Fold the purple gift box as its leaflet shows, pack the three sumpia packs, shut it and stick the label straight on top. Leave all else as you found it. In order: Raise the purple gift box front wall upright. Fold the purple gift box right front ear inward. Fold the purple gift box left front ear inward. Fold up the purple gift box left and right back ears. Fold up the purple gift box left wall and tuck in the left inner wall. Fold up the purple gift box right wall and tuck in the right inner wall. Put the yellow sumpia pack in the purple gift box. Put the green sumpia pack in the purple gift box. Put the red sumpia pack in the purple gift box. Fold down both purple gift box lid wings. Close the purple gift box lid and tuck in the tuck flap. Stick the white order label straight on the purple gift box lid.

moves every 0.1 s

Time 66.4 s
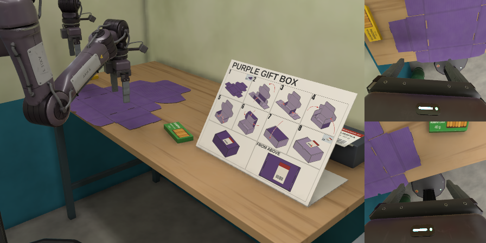C525 R451616549500600500544500410110e416594472 L393606637500600500544500410110e331497628

R500499499 L499499499
R500497499 L499497499
R499492499e500492501 L499492498e500494501
R499485498e500484500 L500484498e501487501
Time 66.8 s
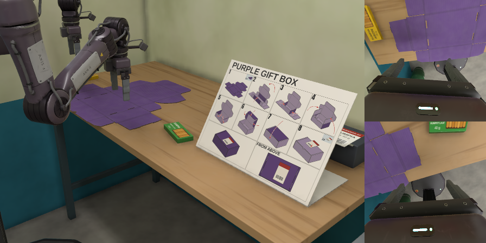C525 R451613549500600500544500410110e417593473 L393604637500600500544500410110e331495628

R499479498e500479501 L500478499e501481501
R500475498e501479503 L499474498e500478499
R500474499e502479503 L499474498e499478499
R500477499e501479502 L499477499e500481500
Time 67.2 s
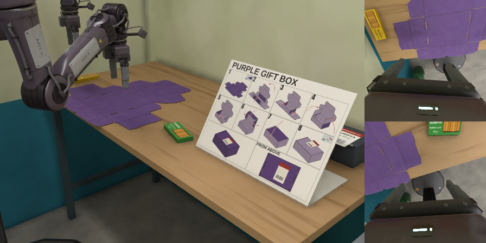C525 R451603549500600500544500410110e417584473 L393593637500600500544500410110e331485627

R499479499e501479502 L499478499e500481501
R499480499e501479501 L499479499e501481501
R500479498e501479501 L499478499e501481501
R500479498e500479501 L500478499e501481501
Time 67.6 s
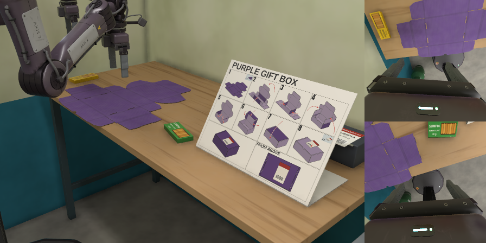C525 R451594549500600500544500410110e417575473 L393584637500600500544500410110e331476627

R499479498e500479501 L500478498e501481501
R499480499e500479501 L499480498e501482501
R500482499e500479501 L499482499e501484502
R500487499e499481499 L499487499e501488503
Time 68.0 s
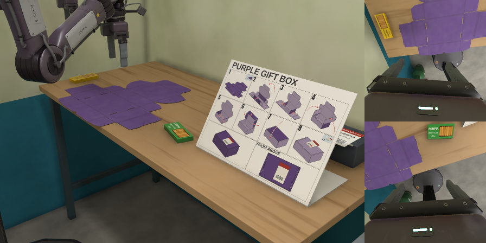C525 R451585549500600500544500410110e417566473 L393576637500600500544500410110e331467628

hold
hold
hold
hold
hold
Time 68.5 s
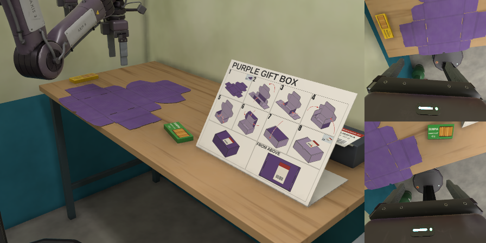C525 R451585549500600500544500410110e416563472 L393575637500600500544500410110e331466628

B500501501
R499499498 B504506510
B510515526
B516526544
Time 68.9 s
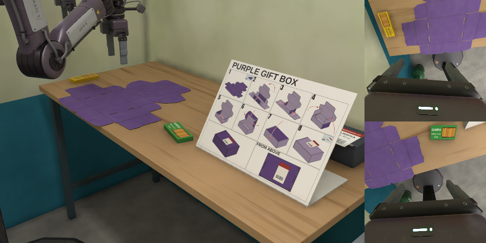C525 R450585554500600500547500412110e418563477 L389574639500600500547500412110e327466630

B519534556
B521538561
B521537561
B519533555
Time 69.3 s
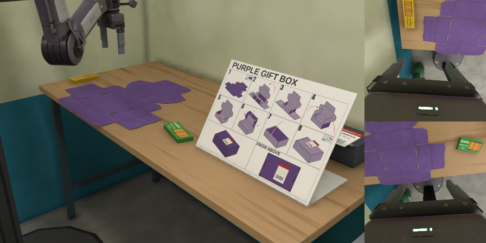C525 R440585588500600499562500421110e422563505 L365576662500600499562499422110e306466639

B514524542
B508514525
hold
hold
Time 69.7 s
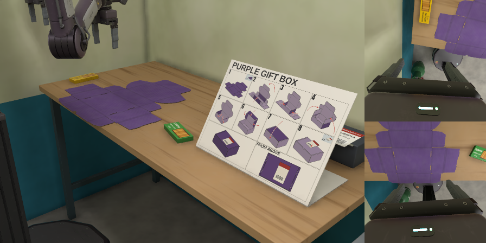C525 R433585601500600499568499427110e423564517 L351575668500600500569499428110e295465641

hold
hold
hold
hold
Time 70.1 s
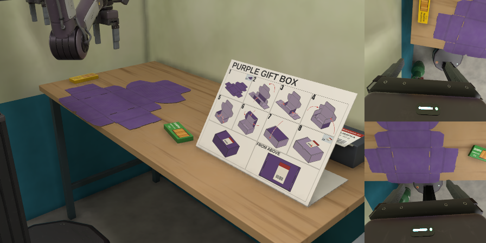C525 R434585600500600500568500427110e423563517 L353575667500600500569500427110e295466641

hold
hold
hold
hold
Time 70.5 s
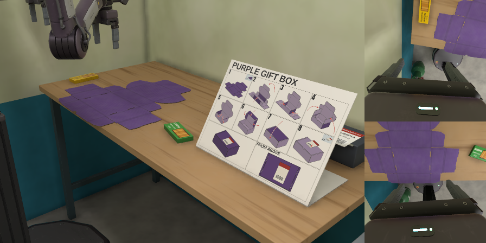C525 R433585601500600500568500427110e423563517 L352575667500600500569500427110e295466641

R496508495502494496460 L514509493504505498460
R491517492504488492460 L528520489507511496460
R489522488506485490460 L536524485509514494460
R488523487507483489500 L539525483510515494500
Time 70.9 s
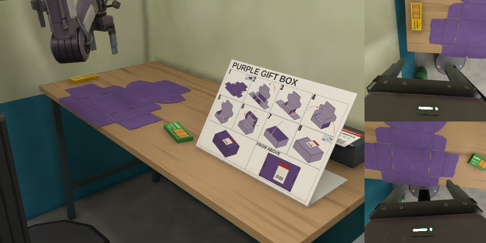C525 R430591598510599505578496438108e427564508 L362582664506600508558503419105e295477644

R486524486506481490460 L542527481511516494460e495588497
R485526485505479490460 L545529481511518494460
R484527485503477493460 L548530481509520496500
R485526485500476496460 L547531479505522500500
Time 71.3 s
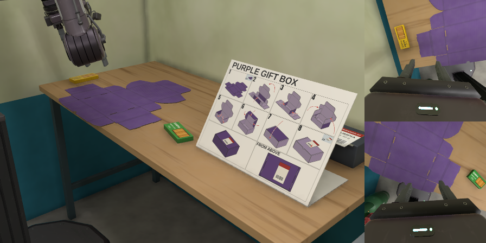C525 R424603592520596517593487465070e439561497 L381595656517597519535512407050e296514641

R484525485497475498460 L547531477503524503500
R484525485496474499460 L547531477502525505500
R483525485496474500460 L545531477501525505500
R483525484496475499470 L544530477501524505500
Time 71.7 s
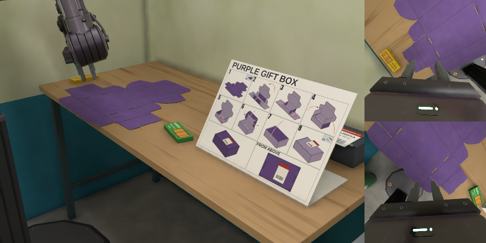C525 R416614586515597520599484503030e442560492 L402609646518597515498515401050e315537638

R483525484495475499500 L544530477501524506500
R483524485495474499500 L545530477501525506500
R484525485496475499500 L544531478501525505500
R485526486496476499500 L543531478501525505500
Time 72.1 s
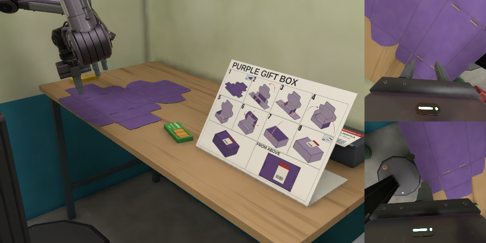C525 R409625580510598518589484541000e445559492 L421624637513599510460515409050e337546635

R486528490494480501500 L537532481499525506500
R489529496492487503500 L530533484497525508500
R493530500491493503500 L521532489496522508500
R496528503492497503500 L513530493496517507500
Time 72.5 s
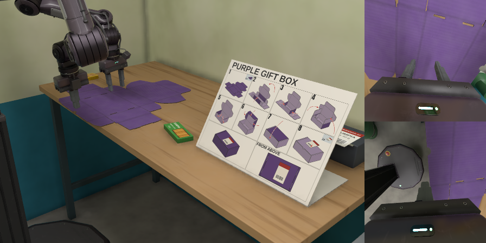C525 R405638578504600508578492562000e439561496 L436638630504600503429505430050e359547631

R497523502493499503500 L506526497497511504500
R499517500495500503500 L502521499499505502500
R499510499497500502500 L499515499
L499511499
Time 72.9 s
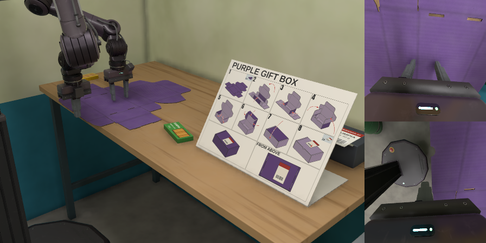C525 R404646578499600500578501563000e434563501 L437648629500600500422500438050e368547628

L499508499
L499506499
R501500500 L499507499
hold
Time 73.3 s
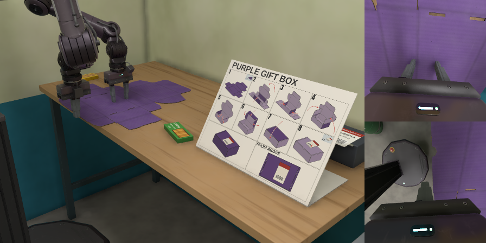C525 R404646578499600500578500563000e434563501 L437649629500600500422500438050e369547627

hold
hold
hold
hold
R501503501
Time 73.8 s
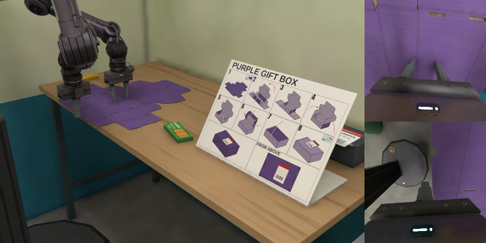C525 R404647578499600500578500563000e434563501 L437649629500600500422500438050e369547627

R503506501
R503507501
R503507502
R504504503
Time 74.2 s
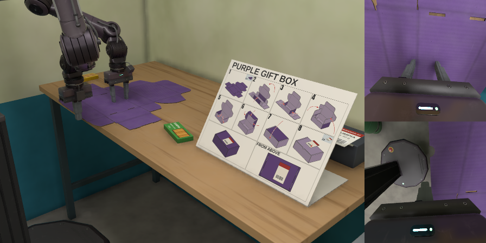C525 R405650579499600500578501563000e434563503 L437649629500600500422500438050e369547627

R506501504
R505500504
R504499504
R505493504
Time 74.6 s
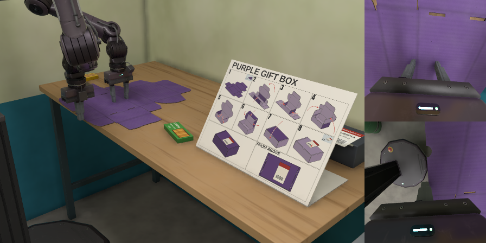C525 R407650580499600499578501563000e434563503 L438649629500600500422500437050e369547627

R505486504
R505482505
R506481506
R507481507
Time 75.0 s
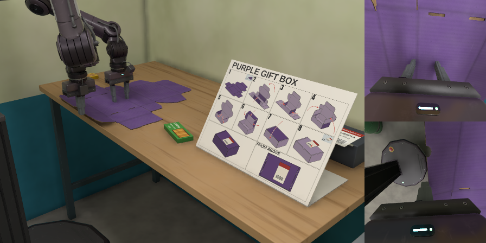C525 R408644581499600499578502563000e432563502 L438649629500600500422500437050e369546627

R507484507
R498492500
R488501492
R487512489
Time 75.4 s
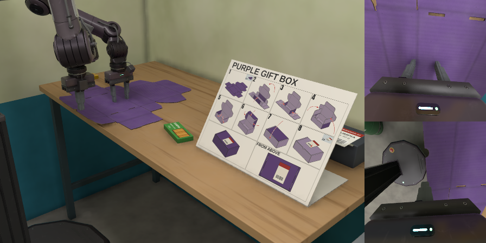C525 R407641581499600500578501563000e431563500 L438649629500600500422500437050e369546627

R493518493
R499520498
R503517502
R506510505
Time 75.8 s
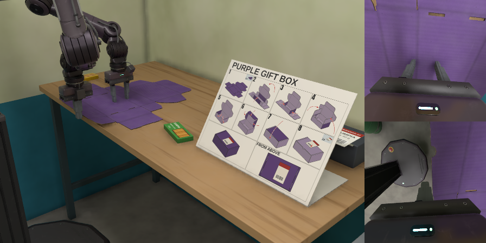C525 R406649579500600500578501563000e434563502 L438649629500600500422500437050e369547627

R507502506
R505494504
R504488503
R505484504
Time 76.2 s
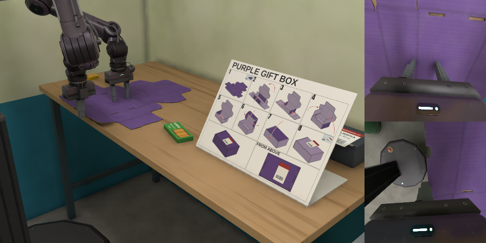C525 R408647581499600500578501563000e434563503 L438649629500600500422500437050e369546627

R506481505
R508479507
R509479508
R511481509
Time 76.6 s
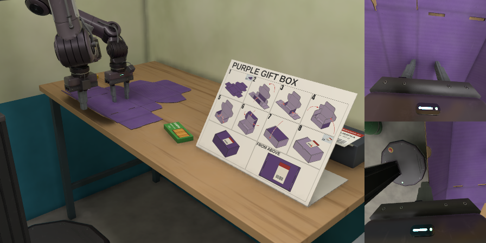C525 R410639583499600500578501563000e430564502 L438649629500600500422500437050e369546627

R513482511
R516484513502500499500
R518487515505500497500
R519492517510500495500
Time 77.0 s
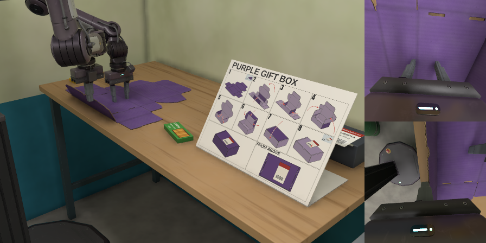C525 R417633588501600503578498563000e429564503 L438649629500600500422500437050e369546627

R520497517515501494500
R521503517517501493500
R520507515518502493500
R518511514518503493500
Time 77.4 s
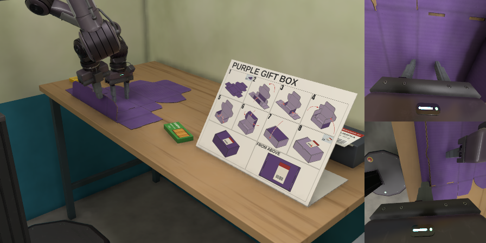C525 R424634595511596526578476558000e450557502 L438649629500600500422500437050e369546627

R517513512517503493500e536481511
R514513509514503494500
R511511506511502495500
R506507502506501497500
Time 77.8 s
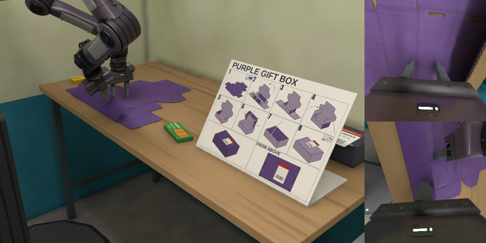C525 R430639600520587545577458548000e461552506 L438649629500600500422500437050e369547627

hold
hold
hold
hold
R493495487495499502540
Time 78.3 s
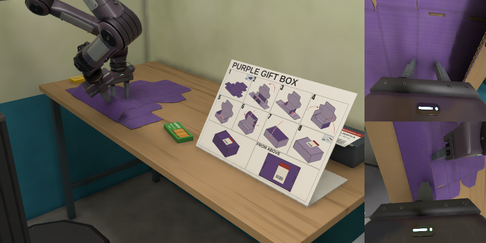C525 R430639600520587546577457548000e461551506 L438649629500600500422500437050e369547627

R484489474489498504540
R482491466488498504540
R484497463489498504540
R488503461491499503540
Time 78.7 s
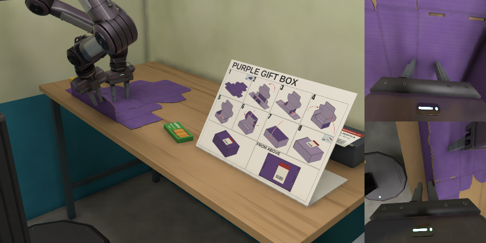C525 R422636585513594531577470556022e459552497 L438649629500600500422500437050e369547627

R492507461493500502535
R496509466494500501500
R500510471494499500500
R507511478494499497500
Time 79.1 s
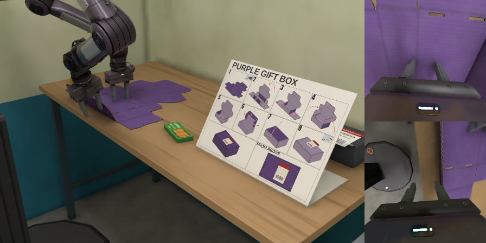C525 R422640571513597523577476559049e459551490 L438649629500600501422500437050e369547627

R513510484493500495500
R516506493494500495500
R516502502496500497500
R517497512
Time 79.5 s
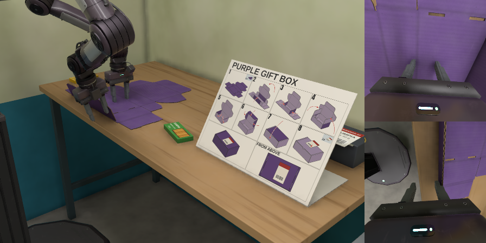C525 R427642569518597516575476561049e459551489 L438649629500600500422500437050e369547627

R518496518
R513496523
R505497526
R494497527
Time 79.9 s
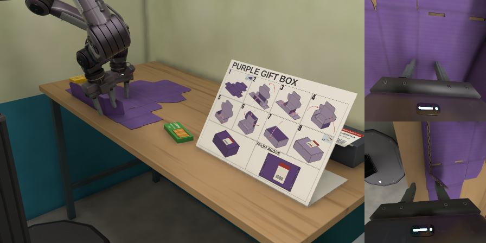C525 R433640579519597515576476561050e455554493 L438649629500600501422500437050e369547627

R486498528500500500500
R481499527
R478500525
R480500523
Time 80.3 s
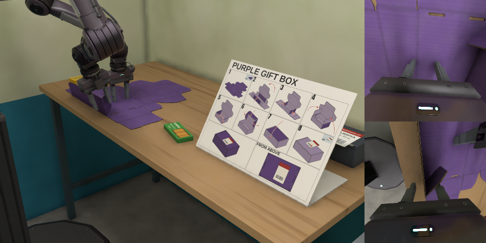C525 R426640590519597515576476561049e450558503 L438649629500600501422500437050e369547627

R483499519
R490499510
hold
hold
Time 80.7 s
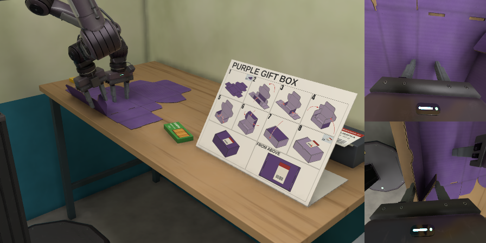C525 R422640594519597515576476561050e447559508 L438649629500600500422500437050e369547627

R500500499
hold
hold
R500500500500501500494
R500500499500503500500
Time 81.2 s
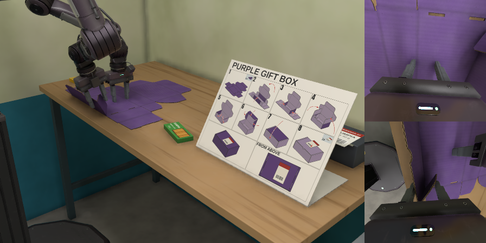C525 R422640594519597515576476560050e447559508 L438649629500600500422500437050e369547627

R499501499501503501500
R499501500501503501500 L497504498
R500500499500502500494 L496492499
R500499499500501500494 L494478500
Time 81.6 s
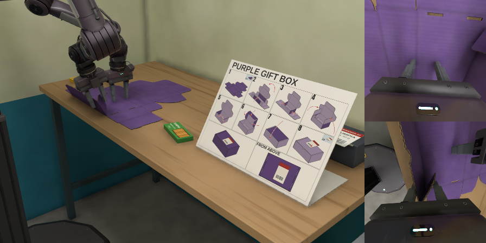C525 R423640594519597515579476557038e447559508 L437647629500600500422500437050e368547627

R499499499500500500494 L487472502501500498500
R498499498500500500494 L476474501502500497500
R493500495500500500494 L462475502503500496500
R489500491500500500494 L453473504503500496500
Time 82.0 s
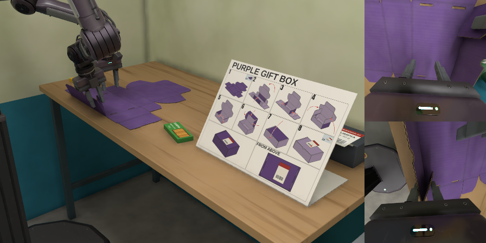C525 R421640592519597515579476557026e447559507 L425635631505600504422506438050e352547634

R488500490500500500494 L449473505504500496500
R490500491500500500494 L449473504504500495500
R495500495500500500494 L449479499503500496500
R498500498500500500494 L449486494503500496500
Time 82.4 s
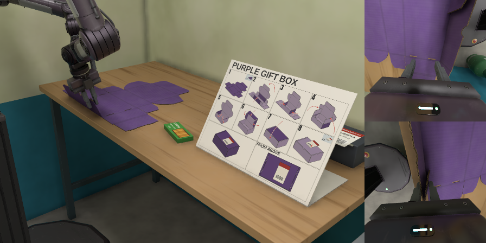C525 R417640590519597515579476557015e447559506 L403625632512599509423515438050e325539640

R500500499500500500494 L446492489503499497500
R501499499500500500494 L442495485503500497500
L445496485503500497500
R500500498500500500497 L449497486502500497500
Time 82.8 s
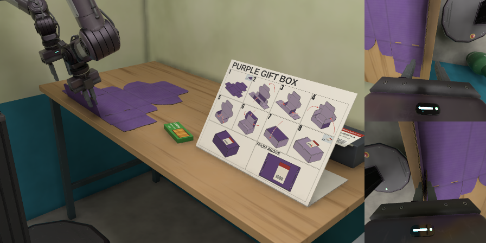C525 R417640590519597515579476557010e447559506 L379623627516598513424521438050e303523641

L459499489502500497500
R500500499500500501497 L470502492502500498500
L481511495
L490523499501500499500
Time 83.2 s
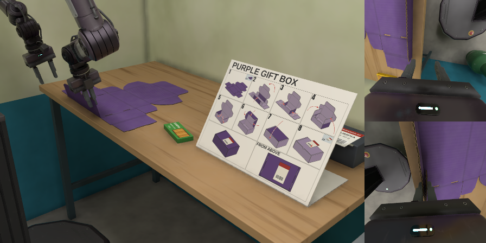C525 R417640590518597515579477557009e447559506 L367625624518597515424524439050e295512641

L498533502
L502537504
L508531507
L514521510
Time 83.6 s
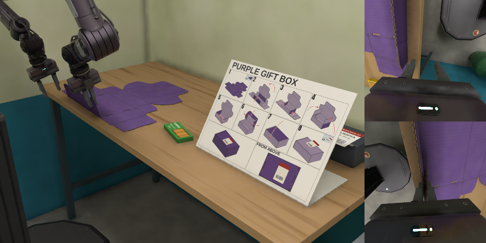C525 R417640590518597514579477557009e446559506 L369641627519597515425525439050e298522638

L520507513
L523497514
L525494509
L527494502
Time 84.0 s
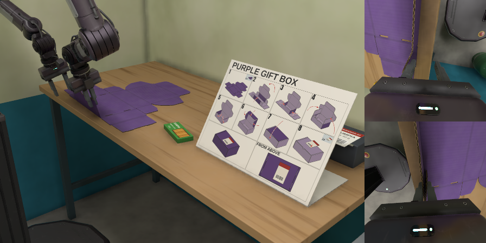C525 R418640590519597514579476556009e447559506 L379641632519597515425524439050e302528638

L527495491
R499500498501499500500 L526496484
L524497477
L522498474
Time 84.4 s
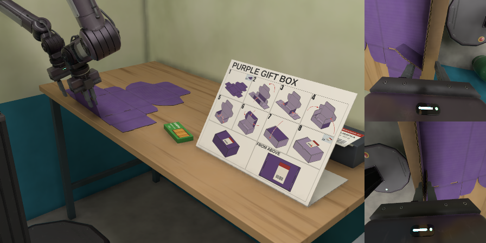C525 R418640590519597515579476556009e447559506 L389640625519597516425525439050e308535636

L520499473
R499500500 L515500477
L508500487
hold
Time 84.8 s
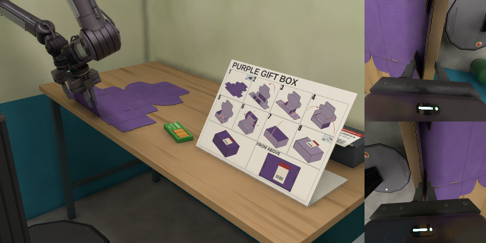C525 R417640590519597515579476557009e447559506 L395640618519597516425525439051e312540633

hold
hold
hold
hold
L499499498
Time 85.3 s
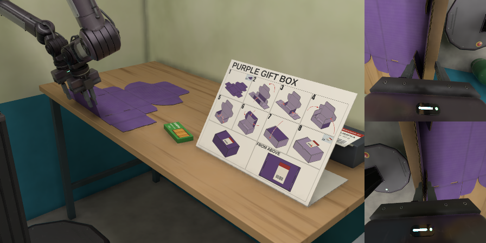C525 R417640590519597515579476557009e447559506 L395640618519597515425525439051e312540633

hold
hold
hold
R500500499500500500540 L500499498499499500494
R500500499500500500540 L500499498499497500500
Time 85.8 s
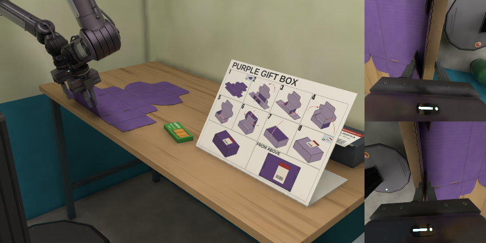C525 R417640590519597515579476557009e447559506 L395640618519597515425524438051e312540633

R500500499500500500540 L500500498500496499500
R501500500500500500540 L500500499500497499500
R503499502500500500533 L499500499500498500494
R506497504
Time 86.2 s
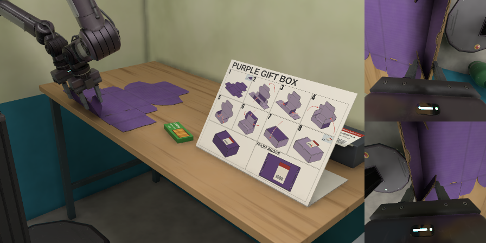C525 R418640591519597515579476557049e447559506 L394640618519597515428524435039e311540632

R508497505 L500499499500500500494
R510497503500499500500
R515497490501497498500 L500499499500500500494
R521498475501495496500
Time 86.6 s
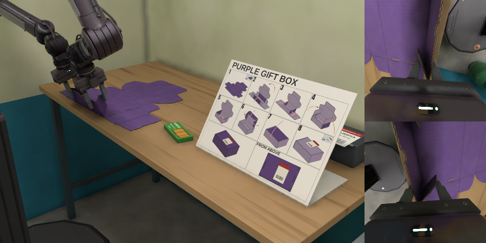C525 R424638589520597516576474559055e449558505 L395640618519597515428524435027e311540632

R527499467501497497500 L500500498500500500494
R530499467501499499500e524484474
R531498475500501502500 L500499498500500500494
R531498484498503504500
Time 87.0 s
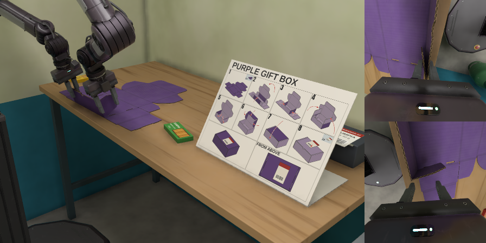C525 R437638577520597517576474559055e458552493 L395640617519597515428524435015e311540632

R526501492497510505500 L499500500500500500494
R520503498498517506500 L499500500
R518504502498524507500 L499500500500500500497
R519504503498529507500
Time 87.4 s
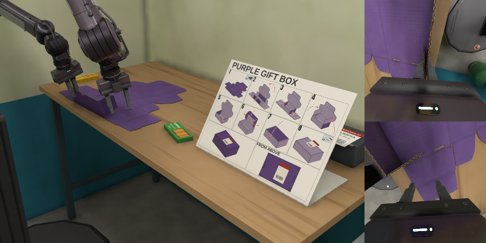C525 R447639577514599509592484535055e450556489 L395640618519597515428524435009e311540632

R520505503498531507500
R521505503498531508500
R519505504499529507500
R517504503499526506500
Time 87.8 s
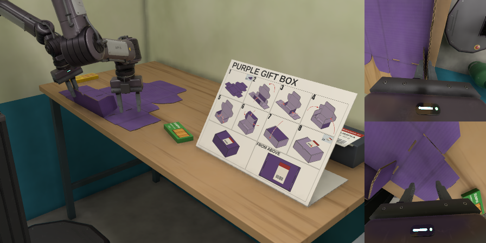C525 R455642578505600502600496492055e438561495 L395640618519597515428524435009e311540632

R513505502499520505500
R509507501499514504500
R506510501500509502500
R503512500500504500500
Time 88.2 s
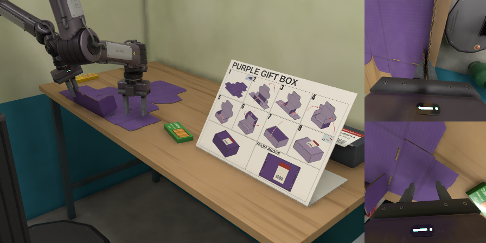C525 R459645579499600500596501473055e434563501 L395640618519597515428524435009e311540632

R501508499
hold
R500499500
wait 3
R499499499
hold
hold
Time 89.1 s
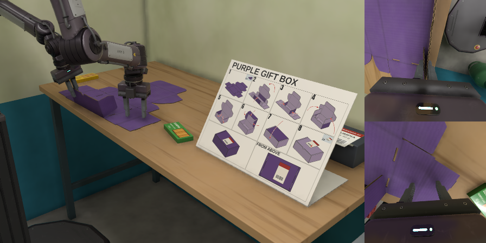C525 R459647579500600500596500472055e435562501 L395640618519597515428524435009e311540632

hold
R500503499 L502499500500500500540
R500507499 L504498502500500500540
R500507498 L506497505500500500540
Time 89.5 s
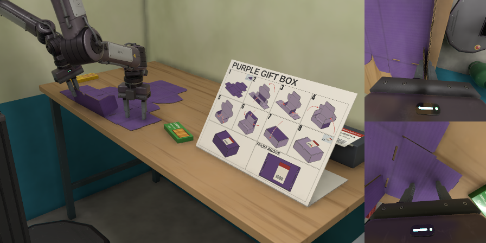C525 R459649579500600500596500472055e436562501 L396639619519597515428524435009e312541632

R500505499 L505497508501501500540
R500503499 L495497517502503499540
L483497527503505498538
L476498534503504498500
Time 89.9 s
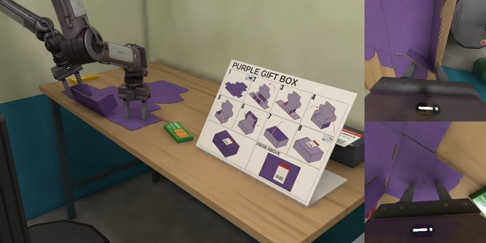C525 R459650579500600500596500472055e436562501 L392638628522596517425528439049e309537635

R499502498 L476498537501501499500e487476513
R499497498 L482498536498498501500
R500493499 L491497534496495503500
R502490500500502500500 L500498527495487502500
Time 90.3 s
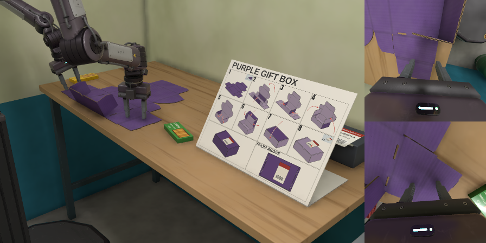C525 R459648579500600500596500472055e436563501 L386638644519597515429524434055e306529640

R504490500500504500500 L505500520495478501500
R507493501500506500500 L508501518494472500500
R511496503500509500500 L509501520493468499500
R515498506500513500500 L509501521492467499500
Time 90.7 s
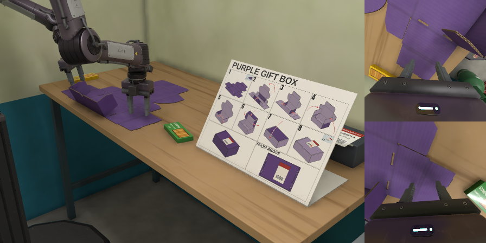C525 R463645581500600500592500461055e434563503 L389638653514598512464516408055e311534639

R518498508501515500500 L510501522492467500500
R520498508501517500500 L514502525493466501500
R521498508500518500500 L517502528495466502500
R520498508500518500500 L519502529495467503500
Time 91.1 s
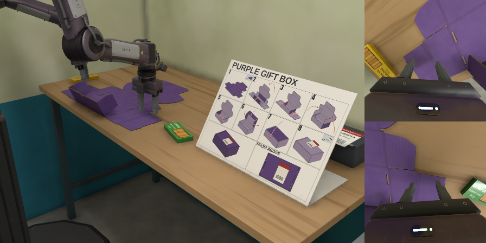C525 R472645585499600500579500438055e435563508 L396640665507600507514506401055e322541637

R519497507500516500500 L520502530495467503500
R515498505500512500500 L519502527496470503500
R512499504500510499500 L516502523496473502500
R508500502500508499500 L513504517497479501500
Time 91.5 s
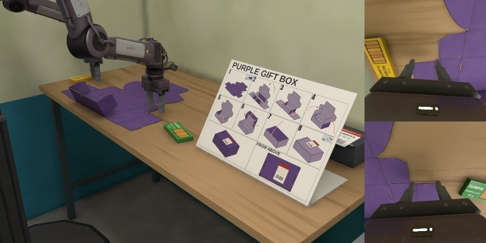C525 R478645587500600500566500425055e436562513 L404641677501600501555500416055e341545637

R505501502501505500500 L508507511498486501500
R503504501501503500500 L504510505500493501500
R501506500 L501512501500497501500
L500508500
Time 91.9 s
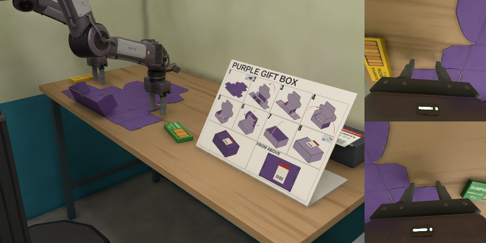C525 R479647588500600500563500422055e438562515 L406646679500600499563500422055e350544637

R500500499500500500500 L500502499
hold
hold
hold
hold
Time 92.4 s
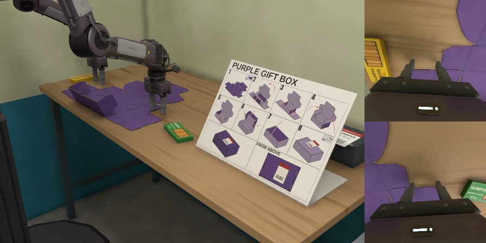C525 R479646588500600500563500422055e438561515 L406647679500600500563500422055e351544637

hold
L500498498
hold
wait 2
R508500504500498500500 L501500500500498500500
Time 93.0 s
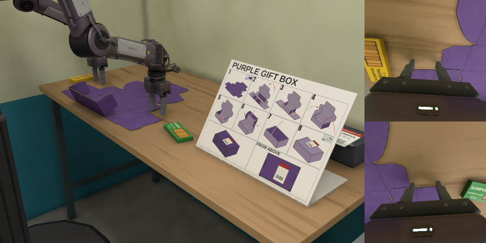C525 R479646588500600500563500422055e438561515 L406646679500600500563500422055e350544637

R514502508500497500500 L502501500500497500500
R510504507500498500500 L503503499501498500500
R502506502 L502505498
R499506500 L501505496
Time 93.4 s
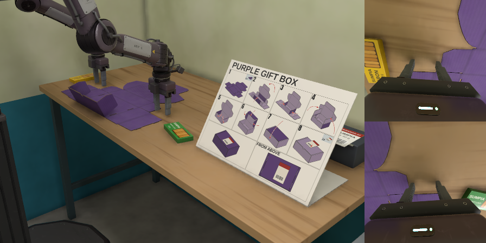C525 R483649591500600500565500424055e442560520 L407649679499600500565501424055e352544637

R498504500 L501504496
R496502502 L502502495
R495500504 L504500494
R495499505 L505499493
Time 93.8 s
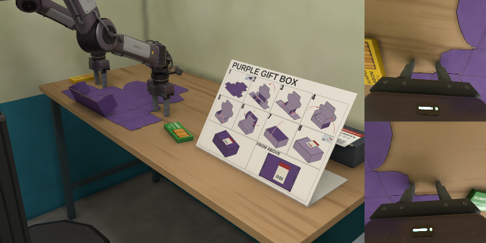C525 R482650593500600500565500424055e442559521 L408650678500600500565501424055e354545636

R495498504 L505497493
R495493504 L505492493
R494486504 L505486492499500499500
R493483505 L506483491
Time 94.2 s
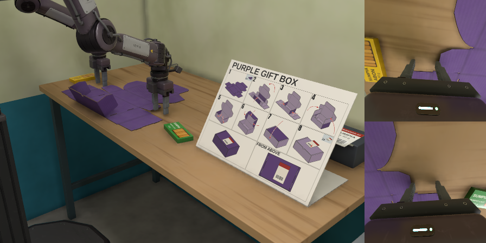C525 R482647593501600499565499424053e441560520 L409647677499600501566502425053e352545636

R492483507 L507483490
R492484508 L508485489
R492487507 L507487491
R499495499 L500495498
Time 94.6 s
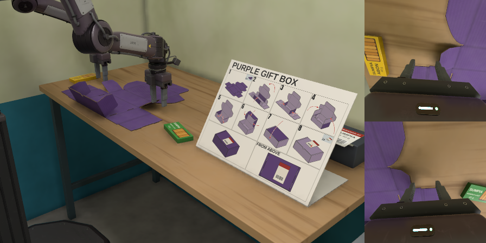C525 R480640595500600499565499424053e439560520 L411640675499600501566501425054e349545636

R507504491 L493503507
R509512488 L490512510
R507517491 L493516507
R502517496 L498517500
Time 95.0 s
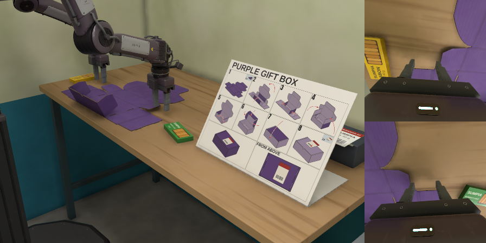C525 R483645592500600500565500424055e440560519 L408645679500600500565500424055e351545637

R498514501 L501513496
R494508504 L505506492
R493500506 L506499491
R494492505 L505493493
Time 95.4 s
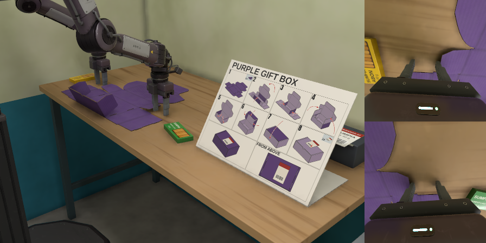C525 R482649593500600500565500424054e441559521 L409649677499600500566501425054e353545636

R493488506e501499502 L505488492
R492486507 L507486490
R490485510 L510485487e500499501
R485482516 L515483482
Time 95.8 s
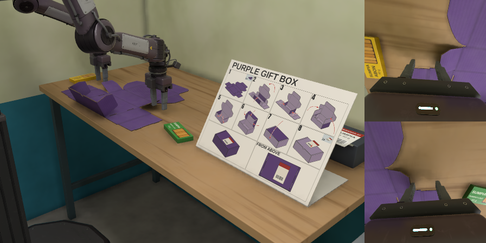C525 R480644595500600499565499424053e440560521 L410644675499600501566501425053e351545636

R480482521 L519482477
R478487523 L522488474
R479495522 L521495476
R481496522 L520495477
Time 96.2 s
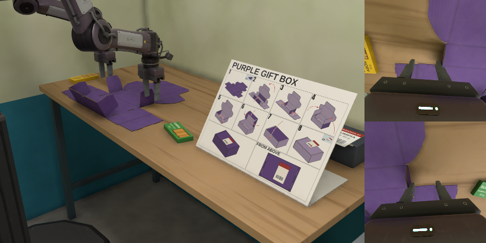C525 R472638604500600500565500424055e438559525 L419637666500600500565500424055e352547634

R478499522 L521499474
R479506520 L518507475
R482514517 L515514479
R487520513 L511519485
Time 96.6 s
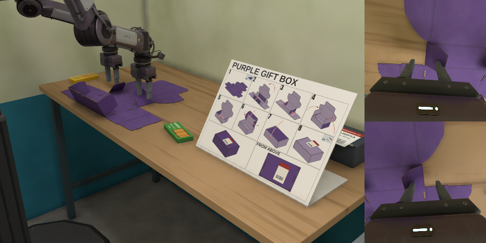C525 R464641614500600500565500424055e437557533 L427641656500600500566500424055e357549630

R492520509 L508520490
R497514503 L504515494
R499507500 L502508497
R499503498
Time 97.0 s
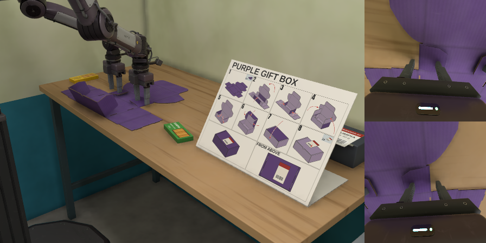C525 R462648617500600500565500424055e438554538 L429648654500600500565500424055e361549628

hold
hold
R506486492500499500500 L495490503
R513472485 L491479507
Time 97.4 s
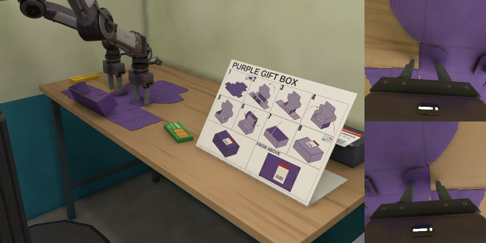C525 R462646616500600500566500425055e438555536 L429646654500600500565500424055e360549628

R518469478 L487475512500499500500
R520474475 L485478514
R518478478 L484482515
R513481485 L485485515
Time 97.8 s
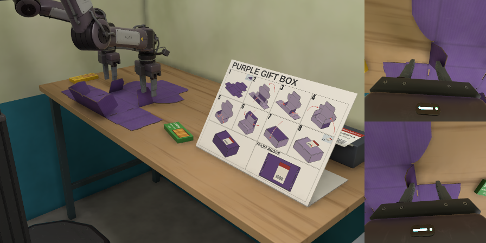C525 R470634606500600501566500425055e436559526 L423637661500600500566500425055e353548632

R506482495 L488487513
R499483503 L491487509
R494488513 L495484504501500500500
R491494520 L498483499
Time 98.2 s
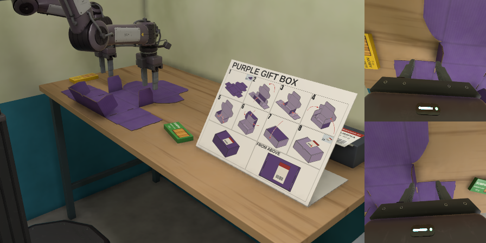C525 R471628608500600500566500425055e435559527 L419631665500600500566500425055e350547634

R491500521 L500484494502500498500
R492504518 L502485490504500496500e486502499
R495512511 L504487484506500493500
R498521504 L505487481507500492500
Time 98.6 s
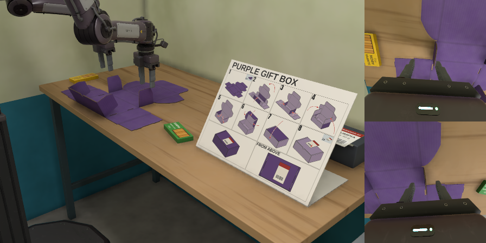C525 R468630616500600500566500425055e437556534 L420625662507600506566500425055e343549633

R499525500 L505489481507500492500
R500523499 L505491485506500494500
R500514498 L502495491503500497500
L501498497
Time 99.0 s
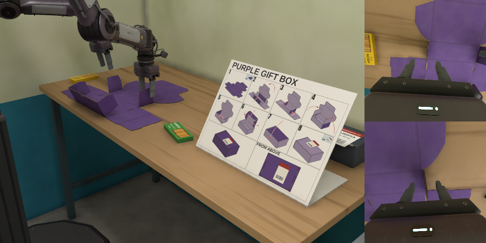C525 R468640616500600500566500425055e439554536 L421621656515598514566501425055e335550630

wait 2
R500499498
hold
R500499498500500500460
R500499499500500500460
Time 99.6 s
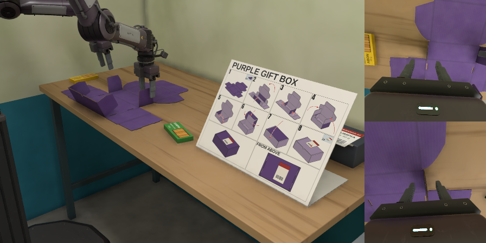C525 R468640616500600500566500425055e439555536 L421621656515598514566500425055e335550630

R500499499500500500460
hold
hold
R499499498500500500460
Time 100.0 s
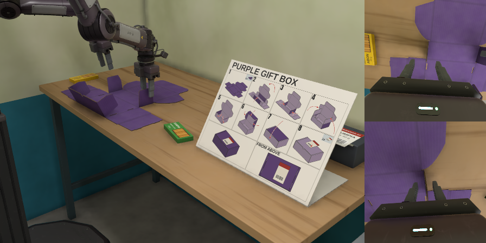C525 R468640617500600500566500425031e439554536 L421621656515598514566500425055e335550630

R499499498500500500469
hold
hold
hold
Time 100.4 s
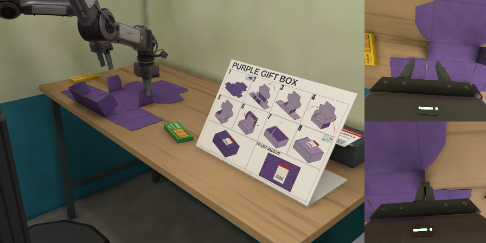C525 R467640616500600500566500425003e439555536 L421621656515598514566500425055e335550630

hold
hold
L499498497501500499500
L499496494
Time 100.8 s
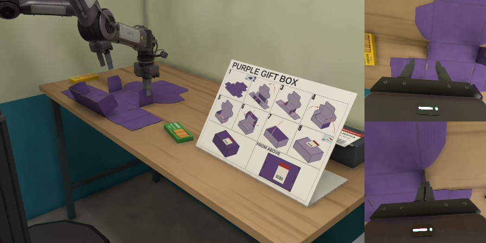C525 R467640616500600500566500425002e439555536 L421621655516598514566500425055e335550630

R500499498502500498500 L499495492501500499500
R499497497505500494500 L500494493501500498500
R498495495509500490500 L500495494
R496494494511500488500 L500496494501500499500
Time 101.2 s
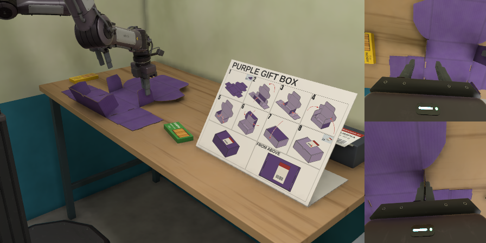C525 R467638615510599509565500424002e438558529 L421619653518597515566500425055e332550629

R495494493512499487500 L500497495
R494494493513499486500e516503464
R493496493513499485500 L500499499
R493498493513499485500
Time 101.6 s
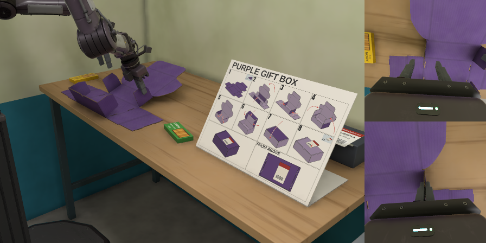C525 R464636613530592526566500425002e443560513 L421619652518597516566500425055e332550629

R493498493513500486500
R493499493513500486500
R493500493512500487500 L499509499497500504500
R494500493510499489500 L499526500490500511500
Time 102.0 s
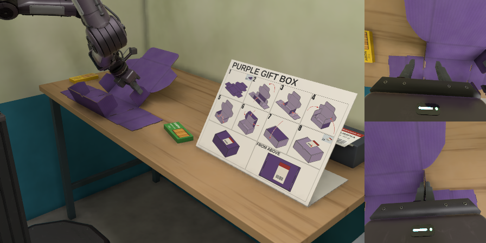C525 R460635610547578542566501425002e451557507 L421622652513598512566500425055e334551629

R497501495507500491500 L500533499487500515500
R499501497505500494500 L501529498488500514500
R500501498503500496500 L500519497492500509500
L498507498497500504500
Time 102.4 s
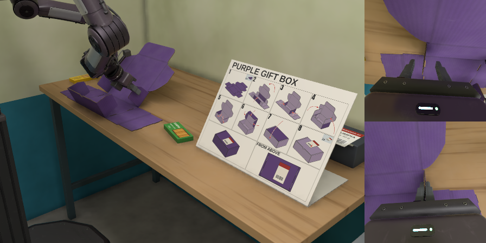C525 R459634609552572546566500425002e452557508 L421633652496600497566500425055e352550630

hold
L499499499500500500500
hold
hold
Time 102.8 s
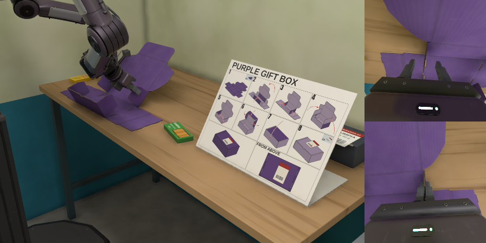C525 R459634609553571546566500425002e452557508 L421633652496600497566500425055e353550630

L500499499
L499499499500500500460
L499499499500500500460
L500499499500500500460
L500499499
hold
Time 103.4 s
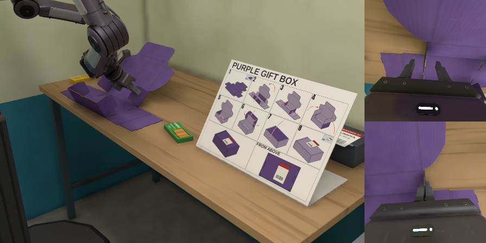C525 R459634609553571546566500425002e452557508 L421633652496600496566500425048e353550630

L499499499500500500460
L499499499500500500466
hold
hold
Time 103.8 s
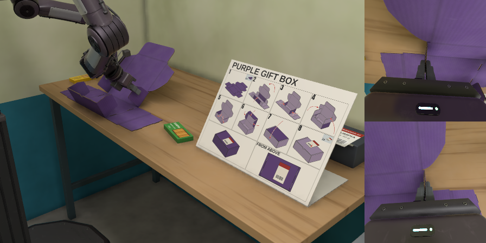C525 R459634609553571546566500425002e452557508 L421633652496600496566500425003e353550630

hold
hold
L500501499
L500502499
hold
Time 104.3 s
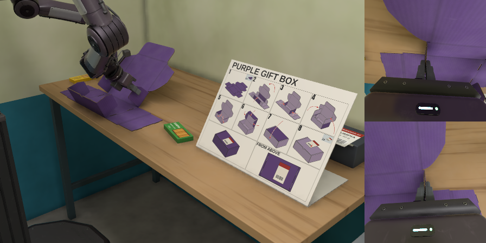C525 R459634609553571547566501425002e452557508 L421633652496600496566500425002e353550630

hold
R502502500500500499534
hold
hold
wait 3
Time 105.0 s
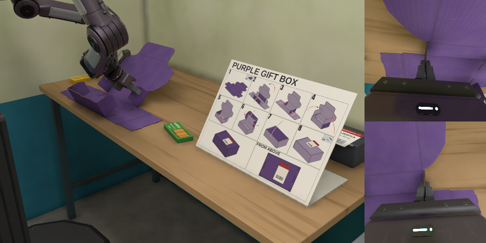C525 R459635609552571546566500425009e452557508 L421633652496600496566500425002e354550630

hold
L499502499
hold
R500498499
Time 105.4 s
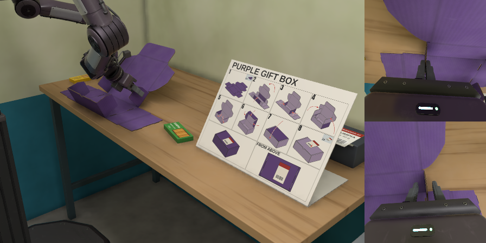C525 R460635609553571546566500425036e452557509 L421633652495600496566500425002e354549630

hold
hold
R493501494499500502500e502499498 L498503499503500498500
R482504483496500505500e501500491 L496503497505500495500
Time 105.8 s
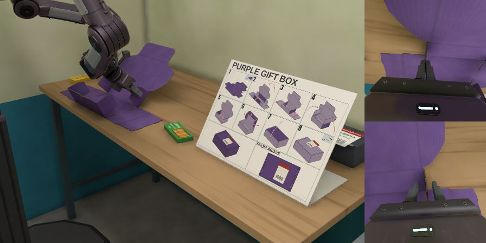C525 R458635607551573545566500425036e452556508 L421633652497600498566500425002e353550630

R474507476494500507500e497502486 L494503495508500492500
R471509475494500507500e495503486 L491504494511500489500
R475510478495500505500 L490505492512500487500
R480510483496500504500 L489506492512500486500
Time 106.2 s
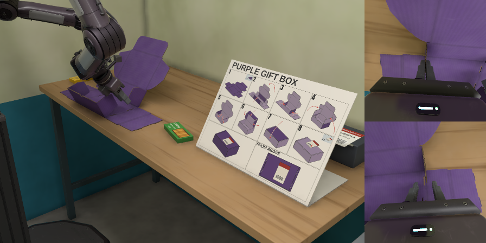C525 R446639597544580539566500425036e451557502 L419633650516598514566500425002e334551628

R488510489 L490507492512500487500
R495510495499500501500 L491508492512500488500
R501509501 L491510491511500488500
R506506506 L491511492511501487500
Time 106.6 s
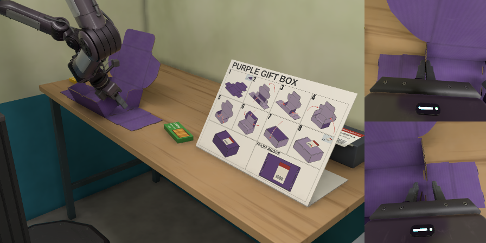C525 R444643597543582538566500425036e448558502 L416634647535588531566500425002e317546630

R510506507 L491511492511501488500
R512508508 L492511494510500489500
R512508508 L494510495508500491500
R511508507 L495509497506500494500
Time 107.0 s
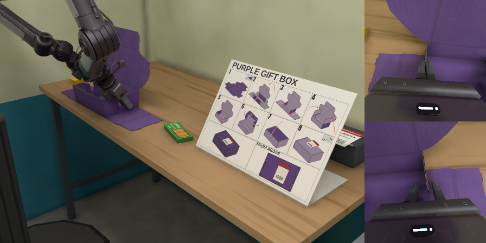C525 R449645601543582538566500425036e447559504 L413636644550575543566500425002e313544629

R509506505 L497507498504500497500
hold
hold
hold
R500501499500499499464
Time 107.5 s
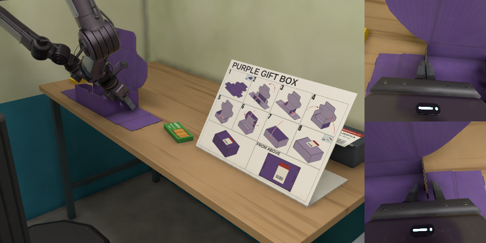C525 R451646602543582538566500425036e447559505 L412637644552573545566500425002e312545627

hold
hold
R500500499501500500500
hold
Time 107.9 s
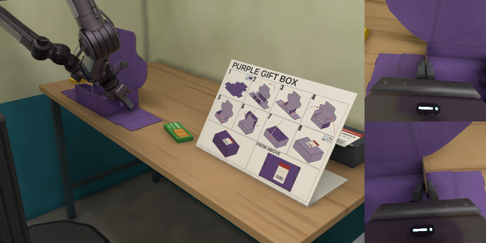C525 R451646602542582538566501425008e447559505 L412637644552573545566500425002e312545627

hold
R500501499
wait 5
L499504501499500501540
L499504501499500501540
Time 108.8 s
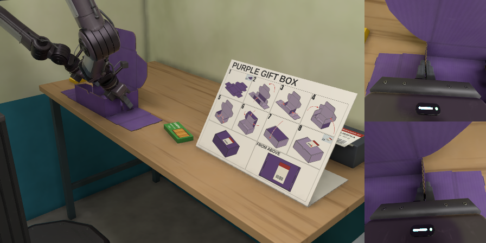C525 R451646602542582538566501425002e447559505 L412637644552573545566500425002e312545627

L499504501500500501540
L500503500500499500540
L501499499500500500538
L500499498500500500500
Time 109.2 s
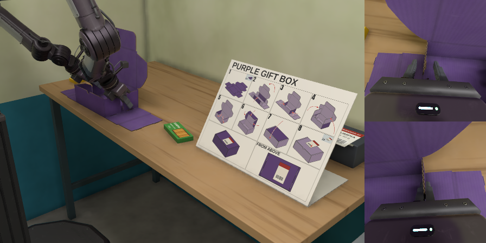C525 R451646602542582538566501425002e447559505 L412638644551573545566500425051e313546627

hold
hold
L495492496498500502500e496493507
L488479490495500506500e487483512
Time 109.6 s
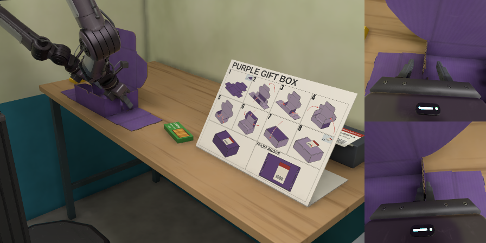C525 R451646602542582538566501425002e447559505 L412637644550574544566500425060e312544628

L482473492493500508500e482477514
L478476500492500509500
L474483513492501509500
L469492525493501508500
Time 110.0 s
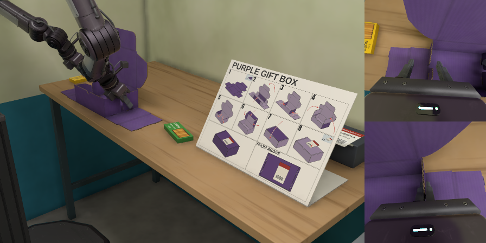C525 R451646602542582538566501425002e447559505 L404628643542583537566500425060e304533634

L464500534494500507500
R500501498502500500500 L460503540494500507500
R501501498503500501500 L460507542494500507500
R501501498504500502500 L462513541495500505500
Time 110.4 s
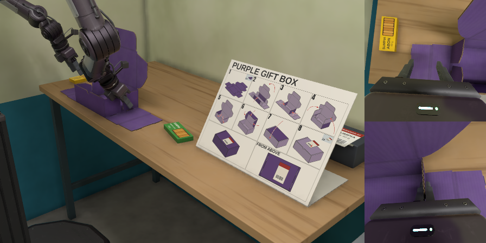C525 R451646602541582539566502425002e447559504 L386628662531591527566500424060e299523639

R501501498504500502500 L465517537496500504500
R501501498504500502500 L469517532497500504500
L477519525
R500501498502500501500 L486526515499500501500
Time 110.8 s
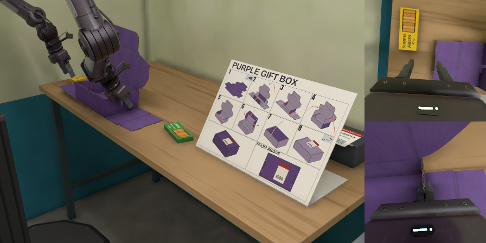C525 R451646602539582542566507425002e447559501 L373637677527594523566500424060e300522640

L494528506e513518498
L498525501
L501517497501500501500
L504507494
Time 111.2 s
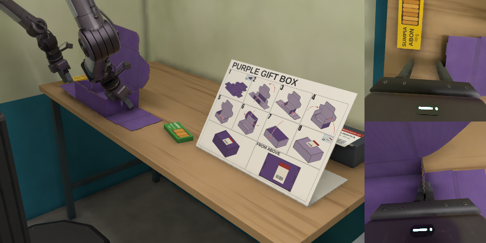C525 R451646602538582542566508425002e447559501 L371648678526594522565500424060e304529638

L505500493
L506498492
L505494493499499499500
R500501499500500498500 L506487493498500496500
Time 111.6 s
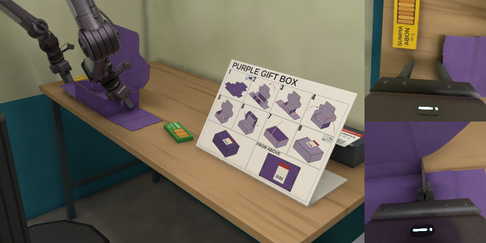C525 R451646601538582542565508425002e447559501 L373647676526594523566500425059e304529638

R499501500499499497500 L507478492498500494500
R499501500498499497500 L509469488498500493500
R499501500498499497500 L513464484498500492500
R499501500498500497500 L517464480498500491500
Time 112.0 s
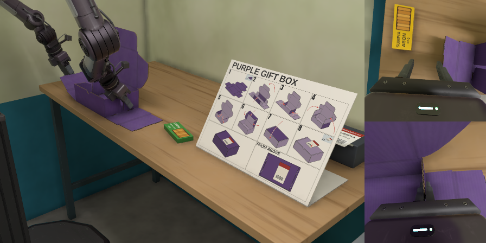C525 R451646602541582539566502425002e447559503 L377635672535592520566491425060e298521639

L520468477498500492500
L522472475498500492500
R500501499500499499500 L525477472497499492500
L527483469496499492500
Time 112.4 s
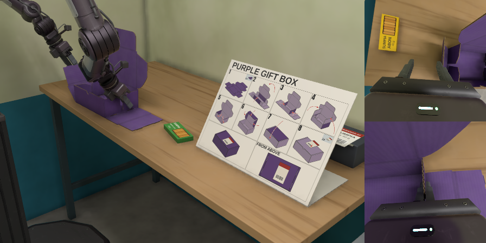C525 R451646602542582538566500425002e447559505 L386623661545587517565481426060e295515640

L528489468495500492500
L528493467494500492500
L529499465495500492500
L527503468496500493500e507520494
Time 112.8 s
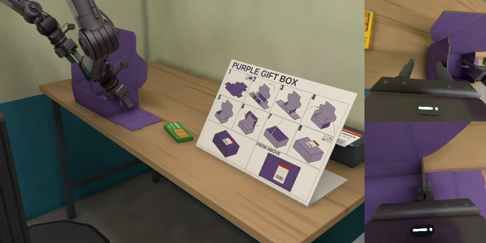C525 R451646602542582538566500425002e447559505 L398619648556582510562467429060e296520638

L524506472497500495500
L521510475498500497500
L518515479
L514519483500500500500
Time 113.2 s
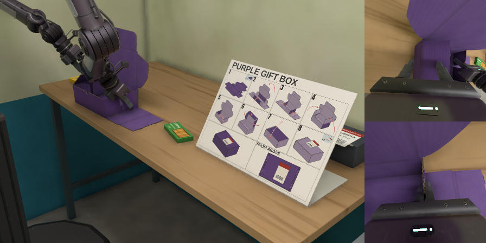C525 R451646602542583538566501425002e447559504 L407624637560580508561461431059e300529634

L510521490503500503500
L508520497507500507500
L509517503511500510500
L510515507514500512500
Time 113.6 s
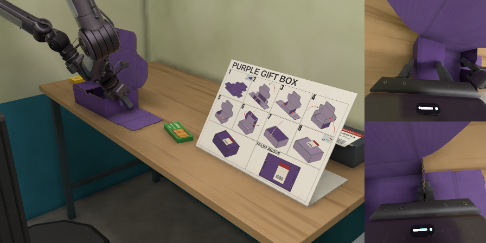C525 R451646602542583537566500425002e447559505 L411633635553584515563474427060e306539631

L508511506512500510500
L504506503506500506500
hold
hold
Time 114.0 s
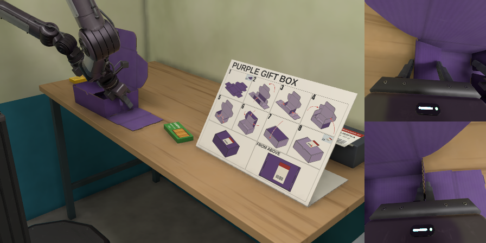C525 R451646602542583537566500425002e447559505 L414635637545586524565488425060e311543629

hold
L500506504506499504497
L500510508510499508500
L498510509507500506500
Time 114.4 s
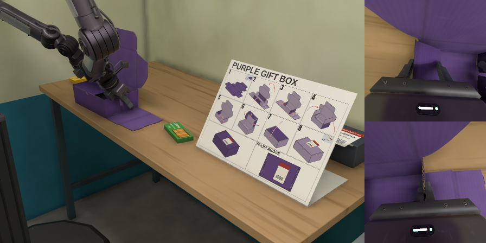C525 R451646602542583537566500425002e447559505 L414638638540586531566497425060e314545628

L494509507503500503500
L494508506501500501497
L495507504
L497506502500500500497
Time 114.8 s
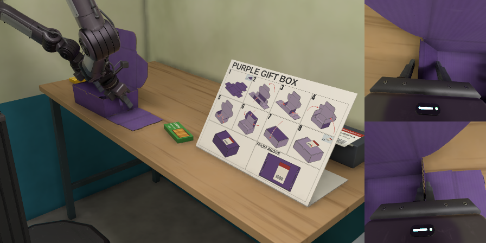C525 R451646602542583538566500425002e447559505 L412641641538587533566500425055e315546628

L498507501
L500506500500500500497
L500505499
L499503500501500500497
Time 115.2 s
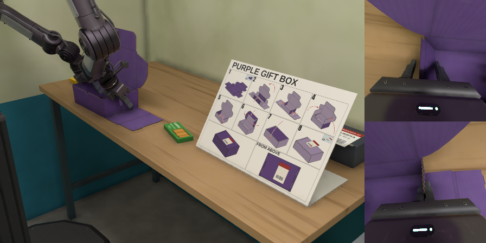C525 R451646602542583538566501425002e447559505 L412644642538587532566500425049e316547628

hold
L500499499500500500497
hold
L500499500500500500497
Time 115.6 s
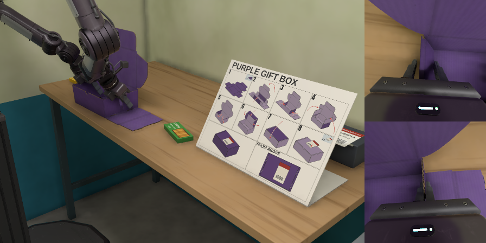C525 R451646602542583538566501425002e447559505 L412644641538587533566500425044e316547627

hold
L499499500501500500497
L499499500501500500460
hold
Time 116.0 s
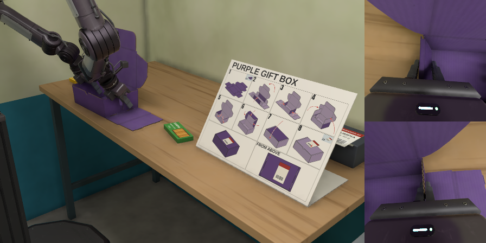C525 R451646602542583538566501425002e447559505 L412644641538586533565500424028e316547627

L498500501
L498501500
L499501498
L500501497
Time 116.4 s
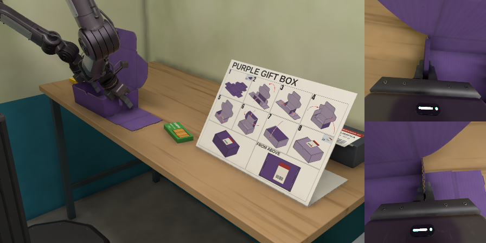C525 R451646602542583537566500425002e447559505 L411644643538586534566500425009e315546628

Le502499503
hold
hold
L500502497499501500507
hold
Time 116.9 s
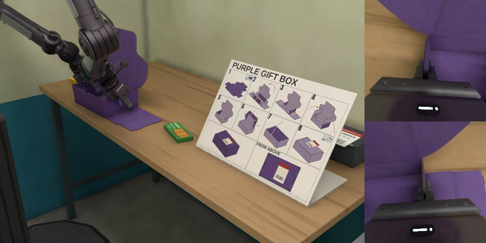C525 R451646602542583538566500425002e447559505 L411644643538586534567500425009e316546628

L500504497
L500506497
L500508498
L500509497500501500507
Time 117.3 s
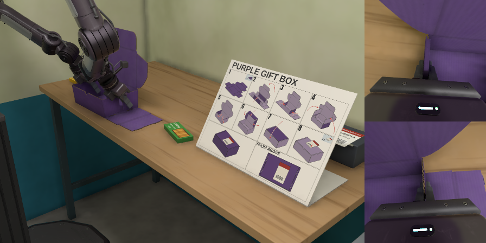C525 R451646602542583538566500425002e447559505 L411645643537586533567500426010e316546628

L500510497
L500510497
L500511497
L500511498
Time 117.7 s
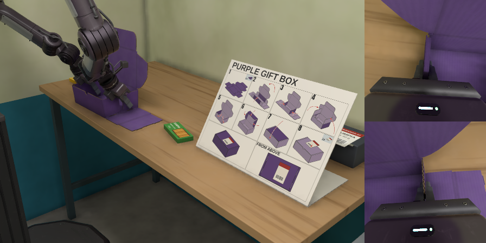C525 R451646602542582538566500425002e447559505 L411646643537587533567500426010e317547628

hold
hold
hold
R501502499501500499540 L500510498500502499490
R501502499501500499540
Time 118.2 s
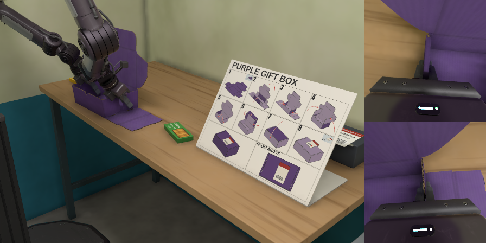C525 R451646602542582538566501425002e447559505 L411646643537587533567500426010e317547628

R501502499500500499540
R501502499500500499540
R501502499500500499540
R500501500501500499540 L500510498501501499500
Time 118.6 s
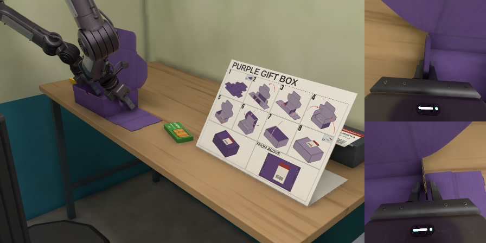C525 R451646602542582537566500425033e447559505 L411646643537587533566500425009e317547628

R499501500501500499534
R499501499
hold
hold
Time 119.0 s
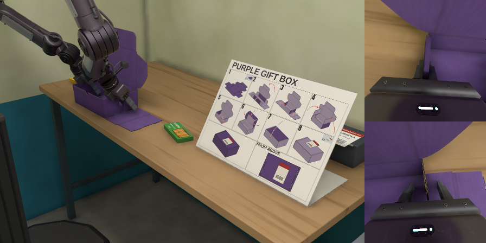C525 R451646602543582538566501425060e447559505 L411646643537587533566500425009e317547628

hold
hold
R496493494 L500509498
R489480486500499500500e513495487 L499506497
R486469482499499501500 L498503496501500499500
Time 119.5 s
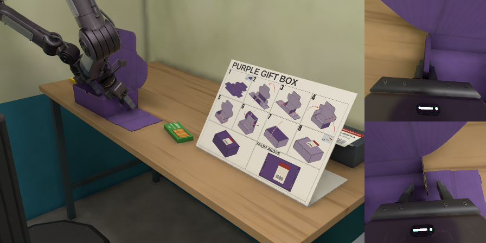C525 R449642599542582538566500425060e449558502 L411646643537587533566500425009e317547628

R488464483498499502500 L497500494501499499500
R495466482497500503500 L497498494
R506473479496500504500
R518484474496500504500
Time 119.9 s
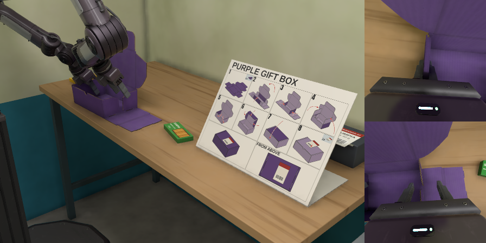C525 R447628591538586534567500426060e454555492 L410646642537587534567500426009e316547628

R529494467496500504500
R535500461496500505500
R538504457496500505500e489488458 L500499499499500498500
R538509457496500504500e492487466 L500499499497500497500
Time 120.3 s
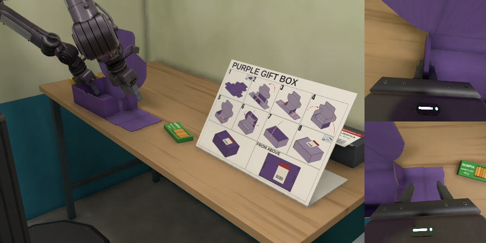C525 R461628575532590529567500426060e450550473 L410646642538587533567499426009e315546628

R538514459496500504500e494489476 L500499499497500497500
R534518462497500504500e498491483 L499500500497500497500
R529518467497500503500e501492489 L499500500497500497500
R522520475498500502500e502496497
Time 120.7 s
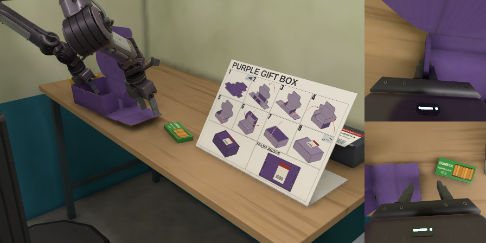C525 R476635558526593524567500426060e449545465 L410645642541586529567493426009e314546628

R513526485499500501500e501502504 L499499500499500499500
R506528493 L499500500499500499500
R501525498
R497517501
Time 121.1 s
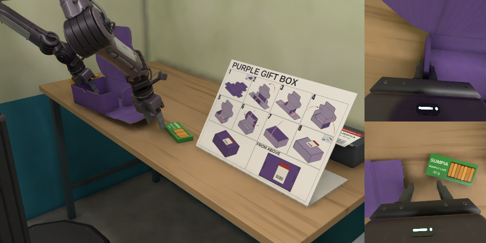C525 R480646554525594524567501426060e449547467 L410646642542586528567492426009e314545628

R495507504 L499499499
R494501506
R493499506
R493494506501500500500 L500499499500500500500
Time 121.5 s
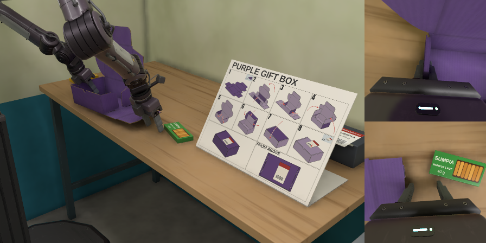C525 R478648556526594523567500426059e448549469 L410646642541586529567492426009e313545628

R494487505503500501500 L502499497501500501500
R494478506506500502500 L503499496502500501500
R491469509508500502500 L503499495502500501500
R486464513508501501500 L502499496502500502500
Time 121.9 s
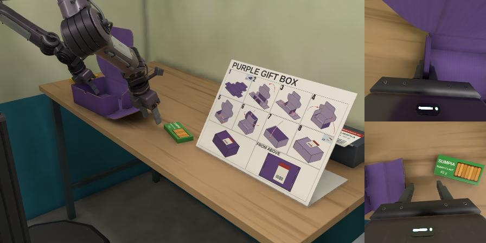C525 R476639559524592530567507426060e448546465 L410646642539587532567497426009e315546628

R482465518508501501500 L501499497502500502500
R479468522508500501500e499497496 L500499499502500501500
R476472525508500501500e499500500 L500500499
R474478527509501502500
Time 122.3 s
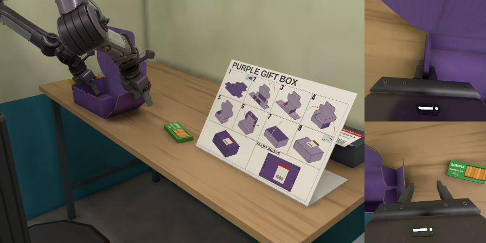C525 R467626568523589541566517427060e447544462 L411646641537587534567500426009e316547627

R473483528509501504500 L499499499500500500500
R471488529508500505500
R471492531508500504500
R471497531508501504500
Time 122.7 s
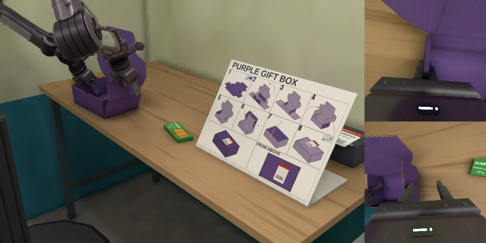C525 R455620582518584551564530429060e442549466 L410645641537587533567500426009e316547627

R473501528507501503500
R475505526506500503500
R478511523504500502500
R482515518
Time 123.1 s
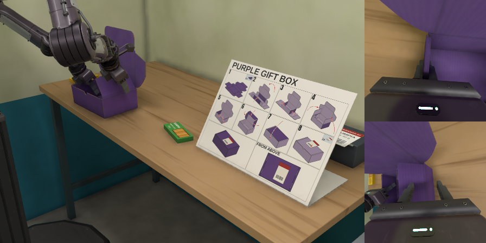C525 R445622593515580558562538431060e437555474 L410646642537587533567500426009e315546627

R486519513500500500500e496510519
R492521510497500497500
R499520508493500493500 L502499498
R504518507489500490500
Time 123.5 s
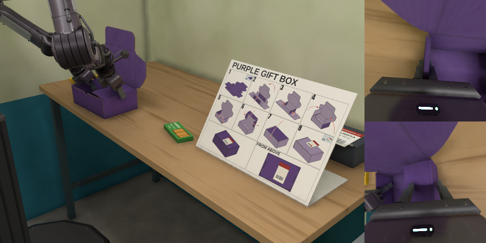C525 R441631599519582554563532429060e436559483 L410646642537587533567500426009e316547627

R508516508486500488500
R508511506488500490500
hold
hold
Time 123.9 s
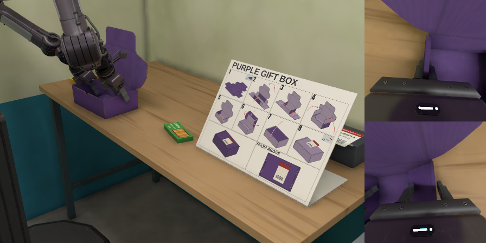C525 R444636602530586542566513426061e437562494 L411646642536587533567500426009e316547627

hold
R504506499495500495497
R508511500491500491500
R509510498493500493500
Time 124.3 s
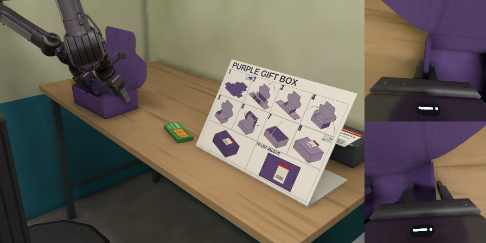C525 R445637602534586538567506426061e438562499 L411646641537587533567500426009e316547627

R507509494
R506507493
R504506493500500500497
R502507495
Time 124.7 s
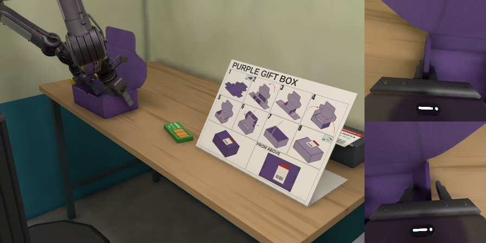C525 R448641600537587534567501426055e439562499 L411646641537587533567500426009e316547627

R501507497500500500497
R501506499
R500505499499501500497
R500503499
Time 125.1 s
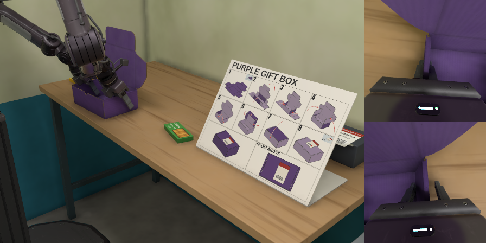C525 R448644600537587533567500425050e438562500 L411646641537587533567500426009e316547627

R500500499500500500497
hold
R500499499500500499497
hold
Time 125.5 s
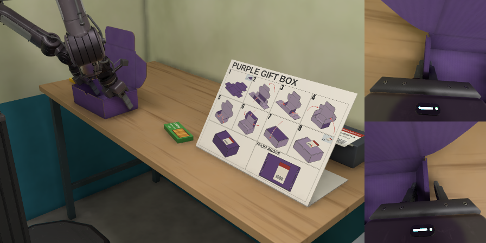C525 R448644600537587533567500426044e438562500 L411646641537587533567500426009e316547627

R500500499500500500497
hold
R500500498500500500497
hold
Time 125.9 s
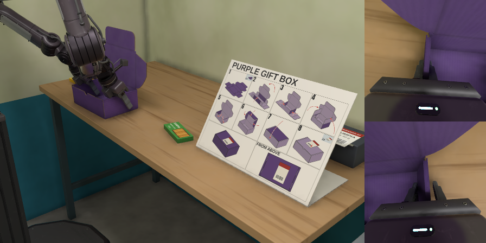C525 R448644600537587534567500426039e438562500 L411646641537587533567500426009e316547627

R501499498500500500497
R501499498500500500461
hold
hold
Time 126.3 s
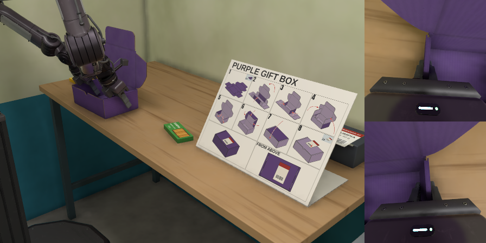C525 R448644600536587534567502426021e438562499 L411646641537587533567500426009e316547627

R501501497
R500501498
R501501498
hold
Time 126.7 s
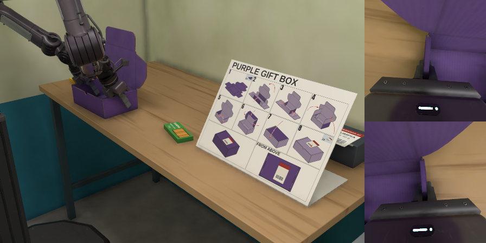C525 R449644599537587534567501426009e438562499 L410646642536587533567500426009e316547627

hold
R501501498500500499507
R501502498
R501503498
R501505498
R501507498500500500507
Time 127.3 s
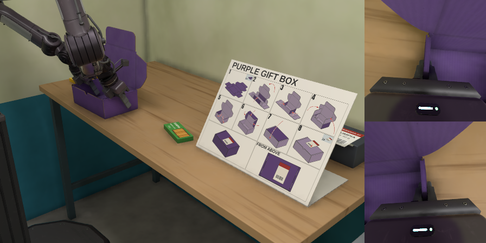C525 R449644599537587534567501426009e438562499 L410646642536587533567500426009e316547627

R501509497
R501510497
R501510497
R501511498500500499507
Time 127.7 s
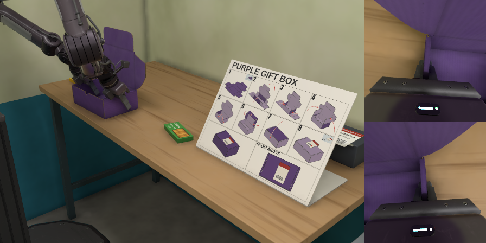C525 R449646599536587534567501426010e437562499 L410646641536587533567500426009e316547627

R501511498 L501499499
hold
hold
hold
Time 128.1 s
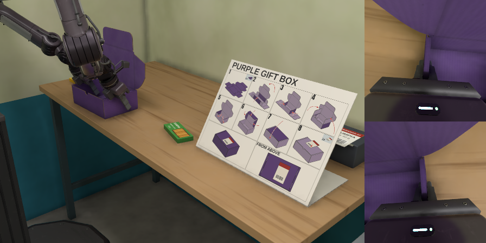C525 R449646599536587533567501426009e437562500 L410646641536587533567500426009e316547627

hold
R502510497501500498540 L501498499501501499540
R502510497501500498540 L501498499501501499540
R502510498501500498540 L501499499501501499540
R502510498501500498540 L501499499501501499540
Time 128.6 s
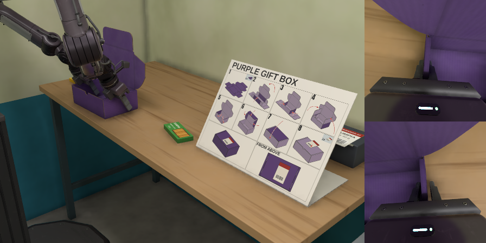C525 R449646599536588532567500426031e437562500 L410646641536587533567500426009e316547627

R502509498502500498540 L501499499501501499540
R502509498502500498537 L500500500501500499540
L500500500501500499540
L500500500501500500533
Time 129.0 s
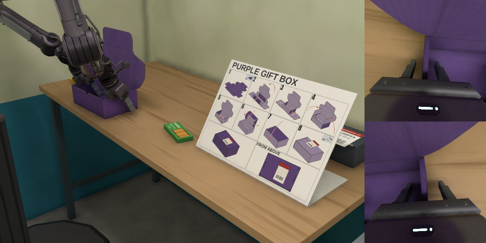C525 R448646599535588533567501426076e437562500 L411645641537587533567500426049e316547627

hold
L500500500500500500500
hold
hold
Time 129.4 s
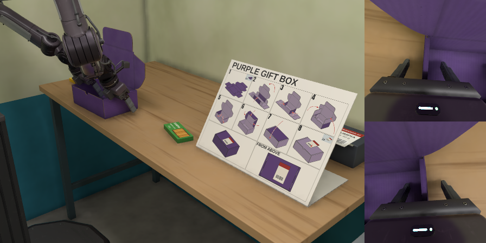C525 R448646599535588533567501426082e437562500 L410645641537587533567500426082e316547627

R502500497 L500491499
R501483496e510496494 L499473498
R499463497e515494490 L498458498
R498448497e518493489 L494451497
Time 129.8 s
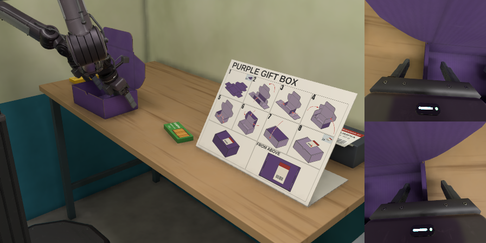C525 R449639598536587533567500426082e440561497 L410635641537587533567500426082e311543630

R500449489499496497500 L485458501499500501500
R506457479496489495500 L473472509e478471512
R513468469492482493500 L462486519498500503500
R517475461490476491500 L456494527496501504500
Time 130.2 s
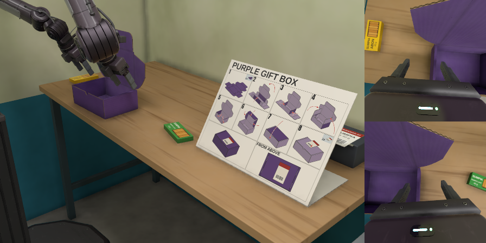C525 R451620590537587533577491437082e451555487 L399622646535588532567500426082e301530635

R519480458490474490500 L456498534496501504500
R518483460490476490500 L459500540496500505500
R515485465491480492500 L466500547495500506500
R512488472493483494500 L475500553495501506500
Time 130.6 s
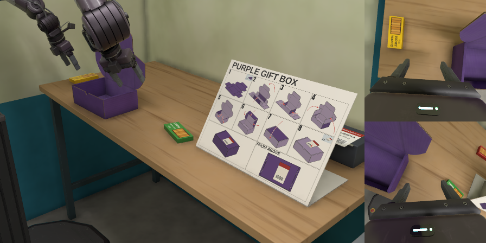C525 R459612573537587534592473471082e459542470 L382622664528592525566500425082e296517640

R508492481495488496500 L484502555496501505500
R504497491 L492505555496500505500
L500509552496500505500
L507515546497500504500
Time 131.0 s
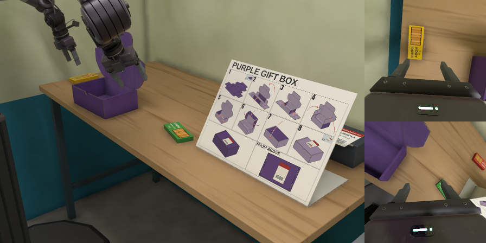C525 R461610568536587534593468482082e460538465 L378624688522596519566500424082e304523642

L510517538498500503500
L510515529498500502500
L507510519499500502500
hold
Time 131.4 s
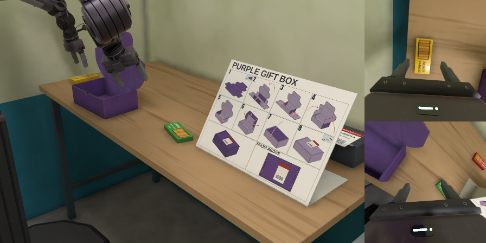C525 R461610568536587534593469482082e460538465 L383631702519597515565499424082e319531645

hold
hold
L499499499
hold
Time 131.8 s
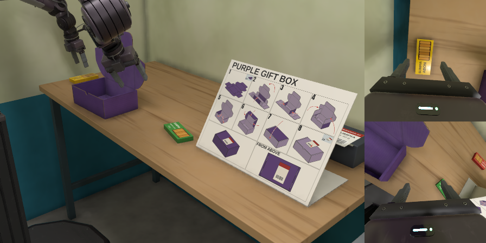C525 R461610568536587534593468482082e460537465 L382631702518597516565500424082e319531645

hold
R501501499 L500500500
L500500500
hold
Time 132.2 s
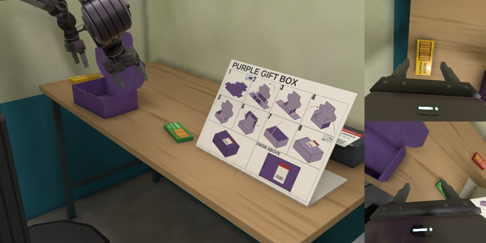C525 R461610568536587534593468482082e460538465 L382631702518597516565500424082e320531645

hold
L500512499500500500490
L501526499500501500500
L501531499
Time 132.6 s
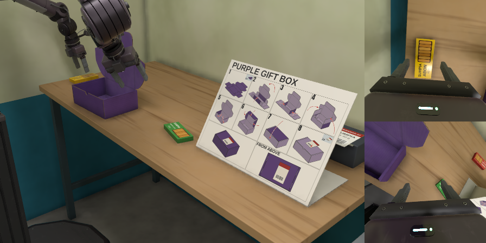C525 R461610568536587534593468482082e460538465 L383639702518597515565500424082e323534644

L501527500
L500522499
L499515499
L499507499
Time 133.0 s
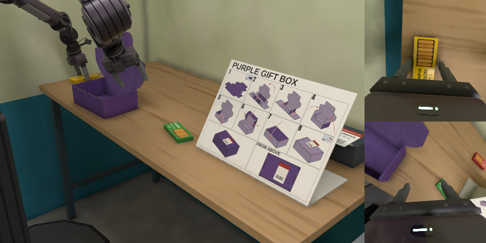C525 R461610568536587534593469482082e460538465 L383648703518597515565500424072e331538643

hold
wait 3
L499499498
hold
hold
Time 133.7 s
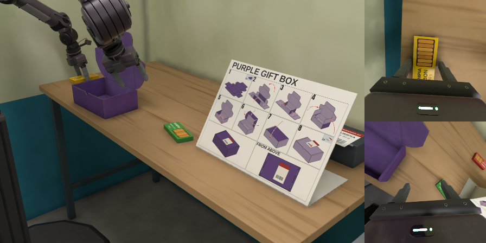C525 R461610568536587534593468482082e460538465 L383648703518597515565500424072e331538643

hold
L500499498500500500497
hold
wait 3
L500499499501500500497
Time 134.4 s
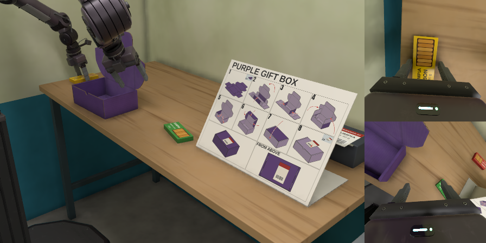C525 R461610568536587534593469482082e460538465 L383648702518597515565500424069e331538643

hold
L499499499500500500497
hold
L500498499500500500497
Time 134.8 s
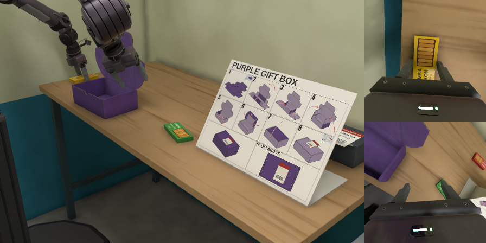C525 R461610568536587534593468482082e460538465 L383648702518597516565500424063e331538643

hold
L500499499500500500497
hold
L500499498500500500497
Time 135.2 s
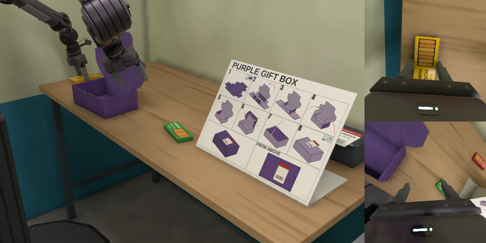C525 R461610568536587534593468482082e460538465 L383648703518597516565500424058e331538643

hold
hold
L499499499
hold
hold
L499500499
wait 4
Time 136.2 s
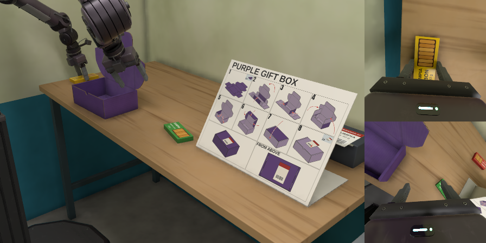C525 R461610568536587534593469482082e460538465 L383648702518597516565500424057e331538643

R509505495498496502500 L500488499
R520511489496492504500 L500475499e483488506
R526516482494489506500e493500493 L500466499
R533519479492486507500e503498501 L499460498
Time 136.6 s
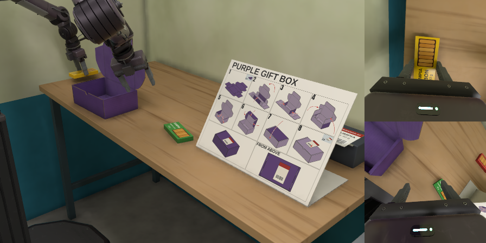C525 R468615565528590532596473493082e457538461 L383640702518597516565500424057e324534645

R539520476490484509500e511498509 L500459499
R543518473489482510500 L500468499
R544515473489482510500 L501481499
R540516475490484509500 L500496499
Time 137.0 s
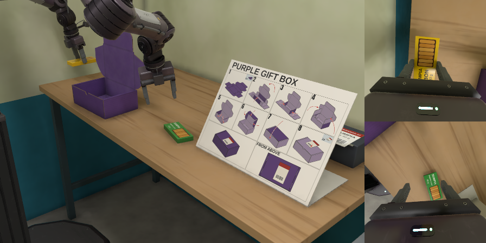C525 R487623554508597523597487521082e463536466 L383626702518597516565500424057e318528646

R532519479492486508500 L500508499
R523520484494489506500 L499518498
R515517489496493503500 L499520499
R508510494498497501500 L499512499
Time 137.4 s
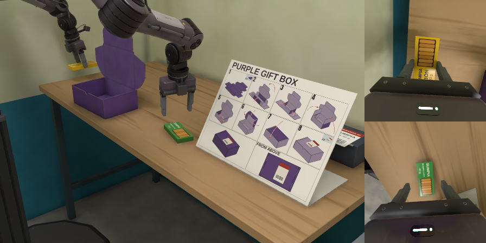C525 R498631547495599514593499538082e468537474 L383633702518597515565500424057e321531645

hold
R499499498
hold
R500503499500500500497
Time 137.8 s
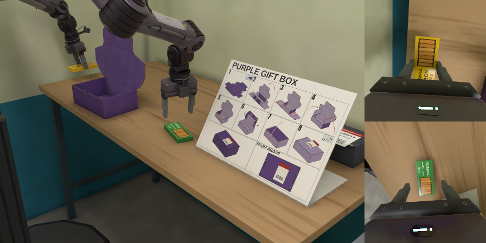C525 R498632546495599514592500538082e468537475 L383634702518597516565500424057e321531645

R500516500
R499527500 L500499499
R499530500500501499500
R500527499
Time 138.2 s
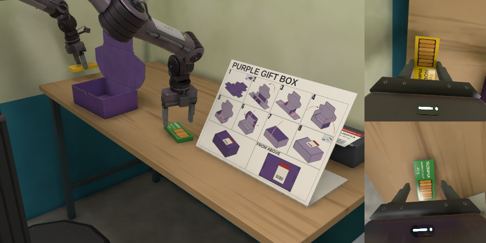C525 R499642547495599513593500538079e467541479 L383634702518597515565500424057e321531645

R499522499500500499497
R500515499
R500507499500500500497
hold
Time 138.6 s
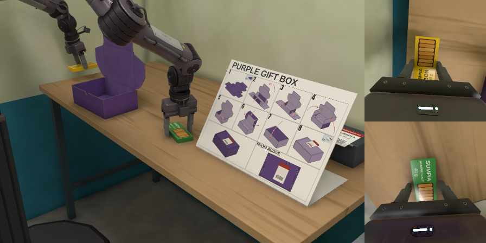C525 R499649547495599513593500538073e466543482 L383634702518597516565500424057e321531645

hold
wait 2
R499499499
R499498499
hold
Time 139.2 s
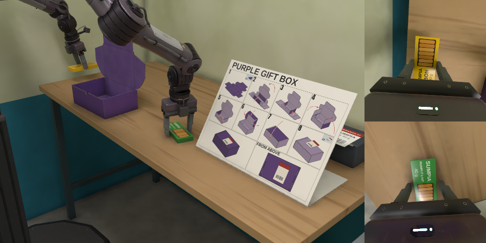C525 R498648547495599513593500538073e466543482 L383634702518597516565500424057e321531645

hold
R499500499500500500497
hold
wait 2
R500499499500500500497
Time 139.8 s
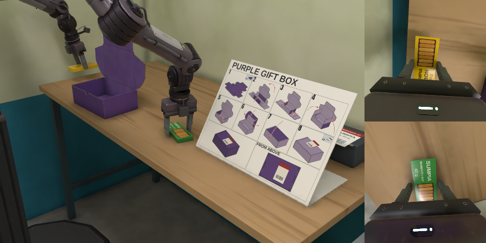C525 R498649546495599513593500538070e466543482 L383634702518597516565500424057e321531645

hold
R499500499500500500497
R499500499
R499499499500500500497
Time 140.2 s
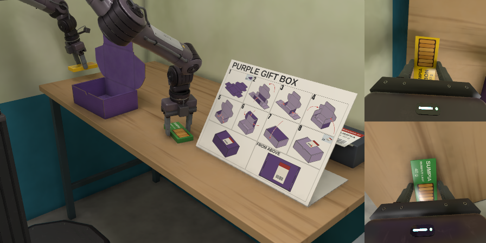C525 R498649546495599513593500538065e466543482 L383634702518597516565500424057e321531645

R500499499
R500500499501500500497
hold
R499499499500500500497
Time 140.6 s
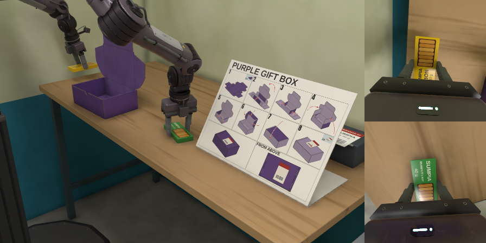C525 R498649546495599514593500538059e466543482 L383634702518597516565500424057e321531645

hold
R500499499500500500497
hold
hold
R499500500
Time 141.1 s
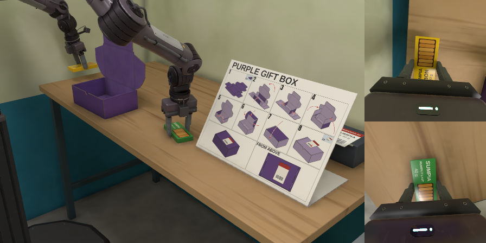C525 R498649546495599513593500538057e466543482 L383634702518597516565500424057e321531645

hold
R499500499
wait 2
R499481499 L498490482500506500500
R498461500500501499500 L496482463500514499500
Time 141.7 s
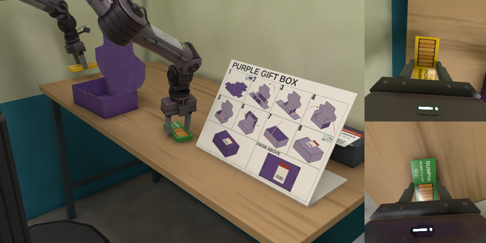C525 R498646547495599513593500538057e466542480 L383632700518597515562500421057e318530645

R491449503502503498500 L494477451500518499500
R480449507505507496500 L495476444500521500500
R470460515507512493500 L501482441500524500500
R460472522509516492500 L509490439500526500500
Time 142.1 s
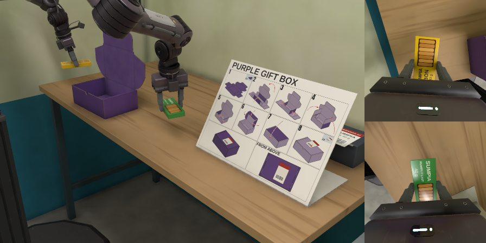C525 R491626550504598519596491527057e465536468 L381623677523597509534500406057e304521644

R454480525511518491500 L514497439500527500500
R453483525511518490500 L517499440499528500500
R457481522510517490500 L520500443499527500500
R462478519509515491500e494502496 L525499448500525499500
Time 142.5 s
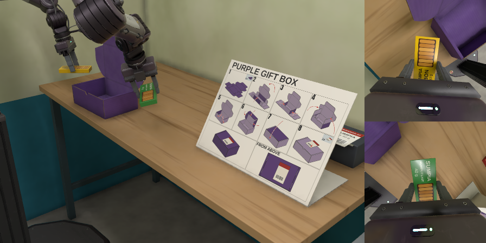C525 R471617562525592530597475499057e457537461 L388622651524597498494500400057e304522643

R469480515508512493500e506499504 L528499451500525499500
R476484512507510495500 L531499453500525500500
R485489507505507496500 L536499454500526500500
R494495502502503498500 L541500456500526500500e544526500
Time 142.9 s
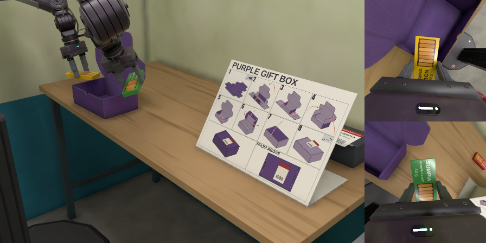C525 R460610567537587534593468482057e460537465 L402622630523597489456500410057e315533642

R499499499 L543500460500524500500
L543501466500521500500
L535507474500517500500
L522514484500511500500
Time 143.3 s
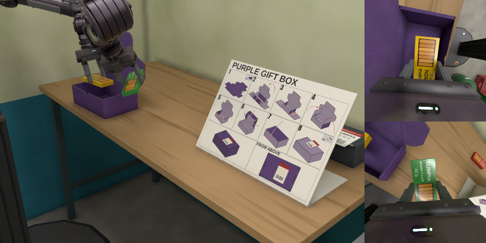C525 R460610567537586534593467481057e461537465 L420624615518597483430500429057e335542640

L510522492500505500500
L503529497
L499533500
L499534500
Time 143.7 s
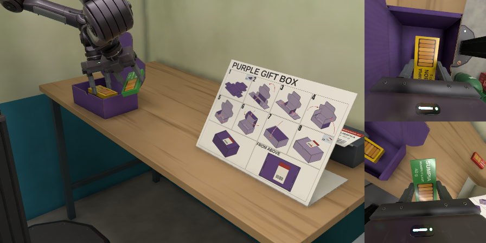C525 R460610567537586534593467481057e461537465 L423636613516597482426500432057e341545637

L499531500
L499524500
L499514500
L499505499
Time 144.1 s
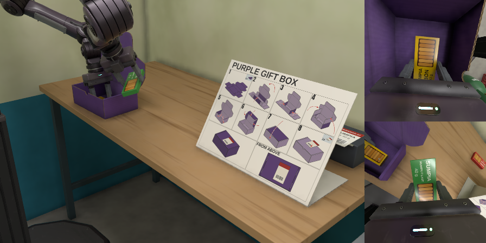C525 R460610567537586534593467481057e461537465 L423647613517597482426500432057e343548633

hold
hold
L499500500500501500500
hold
R498499500
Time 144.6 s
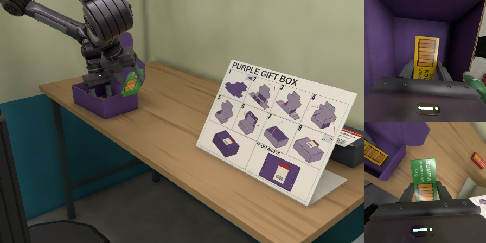C525 R460610567537586534593467481057e461537465 L423647613516597482426500433057e343548634

R498500501
hold
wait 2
L499500499500500500525
hold
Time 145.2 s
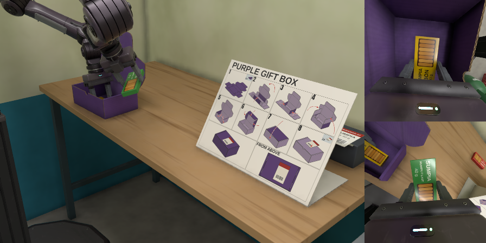C525 R460610568537586534593467481057e461538465 L423647613516597482426500433057e343548633

hold
hold
hold
L499499500
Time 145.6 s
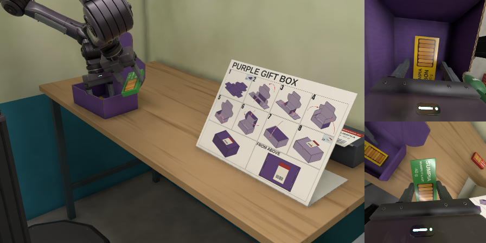C525 R460610568537586534593467481057e461538465 L423648613516597482426500433082e343548633

R492501507498496501500 L499489500
R480505522495488503500 L498470499
R469509535492481505500 L496455499500499500500
R462512543490477507500 L494449500500498499500
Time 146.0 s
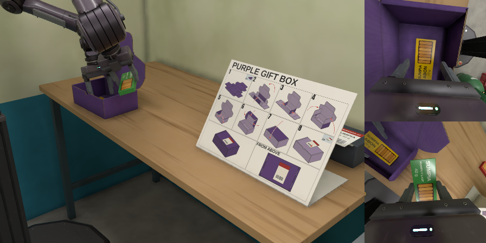C525 R453613576528590533596471499057e454547471 L422636612517597482426500432082e339546636

R459513546489475508500 L486454509502493498500
R459513546489474507500 L475467522504486496500
R459512546490473507500 L465478533506479494500
R459511546490474508500 L459483540507474492500
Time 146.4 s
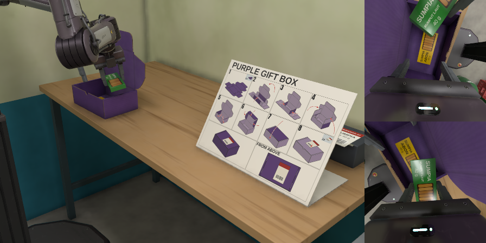C525 R436619597506597524591485539057e432563496 L413621621525596492441508419082e322538641

R462511541490476507500 L456485544508473491500
R469512532492480505500 L456485545508473491500
R480518521495487504500 L458485543508473491500
R491525510498493503500 L460485539507474492500
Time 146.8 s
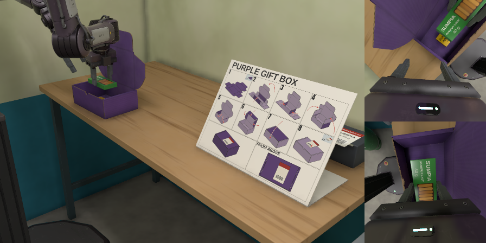C525 R423626612492599511576499566057e425563520 L394615641536592516481524405082e299518642

R498529503 L465487534507478493500
R500532499 L472489528506482494500
R501531498 L481493518504488496500
R501525499 L491497508502495498500
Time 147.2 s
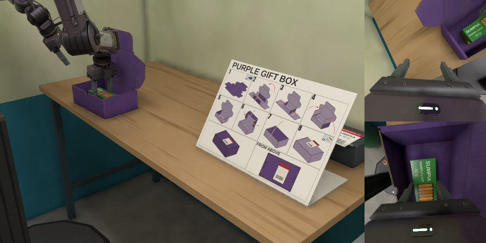C525 R422639613490599511574500567057e431561523 L382610654538587533509532406082e293503642

R501515499
R501506499
hold
hold
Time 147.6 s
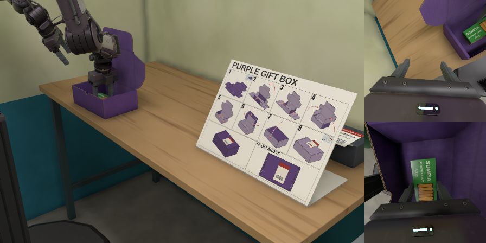C525 R422644613490599511574500567057e432561524 L381610655538586533510532406082e293502642

hold
hold
R500499498
hold
R500499498
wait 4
Le498504497
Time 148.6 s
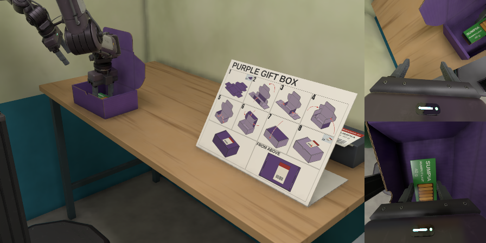C525 R422644613490599511574500567057e432561524 L381610655538586533510532406082e293503642

L500500498
L500500498e497508494
Le494509491
Le492510489
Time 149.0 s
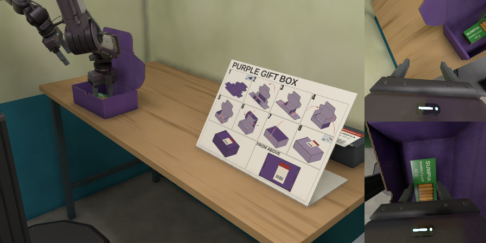C525 R422644613490599511574500567057e432561524 L381610655538586533510532406082e291505640

Le493510490
L500499498e493512488
Le492514485
Le491517481
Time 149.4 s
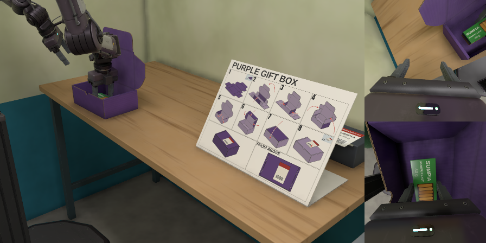C525 R422644613490599511574500567057e432561524 L381610654538586533510532406082e287510634

Le490520476
Le490523472
Le492526469
Le494527466
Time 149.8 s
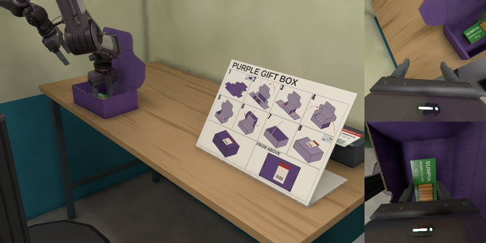C525 R422644613490599511574500567057e432561524 L381610655538586533510532406082e283519623

Le497528464
Le501528463
Le504528462
Le508527462
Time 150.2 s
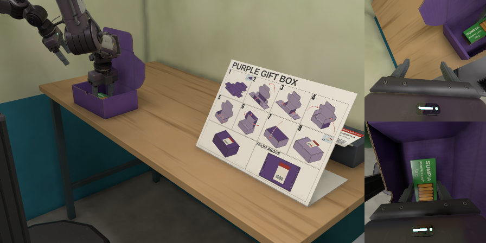C525 R422644613490599511574500567057e432561524 L381610654538586533510532406082e282531606

Le511526462
L500499499e515525463
Le517523465
Le513515478
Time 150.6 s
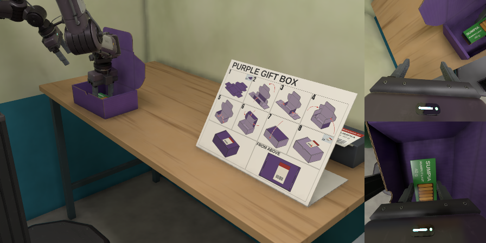C525 R422644613490599511574500567057e432561524 L381610654538586533510532406082e288542589

hold
hold
R500499499500499500525
hold
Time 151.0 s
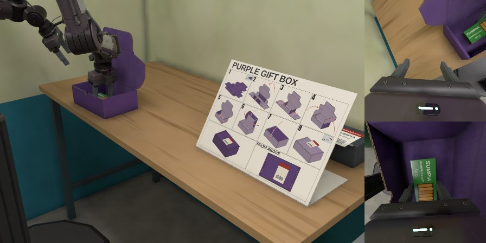C525 R422644613490599511574500568057e432561524 L381610655538586533510532406082e289543587

hold
hold
hold
hold
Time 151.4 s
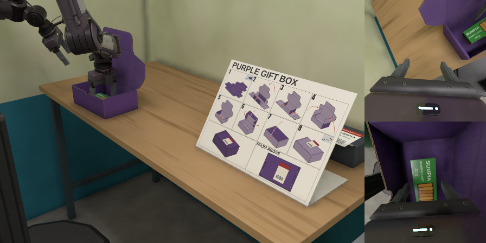C525 R423643613490599511574500568082e432561524 L381610654538586533510532406082e289543588

R499496499 L499497501
R498480498 L493485512502500498500
R498463496 L487472524505500495500
R501457492 L481462532507500494500
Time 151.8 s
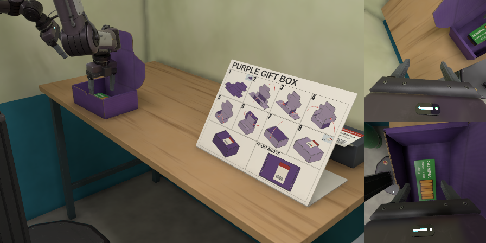C525 R422633612490599511574500568082e430562522 L377602662542583537512536407082e287541588

R505460485499500499500 L478456537508501493500
R517472473 L479456538507501493500
R530486461499500499500 L481460536507501493500
R540495456498500499500 L485466529506501495500
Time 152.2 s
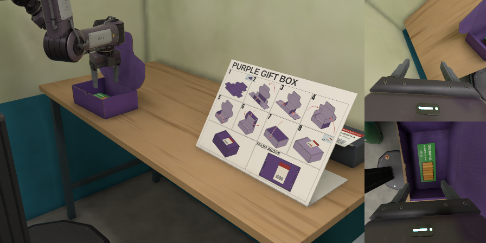C525 R431623599492599510574499568082e421564513 L368584679551573545515544411082e283536590

R546498457498500498500 L488474521504500496500
R550499461498500498500 L494485511503500498500
R554500465497500498500
R555500472
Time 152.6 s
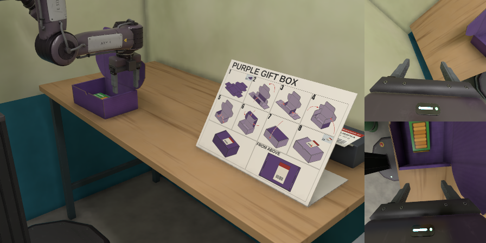C525 R454622583495600507574499568082e417564509 L366579683553571547515547413082e282535592

R558500476498499498500e509499511 L499500499
R560499482498499498500e520499512
R561500487497500498500
R562503493498500497500
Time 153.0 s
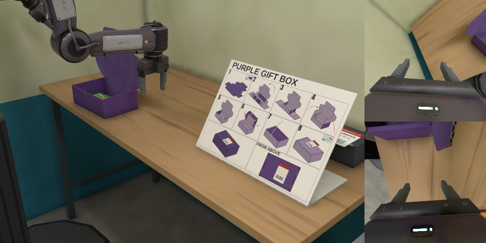C525 R480623576497600503573500568082e425563515 L366579683553571547515547413082e282535592

R561507497498500497500
R556512503
R550516508499500499500
R541516508499500498500
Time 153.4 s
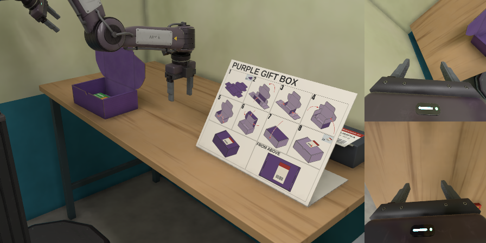C525 R504629578499600500573501569082e449557516 L366579683553571547515547413082e282535591

R530512506
R515506503
R504501500
hold
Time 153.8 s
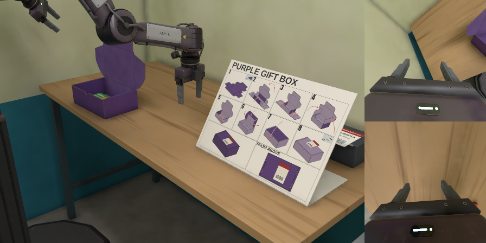C525 R510632580500600500573500569082e457553518 L366579683553571547515547413082e282535591

hold
hold
L501499499
hold
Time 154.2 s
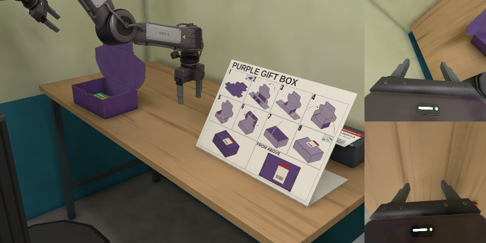C525 R510632580500600501573500569082e456553518 L366579683553571547515547413082e282535591

R500500500 L501498499
hold
L500499499
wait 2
B502498500
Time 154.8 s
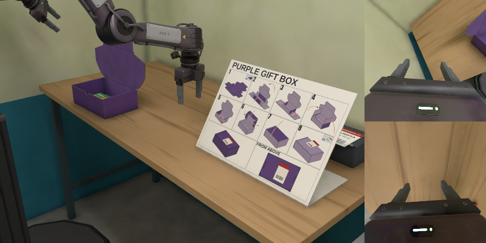C525 R510632580500600501573500568082e457553518 L366579683553571547515547413082e282535592

B508492500
B516483500
L504499498500500500500 B524474499
B531467498
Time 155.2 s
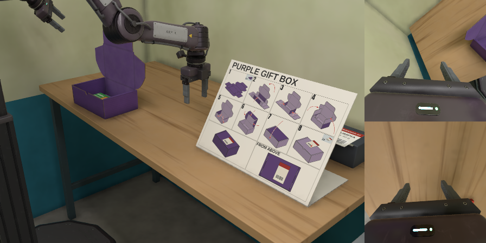C525 R518631580500600501573499568082e466553518 L374579683553571547516546413082e292535592

B537461498
R501500499 L501499499 B541456499
B543454499
B543454499
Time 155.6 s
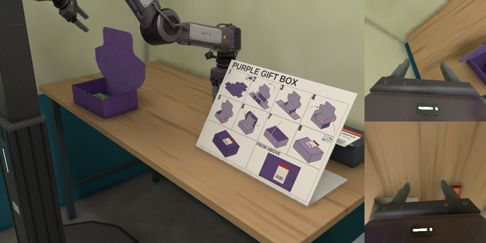C525 R545632577500600501573500568082e491553516 L402579681553571547515546413082e317535590

B542455498
B539458498
B535462499
B530469499
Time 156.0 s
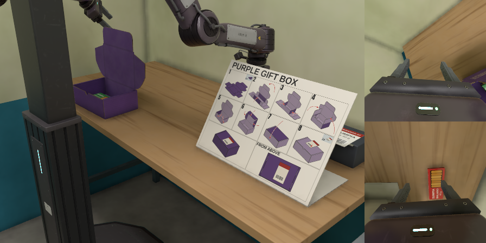C525 R571632575500600501574500568082e516553513 L428579679553571547515546413082e343535588

B523476499
B515484499
B507493500
hold
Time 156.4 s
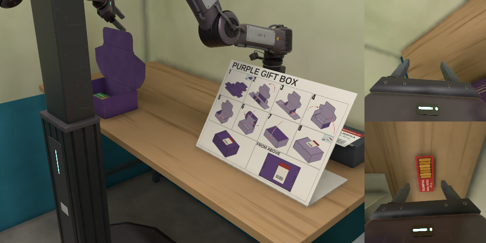C525 R582632574499600501574500568082e527553512 L440579679553571547514547413082e354535588

hold
hold
hold
R503501499500500500500
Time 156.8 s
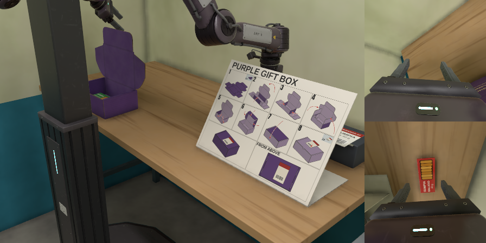C525 R580632574500600501574500568082e526553513 L438579679554571546515546413082e353535588

hold
hold
hold
hold
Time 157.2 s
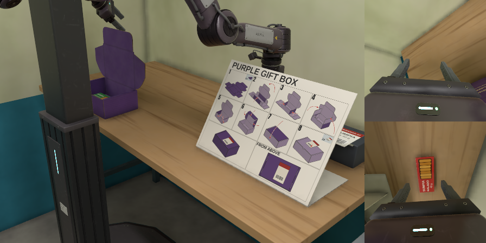C525 R581632574500600501574500568082e527553513 L439579679553571546515546413082e354535588

R500513501500501500490
R502527502
R503531500500501500500
R502528499
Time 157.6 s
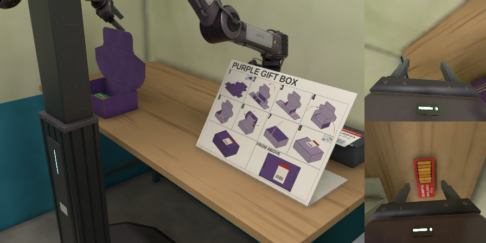C525 R581641575499600500575500567081e529551515 L438579679553571546515546413082e354535588

R501522499500501499500
R500516499
R499508499
hold
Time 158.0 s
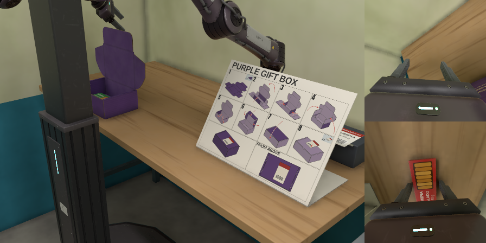C525 R581649575500600500575500566072e531549519 L438579679553571546515546413082e354535588

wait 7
R500499498500500500497
hold
hold
hold
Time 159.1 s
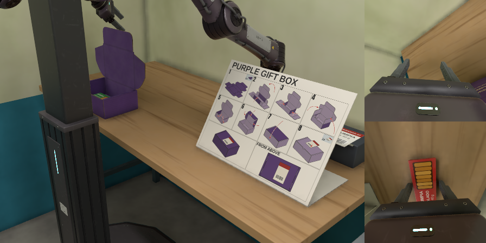C525 R581649575500600500575500566070e531549519 L438579679553571546515546413082e354535588

R499499499
R499499499500500500497
hold
R500499499500500500497
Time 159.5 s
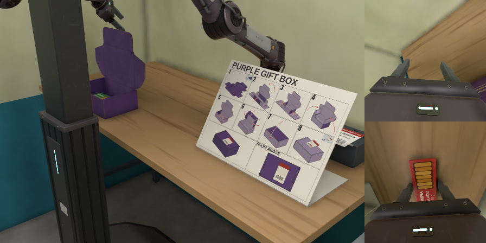C525 R581649575500600500575500566066e531549519 L438579679553571546515546413082e354535588

hold
R499499499501500500497
hold
R500499498500500500497
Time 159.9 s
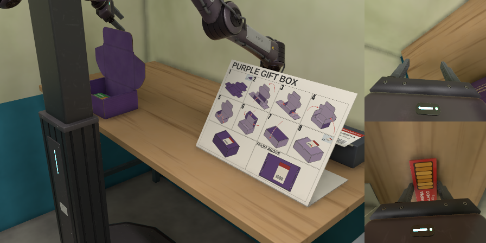C525 R581649575500600500575500566058e531549518 L438579679553571546515546413082e354535588

hold
R500499499500500500497
hold
hold
hold
R499500499
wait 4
R499501499
hold
hold
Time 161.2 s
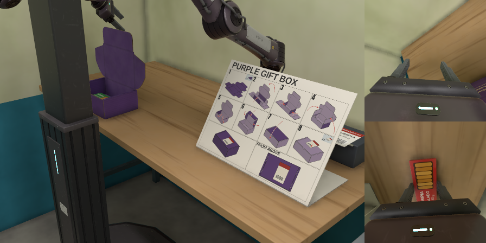C525 R581649575500600500575500566057e531549519 L438579679553571546515546413082e354535588

hold
R499481499
R496462501
R486453507501500499500
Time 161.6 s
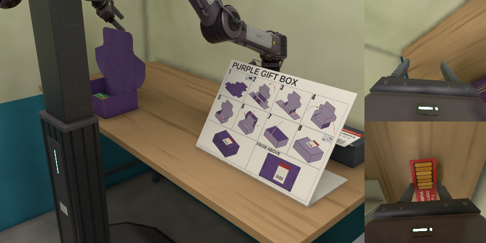C525 R580639576501600500575499566057e529551515 L439579679553571546515546413082e354535588

R473456514502500499500
R461462521502500498500
R453469524502500497500
R446481520503501497500
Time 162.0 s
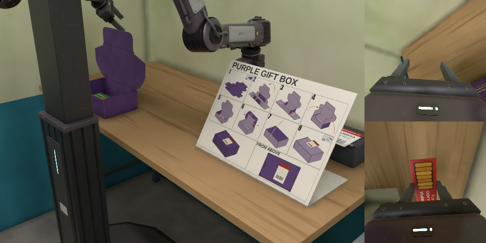C525 R563623585505600504575494566057e517558513 L438579679553571546515546413082e354535588

R442490514504501497500
R439495508504501497500
R439495503504500497500
R439491495504500496500
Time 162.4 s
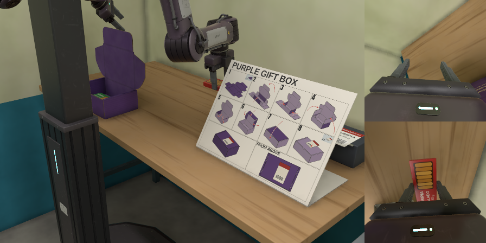C525 R536621589510599510575486564057e504563505 L438579679553571546515546413082e354535588

R441487488504501496500
R442485483503501497500
R445484479503500497500
R451485474503500497500
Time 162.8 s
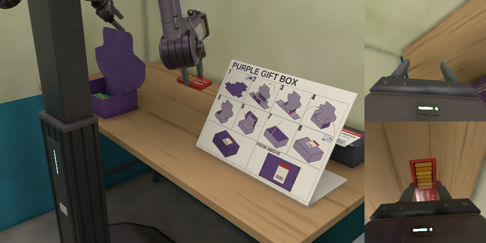C525 R511614582516598515575478563057e501563489 L438579679553571546515546413082e354535588

R457487470503500498500
R466490471502500498500
R474493477502500498500
R487496488
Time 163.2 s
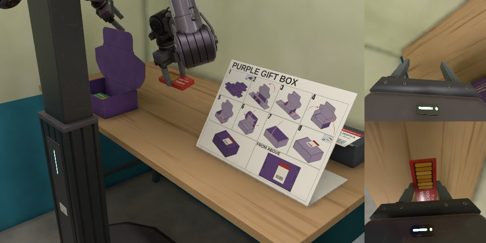C525 R497610571520596518574473562057e511558478 L438579679553571546515546413082e354535589

R496499496
hold
hold
hold
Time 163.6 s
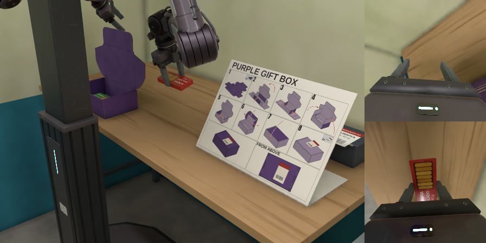C525 R497610571519596518574474562057e511557477 L438579679553571546515546413082e354535589

R501499498
B498502500
B493508501
B485516502
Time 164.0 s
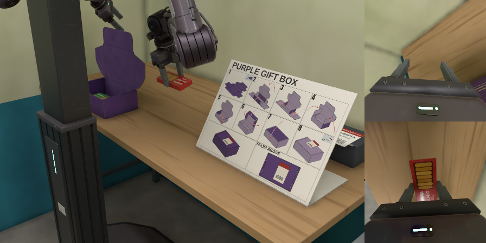C525 R495610571519597518574474562057e509557477 L436579679553571547514547413082e352535589

B478525503
B471533503
B465539504
B461543504
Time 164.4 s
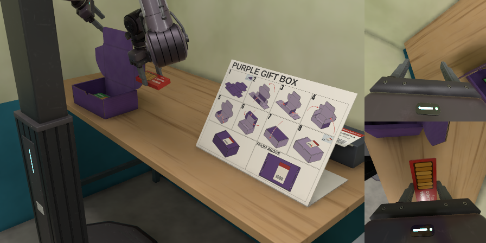C525 R473610573519596518573474563057e492557480 L413579681553571547516546413082e333535589

B458546505
B456548505
B456548505
B458546505
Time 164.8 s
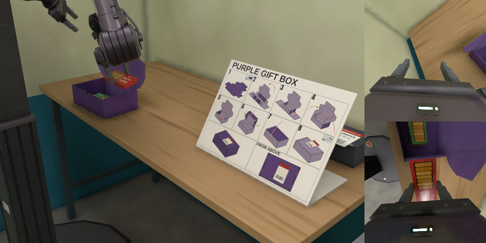C525 R448610576519596518573474564057e464557483 L387579683552571548517546413082e304535590

B461543505
B465539504
B470534503
B476527503
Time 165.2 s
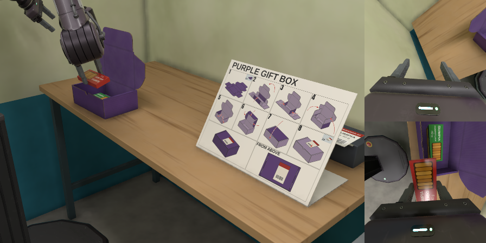C525 R421610578519596519572474565057e442557485 L358579684552571548518546413082e280535591

B483519502
B491510501
hold
hold
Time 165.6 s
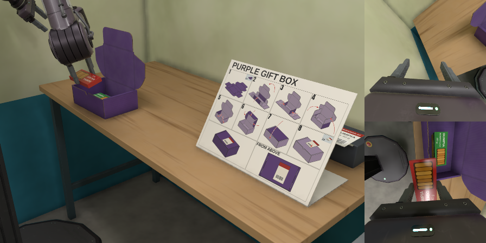C525 R416610579519596519571474565057e435557486 L353579684551571549518546413082e272535591

hold
hold
R496499500500500500500
hold
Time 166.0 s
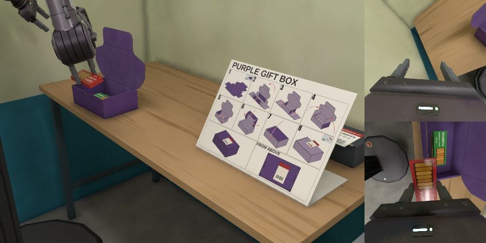C525 R417610579518597518572474565057e435557486 L354579685551571549518546413082e273535591

hold
hold
hold
hold
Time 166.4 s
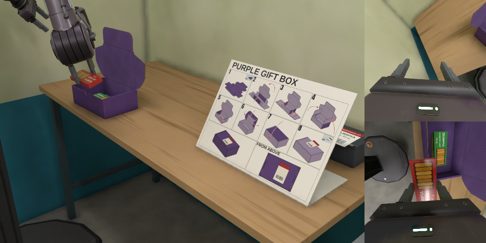C525 R416610579518597518572474565057e434557486 L354579685551571549518546413082e273535591

R503506516498500502500
R506513534495500505500
R507517545492500507500
R508519549492500508500
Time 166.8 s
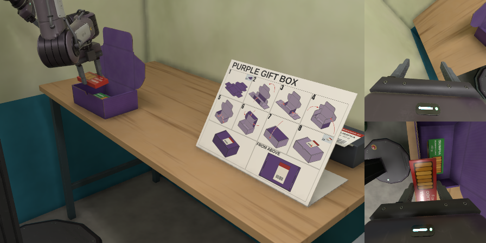C525 R419616594510599510573486567057e421563499 L353579685551571549518546413082e273535591

R509519549493500508500
R509519543493500507500
R507520530495500505500
R504523517498500503500
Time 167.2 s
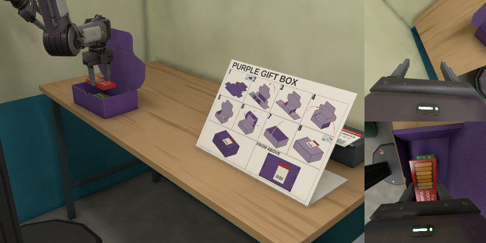C525 R423626611500600500574500567057e417563523 L354579685551571549518546413082e273535591

R503528507
R502530502
R502526499
R501519499
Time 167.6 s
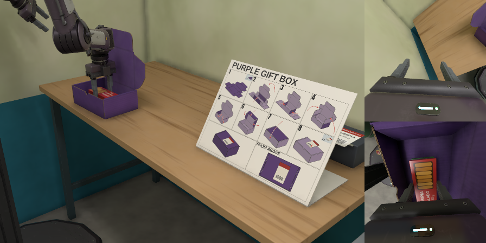C525 R423638613500600500574500567057e423561527 L353579685551571549518546413082e273535590

R500510499500500500500
hold
hold
R500500498500500500517 L500499498500500500460
L500499498500500500460
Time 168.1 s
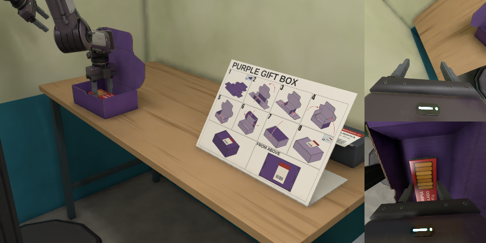C525 R423640613500600500574500567057e423561528 L353579685551571549518546413082e273535590

L500499499500500500460
L500499499500500500460
hold
hold
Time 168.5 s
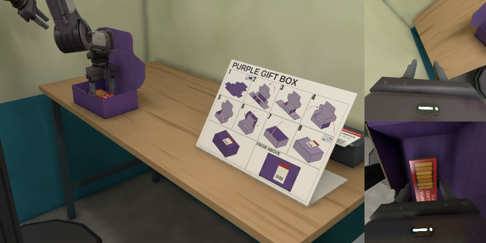C525 R423640613500600500574500567074e423561528 L354579685551571548518546413042e273535591

R500496499 L502500496
R498480498 L511506484500502502500
R497464496501501500500 L521513471500504505500
R501460491503503499500 L528517461500505506500
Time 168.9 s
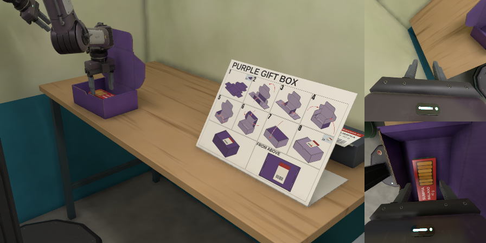C525 R422632612500600500574500567074e420562525 L358582679550573547514547413040e273536589

R507464484505506497500 L533520456500505506500
R516471473509512494500 L535522454499506507500
R523475464514517491500 L535521455499506507500
R526477461516519490500 L533519458499505507500
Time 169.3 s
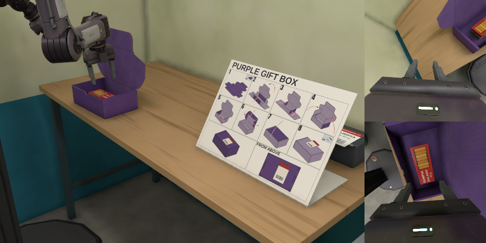C525 R429618602510599513584484552074e422564507 L373592660546578542502546411040e276539586

R525477462516518491500 L530517461499505506500
R523478465515516492500 L525516467500505505500
R519481470513514493500 L519514473500504504500
R517483474511513494500 L516511478499503503500
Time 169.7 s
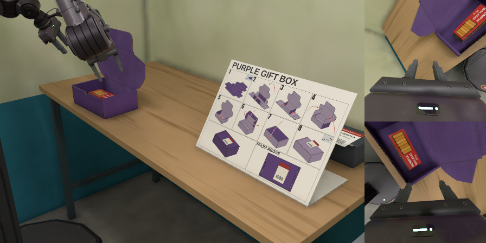C525 R437610588526592529590466528074e447551485 L383598646543582539493546411040e279542588

R517484475509511494500 L516508482500504504500
R518483479506507495500e535464490 L517502488500508506500
R515484488502501497500e508484486 L515497495500510507500
R509487498498495498500e482509484 L511493501501510507500e525520492
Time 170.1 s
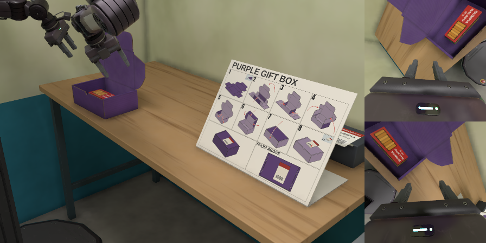C525 R446601579537586535589457511074e463536479 L391600640539586534479544413040e285547592

R506489505495491499500e463526486 L508492504501509506500e531523481
R506491506493490499500e453532491 L507491506500509506500e536523478
R508491505493491499500e450532499 L507491507501509506500e541521481
R510490508492490500500e440535510 L509490509501510508500e552523480
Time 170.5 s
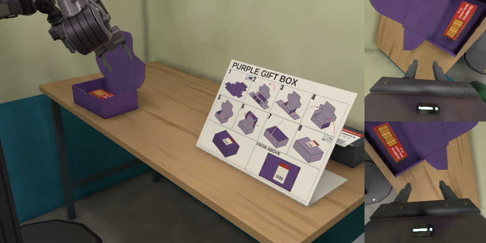C525 R449597581533589533586457528074e444549475 L395597642535589530463543418040e299557584

R515488511490487500500e430537525 L511489511500513510500e571523479
R516488512489486500500e436531539 L513488512500514510500e579516484
R519491516489486502500e452523554 L517492515498514511500e578509496
R523496523488486505500 L524498520495513513500e573502513
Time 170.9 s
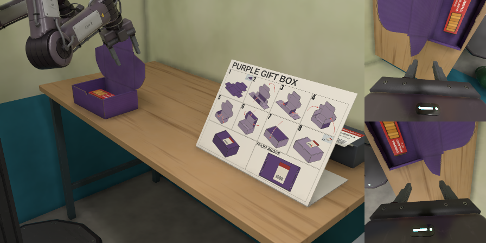C525 R456593587526594524579465551074e416562492 L401593648526594523441535427040e331564577

R522501525488488507500 L526502520494511512500e554498526
R518503522490491506500 L521503517495508510500e533497528
R511501514494495503500 L512502510497505506500
R503498504498498501500 L504499502499502502500
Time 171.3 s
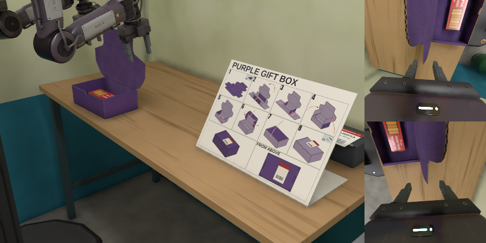C525 R465595596514598512573481566074e413564515 L411594656514598513427519434040e349563586

hold
hold
R500500499
hold
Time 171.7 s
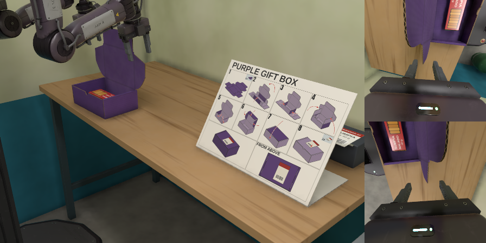C525 R464594595514598513573481566074e413564516 L411594655514598513427519434040e349562587

hold
R501500501 L499501501
R500500501
hold
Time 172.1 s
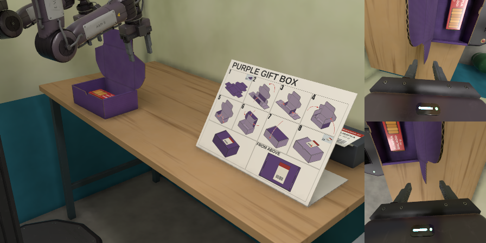C525 R465595597514598512573481566074e414564516 L411594656514598513427519434040e349562587

L499499499
hold
hold
R502511501500500500466 L501511502
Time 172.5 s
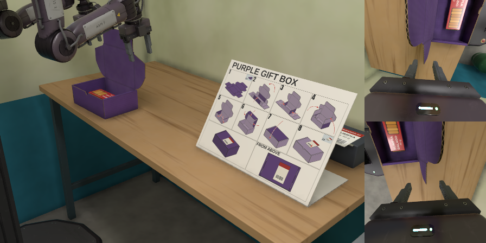C525 R465595597514598513573481566074e414564516 L411594656514598513427519434040e349562587

R503521504 L503521504
R503523505 L502524505
R502518504501499499500 L502519504500499500500
R501510501 L501511502
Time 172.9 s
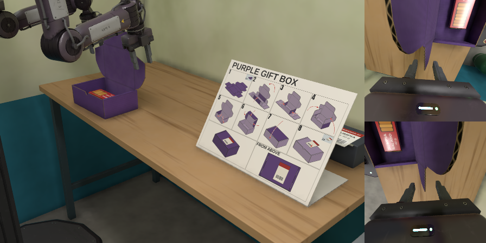C525 R467604599515598513572481566047e418564514 L412604659514598513428519433040e343563593

hold
L499499498
R499499499
hold
hold
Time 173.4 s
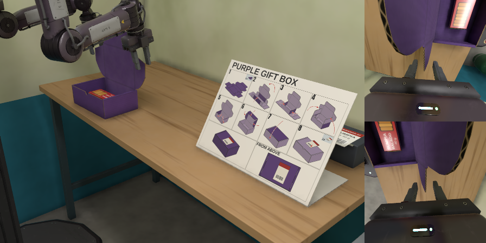C525 R467604599515598513572480566040e419564513 L412605658514598513428519433040e342563594

hold
R499499499
R498498498 L499498497
hold
hold
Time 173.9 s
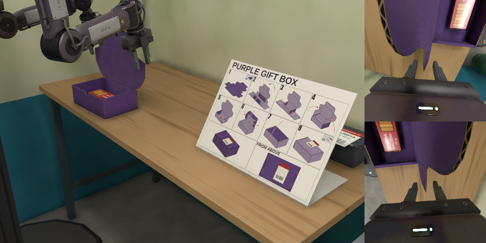C525 R466604599515598513572480566040e418564513 L412604658514598513428519433040e342563593

R499499499
hold
R499499499500500500492 L499499499500500500492
R498499498 L498499498
R496499496 L496499496
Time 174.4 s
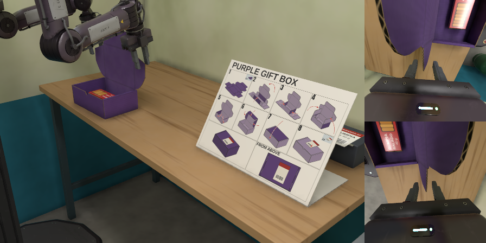C525 R466604598514598513572480566032e418564513 L412604658514598513428519433040e342563593

R494500494500500500492 L494499494
R494500494 L494499493
R494500494500500500492 L494500494500500500492
R495500494 L495500495
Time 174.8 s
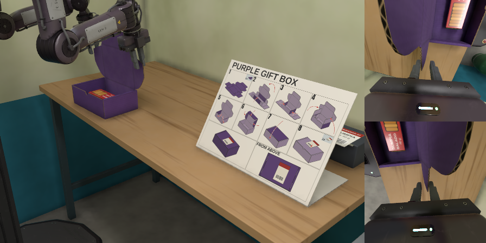C525 R463604596514598513572480566019e417564511 L409604655514598513428519434024e340564591

R495500495500500500492 L495500495500500500492
R495501495 L495500494
R493501494501507501496 L494501493499493499493
R492501493502516502500 L493501492498484498500
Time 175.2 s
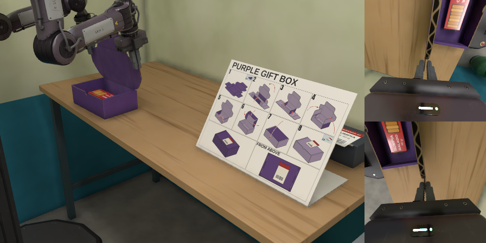C525 R461605594514598513577481560004e415564508 L407605653514598513433519428008e338564588

R492502494503524503497 L494502492497476497497
R493502498504529504500 L498502493496471496500
R494502502505532504500 L501502494495469495497
R494502504506533504500 L504502493495467495500
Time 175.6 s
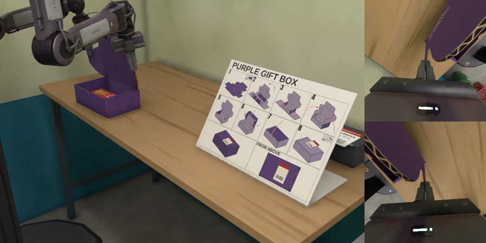C525 R458606594514598513597483520002e416564505 L406606650514598513472516405002e334564586

R493502505505534504500 L506502492495466495500
R491501507505535505500 L507502490495465495500
R491501509506535505500 L509501490495465495500
R492501512506534504500 L511501491495466495500
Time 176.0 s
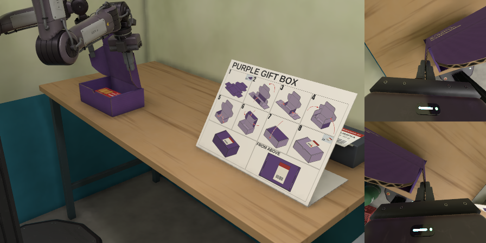C525 R455607597514598512594491467002e418564505 L410607647514598513525509404002e331564587

R493501514506533503500 L513501492496467495500
R494501514506532503500 L514501493497468494500
R494501514508530502500 L514502493498470492500
R494502514510529500500 L514503493499471491500
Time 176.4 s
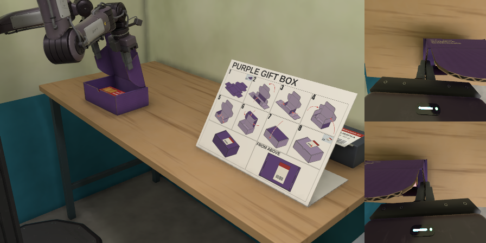C525 R453608603516598514572498431002e422564508 L416608644516598515563502422002e329564590

R496505510510521497500 L510505494502479490500
R499507505511509493500 L505508497506491489500
R499510501511502489500 L501511499510498488500
R499512499512500487500 L500513499512500487500
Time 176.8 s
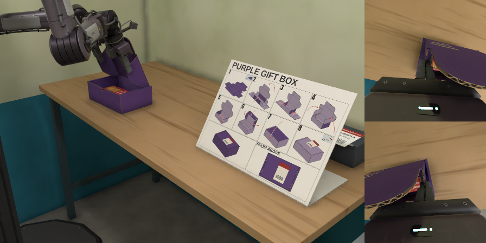C525 R452612606530591527558506418002e427563503 L418612643530591528576495436002e320563592

R498514498513500486500 L498515497512500486500
R495515496513500486500 L495516495513500486500
R494515494512500487500 L494516493512501488500
R494515494511500488500 L494516493511501489500
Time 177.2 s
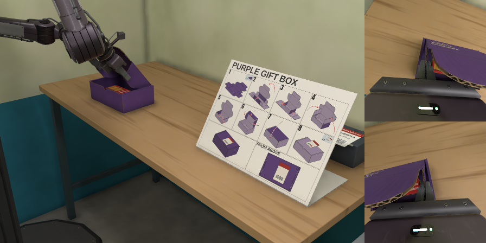C525 R450619604547577543559509420002e438559497 L417619641547576544575491434002e306559597

R496515494510499487500 L494516495512502489500e488495501
R498514493508497485500 L494516497513503491500e492496502
R499512494506496486500 L494514498512504493500
R500509496504497489500 L495511499510503495500
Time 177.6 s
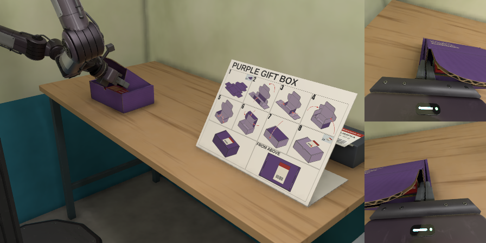C525 R449625602558561554565505424002e437559498 L414625641559560554571494429002e302557597

R500507497503498492500 L497509500508502497500
R500505498503499494500 L498506500505502498500
R500503498 L499503499503501499500
hold
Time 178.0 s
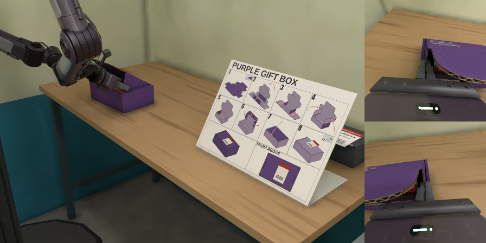C525 R449627602561555557566503425002e436560499 L414627641562554557569498428002e302558596

hold
R499499499500500499511
hold
hold
hold
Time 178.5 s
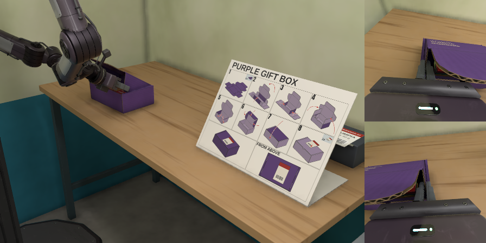C525 R449627602562554557566503425012e436560499 L414627641562554557569498428002e302558596

hold
hold
hold
R495494492499500500500
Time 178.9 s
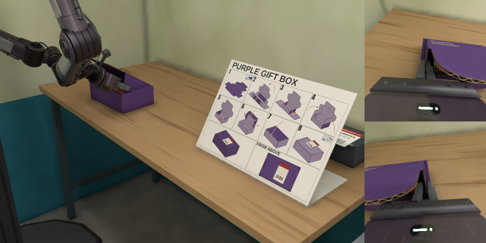C525 R449627601562554557566502425013e435560500 L414627641562554557569498428002e302558596

R488485482498499500500
R493481474494495498500e515492481
R506482471489492495500e525486478
R514484474486489493500e528483479
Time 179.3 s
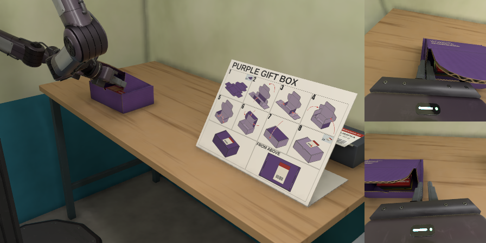C525 R448619591559559555573490432013e441556491 L414627641562554557569498428002e302558596

R516485479484488493500
R515487491483487495500
R512488506483485497500
R511488516480483497500
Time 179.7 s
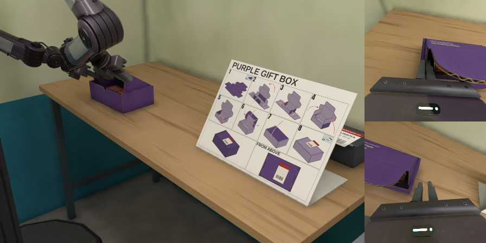C525 R454614589552569551584470455013e452549486 L414627641562554557569498428002e302558596

R512486520477480497500
R511486521477480497500e499500501
R510487520479481497500e485512505
R506493526482481497500
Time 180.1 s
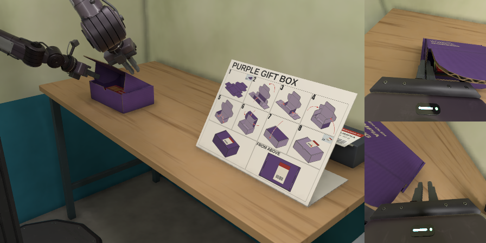C525 R460608599542581540590457493013e453549488 L414627641562554557569498428002e302558596

R503499536484480497500
R499505547484478497500 L499500500
R497507556484475497500
R497508557485475497500
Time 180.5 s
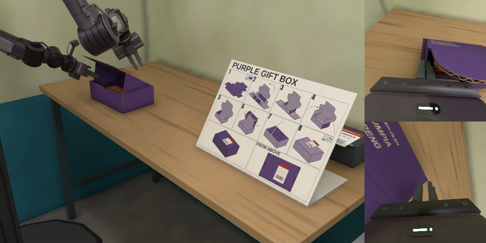C525 R460611620533589532583456535013e446556509 L414627640562554557569498428002e302558596

R497509553487477497500
R498515546490482497500
R499525540494488497500
R500530532497493498500
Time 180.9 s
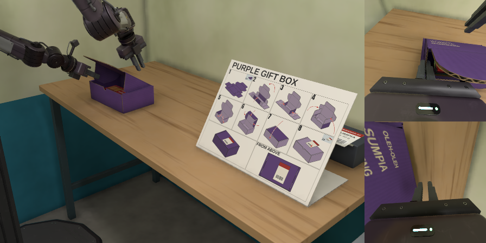C525 R460620640530592527570460559013e444552535 L414627641562554557569498428002e302558596

R501529526499496499500
R500524515500497499500
R498519505
R496517497501500499500
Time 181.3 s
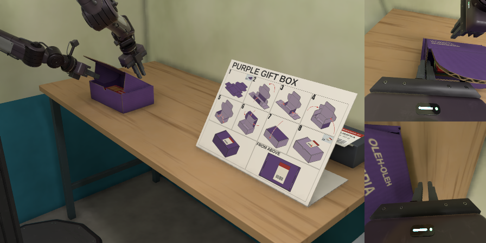C525 R459630647530592527567460562013e440547547 L414627641562554557569498428002e302558596

R493515494
R495510493
hold
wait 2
R500500499
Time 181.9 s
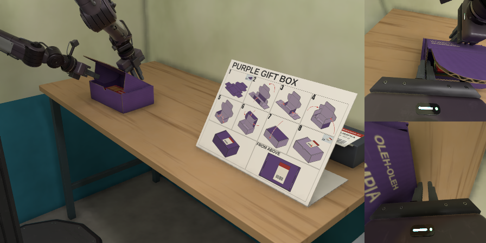C525 R458634645530591528567459562013e439547547 L414627641562554557569498428002e302558596

L500500499499500500540
L500500499499500500540
L500500499500500500540
L500500499500500500540
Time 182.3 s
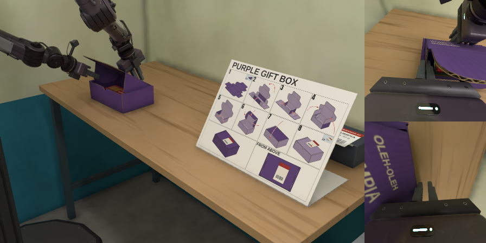C525 R458634645530591528567459562013e439547547 L414627641562554557569498428007e302558596

L500500499499500500540
L500499499500500500540
L500498499500500500540
L500499498500500500528
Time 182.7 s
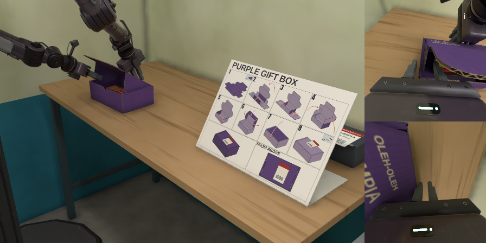C525 R458634645530591527567459562013e439547547 L414627641562555557569497428050e302558596

L500499499
hold
hold
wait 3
L497497496
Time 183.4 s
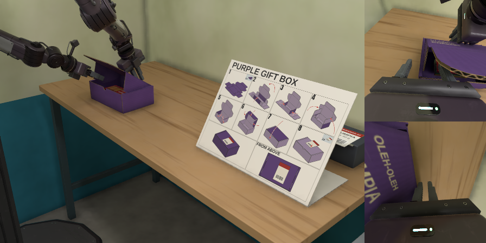C525 R458634645530591527567459562013e439547547 L414627641562555557569497428070e302558596

L488488487
L481481477
R500499498 L482476469
L486475466501500501500
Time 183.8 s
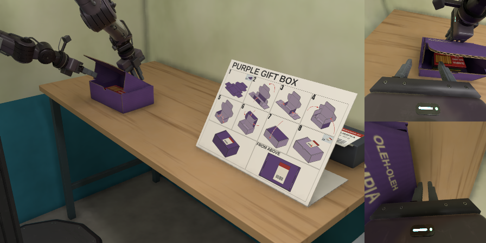C525 R458634645530591527567459562013e439547547 L407620632562555557569497427070e294554593

L489476466502500501500
L493478468502501501500
L498480473
L504481478
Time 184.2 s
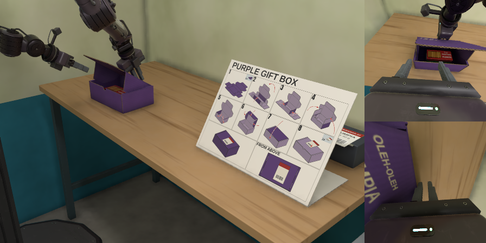C525 R458634645530591527567459562013e439547547 L404610619562555557568500427070e290551587

L512479479
L519477479500500501500
L521477480e519510485
L519480482
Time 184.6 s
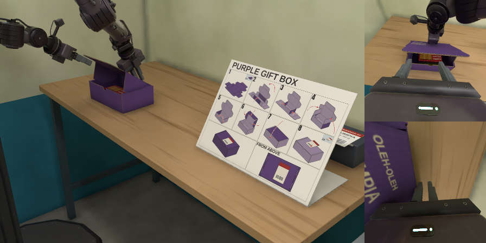C525 R458634645530591527567459562013e439547547 L411601610561555557568500427070e295554580

L515485487
L512492493
L510498499
L507502502
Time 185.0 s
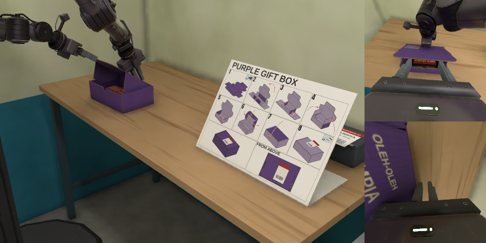C525 R458634645530591527567459562013e439547547 L417597607561555557568500427070e300556576

L503502502
L501500500
hold
hold
L502499502
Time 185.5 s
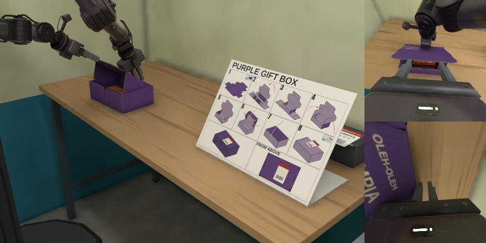C525 R458634645530591527567459562013e439547547 L418598608561555557568500427070e301557577

L506499506500501500500
L507503506
L505507505
L504510503
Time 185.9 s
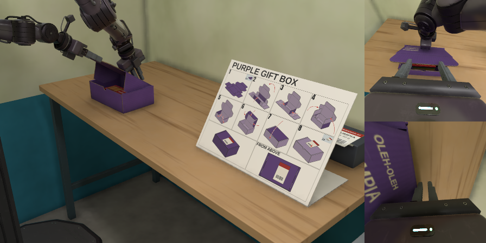C525 R458634645530591528567459562012e439547547 L420599610561555556567500426070e303558578

L504513503
L502517502
L500519501499500501500
L498521500
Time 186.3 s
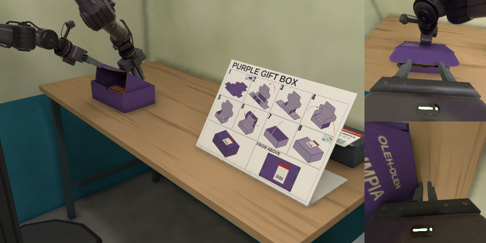C525 R459633645531591528567458561011e439547548 L419605609561556556568500426070e303558578

L498522499499500501500
L498523500499500501500
L500524501498500502500
L503523504
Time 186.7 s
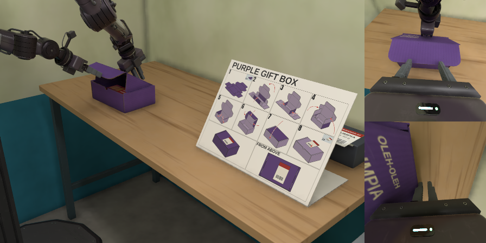C525 R458633645531591528567459561012e439547547 L419615609560559555568500426070e304558578

L506522507499501502500
L509520510498500502500
L511518511498500502500
L512514512498500502500e516506509
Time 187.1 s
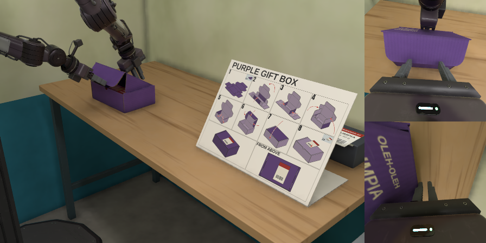C525 R458633645530591528567459561012e439547547 L422624612558562553568500426070e309560579

L512510512498500502500
L510505509
R497501498500499499500 L506502506499500501500
R497500497504500496500 L503501503
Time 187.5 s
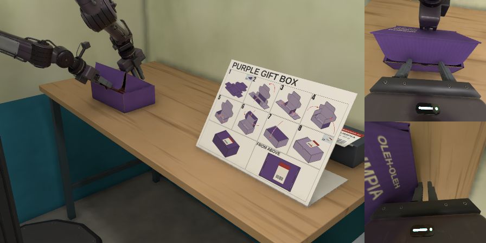C525 R458633645531591528567458562012e439547547 L426627616556564552568500426070e314562581

R497499496508501492500 L501501501
R498499496509500490500
R498499497509500490500
R498499497508500491500 L498499499
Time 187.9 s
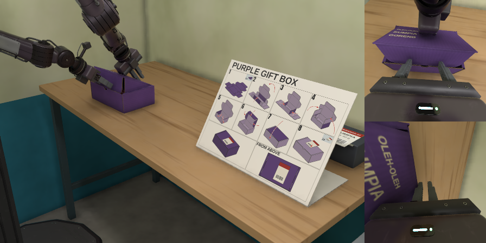C525 R458632645542582539561443555012e442549542 L426627616556565552568500426070e314562581

R498499498508499492500 L496498496
R498500498505499494500 L490493490
R499501498503500496500 L484489485
L488492489
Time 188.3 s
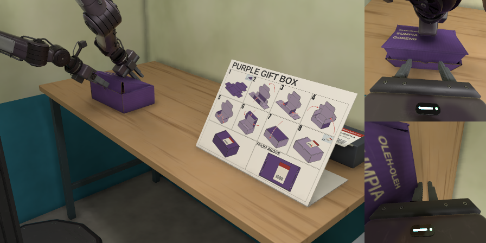C525 R458631645549575545556434550013e443549540 L422624612556565552568500426070e310561580

L496497496
hold
hold
hold
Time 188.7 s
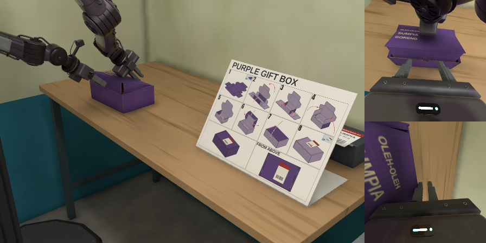C525 R458631645549575545556433550013e443549540 L422624611556565552568500426070e309560579

L499500499
hold
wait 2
R503493501497500503517 L497487501499501502500
R507483502493500507500 L495475503497501504500
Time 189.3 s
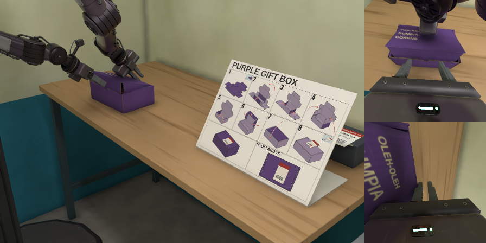C525 R458630645547577543557436551013e443549540 L421622612556566551567500426070e308560580

R509476495493500508500 L496476505496500504500
R508477484493500507500 L500483507497500503500
R508478473494500506500 L508491511497500504500
R507479468496500505500 L514496517496500505500
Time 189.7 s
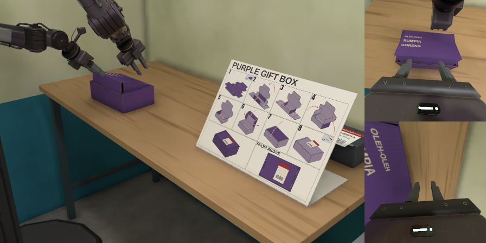C525 R462620640538585535563448557030e447551533 L421614615552571547567500426070e309560581

R507483469497500504500 L516499520495500505500
R505487477497500503500 L515501519495500505500
R502493488 L510504514497500504500
L505508508498500502500
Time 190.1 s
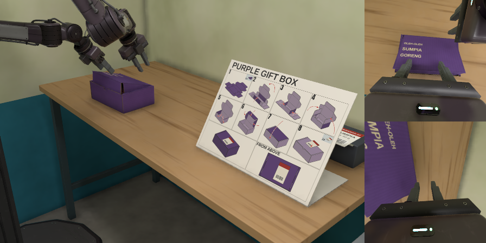C525 R465615630535588532565453559030e448553523 L428615623546578542567501426070e317563583

L499514502
L496520497
R498499499 L495522496500500500500
L496522496
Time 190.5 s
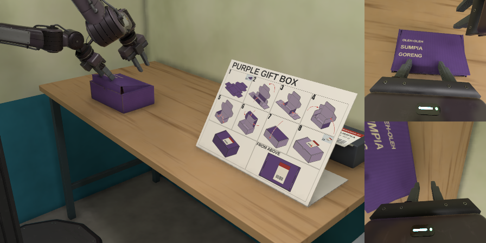C525 R464615630535588532565453559030e448553523 L427623623546579542567500426070e318563582

L498520497
L498517498
L499509499
hold
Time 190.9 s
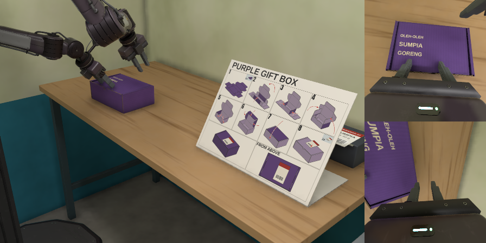C525 R464615630535588532565453559030e448553523 L427629623546579542567500426070e318563582

hold
R504486489503497499500 L498489499500500501460
R508471477505495498500 L497476500500501501460e494499506
R512461467507493497500 L492471503501504502460
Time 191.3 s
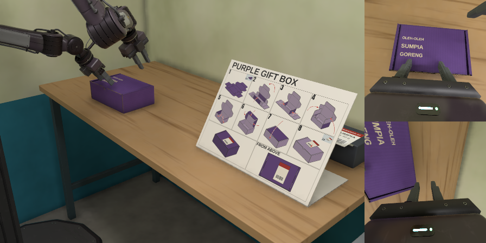C525 R466609625535586536562450560030e450553516 L427625623545579541567500426069e317563583

R513457464508491496500 L484474506503509505500
R513455463508491496500 L471480513505516509460
R513454464507491496500 L460485520506522512460
R513454465507491496500 L454488525507525514500
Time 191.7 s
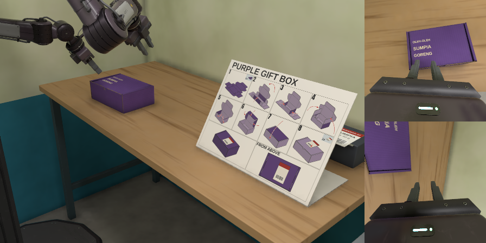C525 R472590609534579551551439561030e453551493 L415616629544582536547513413030e304559590

R513455465508491497500 L452489525508526514500
R512458465508492497500 L452489524508526514500
R511461467507493497500 L453489522507526514500
R509468473505494497500 L455490521507524514500
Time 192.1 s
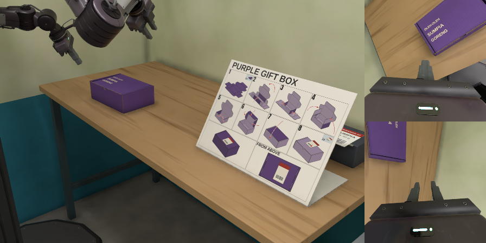C525 R477571594531571563540430559030e454541474 L394611640539587530506530405000e289550593

R507476480504495498500 L459492519506522513500
R504486490 L467493516505518510500
L475495512503513508500
L486497507502507505500
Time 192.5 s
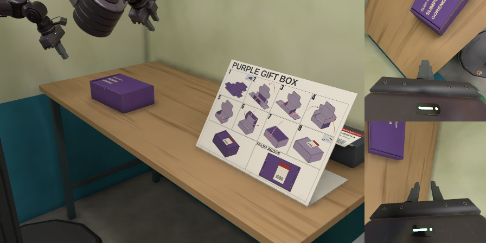C525 R479564589529568567536427558030e456535467 L380608647533590528475536410000e283546596

hold
L499500499
L500500498500500500500
hold
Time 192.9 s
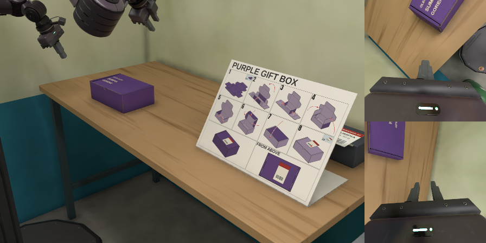C525 R479564589529568567536427558030e456535468 L379608648532591528472537411000e283545597

hold
B500499500
L499499500 B501494500
B503487501
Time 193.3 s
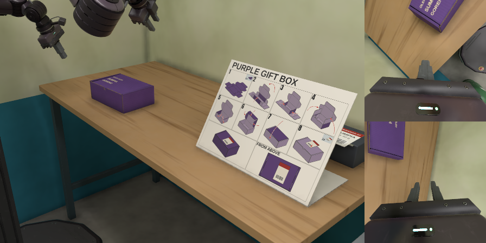C525 R479564589529568567536427558030e456535467 L379608648532591527472537411000e284545596

B505480501
B507474501
B508468501
B510463501
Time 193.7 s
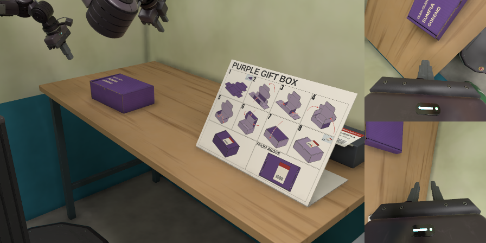C525 R489564583529568567536427559030e466535462 L389607642532591528473537411000e293546590

B511458501
B512453502
B513449502
B514445502
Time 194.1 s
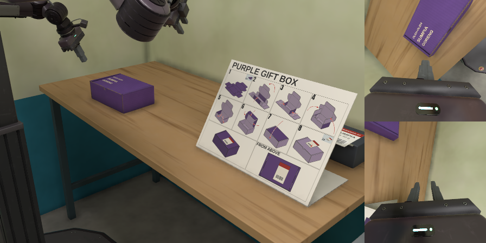C525 R506564574528568567536427559030e485535452 L406608632532591528473537411000e311545579

B515442502
B515439502
B516437502
B516436502
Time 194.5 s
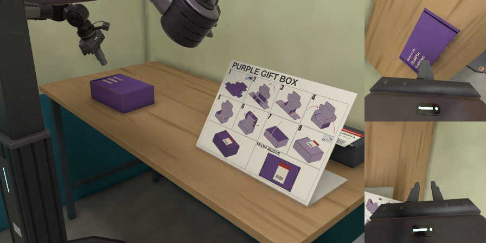C525 R530564560528568567535427559030e509535439 L429607618532591528474537411000e335545565

B516436502
B516436502
B516437502
B516438502
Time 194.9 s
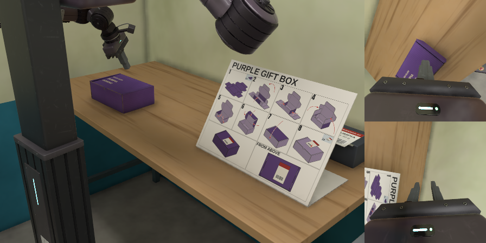C525 R555564547527568568535427559030e535535425 L454607603531591528474537411000e359545550

B516440502
B515443502
B513446502
B512451502
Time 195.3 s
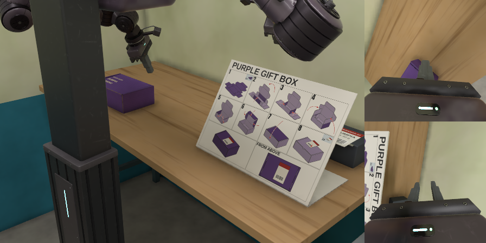C525 R578565534527568568535427559030e558535412 L477607591531591528475537410000e382545537

B511456502
B510460501
B509465501
B508471501
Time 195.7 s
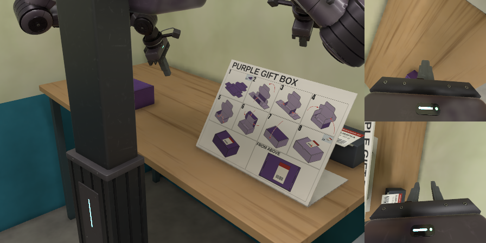C525 R594564526527568568534427559030e575535404 L492607582531591529475537410000e398545528

B506478501
B504484501
B502490500
hold
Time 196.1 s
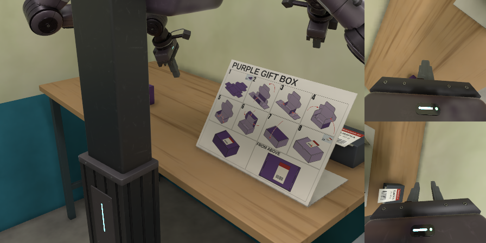C525 R601565522526568568534427559030e582535400 L499607578531591529475537410000e405545524

hold
hold
hold
hold
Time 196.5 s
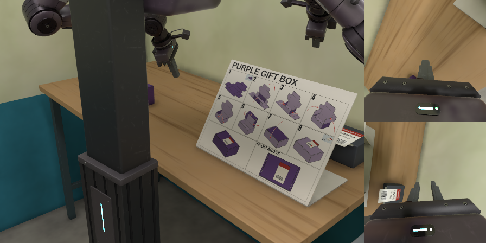C525 R600564523527568568534427560030e581535400 L498607578531591529475537410000e405545524

hold
hold
hold
hold
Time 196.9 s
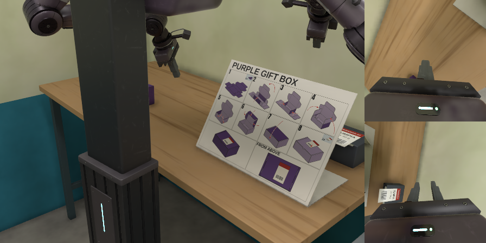C525 R601564522527568568534427559030e582535400 L499607578531591529475537410000e405545524

R516506494503497499500
R535512487505494498500
R545511477508491496500e490481472
R546507468511489495500e485482471
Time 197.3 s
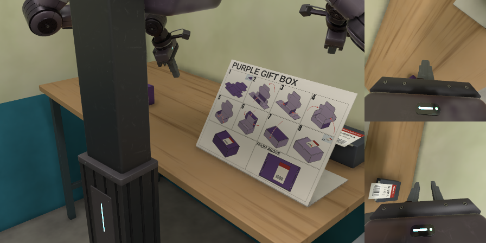C525 R613568517523563575527422557030e579529392 L499607578531591529475537410000e405545524

R538503458512487495500e479484471
R527499451512487495500e476488475
R513501448512487495500
R501508451511488495500
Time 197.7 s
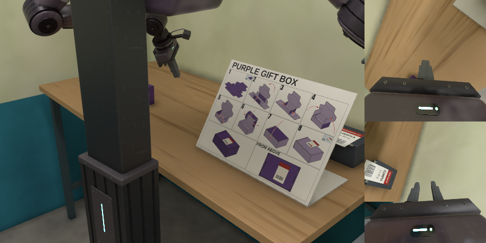C525 R626570497511547588511412546030e569523380 L499607578531591529475537410000e405545524

R494526463508492497500
R490544475505495498500
R489555481503496499500
R489558482503497499500
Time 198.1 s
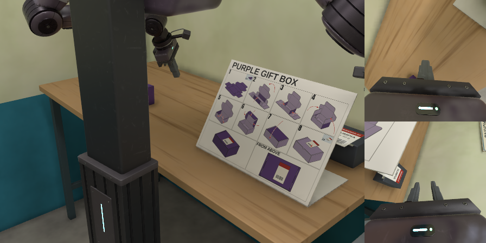C525 R623583484504539592504408539030e564525379 L499607578531591529475537410000e405546524

R489555482503497498500
R489551483502497498500
R490542486501498499500
R493532490501498500500
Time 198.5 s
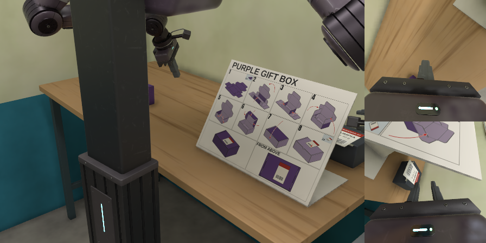C525 R619609476500534594500406534030e566531384 L499607578531591529475537410000e405546524

R495518494
hold
hold
hold
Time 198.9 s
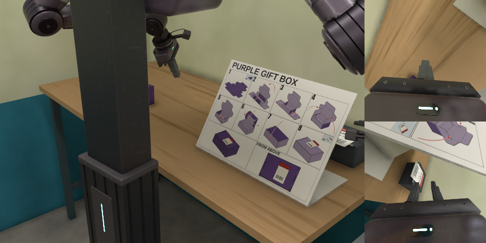C525 R618614475499534594500406534030e567533386 L499607578531591529475537410000e405546524

R499499500
R499501500501500500500
R499514501505501500500
R498526501510501500500
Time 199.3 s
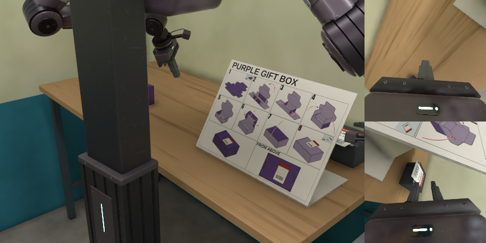C525 R618616475500531595500405531030e568535388 L499607578531591529475537410000e405546524

R497528502511500500500
R498524502510500499500
R498519505508501499500
R498514509506501500500
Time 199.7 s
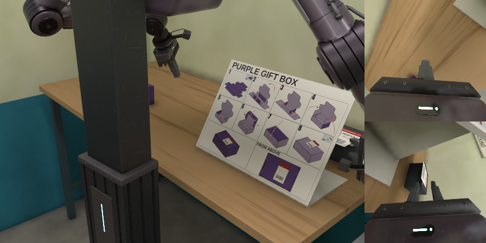C525 R617627477501516599500401516030e571545403 L499607578531591529475537410000e405546524

R498509513504500500500
R498505517503500500500
R499503519502500500500
R499503519
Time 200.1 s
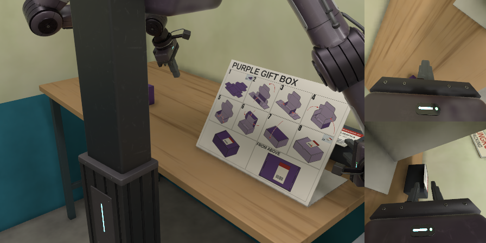C525 R617630483501511599500401511030e573549412 L499607578531591529475537410000e405545524

R499502516
R499501513
R499499507
R499499502
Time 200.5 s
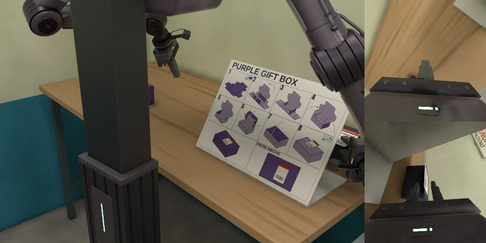C525 R617631490500510599500401510030e574550415 L499607578531591529475537410000e405545524

hold
hold
R499499500500500500494
hold
hold
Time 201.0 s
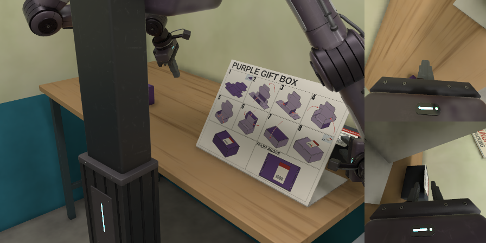C525 R617631490501511599500401511030e574550415 L499607578531591529475537410000e405545524

hold
R499499499500500500494
R499499499500500500494
R499499500500500500494
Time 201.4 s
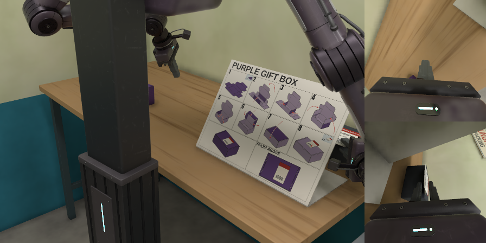C525 R617631489501511599500401511014e573550415 L499607578531591529475537410000e405545524

R499499500500500500494
R499499500500500500495
hold
R499499499500500499497
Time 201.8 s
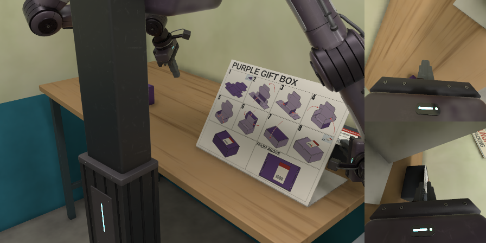C525 R617631490500511599500401511002e573550415 L499607578531591529475537410000e405545524

hold
R499500499500500500500
hold
hold
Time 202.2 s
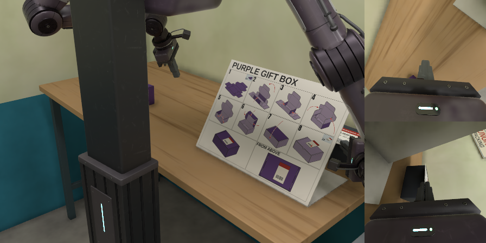C525 R617631490501510599500401510001e574550415 L499607578531591529475537410000e405545524

hold
R499493496
R499486492
R503479486
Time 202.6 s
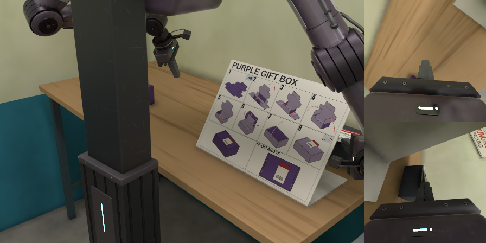C525 R617628487501511599500401511000e572549411 L499607578531591529475537410000e405545524

R509472484
R515466485
R519460488
R522451490
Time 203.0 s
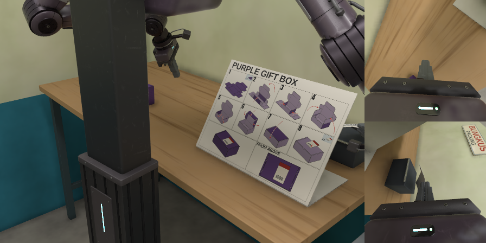C525 R624612481501511599500401511000e572542399 L499607578531591529475537410000e405545524

R522444492501500500500e497481476
R517440496
R512437500
R507436502
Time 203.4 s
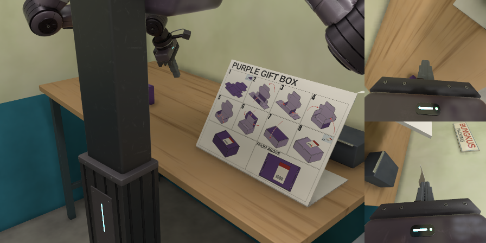C525 R632586480500511599500401511000e569533388 L499607578531591529475537410000e405545524

R503436504
R495437506
R486440509
R474451513e475503491
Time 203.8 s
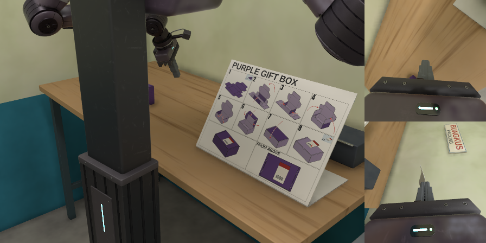C525 R629560483501511599500401511000e562527380 L499607578531591529475537410000e405546524

R464465517502500500500
R454479523502499500500
R445489527502499500500
R442496528502499500500
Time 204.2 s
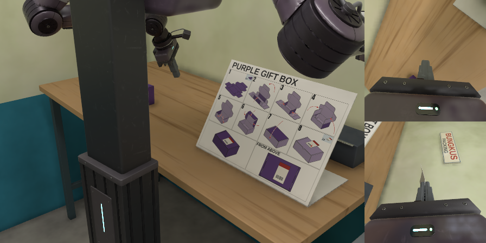C525 R608552494500509600500400509000e549531378 L499607578531591529475537410000e405546524

R442500528502499500500
R444502527502499500500
R449504524502499500500
R458504519
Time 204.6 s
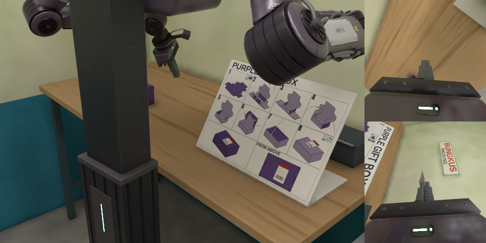C525 R585553506499506600500400506000e538534379 L499607578531591529475537410000e405546524

R468503514501499500500
R482501507
R494500501
R499500499
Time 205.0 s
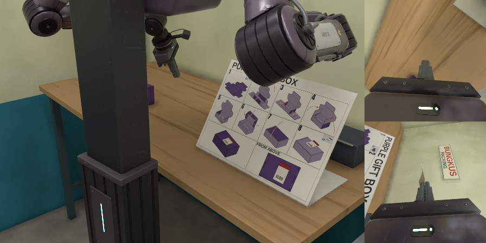C525 R579554509498506600500400506000e535535380 L499607578531591529475537410000e405546524

hold
hold
hold
B500502500
B500508500
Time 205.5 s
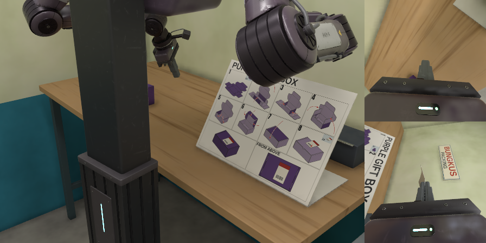C525 R579554509498506600500400506000e535535380 L499607578531591529475537410000e405546524

B500516500
B499525500
B499533501
B499541501
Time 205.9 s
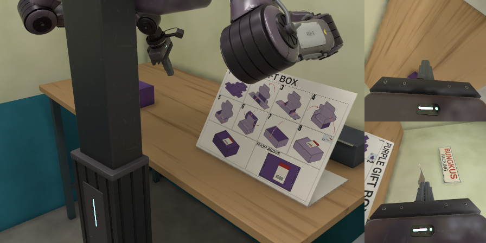C525 R571554515498506600500400506000e527535387 L491607584531591529475537410000e397545530

B499547500
B499552500
B499555501
B498558501
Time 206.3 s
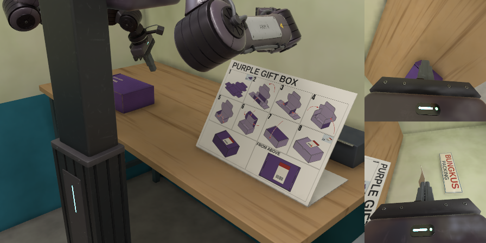C525 R554554531498506600500400506000e511535402 L474607600531591529476537410000e380546545

B498561501
B499562500
B499562500
B498561501
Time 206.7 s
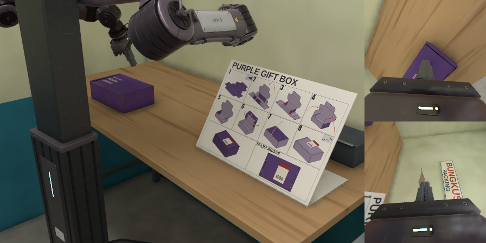C525 R534554549498506600500400506000e490535420 L453607618531591529476537410000e360546563

B498558501
B499553501
B499548500
B499542500
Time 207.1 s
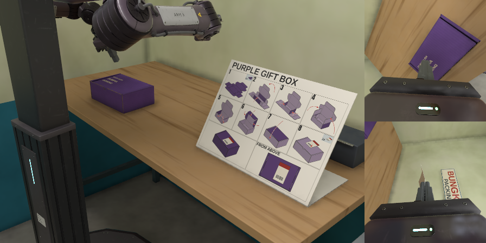C525 R515554565497506600500400506000e473535435 L435608634531591529476537410000e342546579

B499536500
B500528501
B500521501
B500512500
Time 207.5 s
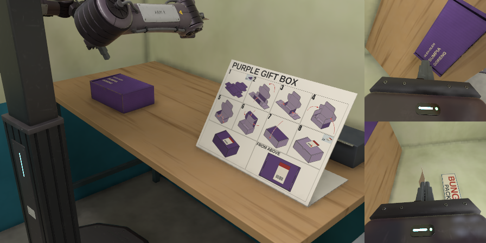C525 R505554574497506600500400506000e463535444 L425608643531591529476537410000e332546587

hold
hold
hold
hold
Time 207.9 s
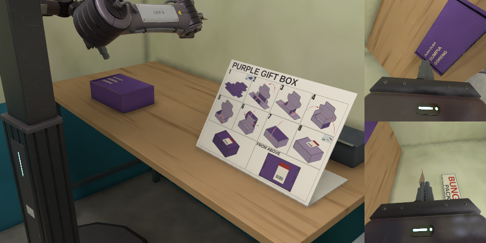C525 R505554574497506600500400506000e462535445 L425607643531591529476537410000e331546588

hold
R488507506 L501511500
R477517510 L505519499
R469526514501500500500 L503514499
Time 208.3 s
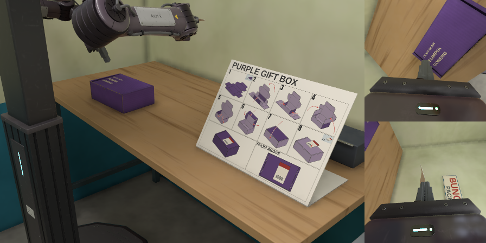C525 R501558577497506600500400506000e461537446 L426612643531591529476537410000e332546589

R462531517501499500500 L501504499
R458535519501499500500
R456537520501499500500
R455536521
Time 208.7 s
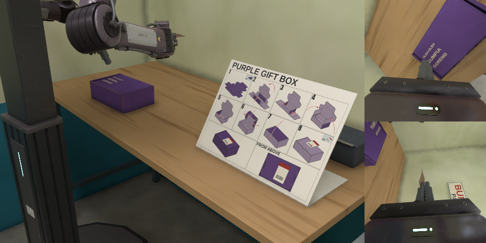C525 R483573585496504600500400504000e455543452 L426613643531591529476537410000e332546589

R455536521501499500500
R455537520e483516523
R456537520501499500500
R456536520
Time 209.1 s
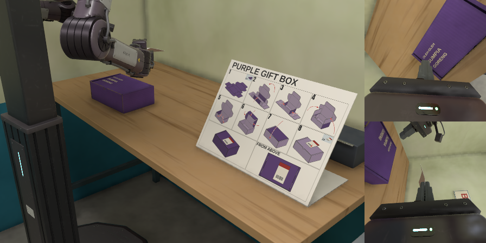C525 R464589595495502600500400502000e448550462 L426613643531591529476537410000e332546589

R456537520
R457537519501499500500
R459535519
R468533517 L500499499
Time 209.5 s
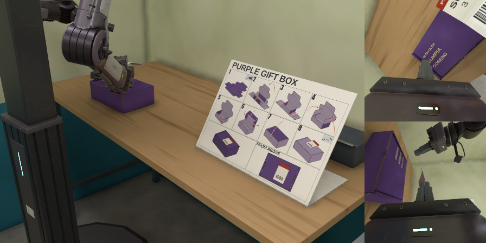C525 R445605605494500600500400500000e445556475 L426613643531591529476537410000e332546589

R478530515
R488528512500499500500
R495525509
R499515505
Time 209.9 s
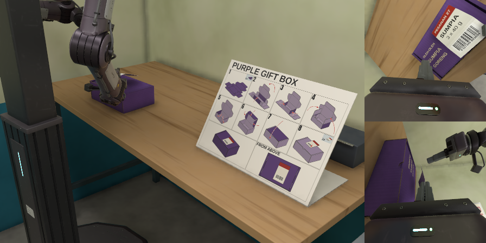C525 R438618611494500600500400500000e446560487 L426613643531591529476537410000e332546589

hold
R500500498
hold
hold
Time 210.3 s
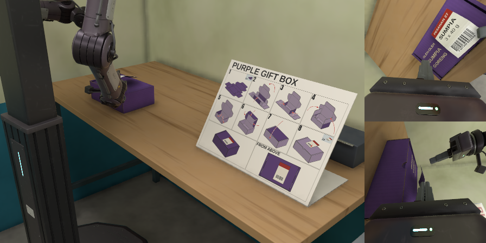C525 R438619612493500600500400500000e446561489 L426613643531591529476537410000e332546589

hold
R501500498 L501499499
R502500498
L501499498
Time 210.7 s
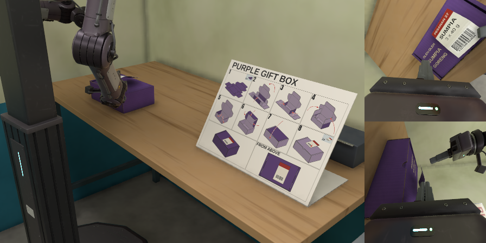C525 R439619612493500600500400500000e447561489 L426613643531591529476537410000e332546589

hold
hold
hold
R502507499499501501500 L516503491
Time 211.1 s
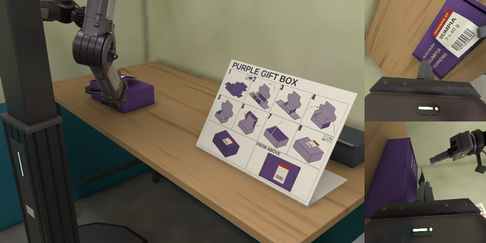C525 R439619612494500600500400500000e447561489 L427613642531591529476537410000e332546589

R504515500497501503500 L532507484
R504516500497500504500 L540509481500500500500
R502513500498500503500 L540510481
R500507499 L533508483
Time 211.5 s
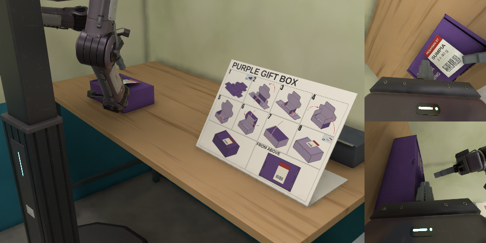C525 R440626612494504600505400504000e448562492 L444617634531591528476536410000e341552594

L524507487
L514511490
L507515493
L502517495
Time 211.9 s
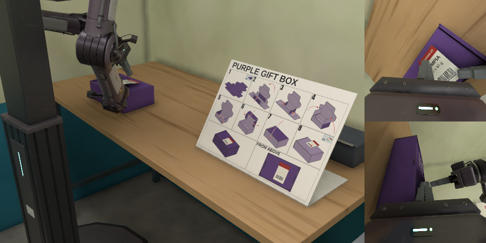C525 R440626612494504600505400504000e448562492 L450623631531591529476537410000e346554598

L500518497
L499516498
L498513498
L499507497
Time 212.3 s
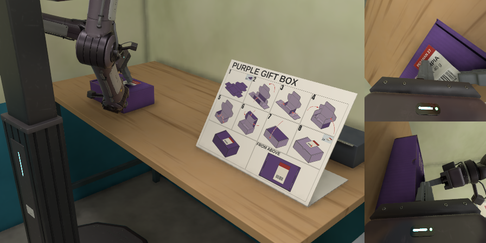C525 R440626612494504600505400504000e448562492 L449629631531590529476537410000e347554599

L499502498
L499502498
hold
R500499499500500500513
hold
R500498499
R500496499
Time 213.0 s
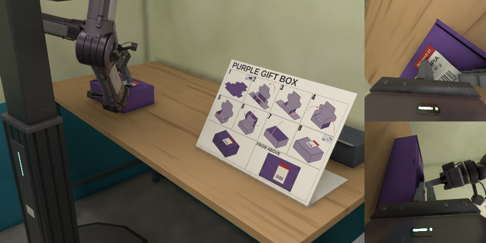C525 R440626612494504600505400504012e447562492 L449629631532590529476537410000e347554599

R500496499
R500496499
R500497496
R501496480e496495483
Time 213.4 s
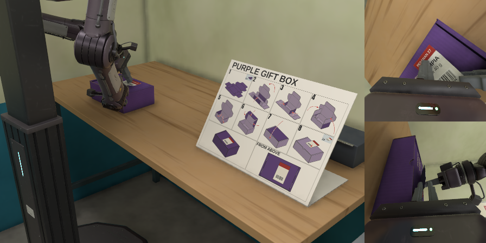C525 R440624611494504600505400504013e447561491 L449629631532590529476537410000e347554599

R503493462e495490467
R504487454e496486458
R504482456e497483458 L499501498
R503483464 L498495497
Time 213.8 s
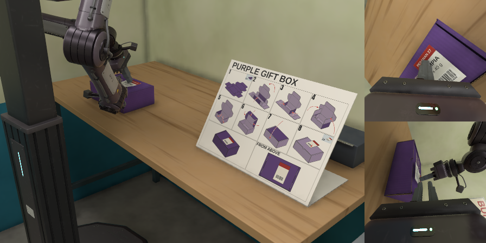C525 R441619594494505600504400505013e445556474 L449629631532590529476537410000e347554599

R502487474 L495490494
R501493486 L487491488
L481498481
R499499499 L486506486
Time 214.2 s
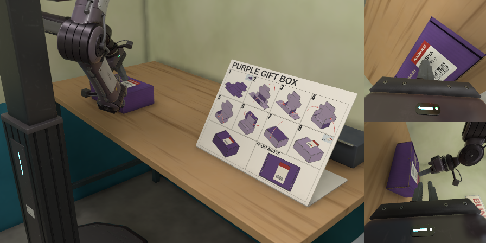C525 R442616587494504600505400505013e445552467 L444627626531591529476537410000e341551599

L495511495
L500509499
L500502498
L497495496
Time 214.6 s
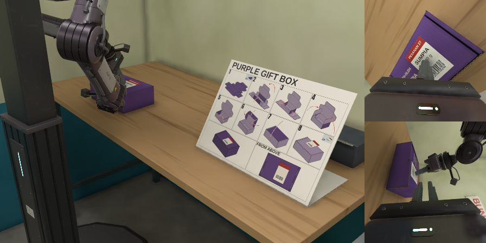C525 R442616587494504600505400504013e445552467 L443629625531590529476537410000e341550599

L493490492
L486492486
L480498481
L486506486
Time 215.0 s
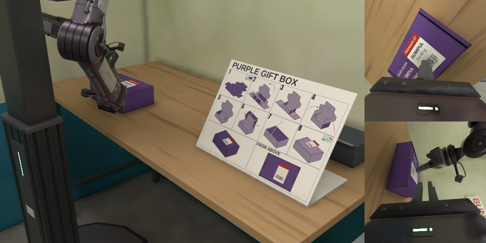C525 R442616587494504600505400504013e445552468 L437627620531591529476537410000e335546600

L495511494
L501508499
L501503500
hold
hold
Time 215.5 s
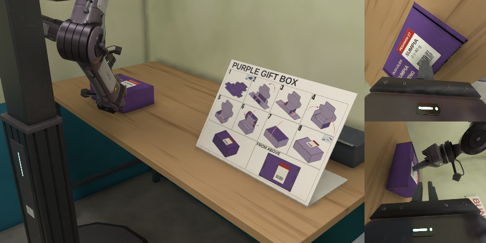C525 R441616587494504600505400504013e445552468 L436630618531591529476537410000e335546599

R500496498500500500540 L500488500500500500540
R501492496500500500540 L498475502500499500540
R501490494500500500540 L493472507500498499540
R500489494500500500540 L486475513499497498540
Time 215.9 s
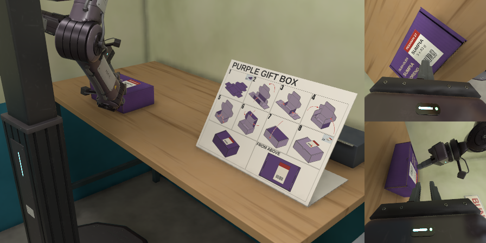C525 R442613586494504600505400505030e444550465 L434622620531590529478537410000e332543600

R500490494500500500530 L475479525499495497540e477480492
R500491494 L465483536498493496540e475474492
R500491495 L460484540498492496531e476470497
R501492496 L461485541498491496500
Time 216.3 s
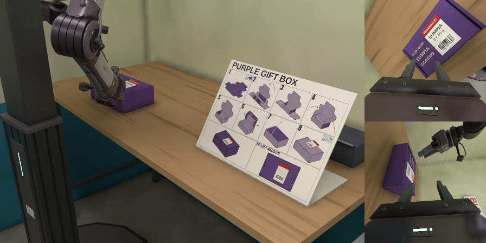C525 R442609584494505600505400505060e443548462 L421614634533589530488535407058e321532598

R501493496 L465486537499492496500
R501494496 L470488532499493497500
R501494496 L477490525499495498500
R501495496 L483492518500496499500
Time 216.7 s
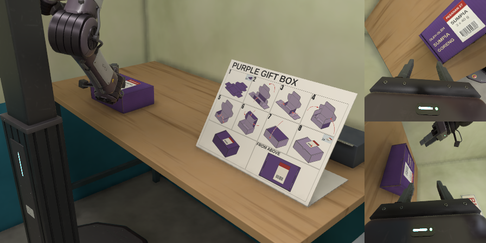C525 R442606582494504600504400505060e443546460 L407609648535589531500533406060e315522598

L491496509500497499500
hold
L500499500
hold
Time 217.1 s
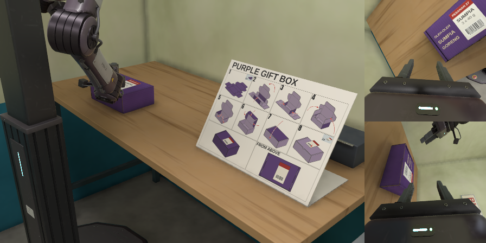C525 R442606582494504600505400505060e443546459 L405608651535588531502533406060e315521597

hold
hold
hold
hold
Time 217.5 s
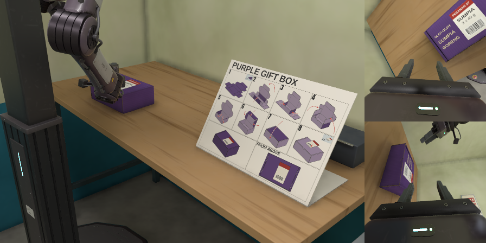C525 R442606582494504600505400505060e443546459 L405608651535588532502533406060e315521597

hold
hold
hold
hold
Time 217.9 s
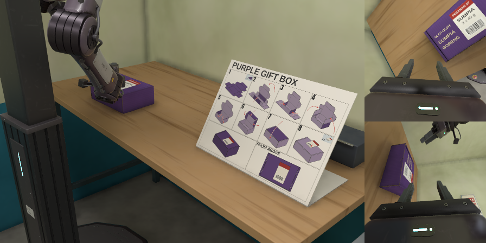C525 R442606582494504600505400505060e443546459 L405608651535588532502533406060e315521597

done
